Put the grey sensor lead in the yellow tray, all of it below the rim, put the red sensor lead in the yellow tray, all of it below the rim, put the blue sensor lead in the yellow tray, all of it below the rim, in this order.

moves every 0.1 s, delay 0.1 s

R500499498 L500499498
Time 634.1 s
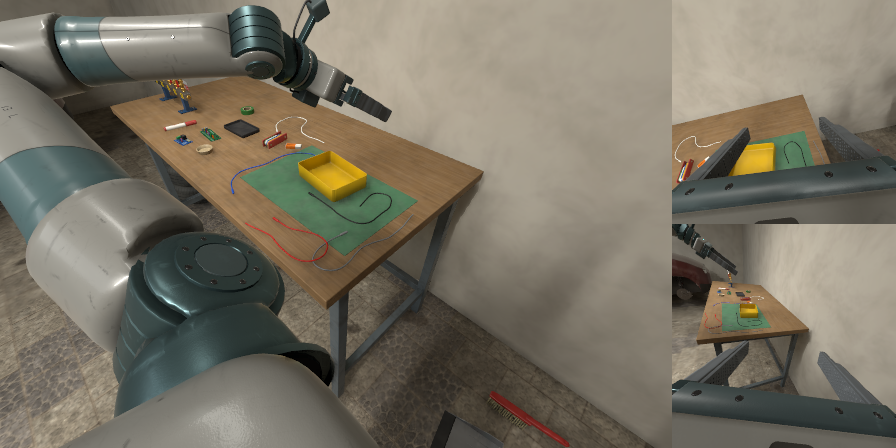C542 R628576303472534590595498530128e618624206 L517562408560552560567508426128e394530345 E559542

B500502500
B498508501
B496516501
B494525501
B493533502
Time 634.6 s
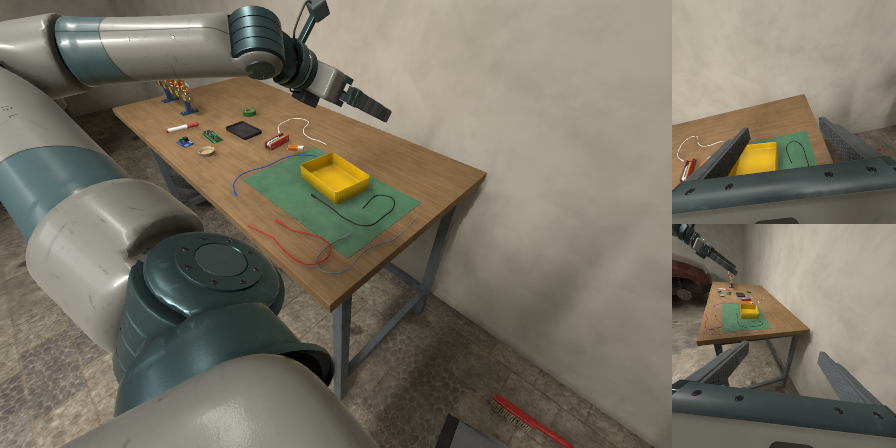C542 R628576303472534590595498530128e618624207 L516562409560552561567508426128e393530346 E559542

B491540503
R498499501 L498500501 B490546503
B488551504
B487556504
B486561504
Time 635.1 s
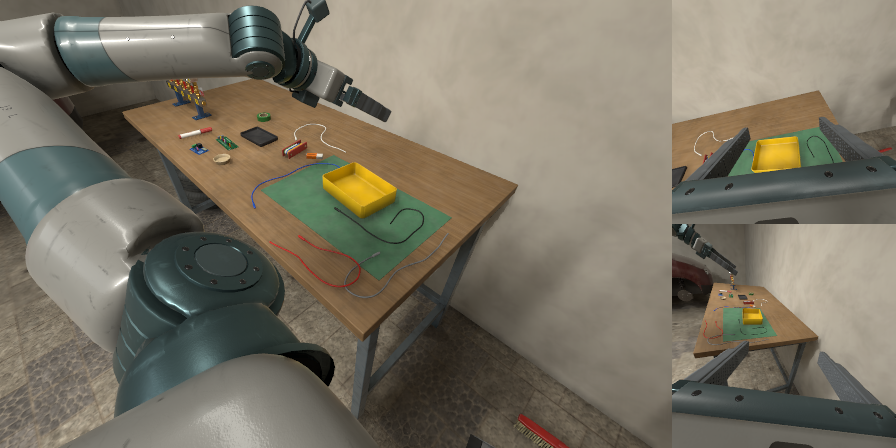C542 R628576303472534590595498530128e618624206 L516562409560552560567508426128e393530345 E559542

B486565504
B485567505
B485567505
L500498498 B485567505
B485567504
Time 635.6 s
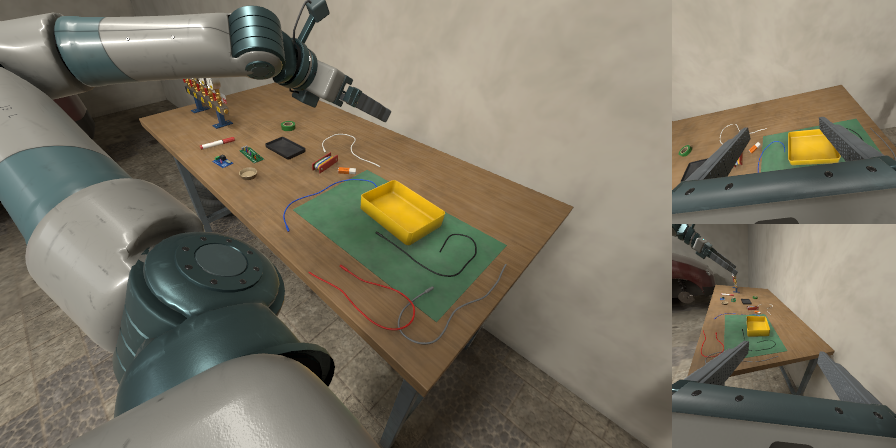C542 R628576303472534590595498530128e619624206 L517562408560552560567508426128e394530345 E559542

B485566504
B486563504
B487558505
B488553504
B489548503
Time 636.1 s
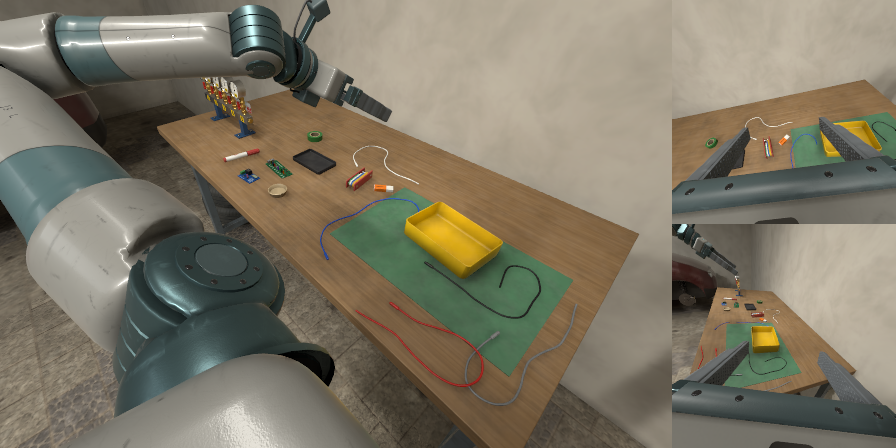C543 R629576303473534590595498530128e619624205 L517562408560552560567508426128e394530345 E559542

B490543503
B492536503
B494528502
B495519501
B497511501
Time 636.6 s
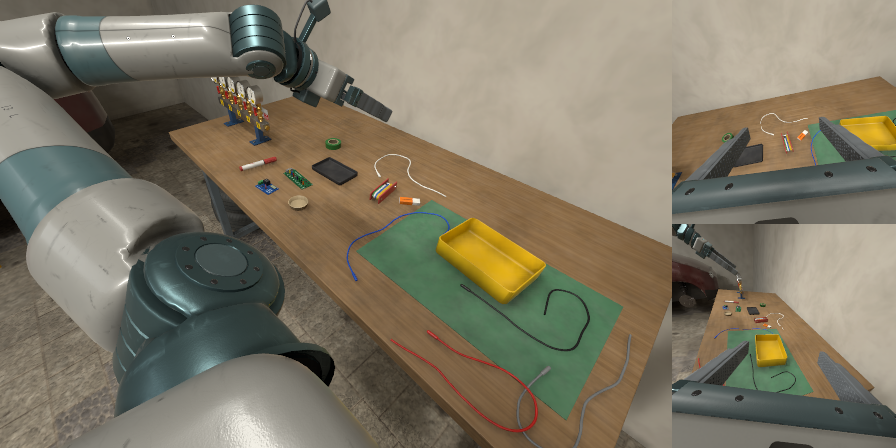C543 R629576303473534590595498530128e619624205 L517562408560552560567507426128e395530345 E559542

hold
hold
hold
hold
hold
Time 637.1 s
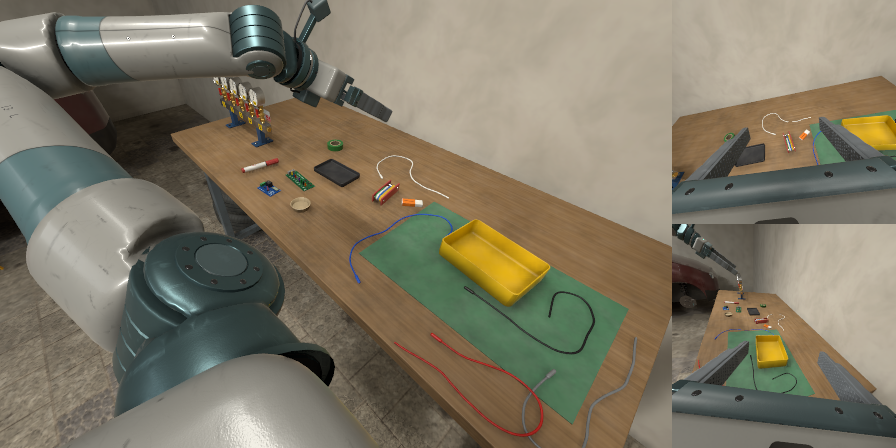C542 R628576303472534590595498530128e618624206 L517562408560552560567508426128e394530346 E559542

hold
hold
hold
hold
hold
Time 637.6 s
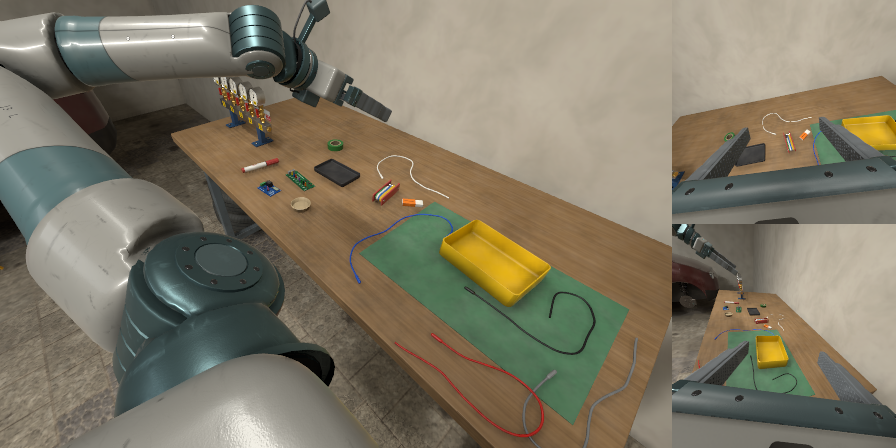C542 R628576303473534590595498530128e618624206 L517562408560552560567508426128e394530345 E559542

hold
E496500
E477502
E445504
E412507
E390508
E386508
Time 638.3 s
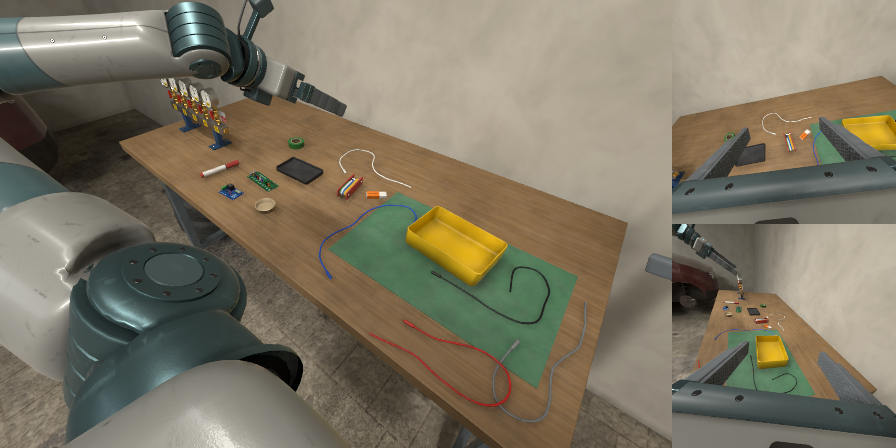C544 R606576331452534580585498552128e621624235 L473562406544552573583508445128e369530315 E545543

E401507
E432505
hold
hold
hold
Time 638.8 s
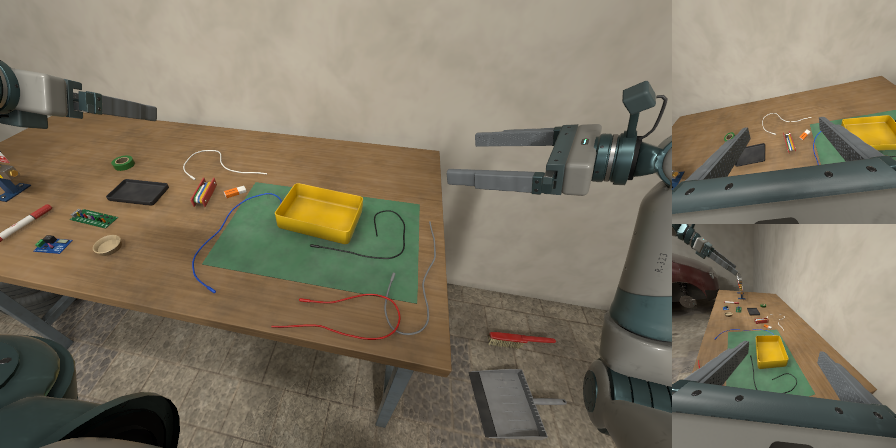C545 R556575365423534554557498582128e608623282 L403561379510552585598508483128e345529253 E521545

hold
hold
hold
R504502505496504498500 L515504493499502501495
R508506512491507496500 L529510488497504502489
R512510518487511493500 L542514486495505503500
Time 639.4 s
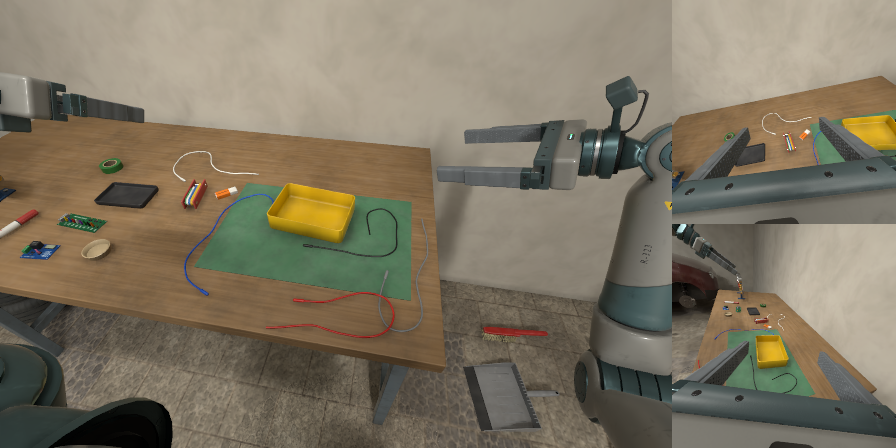C545 R555576367424537554558499582128e609621284 L404562377510553584598508483128e345529253 E520545

R514513520485512492500 L546515490494506504482e500511542
R515513521484513492500 L547514496493507504500e501518553
R515513522484514492500 L546512501493508504493e503526561
R514512521484514491500e511469515 L546511504494507504500
R514511519485513492500e513467513 L548510504494507504494
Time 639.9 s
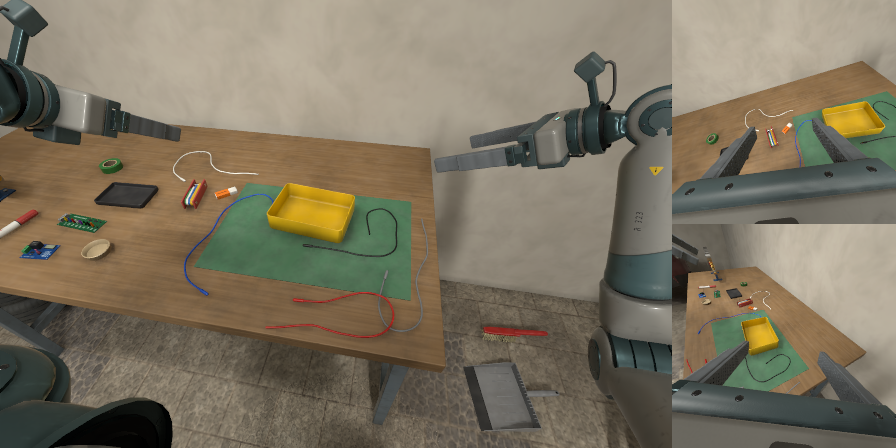C545 R561582376440558555573510568128e612610291 L424569374515562577595512472103e346537276 E520545

R514510517487512492500e510470512 L547510503495506503500
R513509515489512493500e508473511 L545509502495506503500
R511508514490512493500e509473509 L545509500495505503493e539556577
R512508515490513493500e505473511 L551511498495505503500e550546579
R514508517490514493500 L561512496495506504493e560537579
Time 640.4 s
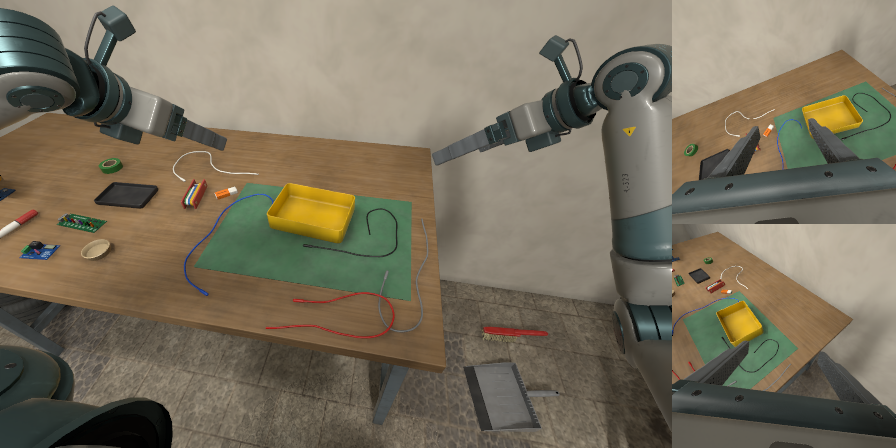C545 R566586383457573552584513552128e616599294 L442573376518568571592513463090e355559305 E520545

R515510519490516492500e497470515 L570517492494507504500e568527577
R515510520489517491500e497466516 L575520488494507504494e569506566
R516510519489517490500 L577522482494507504500e562486556
R515508517489516491500e488467518 L577523477494508504493e561479548
R512507514491514492500e489471515 L575525471494508503500e562480541
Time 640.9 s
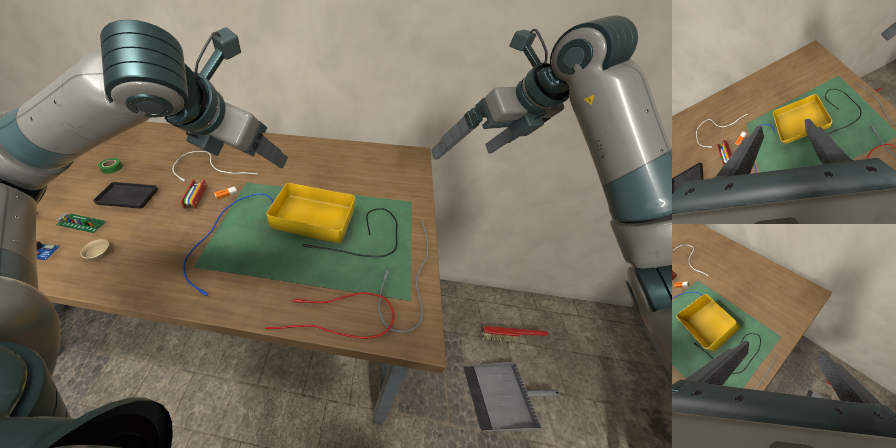C545 R572592393481587545596507526128e613583302 L476582371521576562586515452070e388565341 E520545

R510505511493511494500e491475511 L573528466494509502493e564480537
R507503506496507496500e494484507 L570529462494509502500e566485532
L566530458494509502494e566485527
L562530454493509502500e567491523
L557529451493509502493e566490518
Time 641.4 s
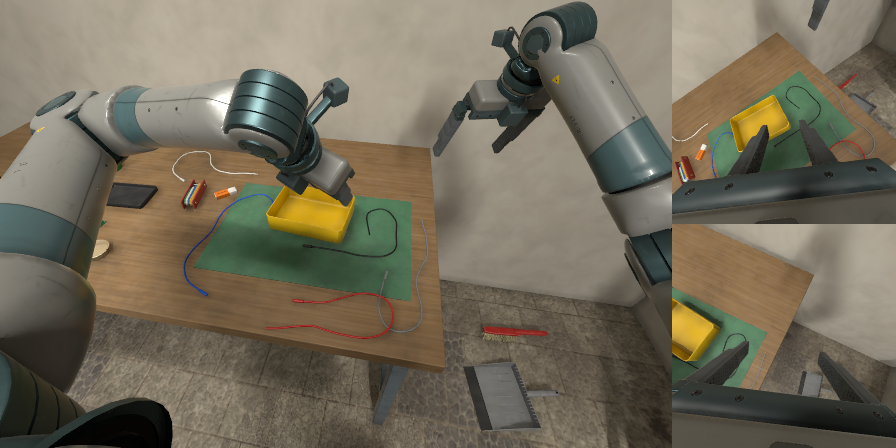C545 R575594397493592539599502513128e611576305 L507596356525582552579514440057e419557356 E520545

L550529450493509502500e563499513
L544528449494509502493
L538528449494509502500
L534526450494509502493e553513502
L533527454493509502500e546513500
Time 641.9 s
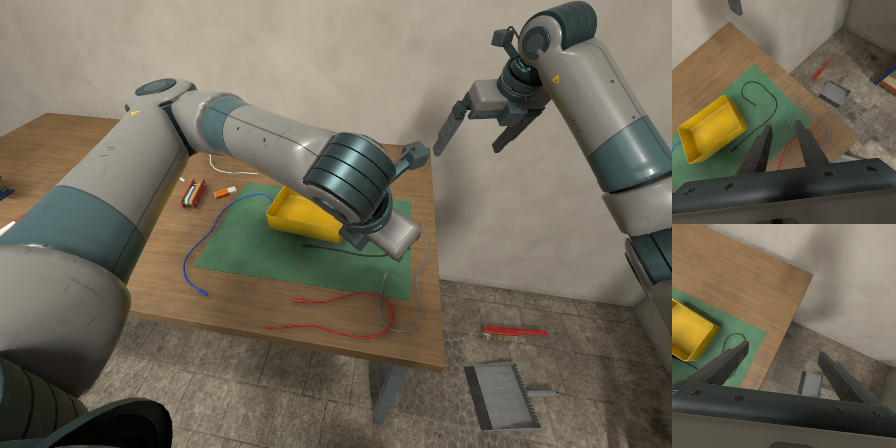C545 R575594397493592539599502513128e611576305 L528609335527587541570511429036e447559360 E520545

L533528461493509502500
L530532471493509502500
L525533481494509501500
L516536489494509501500
L508539493494509500500
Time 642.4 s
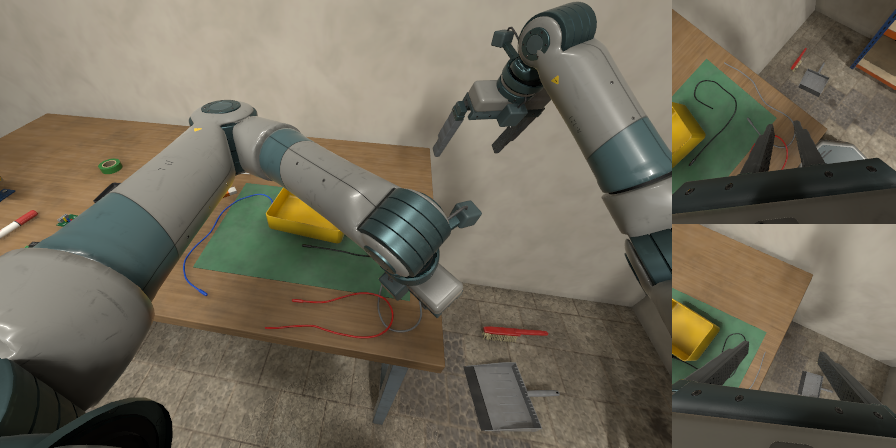C545 R575594397493592539599502513128e610576305 L541623321529592528559506419036e460568359 E520545

L502537496495508500500
L500533497496507500500
L499522498
hold
hold
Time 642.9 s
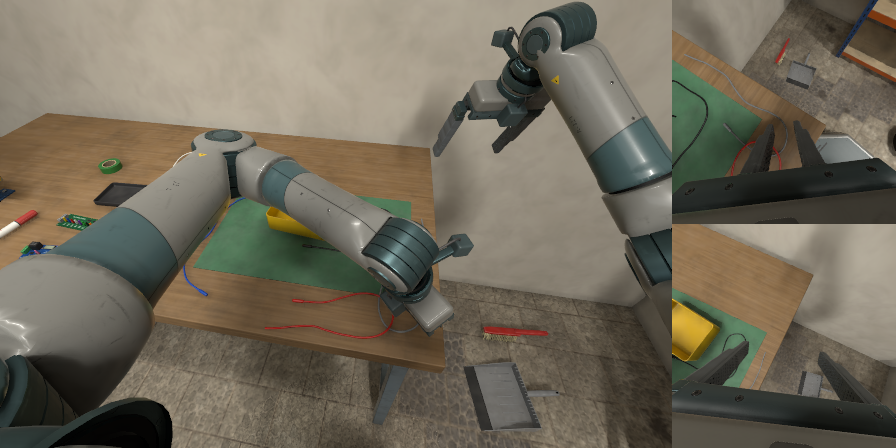C545 R575594397493592539599502513128e611576305 L543638320531593519550501414036e455577358 E520545

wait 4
R499498498
hold
hold
hold
L500499498500500500494
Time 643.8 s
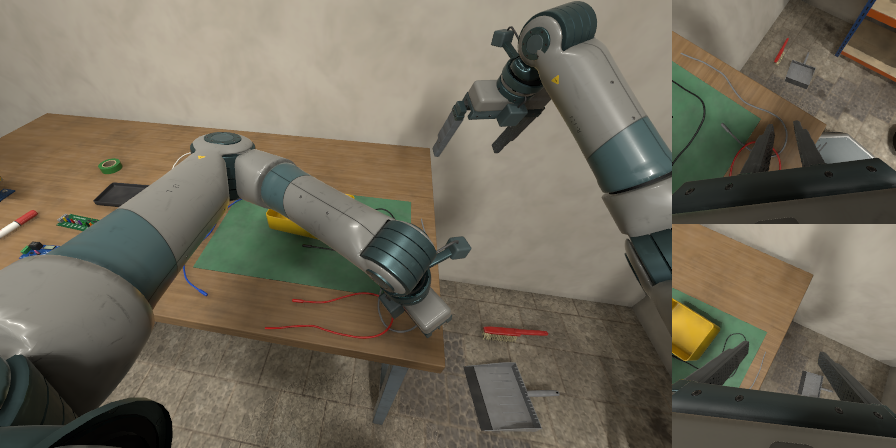C545 R575594397493592539599502513128e611576305 L543638320531593519550501414036e455577358 E520545

L500501498
L500503498
L500505499499501500500
L500506499
L499506499
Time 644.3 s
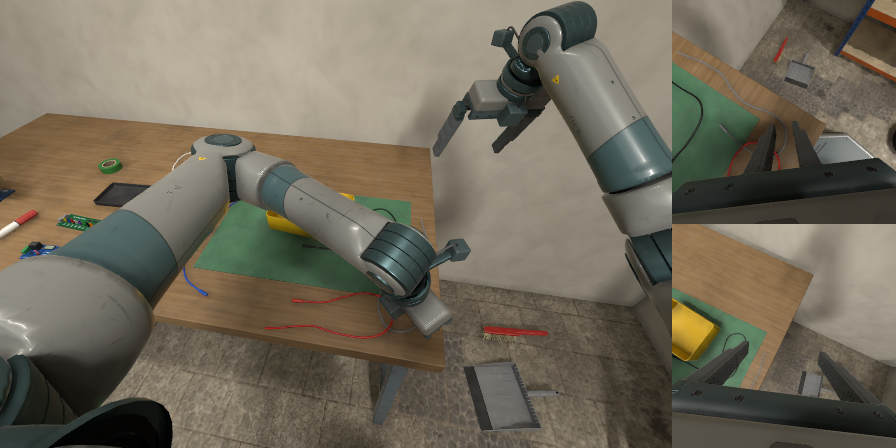C545 R575594397493592539599502513128e611576305 L543639319531593518550500413030e454578357 E520545

L499506499
L500506499
L500506499
L500506499
L500506499
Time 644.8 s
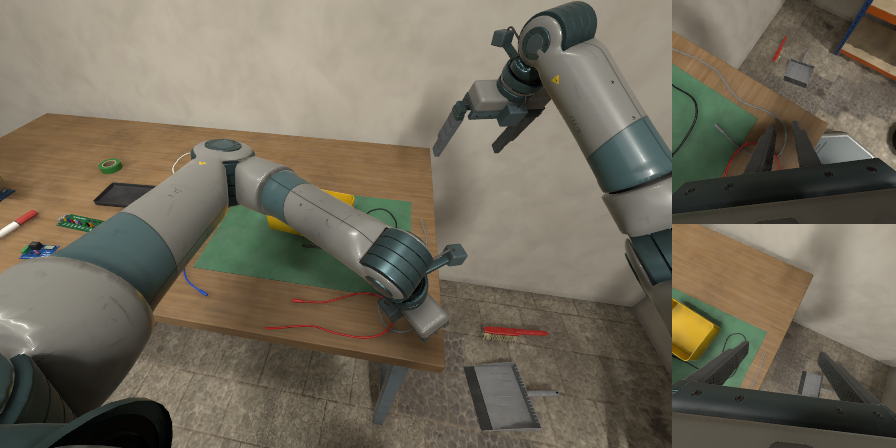C545 R575594397493592539599502513128e611576305 L543643319531593517550500413030e454581357 E520545

L500506499
L499506499
L499506499
L499506499
L500499499
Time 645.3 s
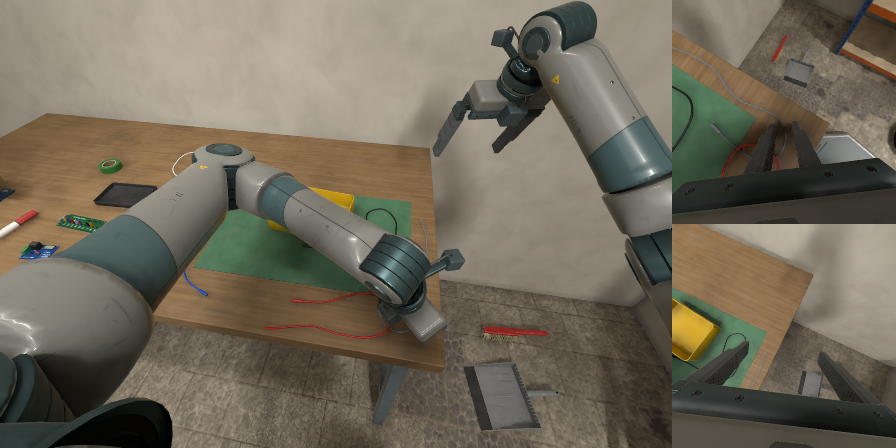C545 R575594397493592539599502513128e611576305 L543645319531593518550500413030e454582357 E520545

hold
hold
hold
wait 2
L499499499500500500470
hold
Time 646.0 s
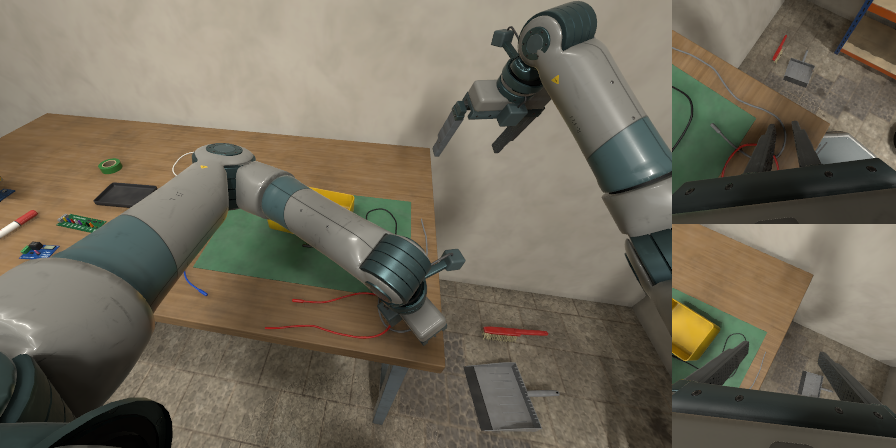C545 R575594397493592539599502513128e611576305 L543645319531593517550500413030e454582357 E520545

hold
L500499499
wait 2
L500497499
L502494499
L508491500
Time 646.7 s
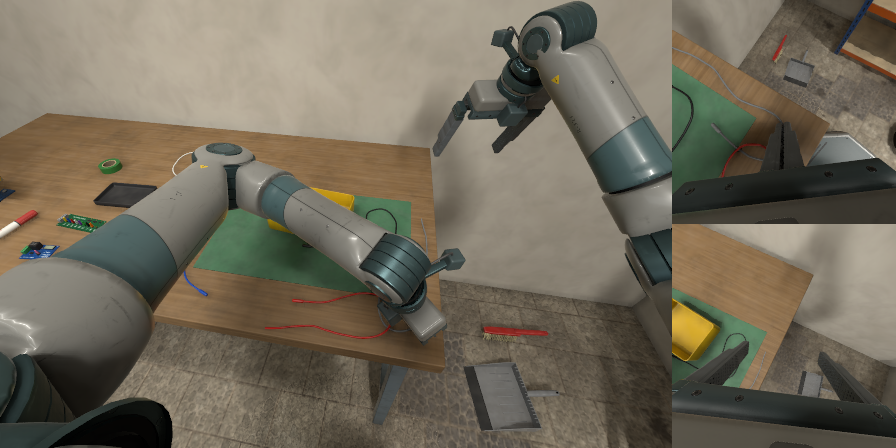C545 R575594397493592539599502513128e611576305 L543644319531593517550500413002e454581357 E520545

L517490500
L528486501
L535479502
L533464502
L525450501500500499500
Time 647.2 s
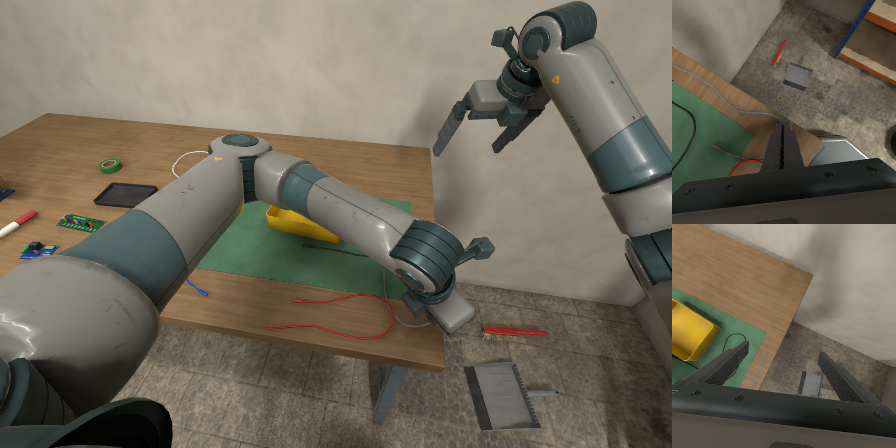C545 R575594397493592539599502513128e611576305 L553638320531594517550500413002e462578357 E520545

L514439500500499499500
L506435500500498499500
L501435500499493498500
L500435499498489497500
L500436499497484497500
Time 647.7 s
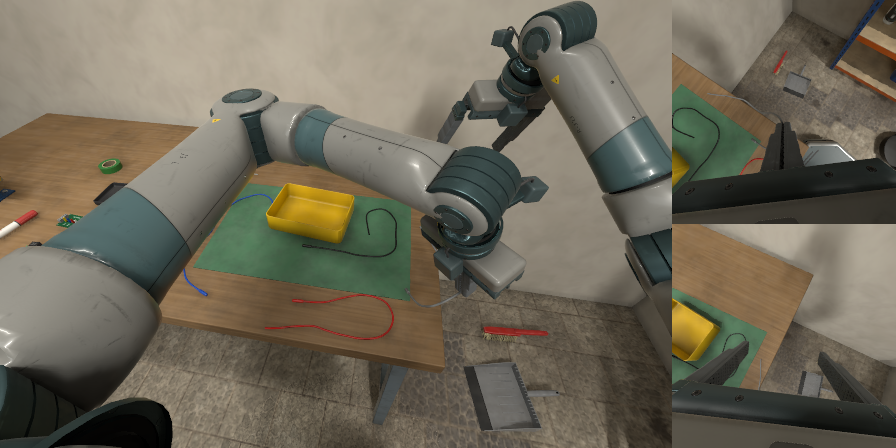C545 R575594397493592539599502513128e611576305 L558608321532593519556497417002e470556358 E520545

L500435500497480496500
L499435500496478495500
L499435500496477495500
L499435500496476495500e503451491
L499435500496476495500e499442487
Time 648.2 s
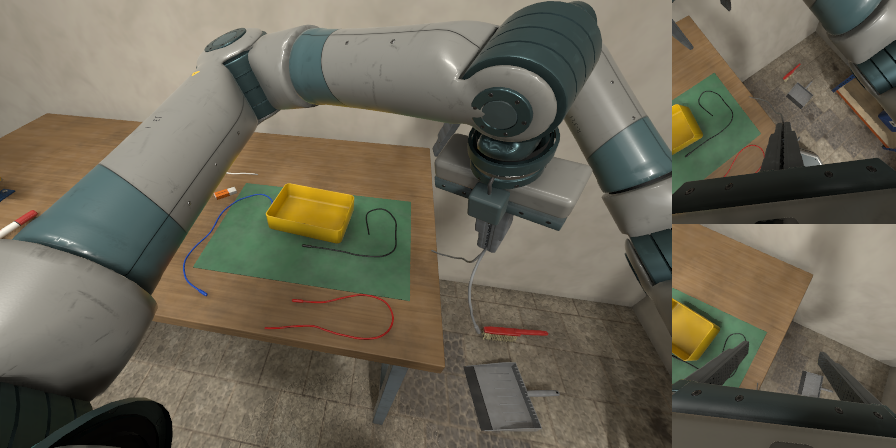C545 R575594397493592539599502513128e611576305 L558579321531592523579488440002e472536355 E520545

L497435502496476495500e495444486
L494437505496477495500e489445484
L489447511496477495500e480452486
L483459518497477495500e474464490
L476476526496477495500e469484498
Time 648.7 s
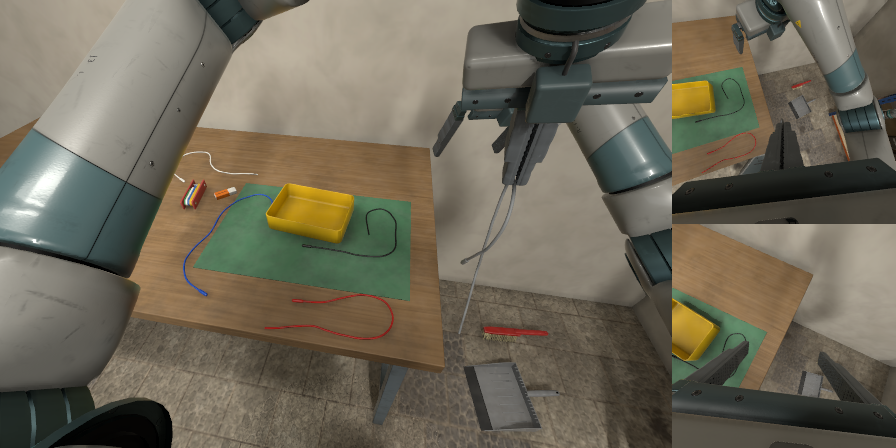C545 R575594397493592539599502513128e611576305 L555554325528591529594479474002e466512349 E520545

L469489533496477495500
L465497539496476495500
L462500542497476495500
L461500543497476495500
L460500542497476496500
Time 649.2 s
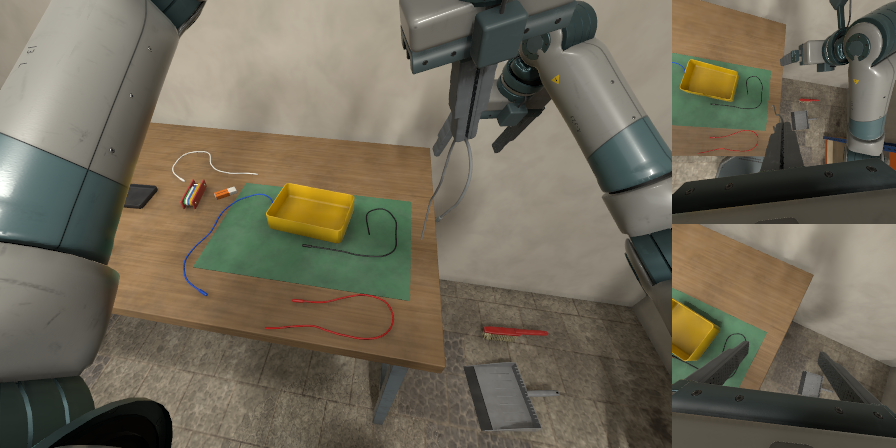C545 R575594397493592539599502513128e611576305 L540551342525591533595470511002e449513351 E520545

L461499542496477496500
L461499542496477495500
L461499543496477495500
L461499543497476495500e465510499
L461499542497476495500e468508497
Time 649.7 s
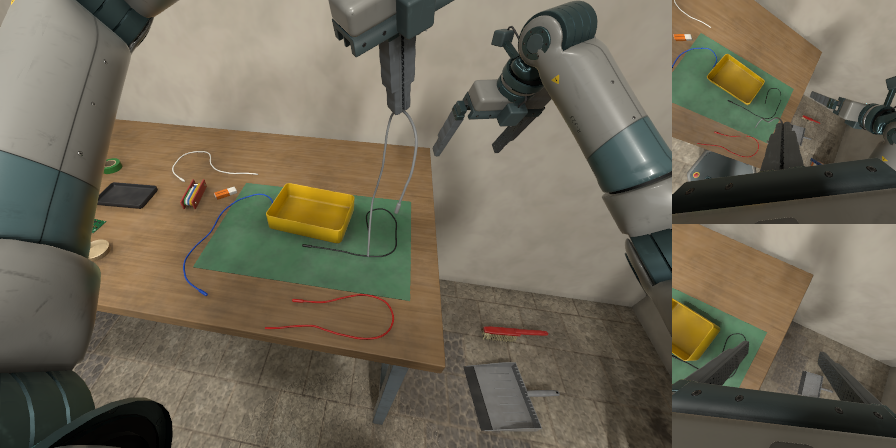C545 R575594397493592539599502513128e611576305 L523551362519592535582465546002e431518352 E520545

L462499542497476495500e470508497
L462499541496477495500e474509497
L462500541496477496500
L464500538496477496500
L468499534497477496500
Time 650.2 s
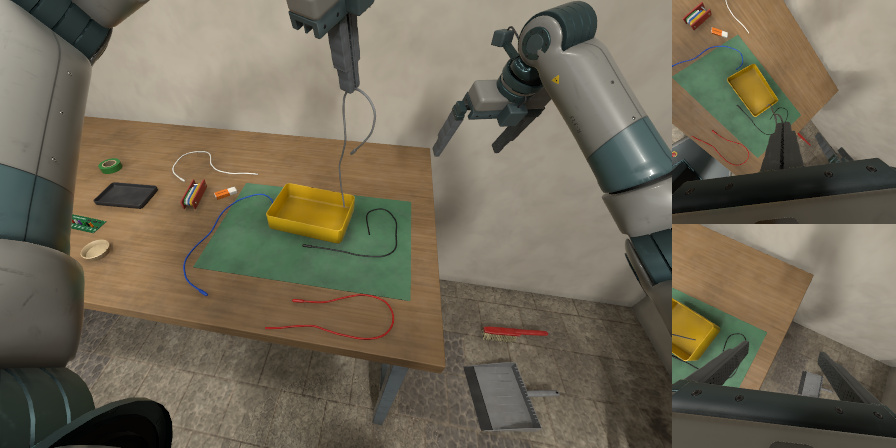C545 R575594397493592539599502513128e611576305 L507552379514593535560464572002e421521350 E520545

L475499526498480496500e488499496
L482499518498483497500e491492494
L490498510499489498500e494491495
L495498505500494498500
hold
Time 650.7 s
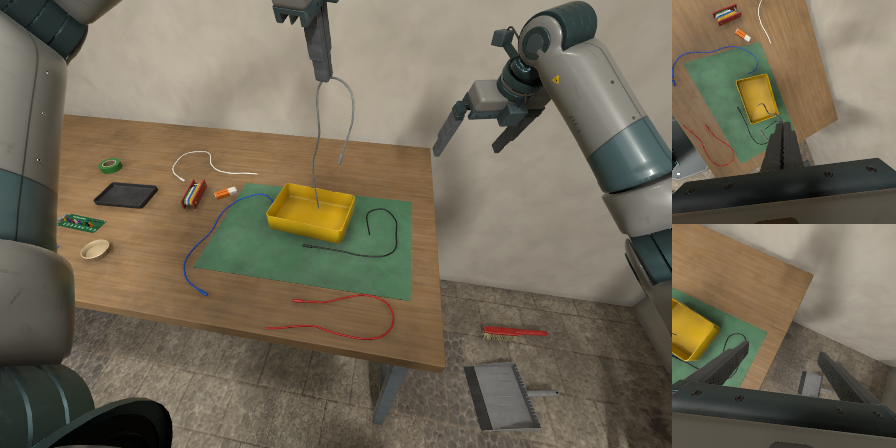C545 R575594397493592539599502513128e611576305 L498552390510593534537465586002e414520348 E520545

L500499499500499500500
hold
hold
hold
hold
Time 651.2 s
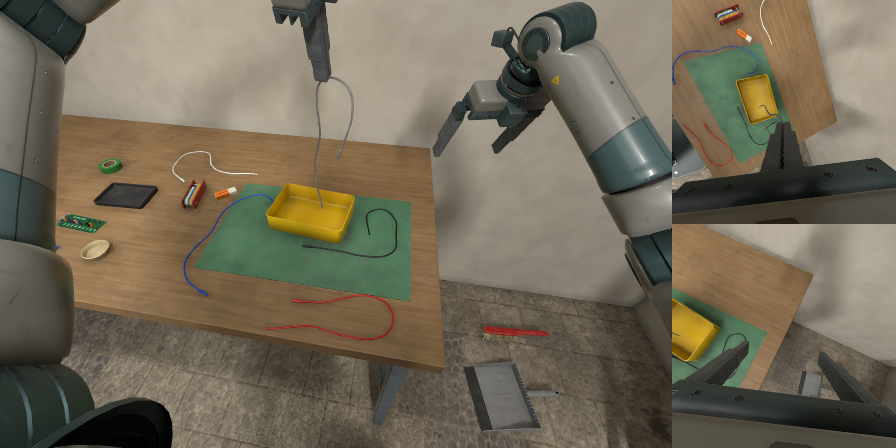C545 R575594397493592539599502513128e611576305 L497552390509593534536465586002e414520348 E520545

hold
L501498498
hold
hold
L501499498
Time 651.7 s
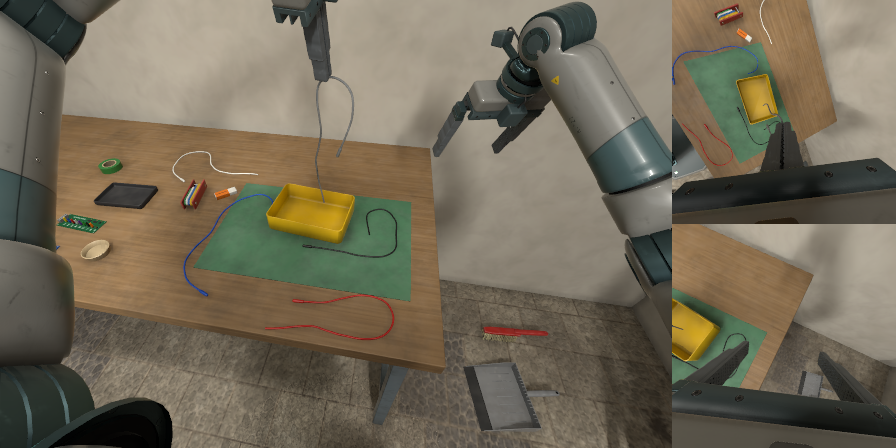C545 R575594397493592539599502513128e611576305 L498552390509593534536465586002e414520348 E520545

hold
hold
hold
hold
hold
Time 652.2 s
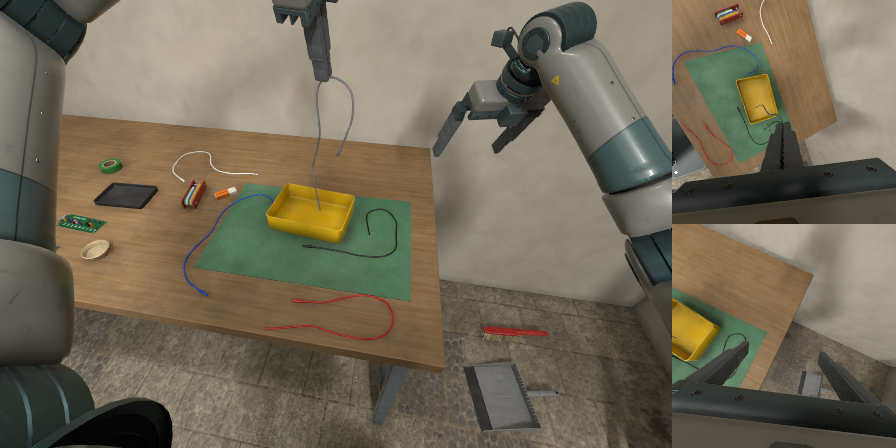C545 R575594397493592539599502513128e611576305 L498552389509593534536465586002e414520348 E520545

hold
hold
hold
hold
hold
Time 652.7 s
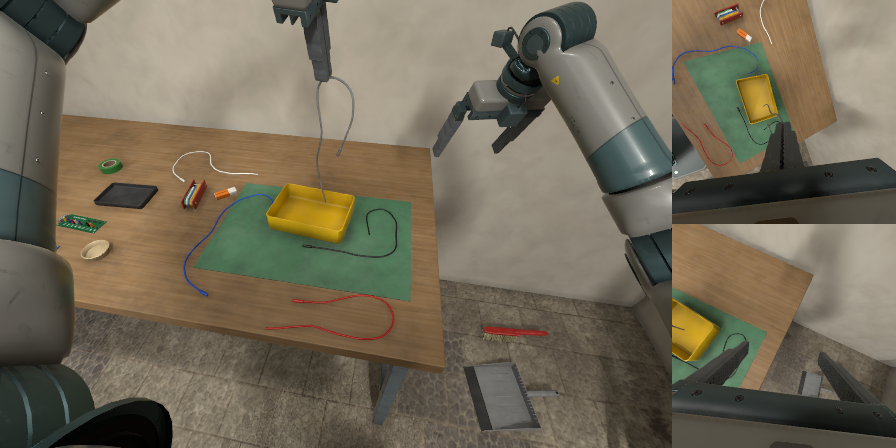C545 R575594397493592539599502513128e611576305 L498552389509593534536465586002e414520348 E520545

hold
hold
hold
hold
hold
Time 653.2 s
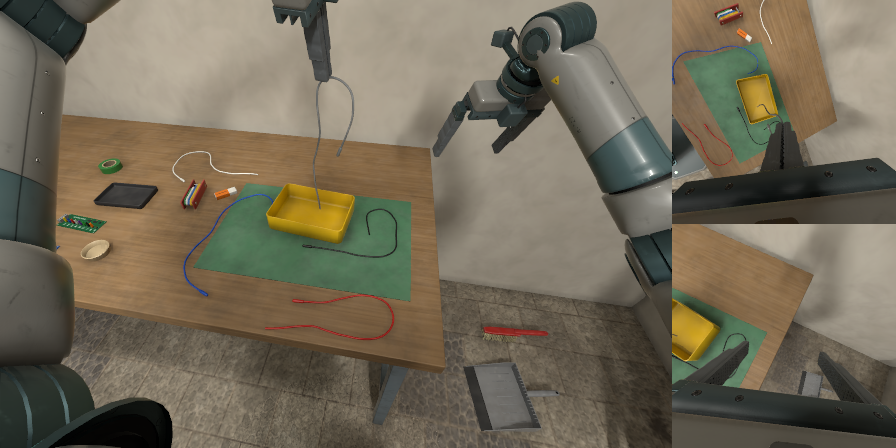C545 R575594397493592539599502513128e611576305 L498552389509593534536465586002e414520348 E520545

hold
hold
hold
hold
hold
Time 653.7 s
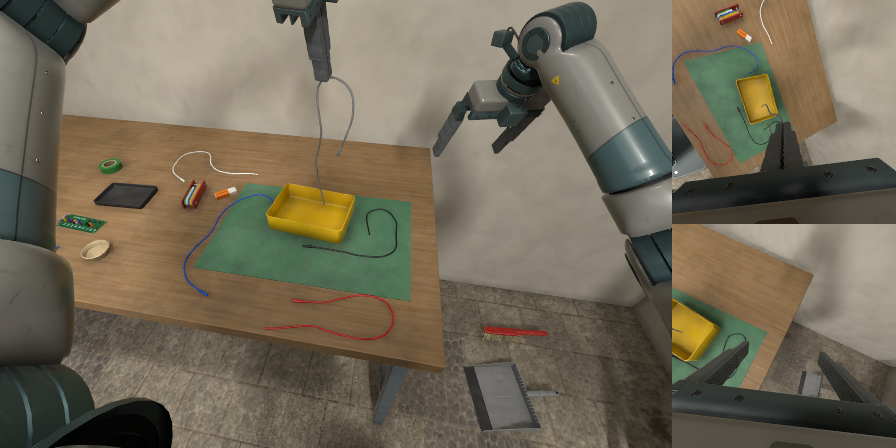C545 R575594397493592539599502513128e611576305 L498552389509593534536465586002e414520348 E520545

hold
hold
hold
hold
hold
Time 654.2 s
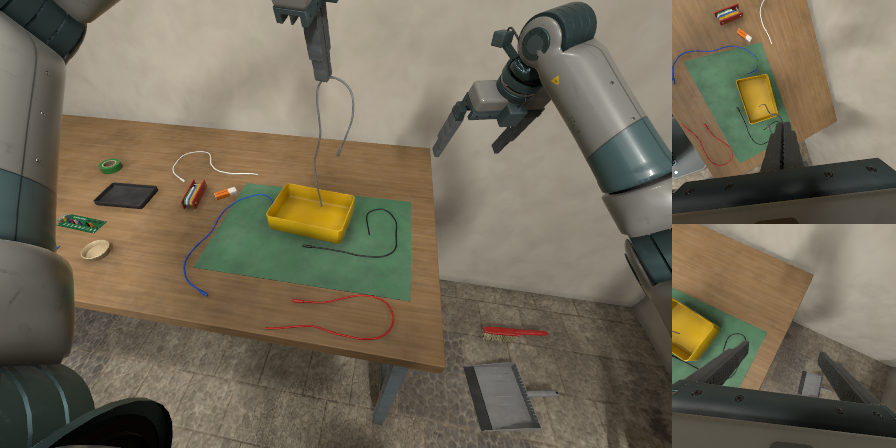C545 R575594397493592539599502513128e611576305 L498552389509593534536465586002e414520348 E520545

hold
hold
hold
hold
hold
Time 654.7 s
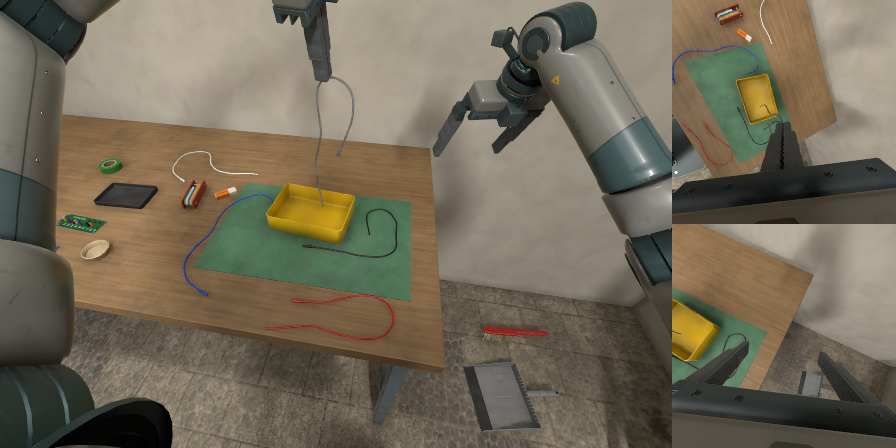C545 R575594397493592539599502513128e611576305 L498552389509593534536465586002e414520348 E520545

hold
hold
hold
hold
hold
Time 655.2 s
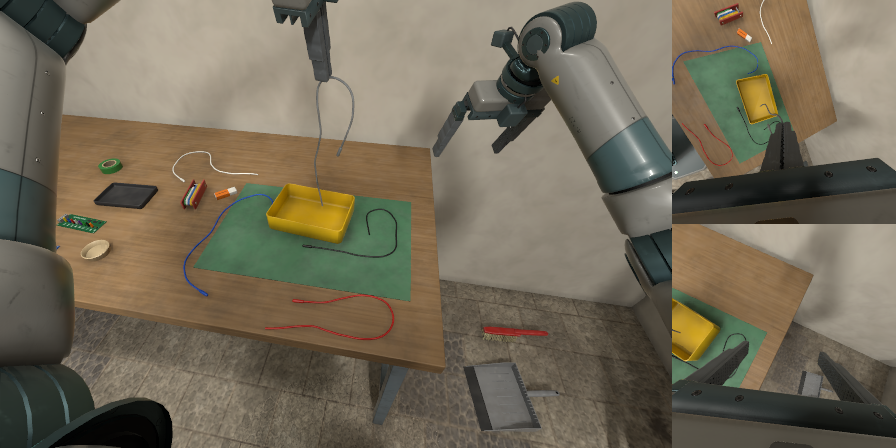C545 R575594397493592539599502513128e611576305 L498552389509593534536465586002e414520348 E520545

hold
hold
hold
hold
hold
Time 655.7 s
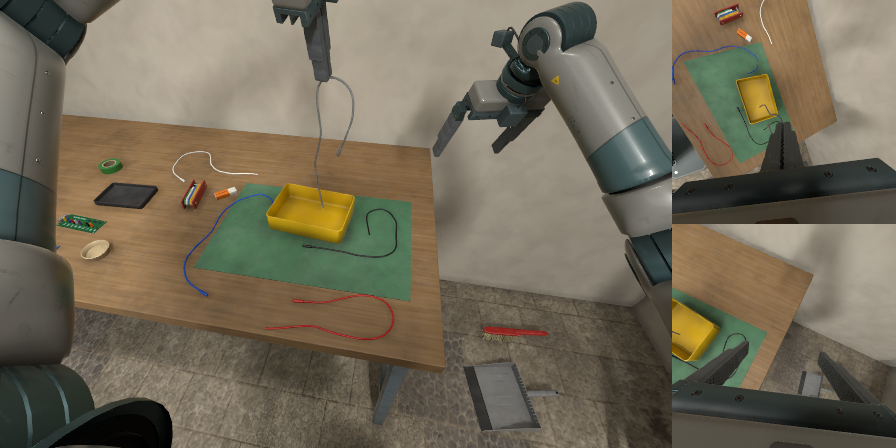C545 R575594397493592539599502513128e611576305 L498552389509593534536465586002e414520348 E520545

hold
hold
hold
L498513501500498499500
L495528505500495498500
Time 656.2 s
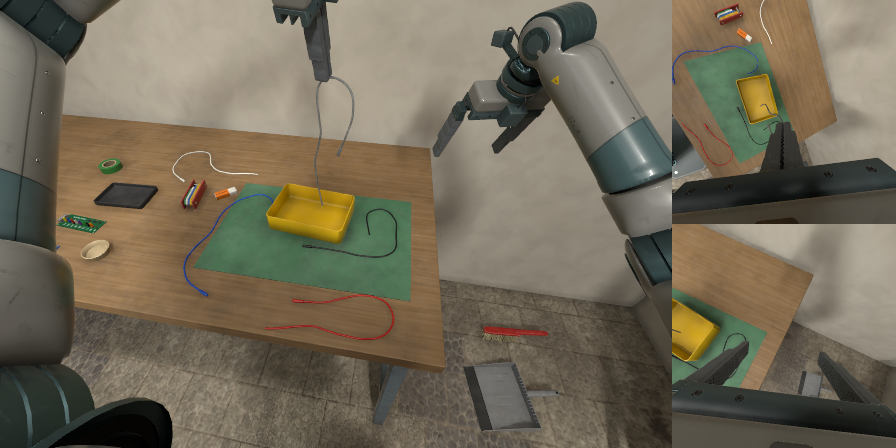C545 R575594397493592539599502513128e611576305 L497553390509593535535464587002e414520348 E520545

L491538507499494498500
L489539508499494498500
L489536508499495498500
L488534508500496498500
L487532509500497498500e487518499
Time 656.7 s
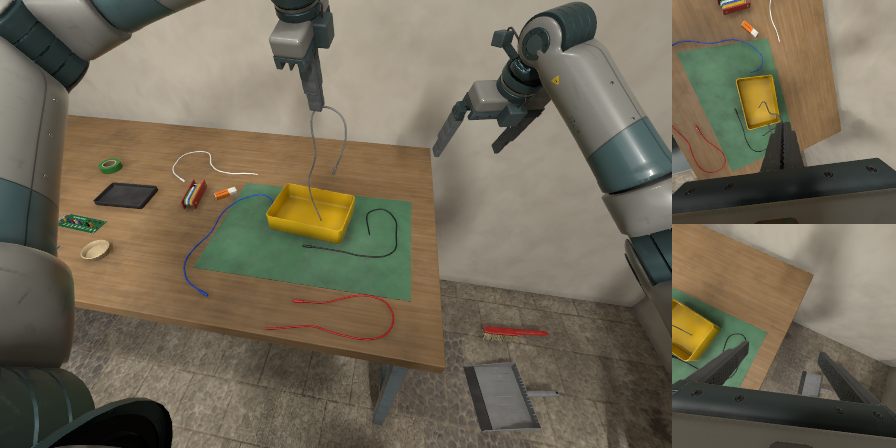C545 R575594397493592539599502513128e611576305 L493570394510594534526465590002e408531348 E520545

L485531509500497499500
L482530508500496499500
L481530507500496498500
L478530506500495498500
L477530505499495498500
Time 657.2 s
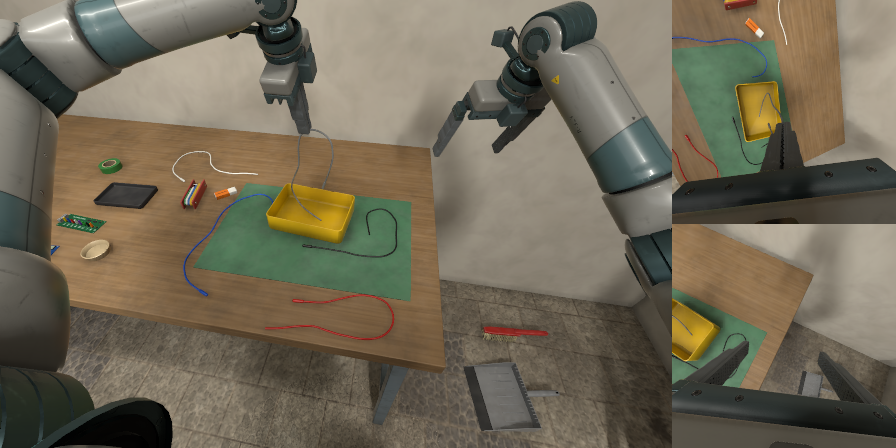C545 R575594397493592539599502513128e611576305 L485584398510593534520464591002e400539346 E520545

L475530504499494498500
L474530503500494498500
L476531502500494498500
L479530501500494498500
L484530500499493498500e489512494
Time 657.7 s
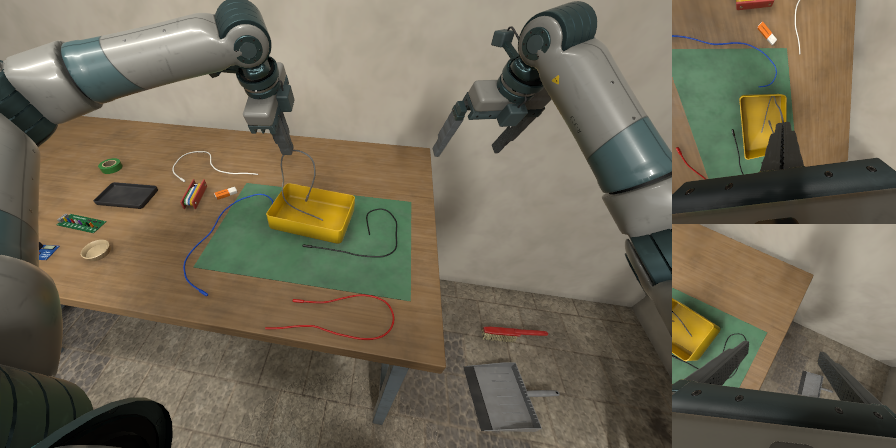C545 R575594397493592539599502513128e611576305 L474598400510593535511464593002e390547342 E520545

L489530498499493498500
L494530497500494498500
L498530496500494498500
L502530496500494498500
L505530495499494498500
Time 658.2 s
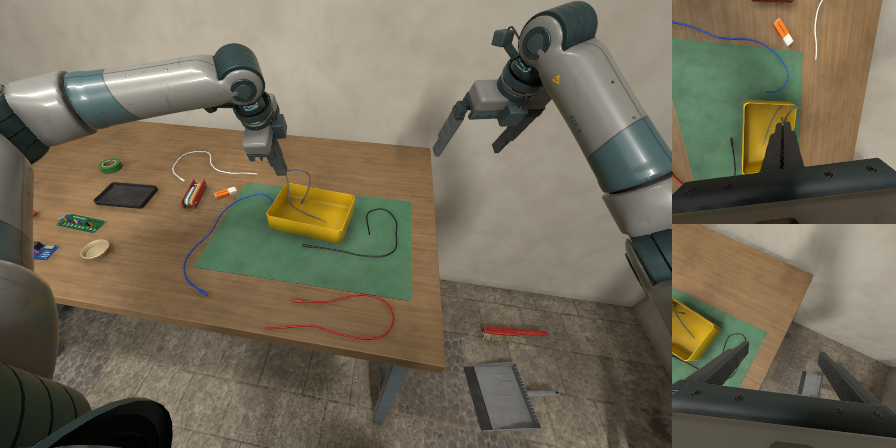C545 R575594397493592539599502513128e611576305 L471612400509593535500465594002e387552340 E520545

L509530495499495498500
L512530494499495498500
L516530494500495498500
L519530493500495498500
L524529492500496498500
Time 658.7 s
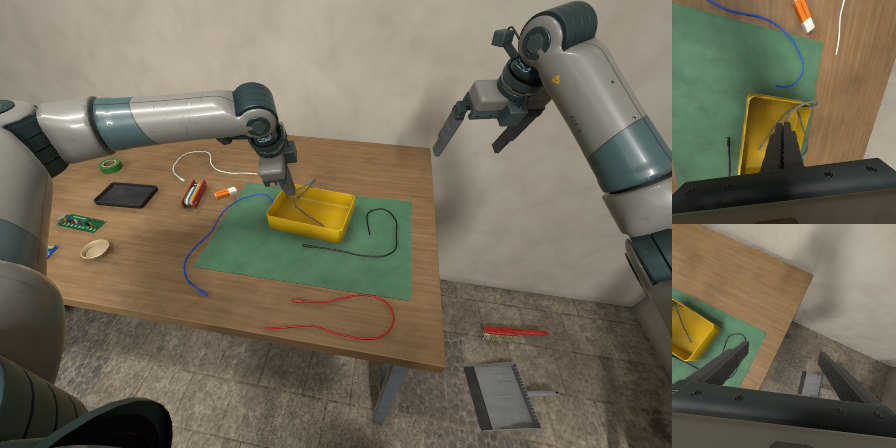C545 R575594397493592539599502513128e611576305 L476627398509594534491467594002e391559343 E520545

L528527492500496498500e523512513
L533525490500495498500
L537523488500494498500
L543521486500494498500
L544517485500494498500
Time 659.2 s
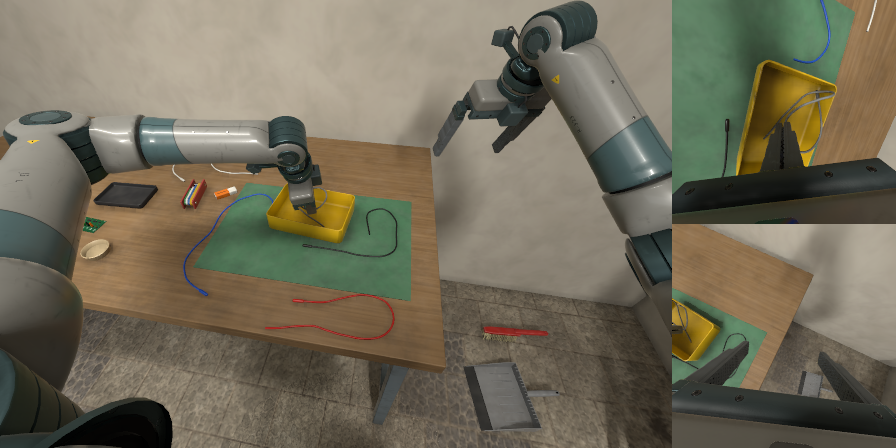C545 R575593397493592539599502513128e611576305 L489638394509593534483467593002e400564348 E520545

L532511489500496498500
L516504494
hold
hold
hold
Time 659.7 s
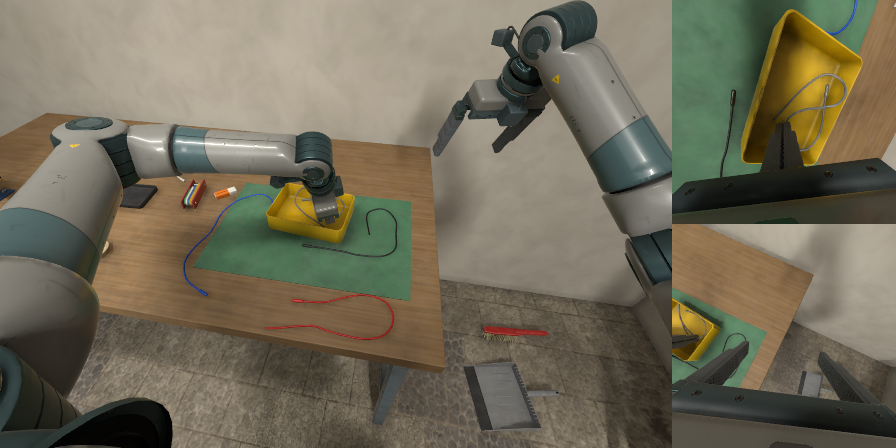C545 R575593397493592539599502513128e611576305 L499642391510593535479468592002e410568352 E520545

hold
hold
L501499499
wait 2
L503499495500506502500
L505499492500511505500
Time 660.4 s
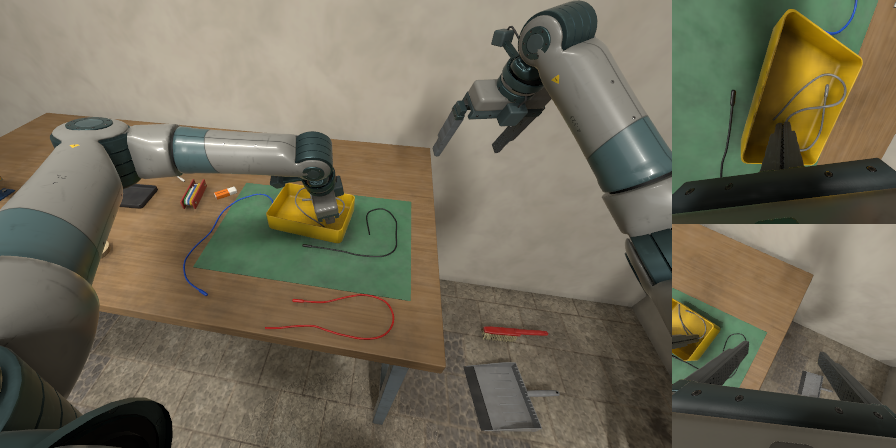C545 R575593397493592539599502513128e611576305 L499642391510593535479468592002e410568352 E520545

L507498489501515506500
L508498488502516506500
L508498489502516506500
L508499490502516506500e510494504
L507499493501516506500
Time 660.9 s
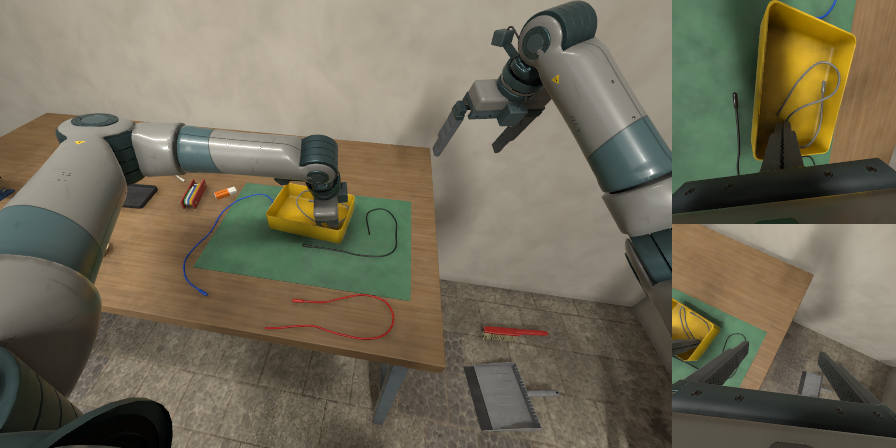C545 R575593397493592539599502513128e611576305 L502641387509593534504465594002e413566353 E520545

L505499495501516506500
L503499497501511504500
hold
hold
hold
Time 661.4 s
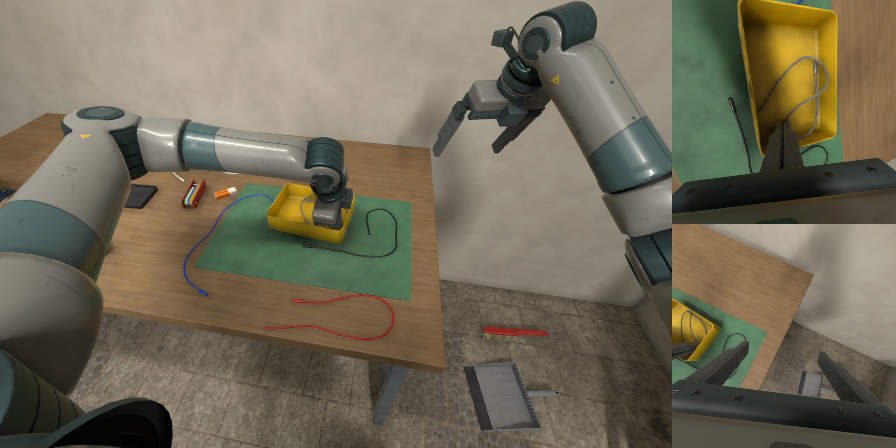C545 R575594397493592539599502513128e611576305 L504642386509594534522465591002e414565354 E520545

hold
hold
L500499499500500500513
hold
hold
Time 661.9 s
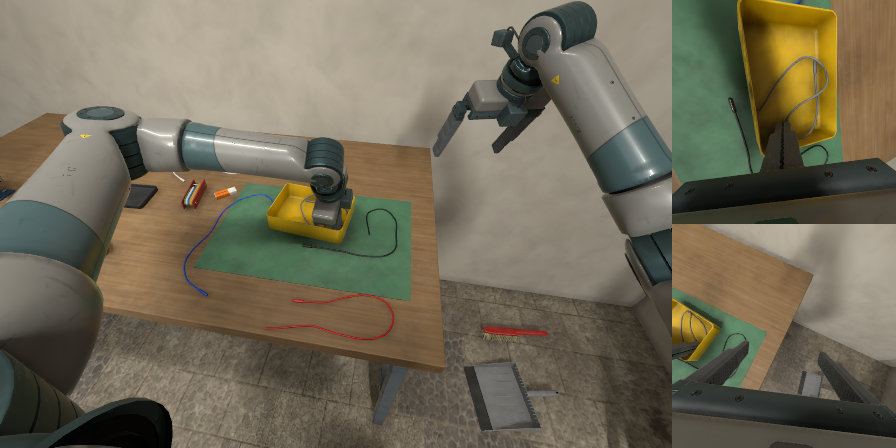C545 R575594397493592539599502513128e611576305 L504642386509594534522465591015e414565354 E520545

hold
L500490498500501501500
L499474497500503503500
L500457496501505504500
L500445494501506505500
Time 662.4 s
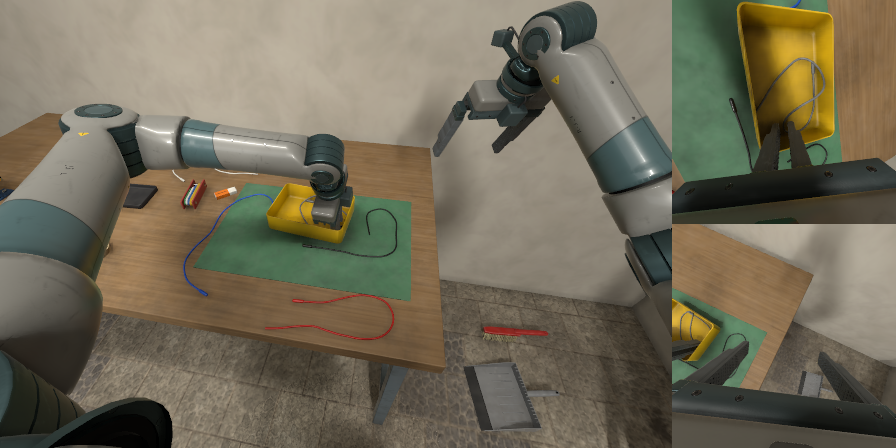C545 R575594397493592539599502513128e611576305 L503637385508594534524465590015e414561354 E520545

L504446486500509507503e513467504
L510455474500512510500e523466506
L518470461500514512505e534473508
L524486451500515512500
L527494446499515513505
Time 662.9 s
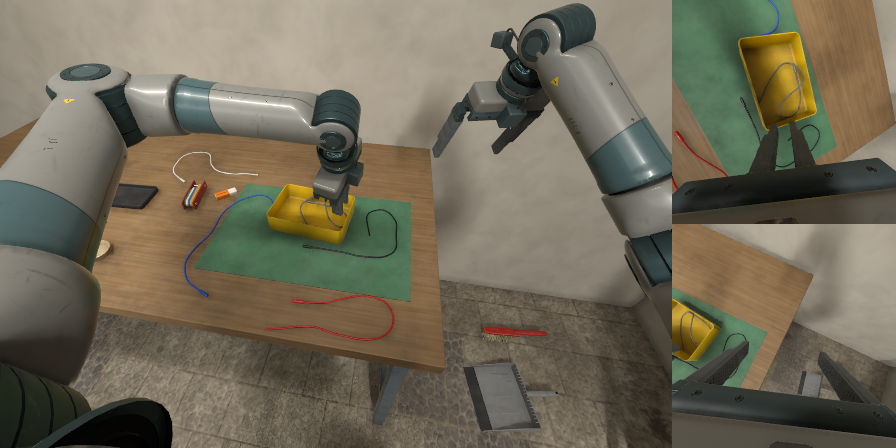C545 R575593397493592539599502513128e611576305 L508617375502594534543469585021e424547357 E520545

L528498444499515513500
L528499443499515513504
L527501443498515512500
L526502445497515512504
L525505448497516513500
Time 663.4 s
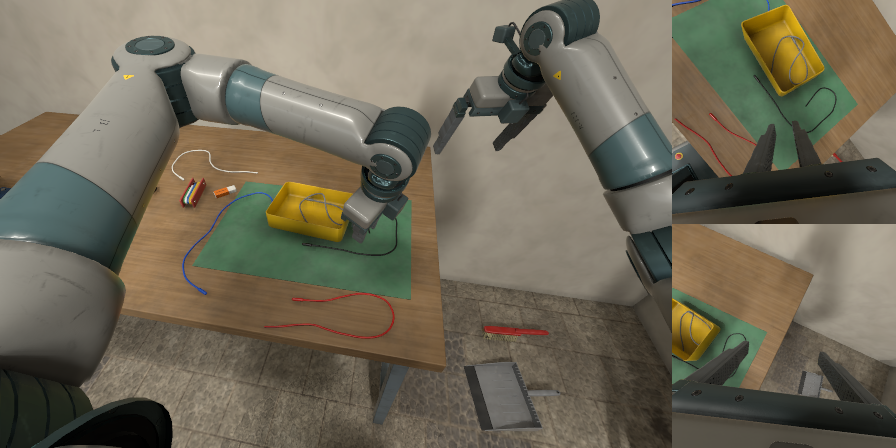C545 R575592397493592539599502513128e611575305 L520616351492594533567481572034e450542359 E520545

L521511456497515512500
L516519465498512510500e548506495
L510528477498509507500e534500495
L505535487498507506500e525504496
L501537494498506504500
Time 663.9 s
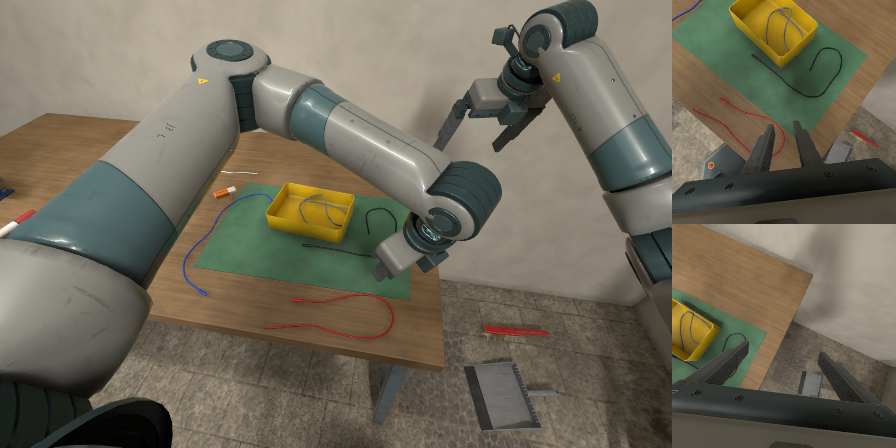C545 R575593397493592539599502513128e610576305 L527624335483593533581494558034e468544357 E520545

L499534498498506504500
L498525499
L499514499
L499504499500501500500
L500500499
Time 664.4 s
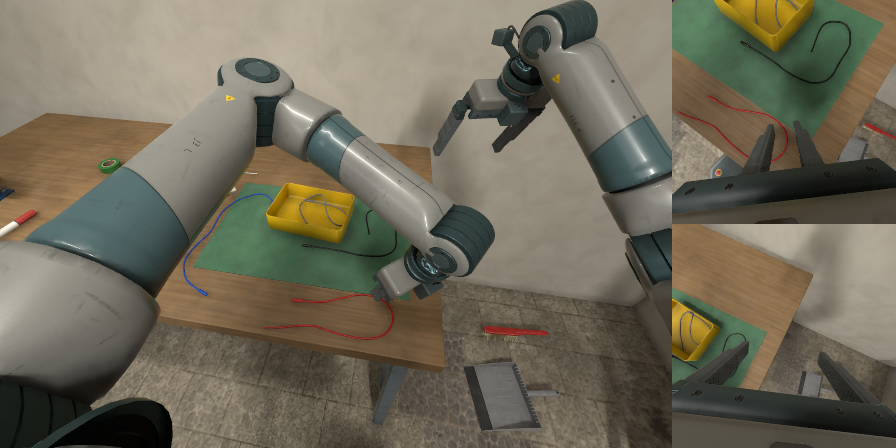C545 R575593397493592539599502513128e611576305 L527637334480593532585500552034e473550357 E520545

hold
hold
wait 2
L498499499
hold
hold
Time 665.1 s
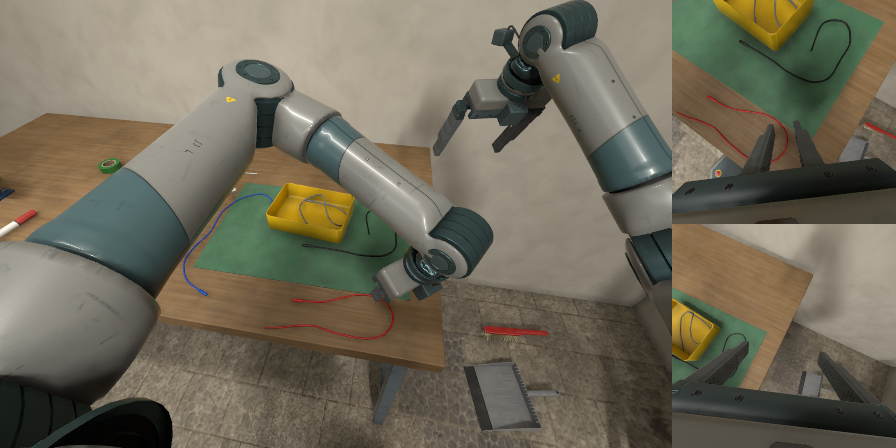C545 R575593397493592539599502513128e611576305 L527637334481593532586500552034e473550357 E520545

hold
hold
L500506499500500500496
L501514499500500500491
L501519498
L500518498
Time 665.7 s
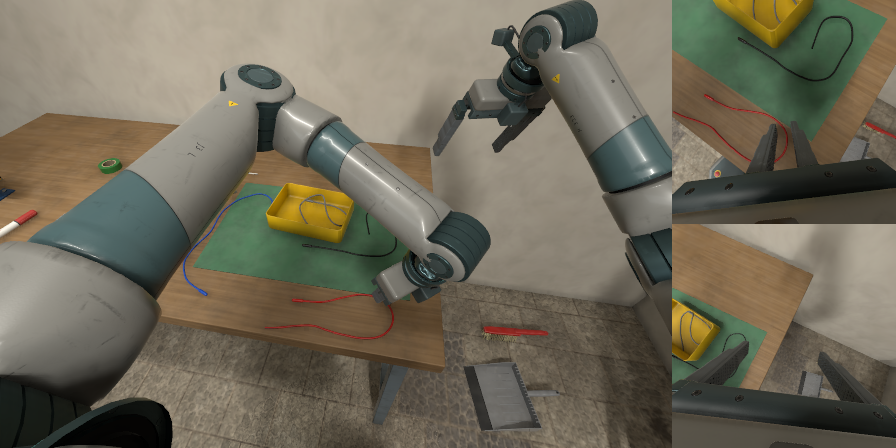C545 R575593397493592539599502513128e611576305 L528641334480593532586500552025e474553357 E520545

L500512499
hold
hold
L500501499500500500490
hold
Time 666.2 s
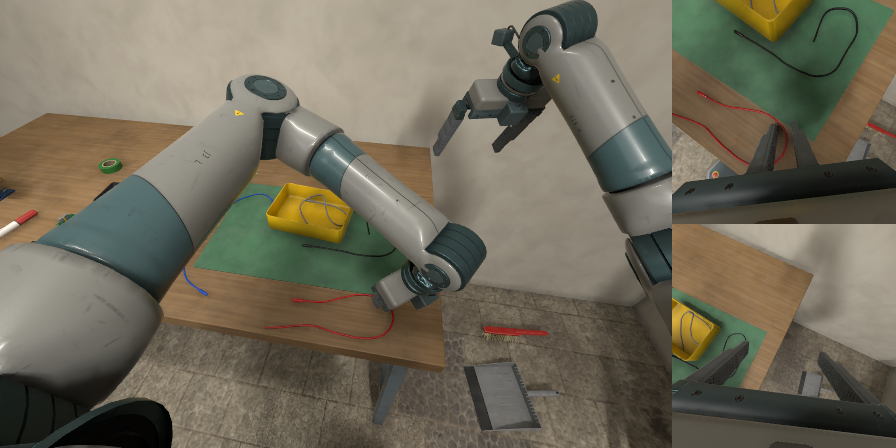C545 R575593397493592539599502513128e611576305 L528644334481593532585500552025e474555357 E520545

hold
hold
L499500499500500500485
hold
hold
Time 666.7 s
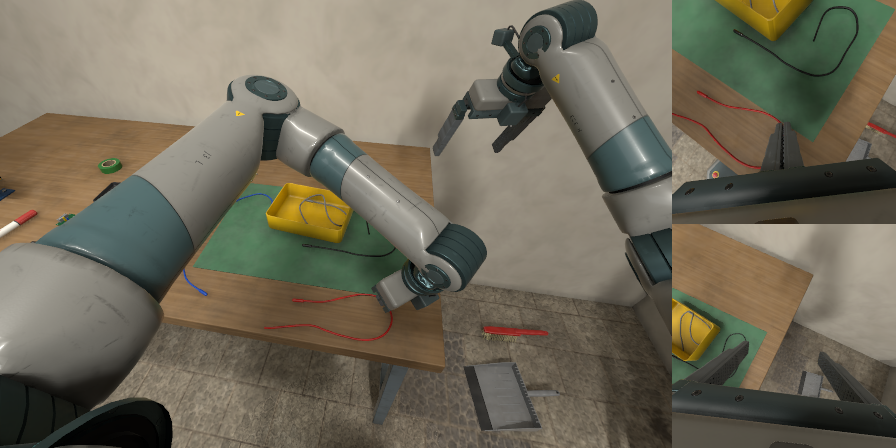C545 R575593397493592539599502513128e611576305 L528644334480593532585500552002e474555357 E520545

hold
L499493499
L499484499
L500466499
L499450499
L500439499500498499500
L499436499500496498500
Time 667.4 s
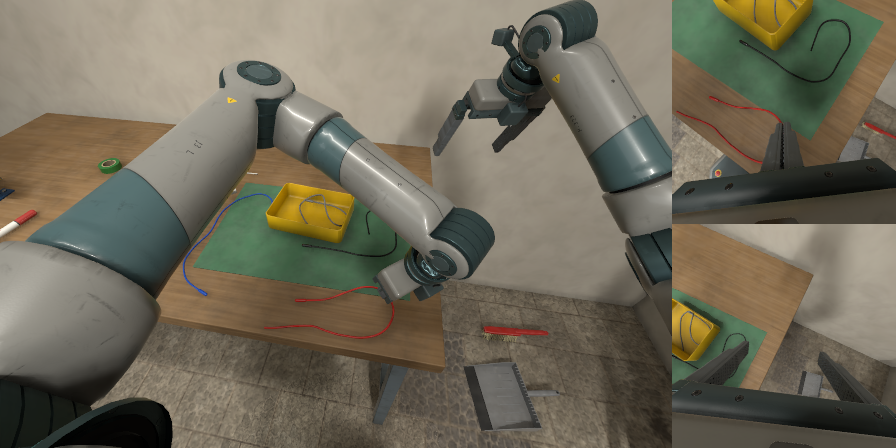C545 R575593397493592539599502513128e611576305 L528632334481593532585500552002e472545357 E520545

L500436499500493496500e487457496
L500436499501490495500
L500436499501488493500
L500436499501486493500e482458492
L500436499501486492500e481448486
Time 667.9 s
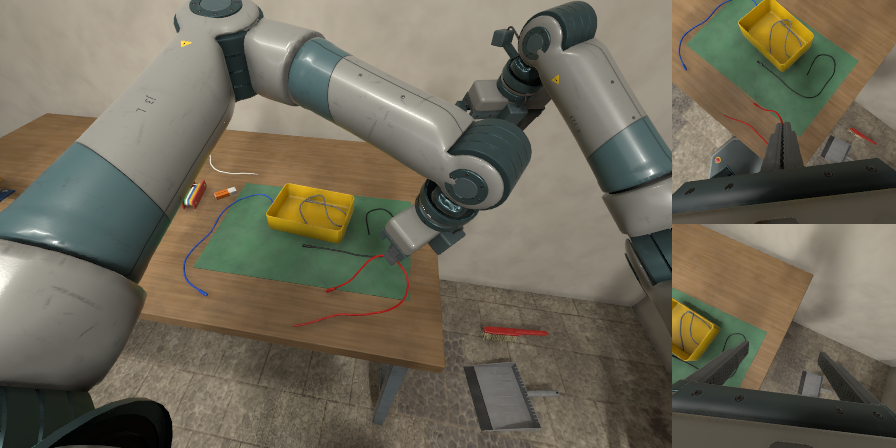C545 R575594397493592539599502513128e611576305 L528603334484594531578493563002e465525354 E520545

L500435499501486492500e481447483
L500435500501486492500e479453483
L498436502501486492500
L495436509501486492500
L490439515501486492500
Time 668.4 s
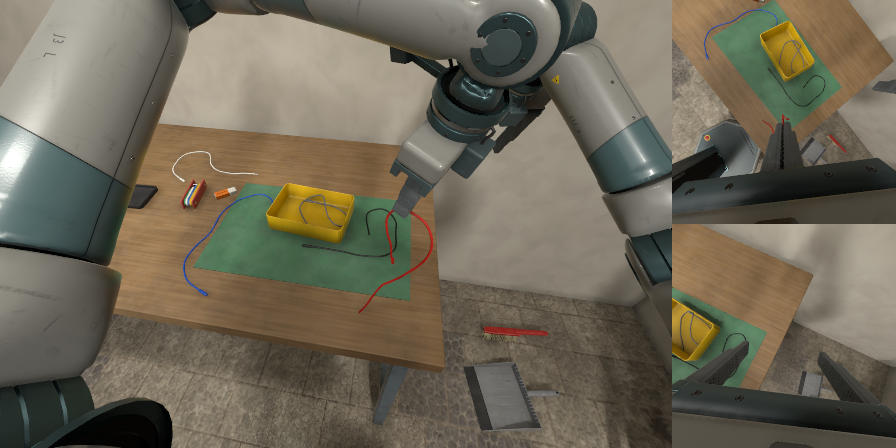C545 R575594397493592539599502513128e611576305 L528575335490595529560483578002e456505347 E520545

L483449525501486492500e464482491
L478462533501486492500e458482489
L474478540501486492500e455491493
L471489544502486492500e456503498
L470497547502486492500e458514503
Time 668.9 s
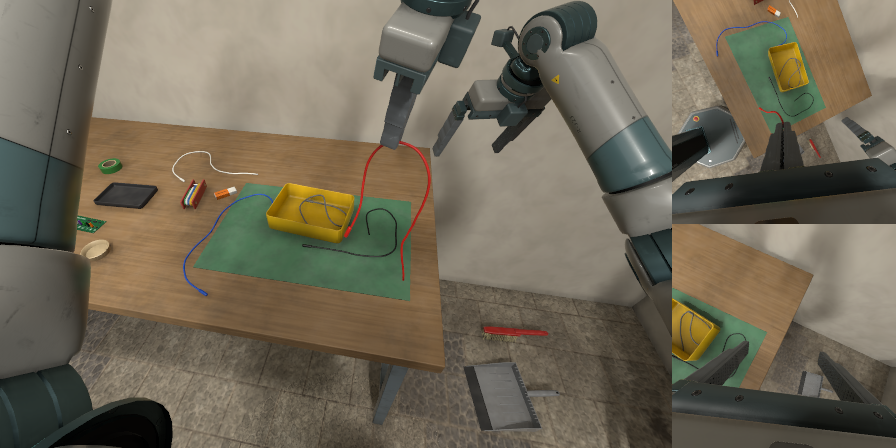C545 R575594397493592539599502513128e611576305 L520556348495596528539476589002e437499343 E520545

L470499548502486492500e460518504
L470500547502486492500e463518503
L470499547502486492500e466518502
L470499546502486492500e468518501
L470499547502486492500e471518501
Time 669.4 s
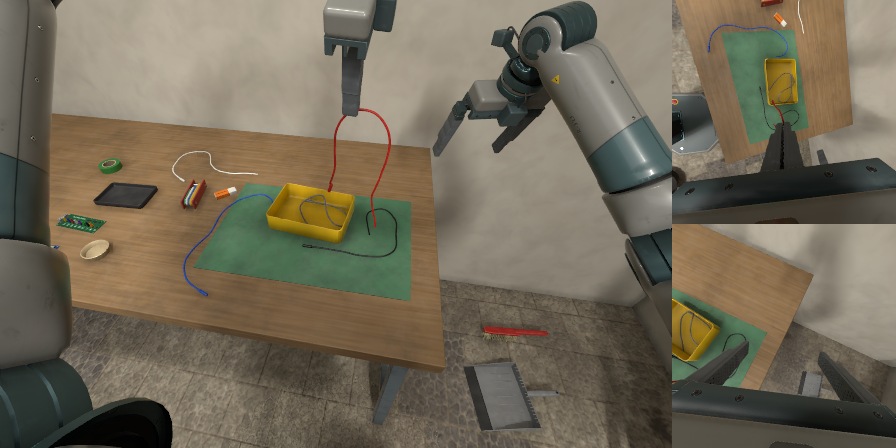C545 R575594397493592539599502513128e611576305 L506556370501596530516471594002e420506343 E520545

L471499547502486492500e474517500
L471499546502486492500e477516500
L473499543501486492500e481514499
L476499538501487492500
L481498530502488493500
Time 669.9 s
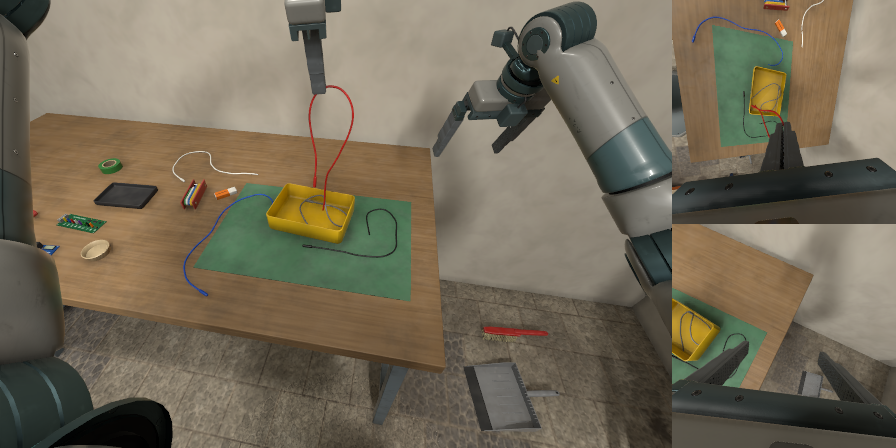C545 R575594397493592539599502513128e611576305 L493556391507595531491469595002e409513343 E520545

L486498522502490495500
L492498513502493497500
L497499506501496498500
hold
hold
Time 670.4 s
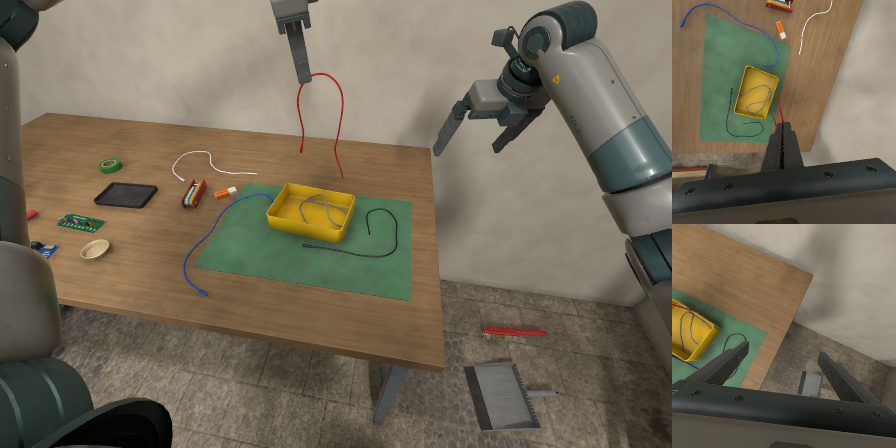C545 R575593397493592539599502513128e611576305 L488556399509594534478468592002e407515342 E520545

hold
hold
hold
hold
L502498497
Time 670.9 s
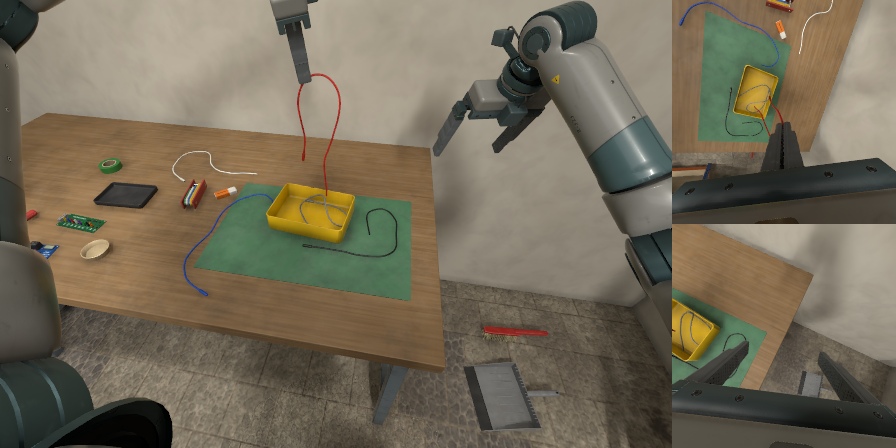C545 R575594397493592539599502513128e611576305 L488556399509593534477468592002e407515342 E520545

hold
hold
hold
hold
hold
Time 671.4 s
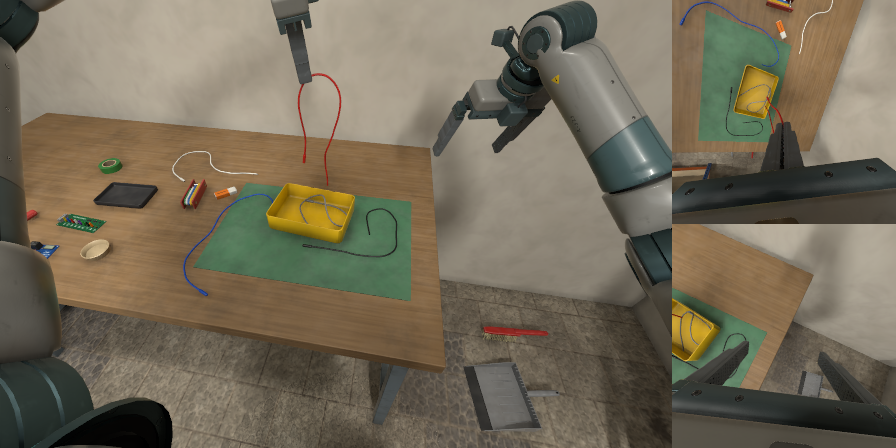C545 R575594397493592539599502513128e611576305 L488556399509593534477469592002e407515342 E520545

hold
hold
hold
hold
hold
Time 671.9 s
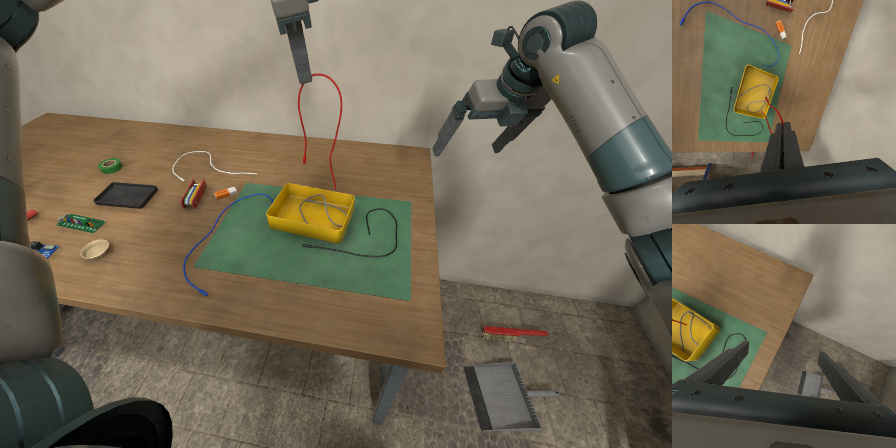C545 R575594397493592539599502513128e611576305 L488556399509593534477469592002e407515342 E520545

hold
hold
hold
hold
hold
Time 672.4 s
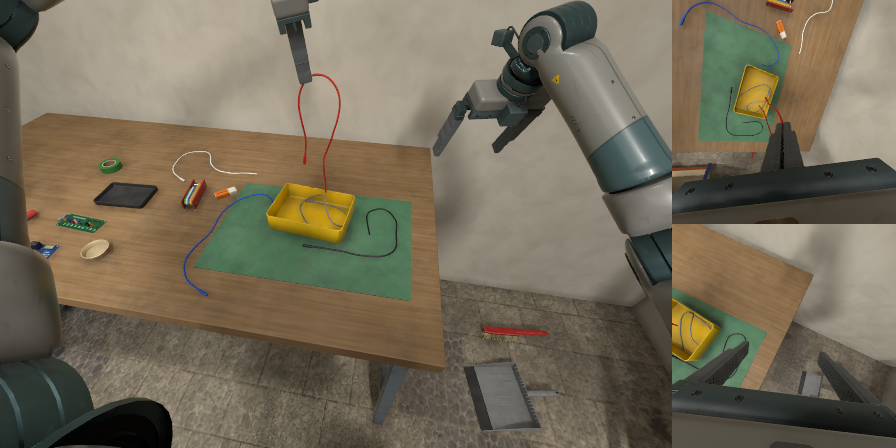C545 R575594397493592539599502513128e611576305 L488556399509593534477469592002e407515342 E520545

hold
hold
hold
hold
hold
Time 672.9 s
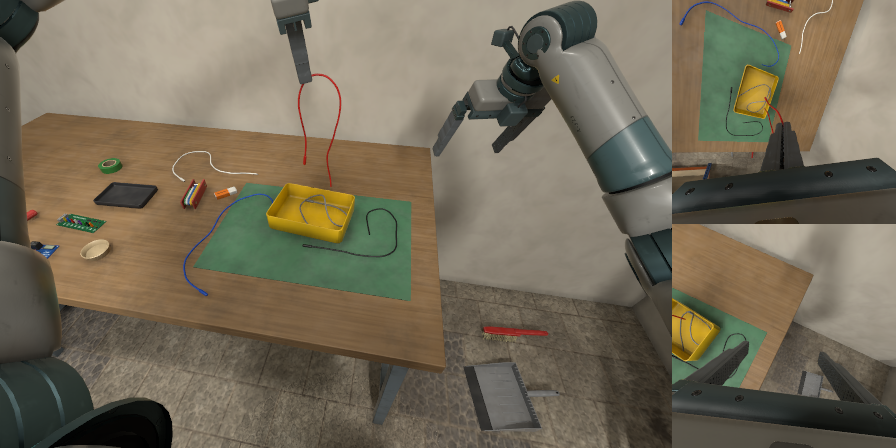C545 R575594397493592539599502513128e611576305 L488556399509593534477469592002e407515342 E520545

hold
hold
hold
hold
hold
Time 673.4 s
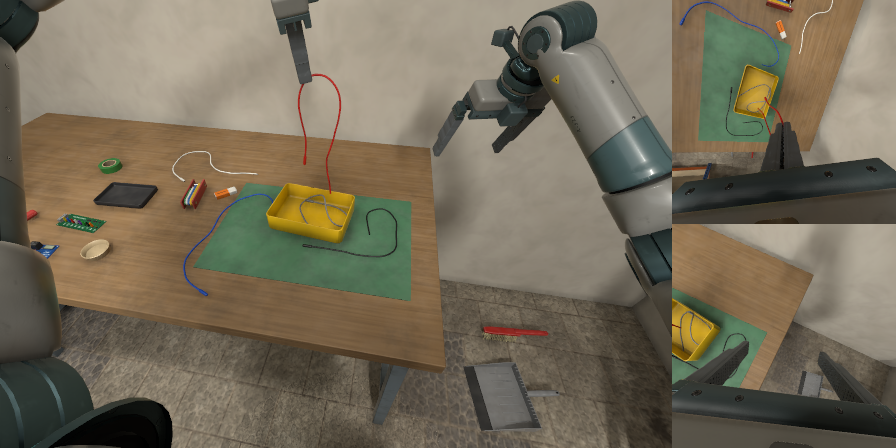C545 R575594397493592539599502513128e611576305 L488556399509593534477469592002e407515342 E520545

hold
hold
hold
hold
hold
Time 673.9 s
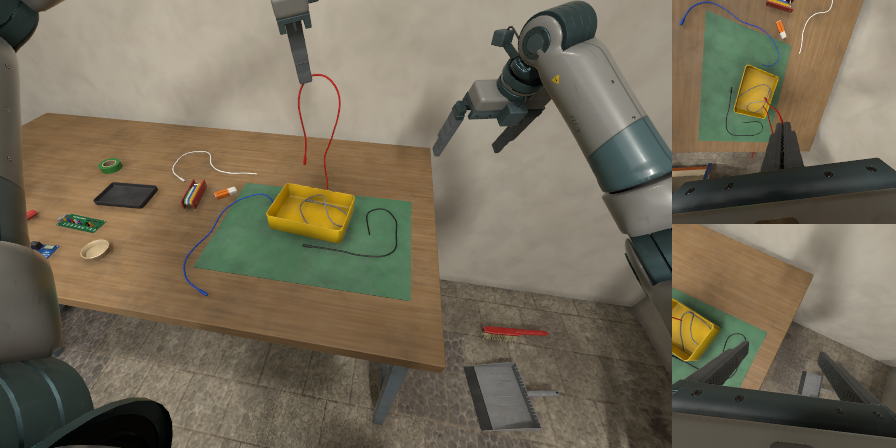C545 R575594397493592539599502513128e611576305 L488556399509593534477469592002e407515342 E520545

hold
hold
hold
hold
hold
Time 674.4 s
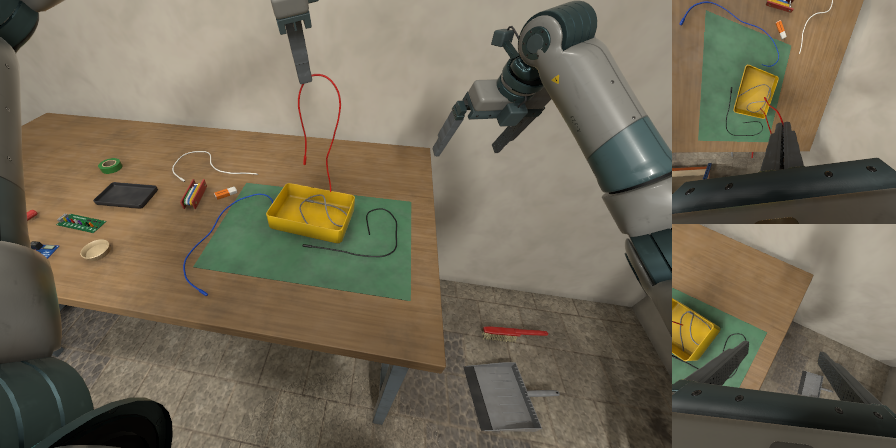C545 R575594397493592539599502513128e611576305 L488556399509593534477469592002e407515342 E520545

hold
hold
hold
hold
hold
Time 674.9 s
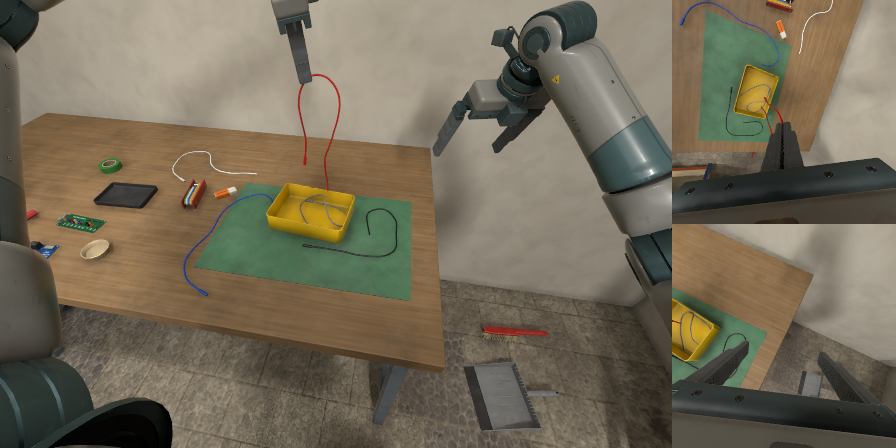C545 R575594397493592539599502513128e611576305 L488556399509593534477469592002e407515342 E520545

hold
hold
hold
hold
hold
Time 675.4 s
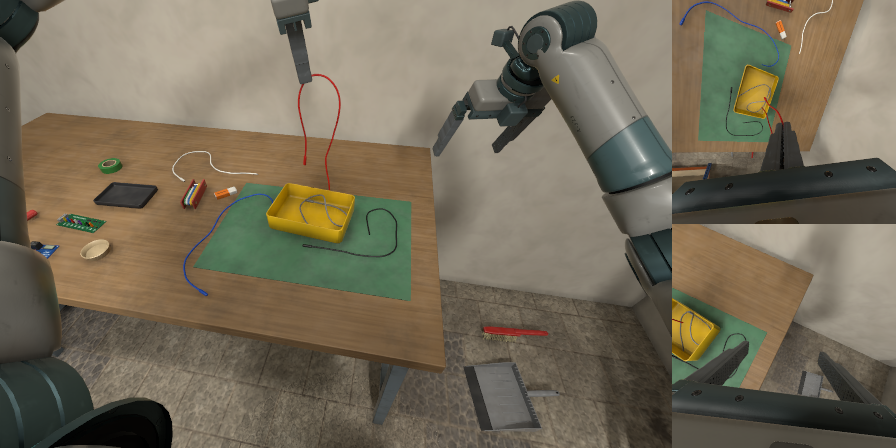C545 R575594397493592539599502513128e611576305 L488556399509593534477469592002e407515342 E520545

hold
hold
hold
hold
hold
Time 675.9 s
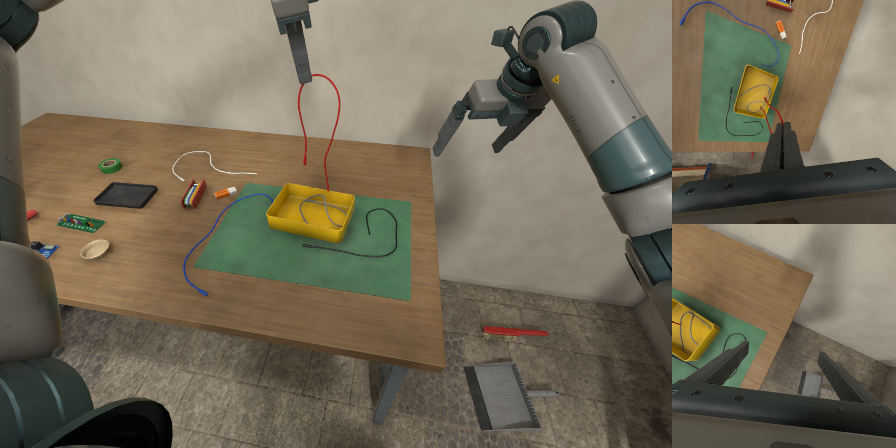C545 R575594397493592539599502513128e611576305 L488556399509593534477469592002e407515342 E520545

hold
hold
hold
hold
hold
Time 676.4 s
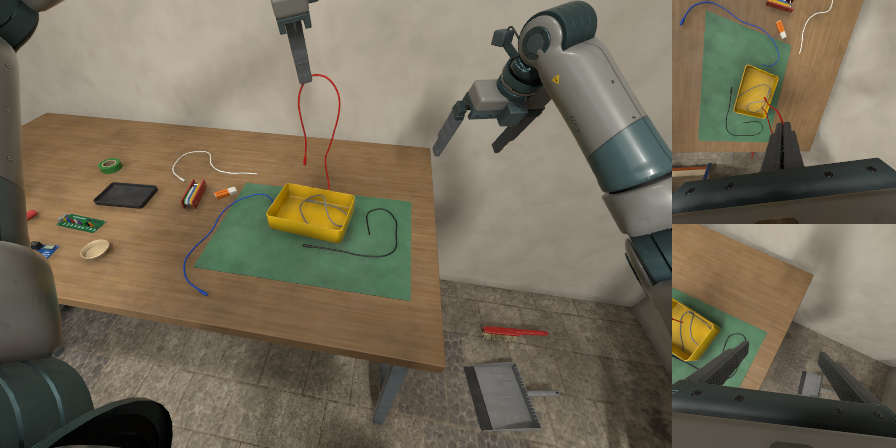C545 R575594397493592539599502513128e611576305 L488556399509593534477469592002e407515342 E520545

hold
hold
hold
hold
hold
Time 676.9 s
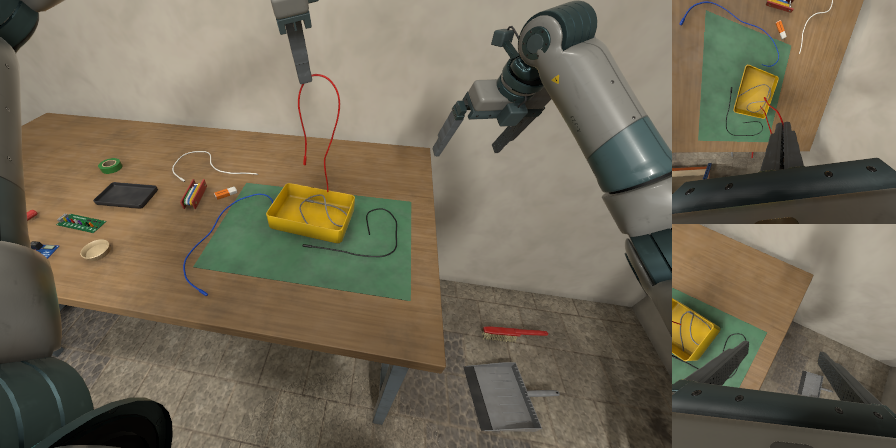C545 R575594397493592539599502513128e611576305 L488556399509593534477469592002e407515342 E520545

L502516499
L505533499500501500500
L507544499500502501500
L510542498e503517508
L513538495500503501500e506513508
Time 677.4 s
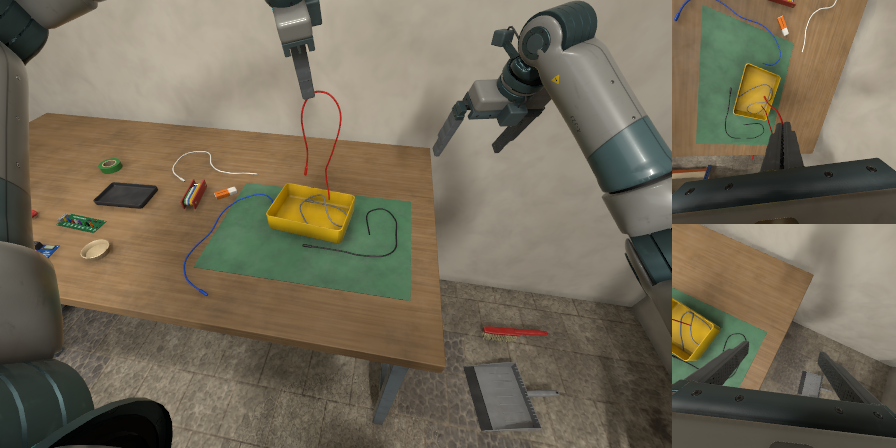C545 R575594397493592539599502513128e611576305 L490567399509594534479468593002e406520345 E520545

L516534492501504501500
L518529489501505501500
L520526488501505502500
L521523487500506502500
L520521486500507503500
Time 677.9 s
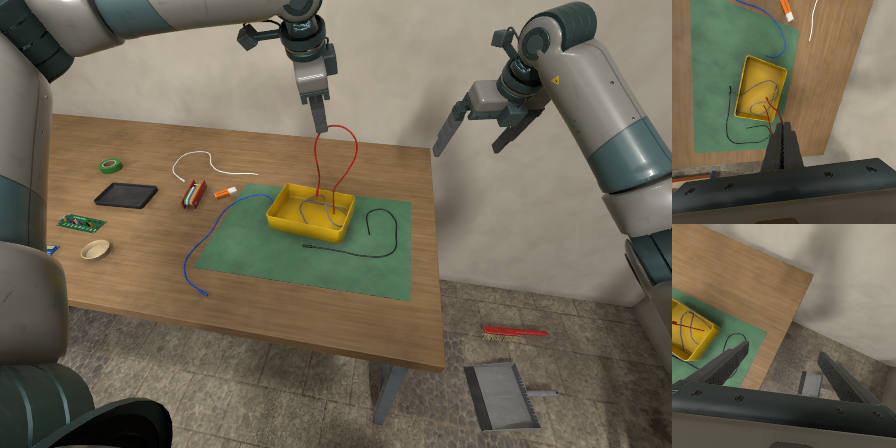C545 R575594397493592539599502513128e611576305 L497582396509593534486467593002e411525348 E520545

L518520485501508503500
L515519484501509503500
L511519484501509503500
L507519483501510503500
L503520483501511504500e504507503
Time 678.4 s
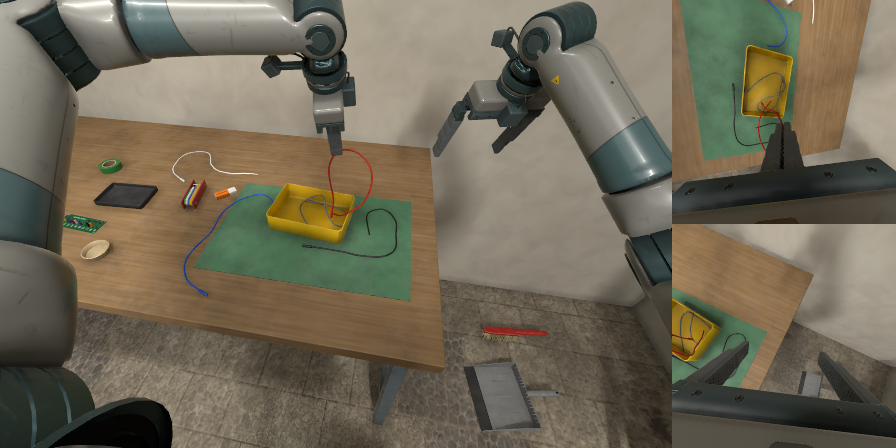C545 R575594397493592539599502513128e611576305 L504591390509594534498466594002e414528350 E520545

L500520483501512504500e500505501
L497520484501513504500e498508501
L494519484501513505500e495510501
L491520485501514505500e494510500
L490520487502516506500
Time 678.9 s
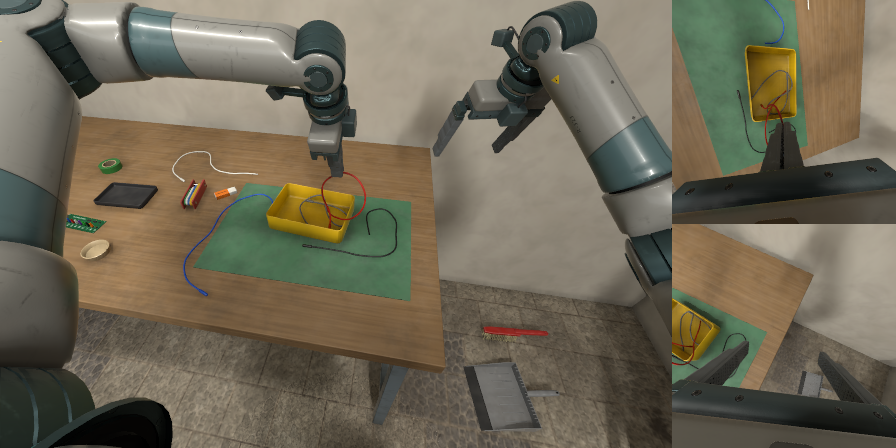C545 R575594397493592539599502513128e611576305 L503601383509594534520465591002e412531350 E520545

L488520489502517506500
L486520492502518507500
L483520494502519507500
L482519496502521508500
L481519498502522508500
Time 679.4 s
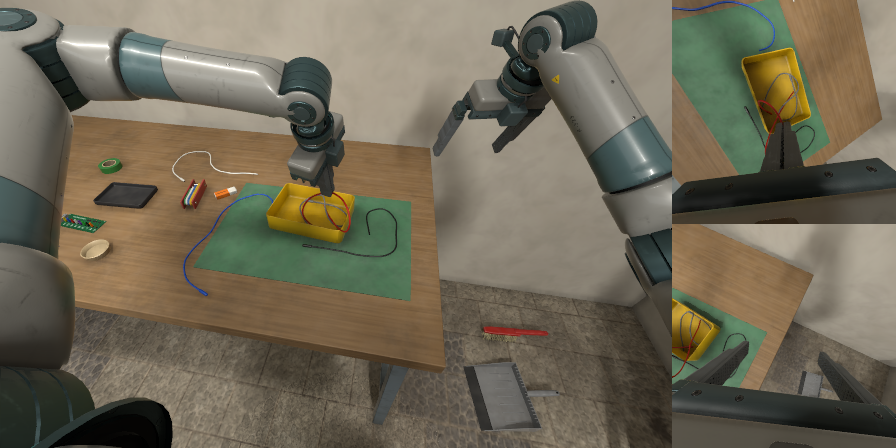C545 R575593397493592539599502513128e611576305 L497611379510593534548465581002e406535349 E520545

L480520500502523509500
L479520502502523509500
L479519505503523508500
L479519509503523508500e484506493
L479519512503524509500e486507494
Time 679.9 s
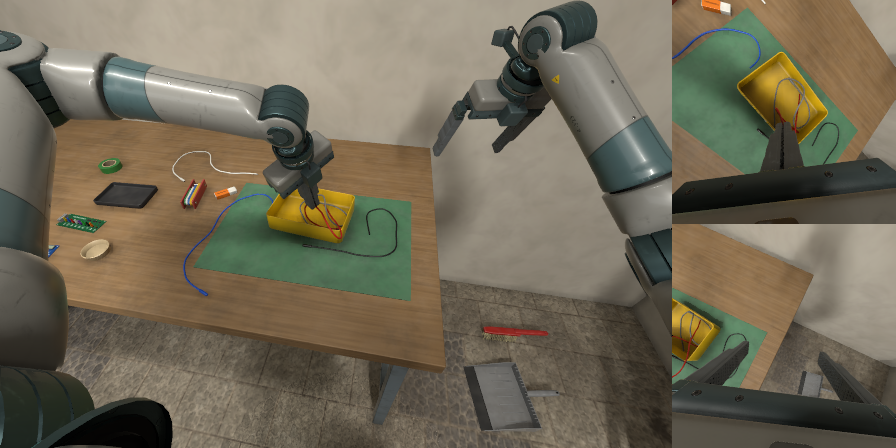C545 R575593397493592539599502513128e611576305 L488620381510594534577471557002e398540346 E520545

L478519515503525510500e489507495
L478520517503525510500e489508495
L479519520503526509500
L480519523503527510500
L483517526503529510500
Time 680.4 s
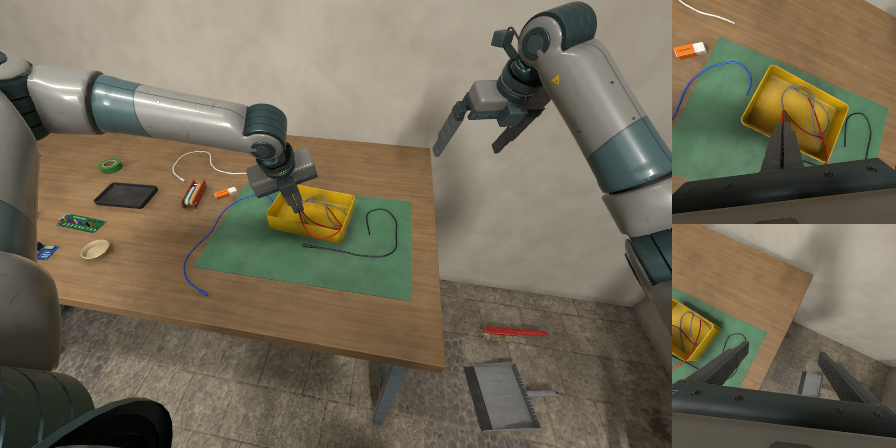C545 R575594397493592539599502513128e611576305 L478629389509594534596482521002e392543343 E520545

L486517528503530511500
L491516531504532512500
L496516532504534513500
L504514532504537513500e521500512
L509512530504536513500
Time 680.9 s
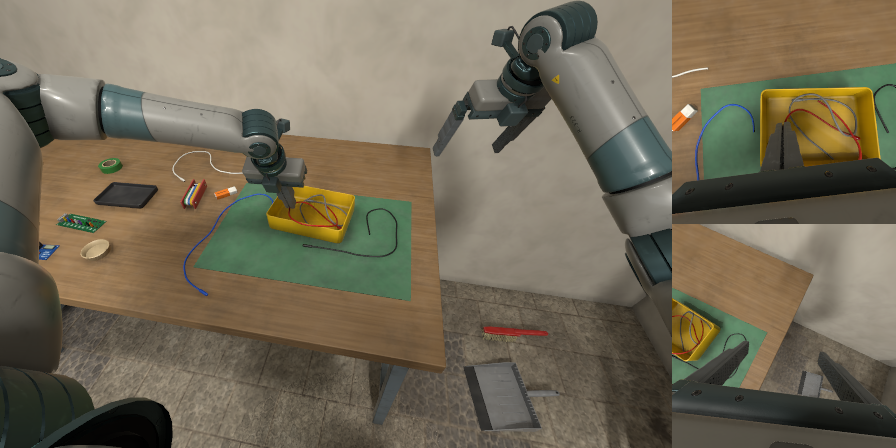C545 R575593397493592539599502513128e611576305 L473638402509594534596501472002e396545345 E520545

L509507520504525509500
hold
L502499501501504501500
hold
hold
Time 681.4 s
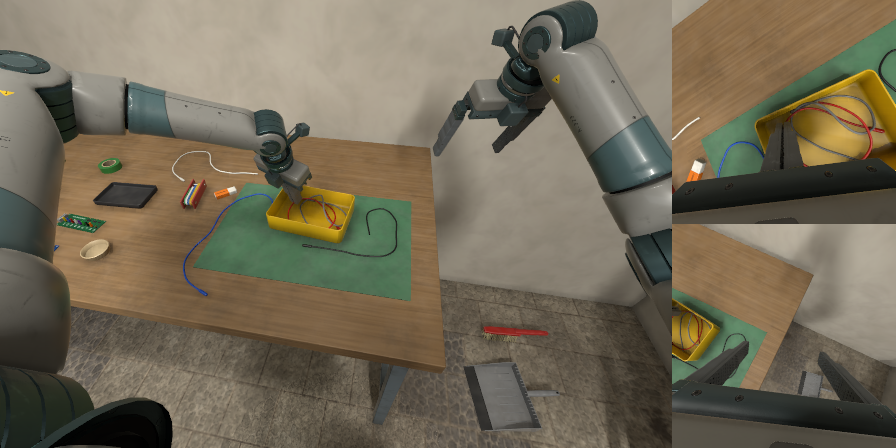C545 R575593397493592539599502513128e611576305 L475640409509593534584511447002e400544347 E520545

hold
hold
hold
hold
hold
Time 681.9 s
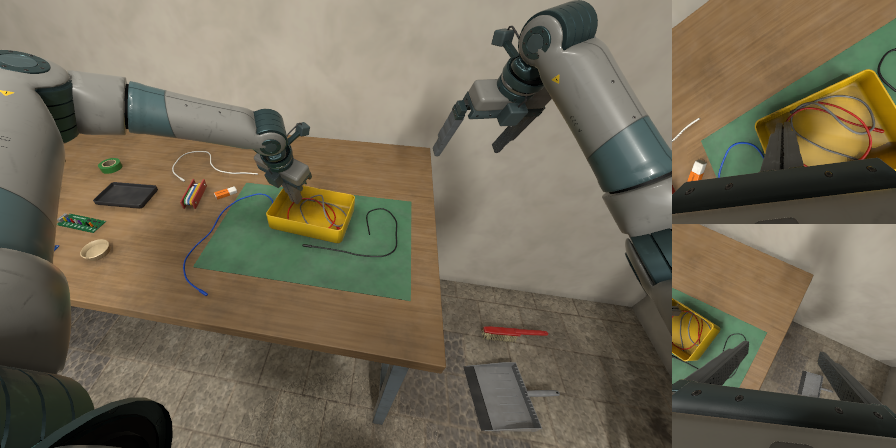C545 R575593397493592539599502513128e611576305 L476640409510594534584511447002e400544348 E520545

L500499499500500500513
hold
hold
hold
L500489498
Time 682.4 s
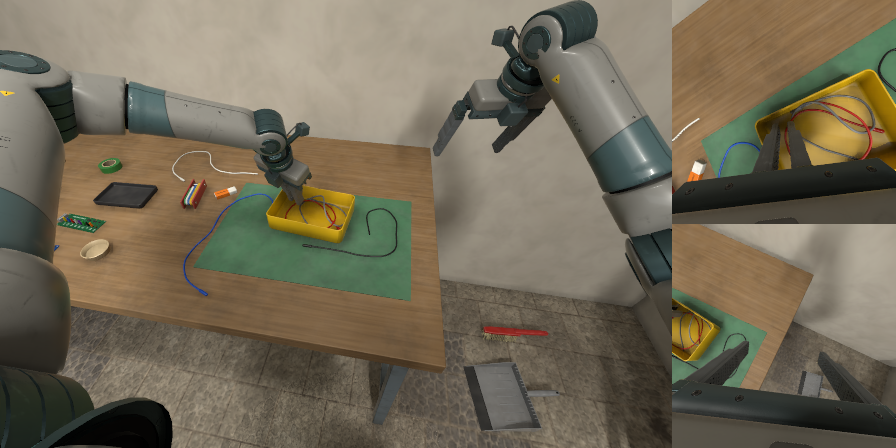C545 R575593397493592539599502513128e611576305 L476640409510594534584511446015e400545348 E520545

L500473497500499500500
L499455495500499499500
L496444492500499499500
L485446487500499498504e479479484
L470460479500498498500e466486476
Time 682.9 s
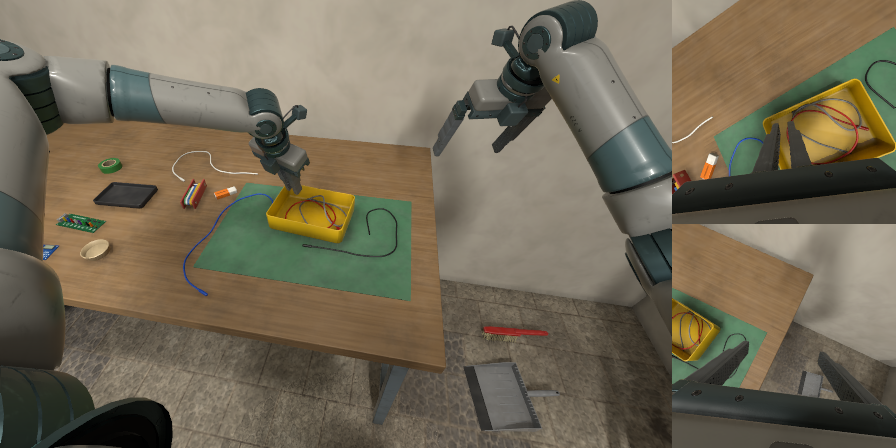C545 R575593397493592539599502513128e611576305 L474625408510593534585510447015e394537343 E520545

L456477473499498498504
L448490469499498498500
L445497468499498498504
L444500467499498498500
L445500467499498498503
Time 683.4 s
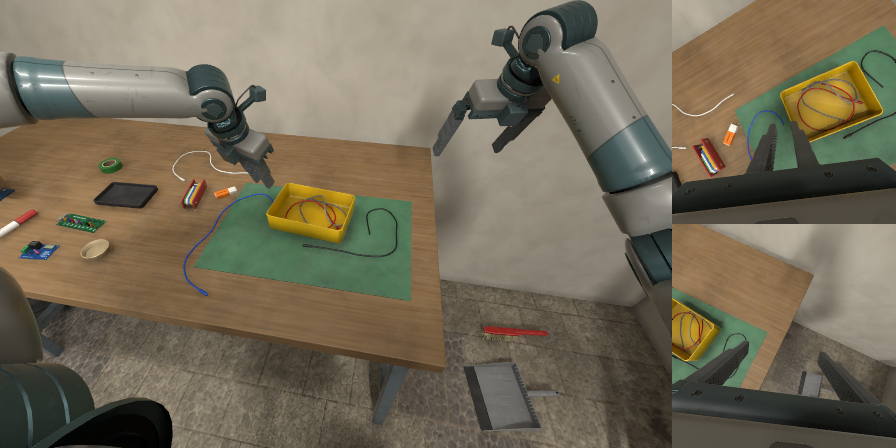C545 R575593397493592539599502513128e611576305 L454617396513593534586506450026e372541326 E520545

L445499467
L445501467499499498504
L445504468499498498500
L451510471499498498500
L461518476499498498500
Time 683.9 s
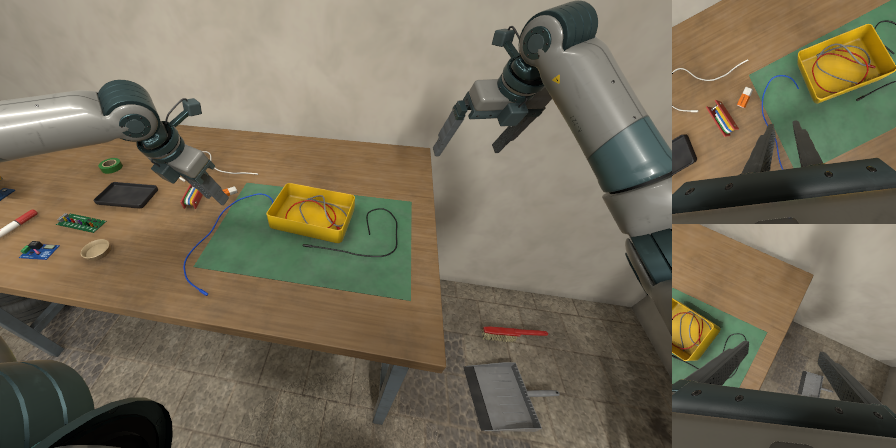C545 R575593397493592539599502513128e611576305 L431618383515593534588503452033e356551306 E520545

L474528483
L486535490
L494537496500499499500
L499535498
L500526498
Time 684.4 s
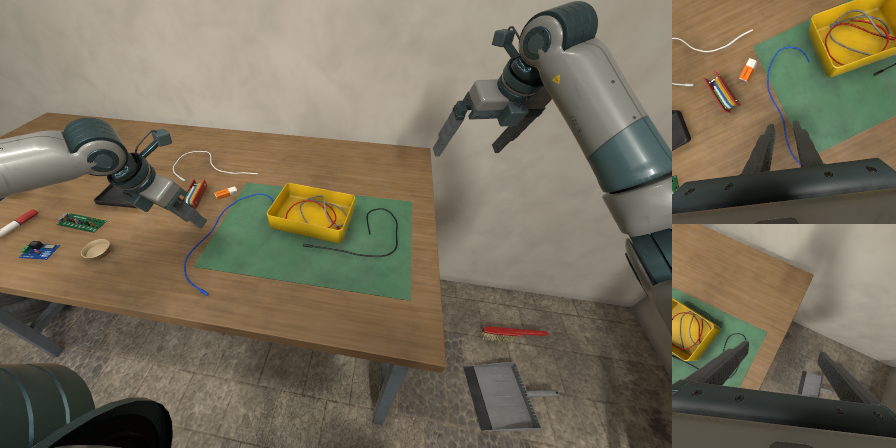C545 R576593398493592539599502513128e611576305 L420632377517593533589500454033e350559293 E520545

L500514498
hold
hold
L501498499
hold
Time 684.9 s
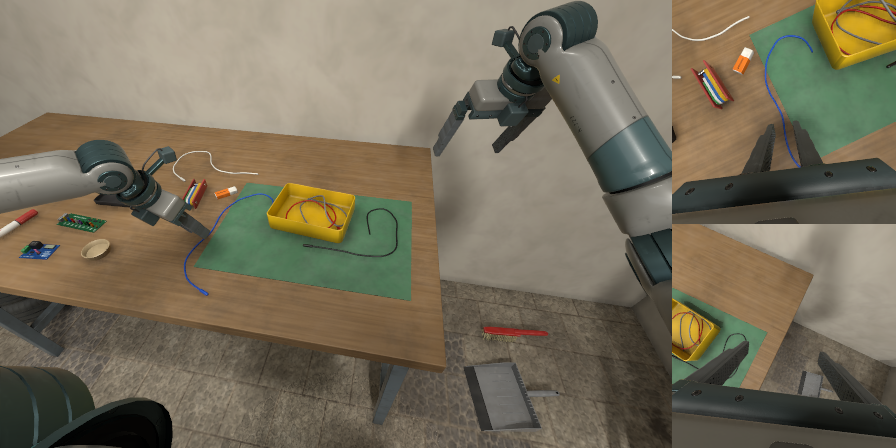C545 R576593397493592539599502513128e612576305 L420638376517593534589500454033e350559293 E520545

hold
hold
L501498500
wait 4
L500506499500500500497
L499513500
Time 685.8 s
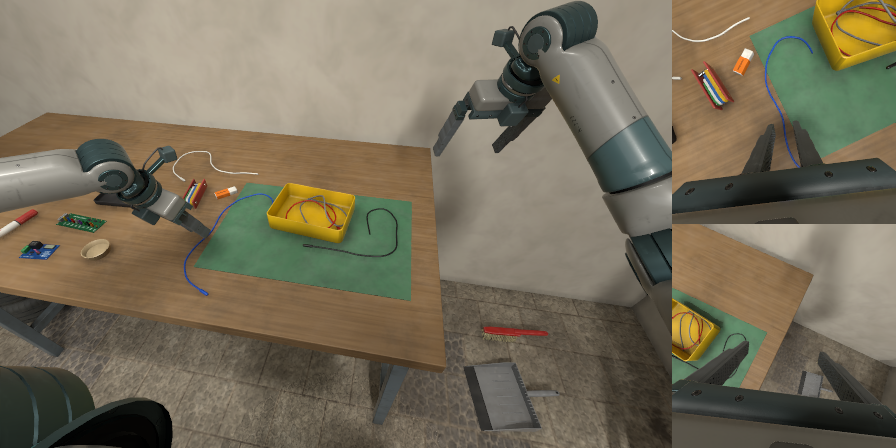C545 R576593397493592539599502513128e612576305 L420637377517593534589500454032e350559294 E520545

L499518500500500500496
L499517499
L499511499
hold
hold
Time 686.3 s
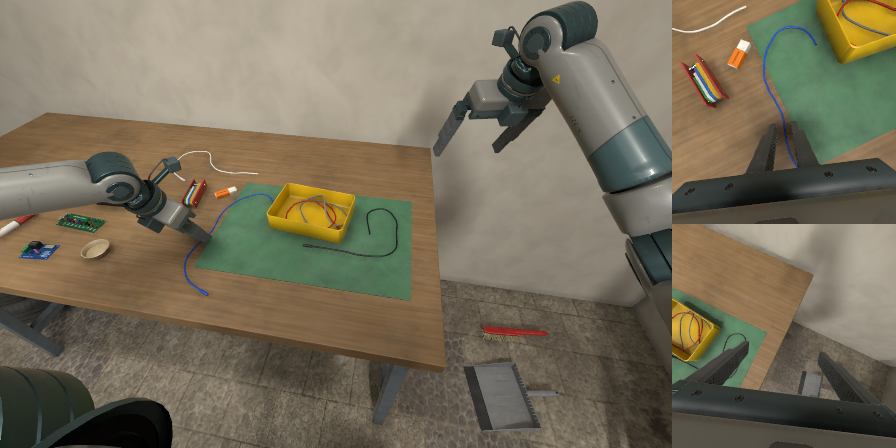C545 R576593397493592539599502513128e611576305 L419644377518593533589500454026e350559295 E520545

L500501499499500501489
hold
L500499499500500500500
hold
L500499499501500500485
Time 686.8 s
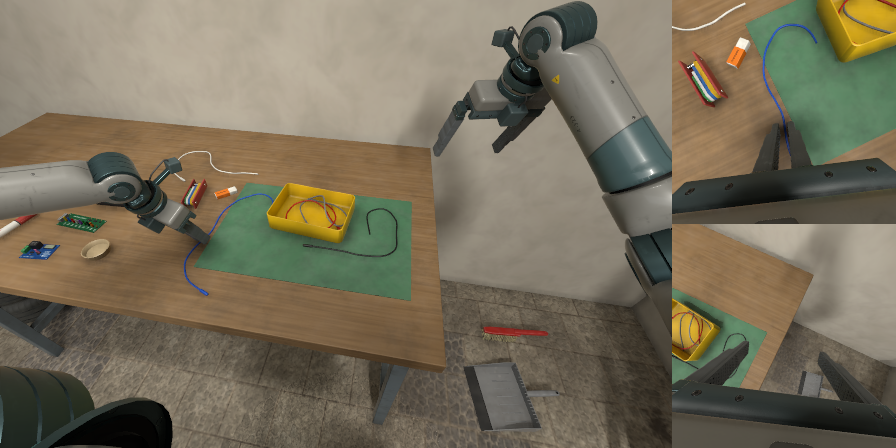C545 R575594398493592539599502513128e611576305 L419644377517593533589500454015e350559295 E520545

hold
hold
hold
L501493499
L501484499
L501466499
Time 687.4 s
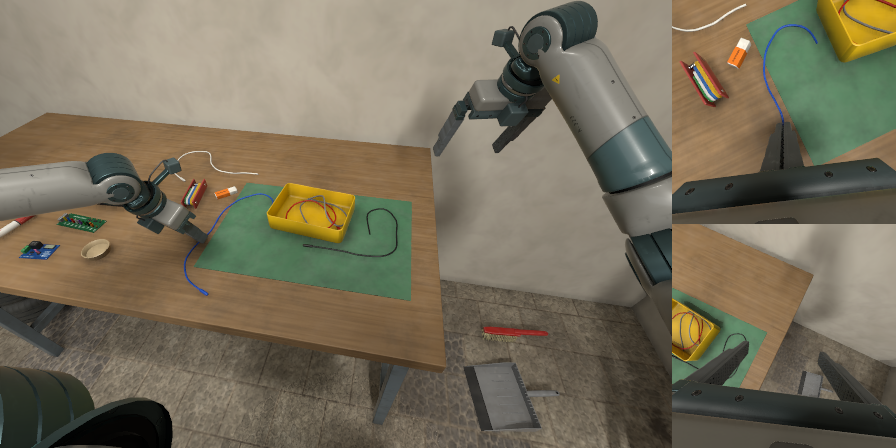C545 R576593397493592539599502513128e612576305 L419643377517593533589500454002e350559295 E520545

L501451499
L501440499
L501437499
L501436499499499500500
L500436499
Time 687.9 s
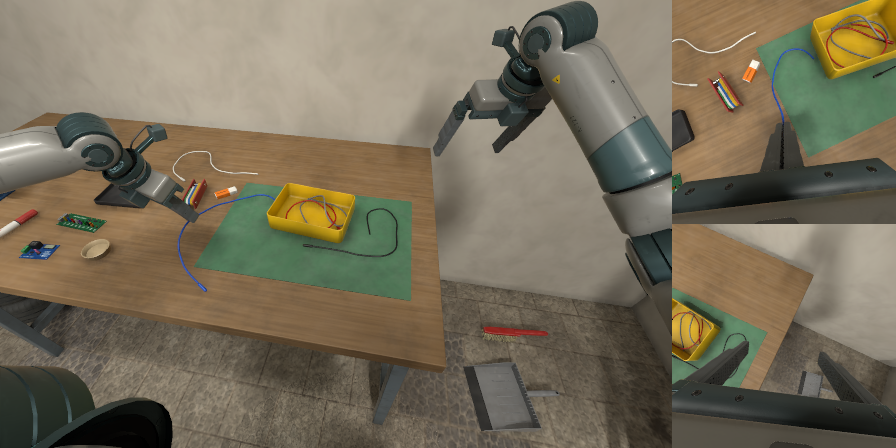C545 R576593397493592539599502513128e612576305 L419624377517593534589500454002e349558292 E520545

L500435499500498501500
L501435499
L501435499500498501500
L502436499
L504436500499499501500
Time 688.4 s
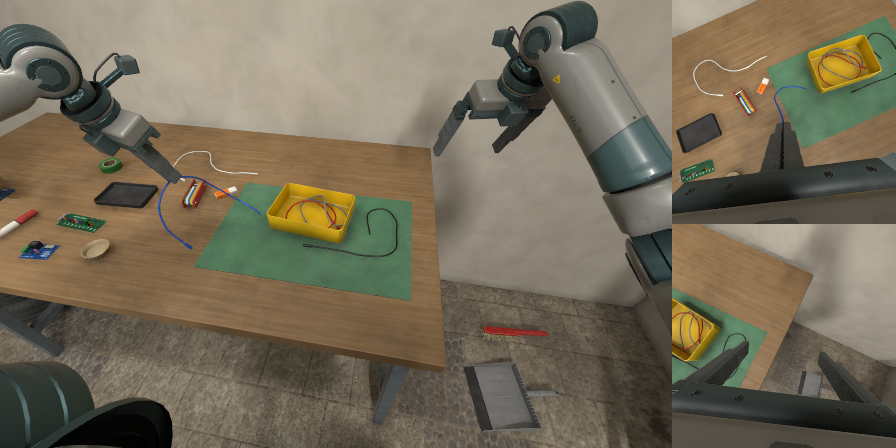C545 R576593397493592539599502513128e612576305 L419592377516593534590501456002e351553297 E520545

L508436501500499501500e515472524
L516437504500499501500e519466529
L524441506500498501500e522461530
L535456509
L543471512500498501500
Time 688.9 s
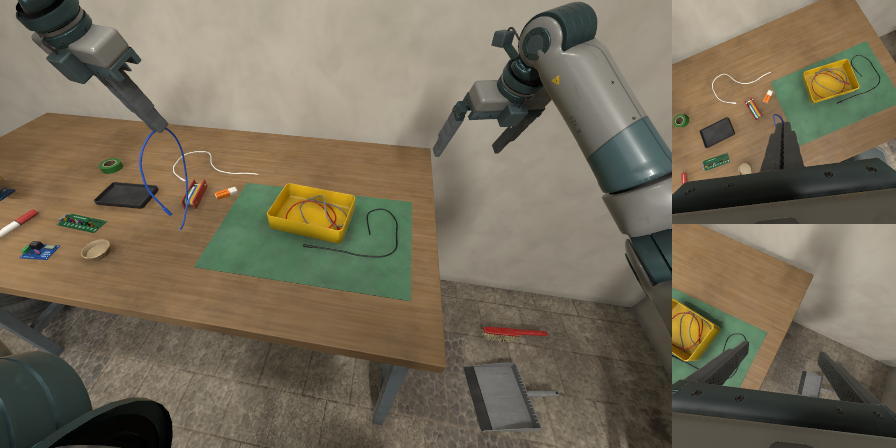C545 R576594397493592539599502513128e612576305 L425565379514593533591501458002e359539309 E520545

L549486514
L553494515501499501500
L554498515501499501500
L555499515e537476531
L555499515500499500500
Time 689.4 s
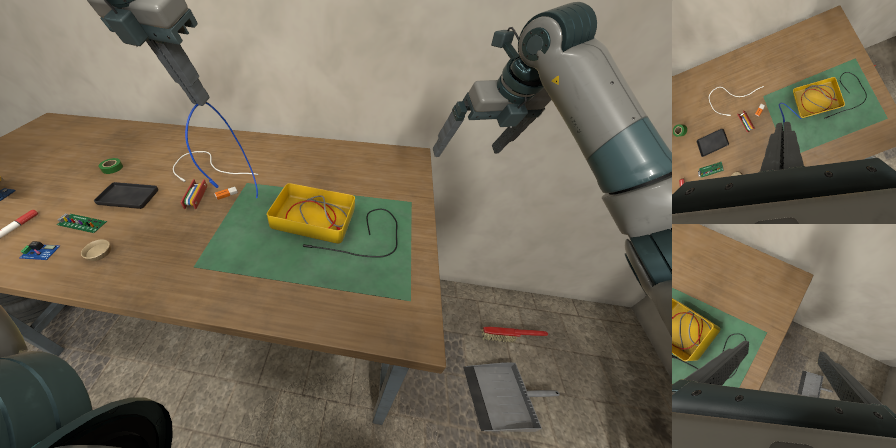C545 R575594397493592539599502513128e611576305 L447560386511594533592503460002e374527323 E520545

L554498514500498500500
L554499514
L553499514501499500500
L550499514501499500500
L544499512e539487520
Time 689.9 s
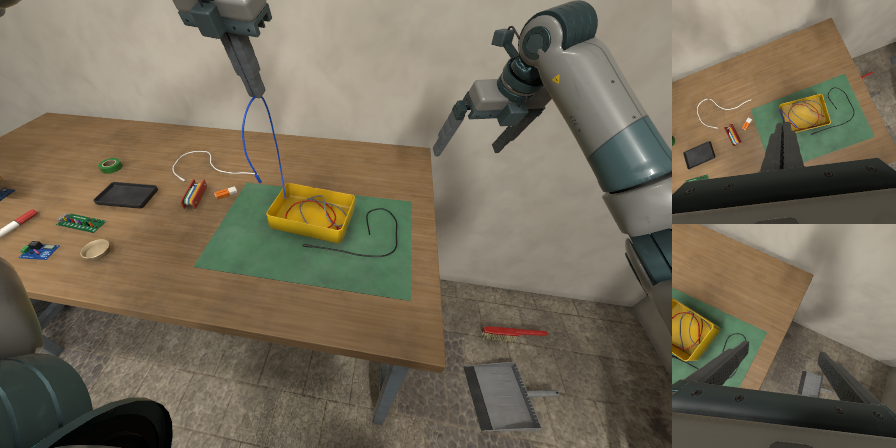C545 R575593397493592539599502513128e611576305 L471560394510594533592503462002e392519336 E520545

L535498509501499500500
L526498506501499500500
L516498503
L508499501
hold
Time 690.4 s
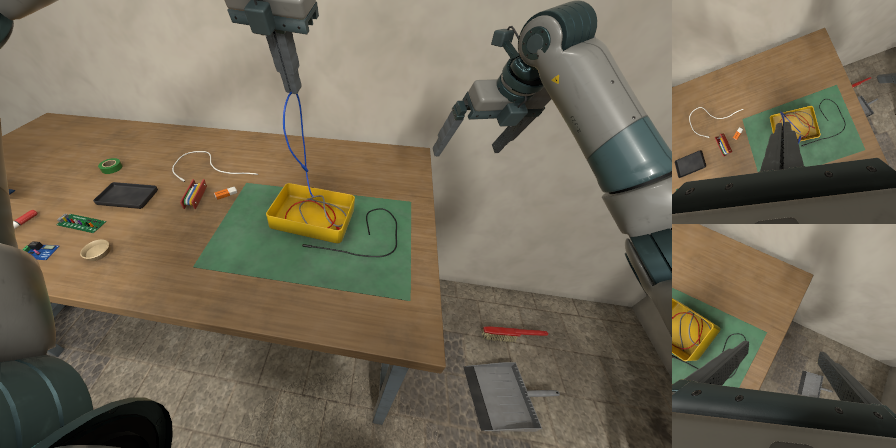C545 R575594397493592539599502513128e611576305 L484560398509594534593504463002e402515340 E520545

hold
L501498498
hold
hold
hold
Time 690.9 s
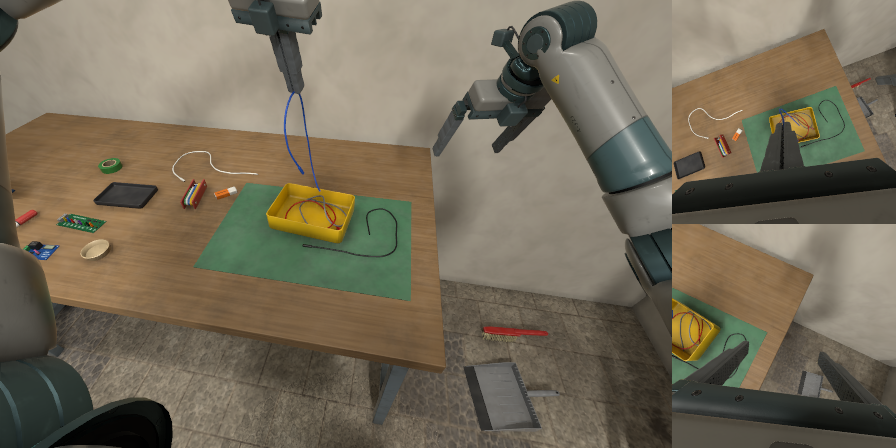C545 R575594397493592539599502513128e611576305 L484560398510594534593504463002e402515340 E520545

hold
L500499498
hold
hold
hold
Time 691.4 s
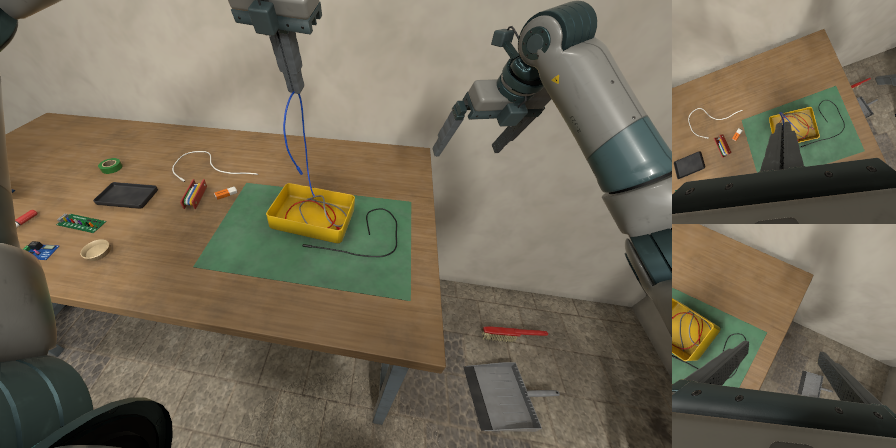C545 R575594397493592539599502513128e611576305 L484560398510594534593504463002e402515340 E520545

hold
hold
L499518500499489496500
L497537502498478492500
L494549504497472490500
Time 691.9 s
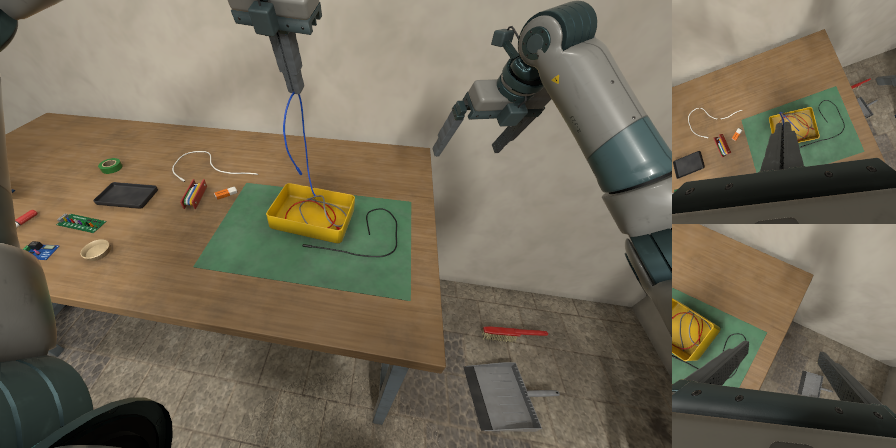C545 R575593397493592539599502513128e611576305 L484564398509594534595501470002e401518341 E520545

L491547505497472490500e492521504
L488541505497475491500e491519502
L485535506498477492500e489518500
L482530507499480493500e488518499
L479525508499482494500
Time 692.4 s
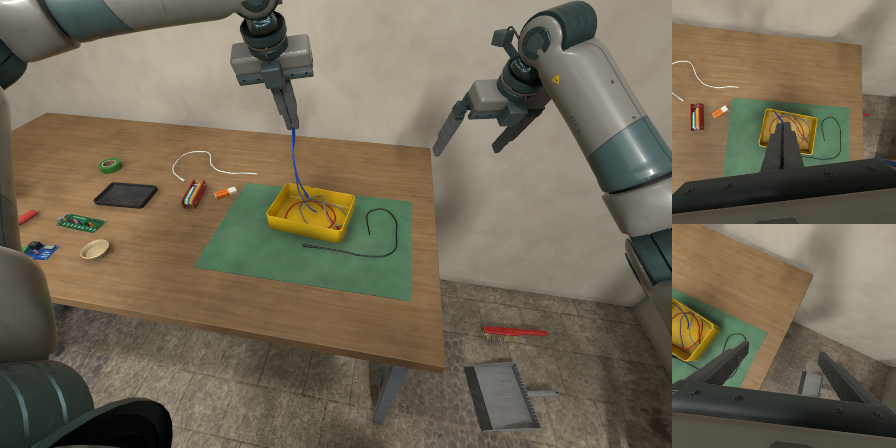C545 R575593397493592539599502513128e611576305 L479583401509594534599487510002e395527341 E520545

L479522507499484494500
L479521506499485495500
L483520505499486495500
L485521503499487495500
L489520502499487495500
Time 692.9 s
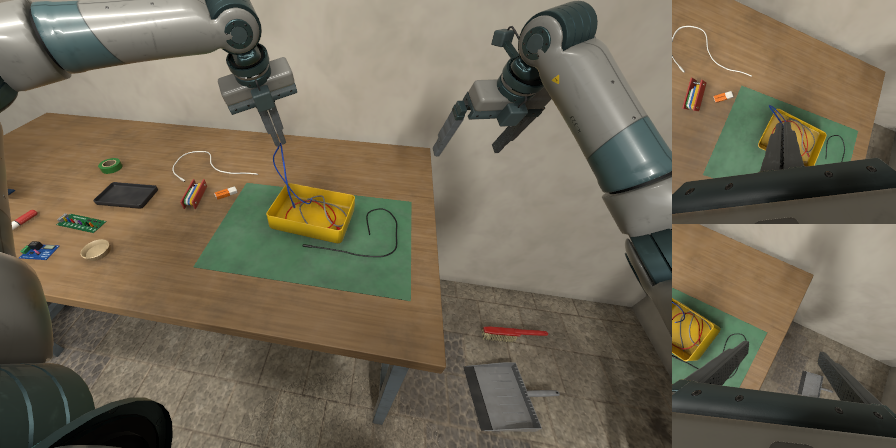C545 R575593397493592539599502513128e611576305 L470593404509594534592479532002e390532339 E520545

L491520500499487495500
L495520498499488496500
L498520496499488496500
L501520495499488496500e501506502
L503520494499488495500
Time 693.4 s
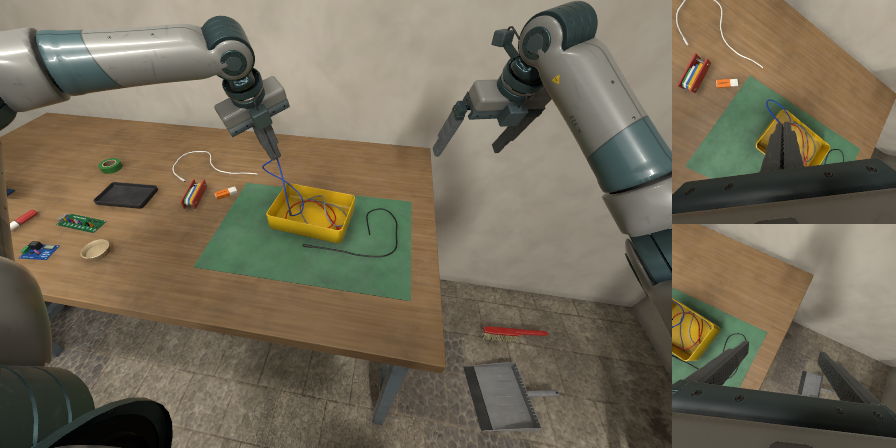C545 R575594397493592539599502513128e611576305 L467604405509594534581473552002e387538338 E520545

L505520493499488496500
L508520492499488496500
L511520490499488496500
L513520489499488495500
L516521488499488495500
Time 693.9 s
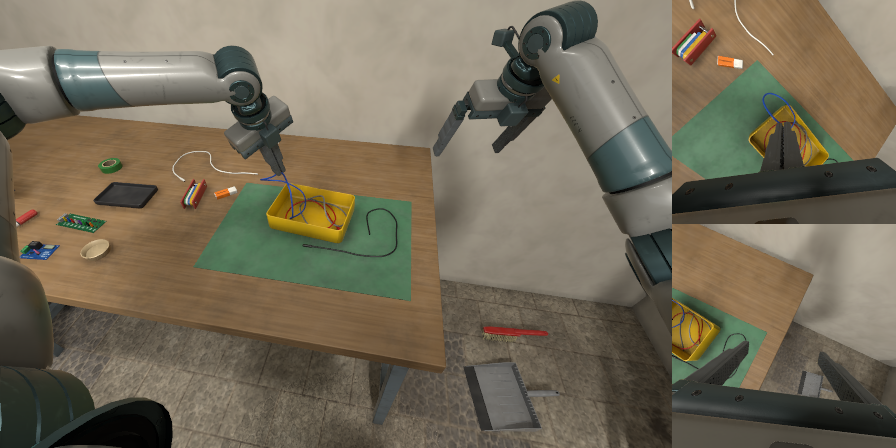C545 R575593397493592539599502513128e611576305 L469613402509594534568469566002e388541340 E520545

L518520488499488495500
L519521487498489496500
L520520487499489496500
L522520488499489496500e518508512
L524520488499489496500e521507513
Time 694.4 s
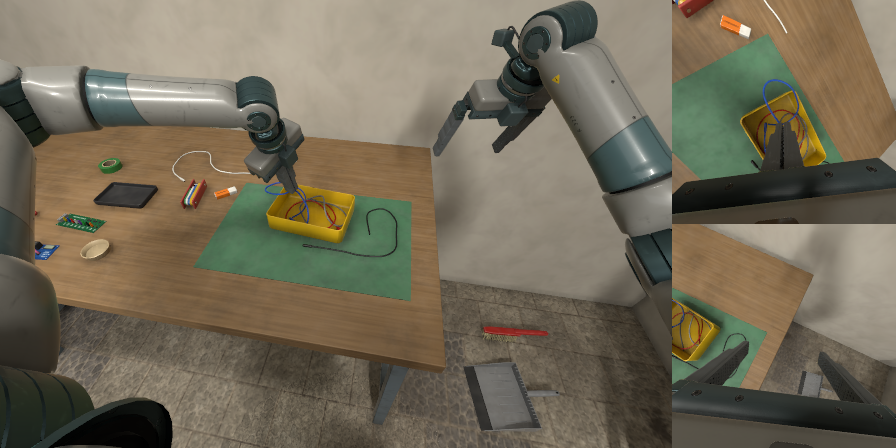C545 R575593397493592539599502513128e611576305 L477623397509594534553466578002e394546344 E520545

L525520488499489496500
L526520487499488496500
L526519488499487495500
L527518489499486495500
L528517490499485494500
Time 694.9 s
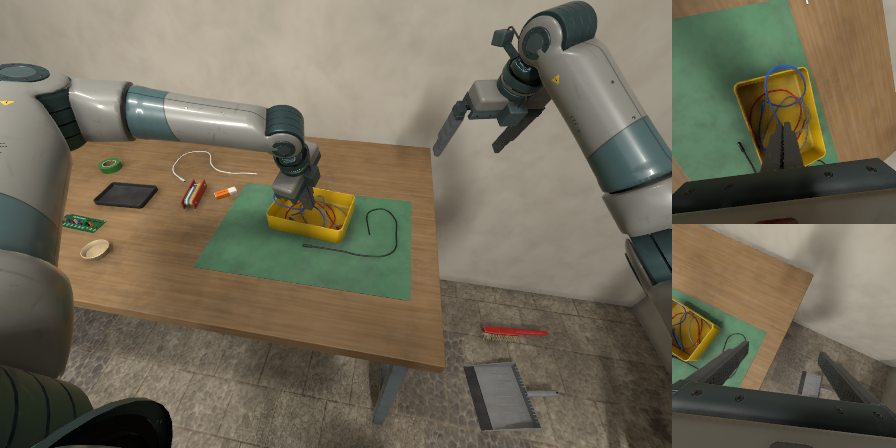C545 R575594397493592539599502513128e611576305 L488633392509594534534465587002e403550350 E520545

L528516491498484494500
L529515492498482493500
L528513493498482493500e526510510
L520508494499488495500e520508508
L510503497500494498500
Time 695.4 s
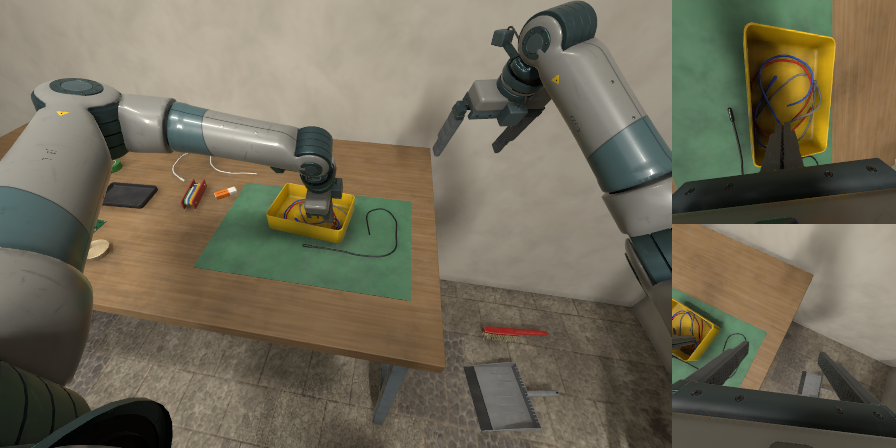C545 R575594397493592539599502513128e611576305 L500640389509594534510465593002e412555353 E520545

L502500498
hold
hold
hold
hold
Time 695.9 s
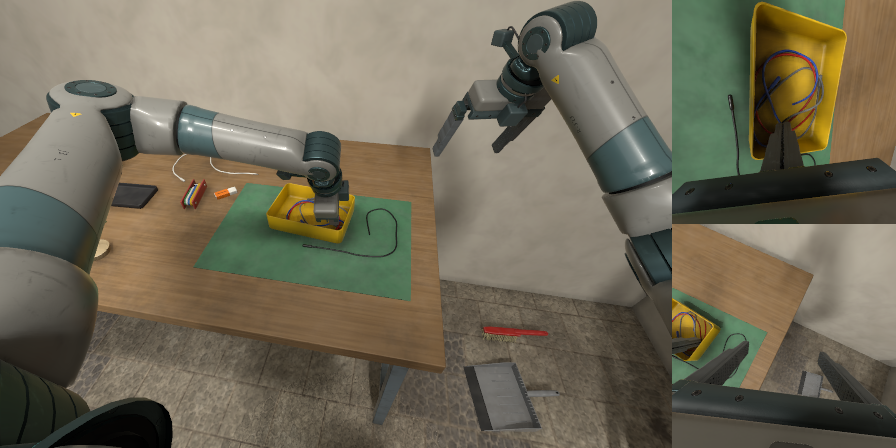C545 R575594397493592539599502513128e611576305 L502641389509594534504465594002e415556354 E520545

hold
hold
hold
L501499499500500500513
hold
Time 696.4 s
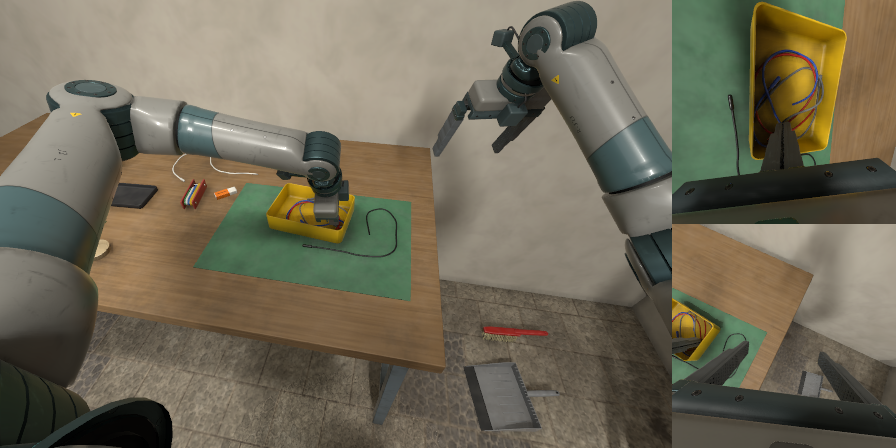C545 R575594397493592539599502513128e611576305 L502641389509594534504465594007e414556354 E520545

hold
hold
L500497498
L500483497
L500466497
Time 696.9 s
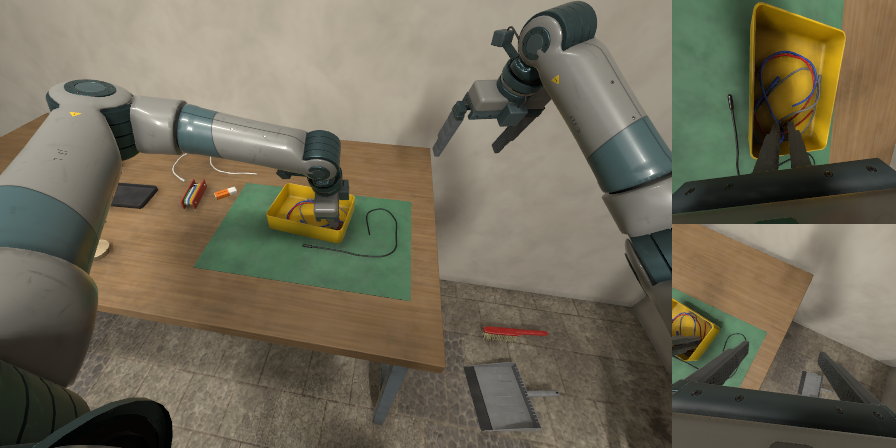C545 R575594397493592539599502513128e611576305 L502640389509594534504466594015e414555354 E520545

L500450498
L499442502500500500516e497470497
L498445515e498471497
L497452531500500500525
L496463545
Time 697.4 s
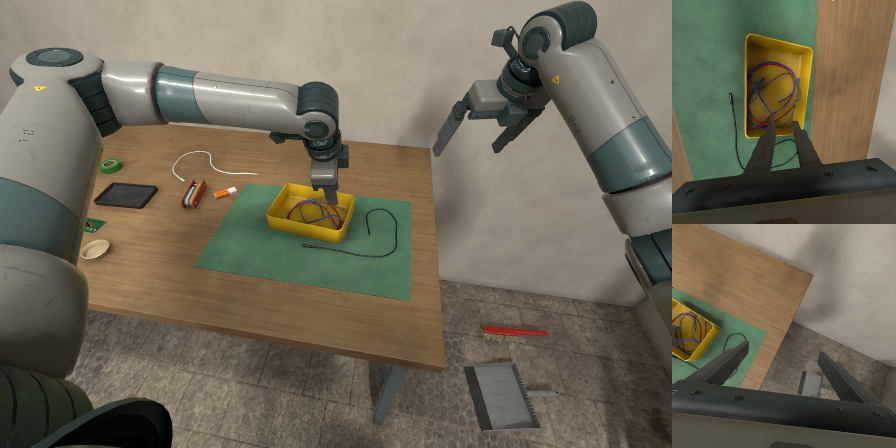C545 R575594397493592539599502513128e611576305 L501619392509594534504465594045e412545353 E520545

L496470553500500500518
L495474556
L495476557501500500518
L494476557e523493506
L495476557501500500517
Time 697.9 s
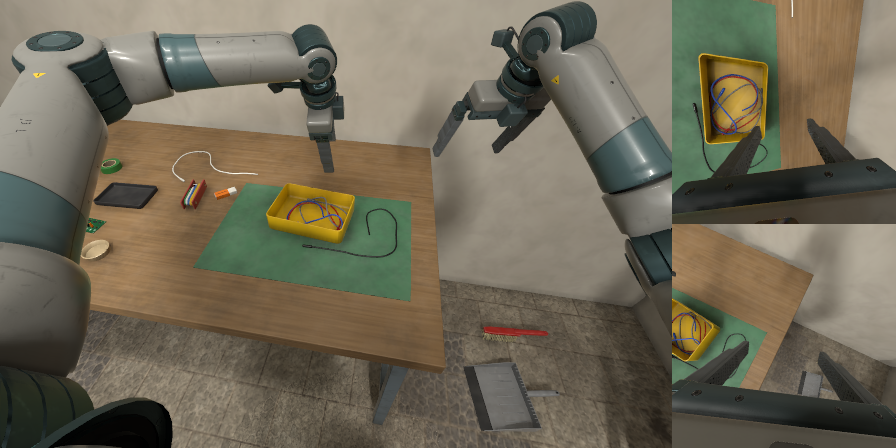C545 R575594397493592539599502513128e611576305 L499605418509594533504466594084e418540354 E520545

L495476556
L496477554501500500508
L496481545
L497486533
L498491518
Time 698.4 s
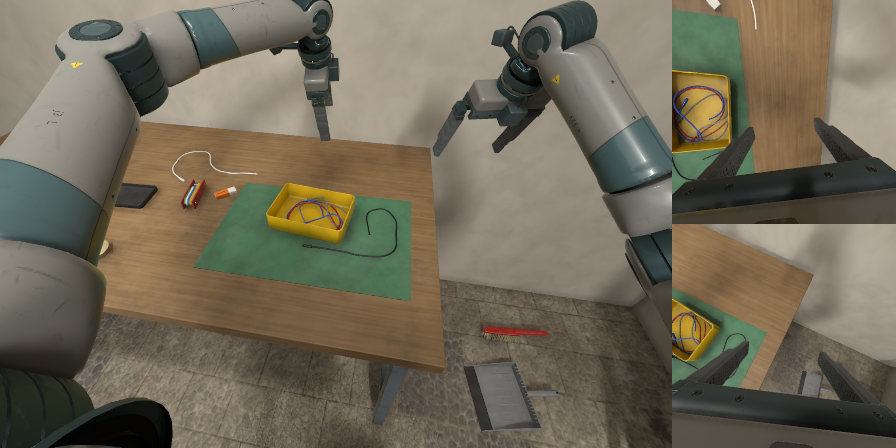C545 R575594397493592539599502513128e611576305 L497596441510594532504467594109e431538357 E520545

L499496507
L500498501
hold
hold
hold
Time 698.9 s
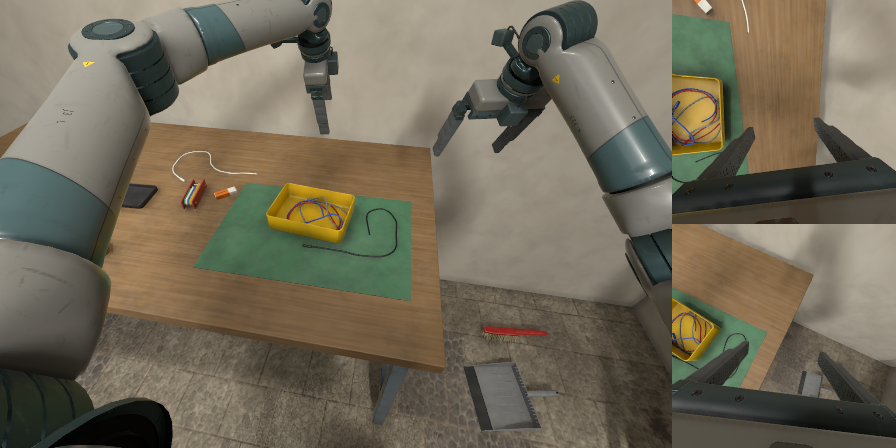C545 R575593397493592539599502513128e611576305 L496595443510594533504466594109e432538357 E520545

hold
hold
hold
hold
hold
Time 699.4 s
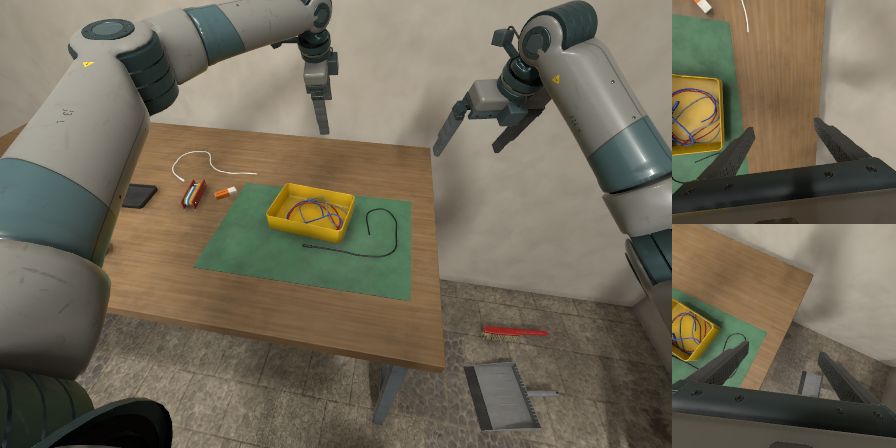C545 R575593397493592539599502513128e611576305 L496595443509594534504466594109e432538357 E520545

done
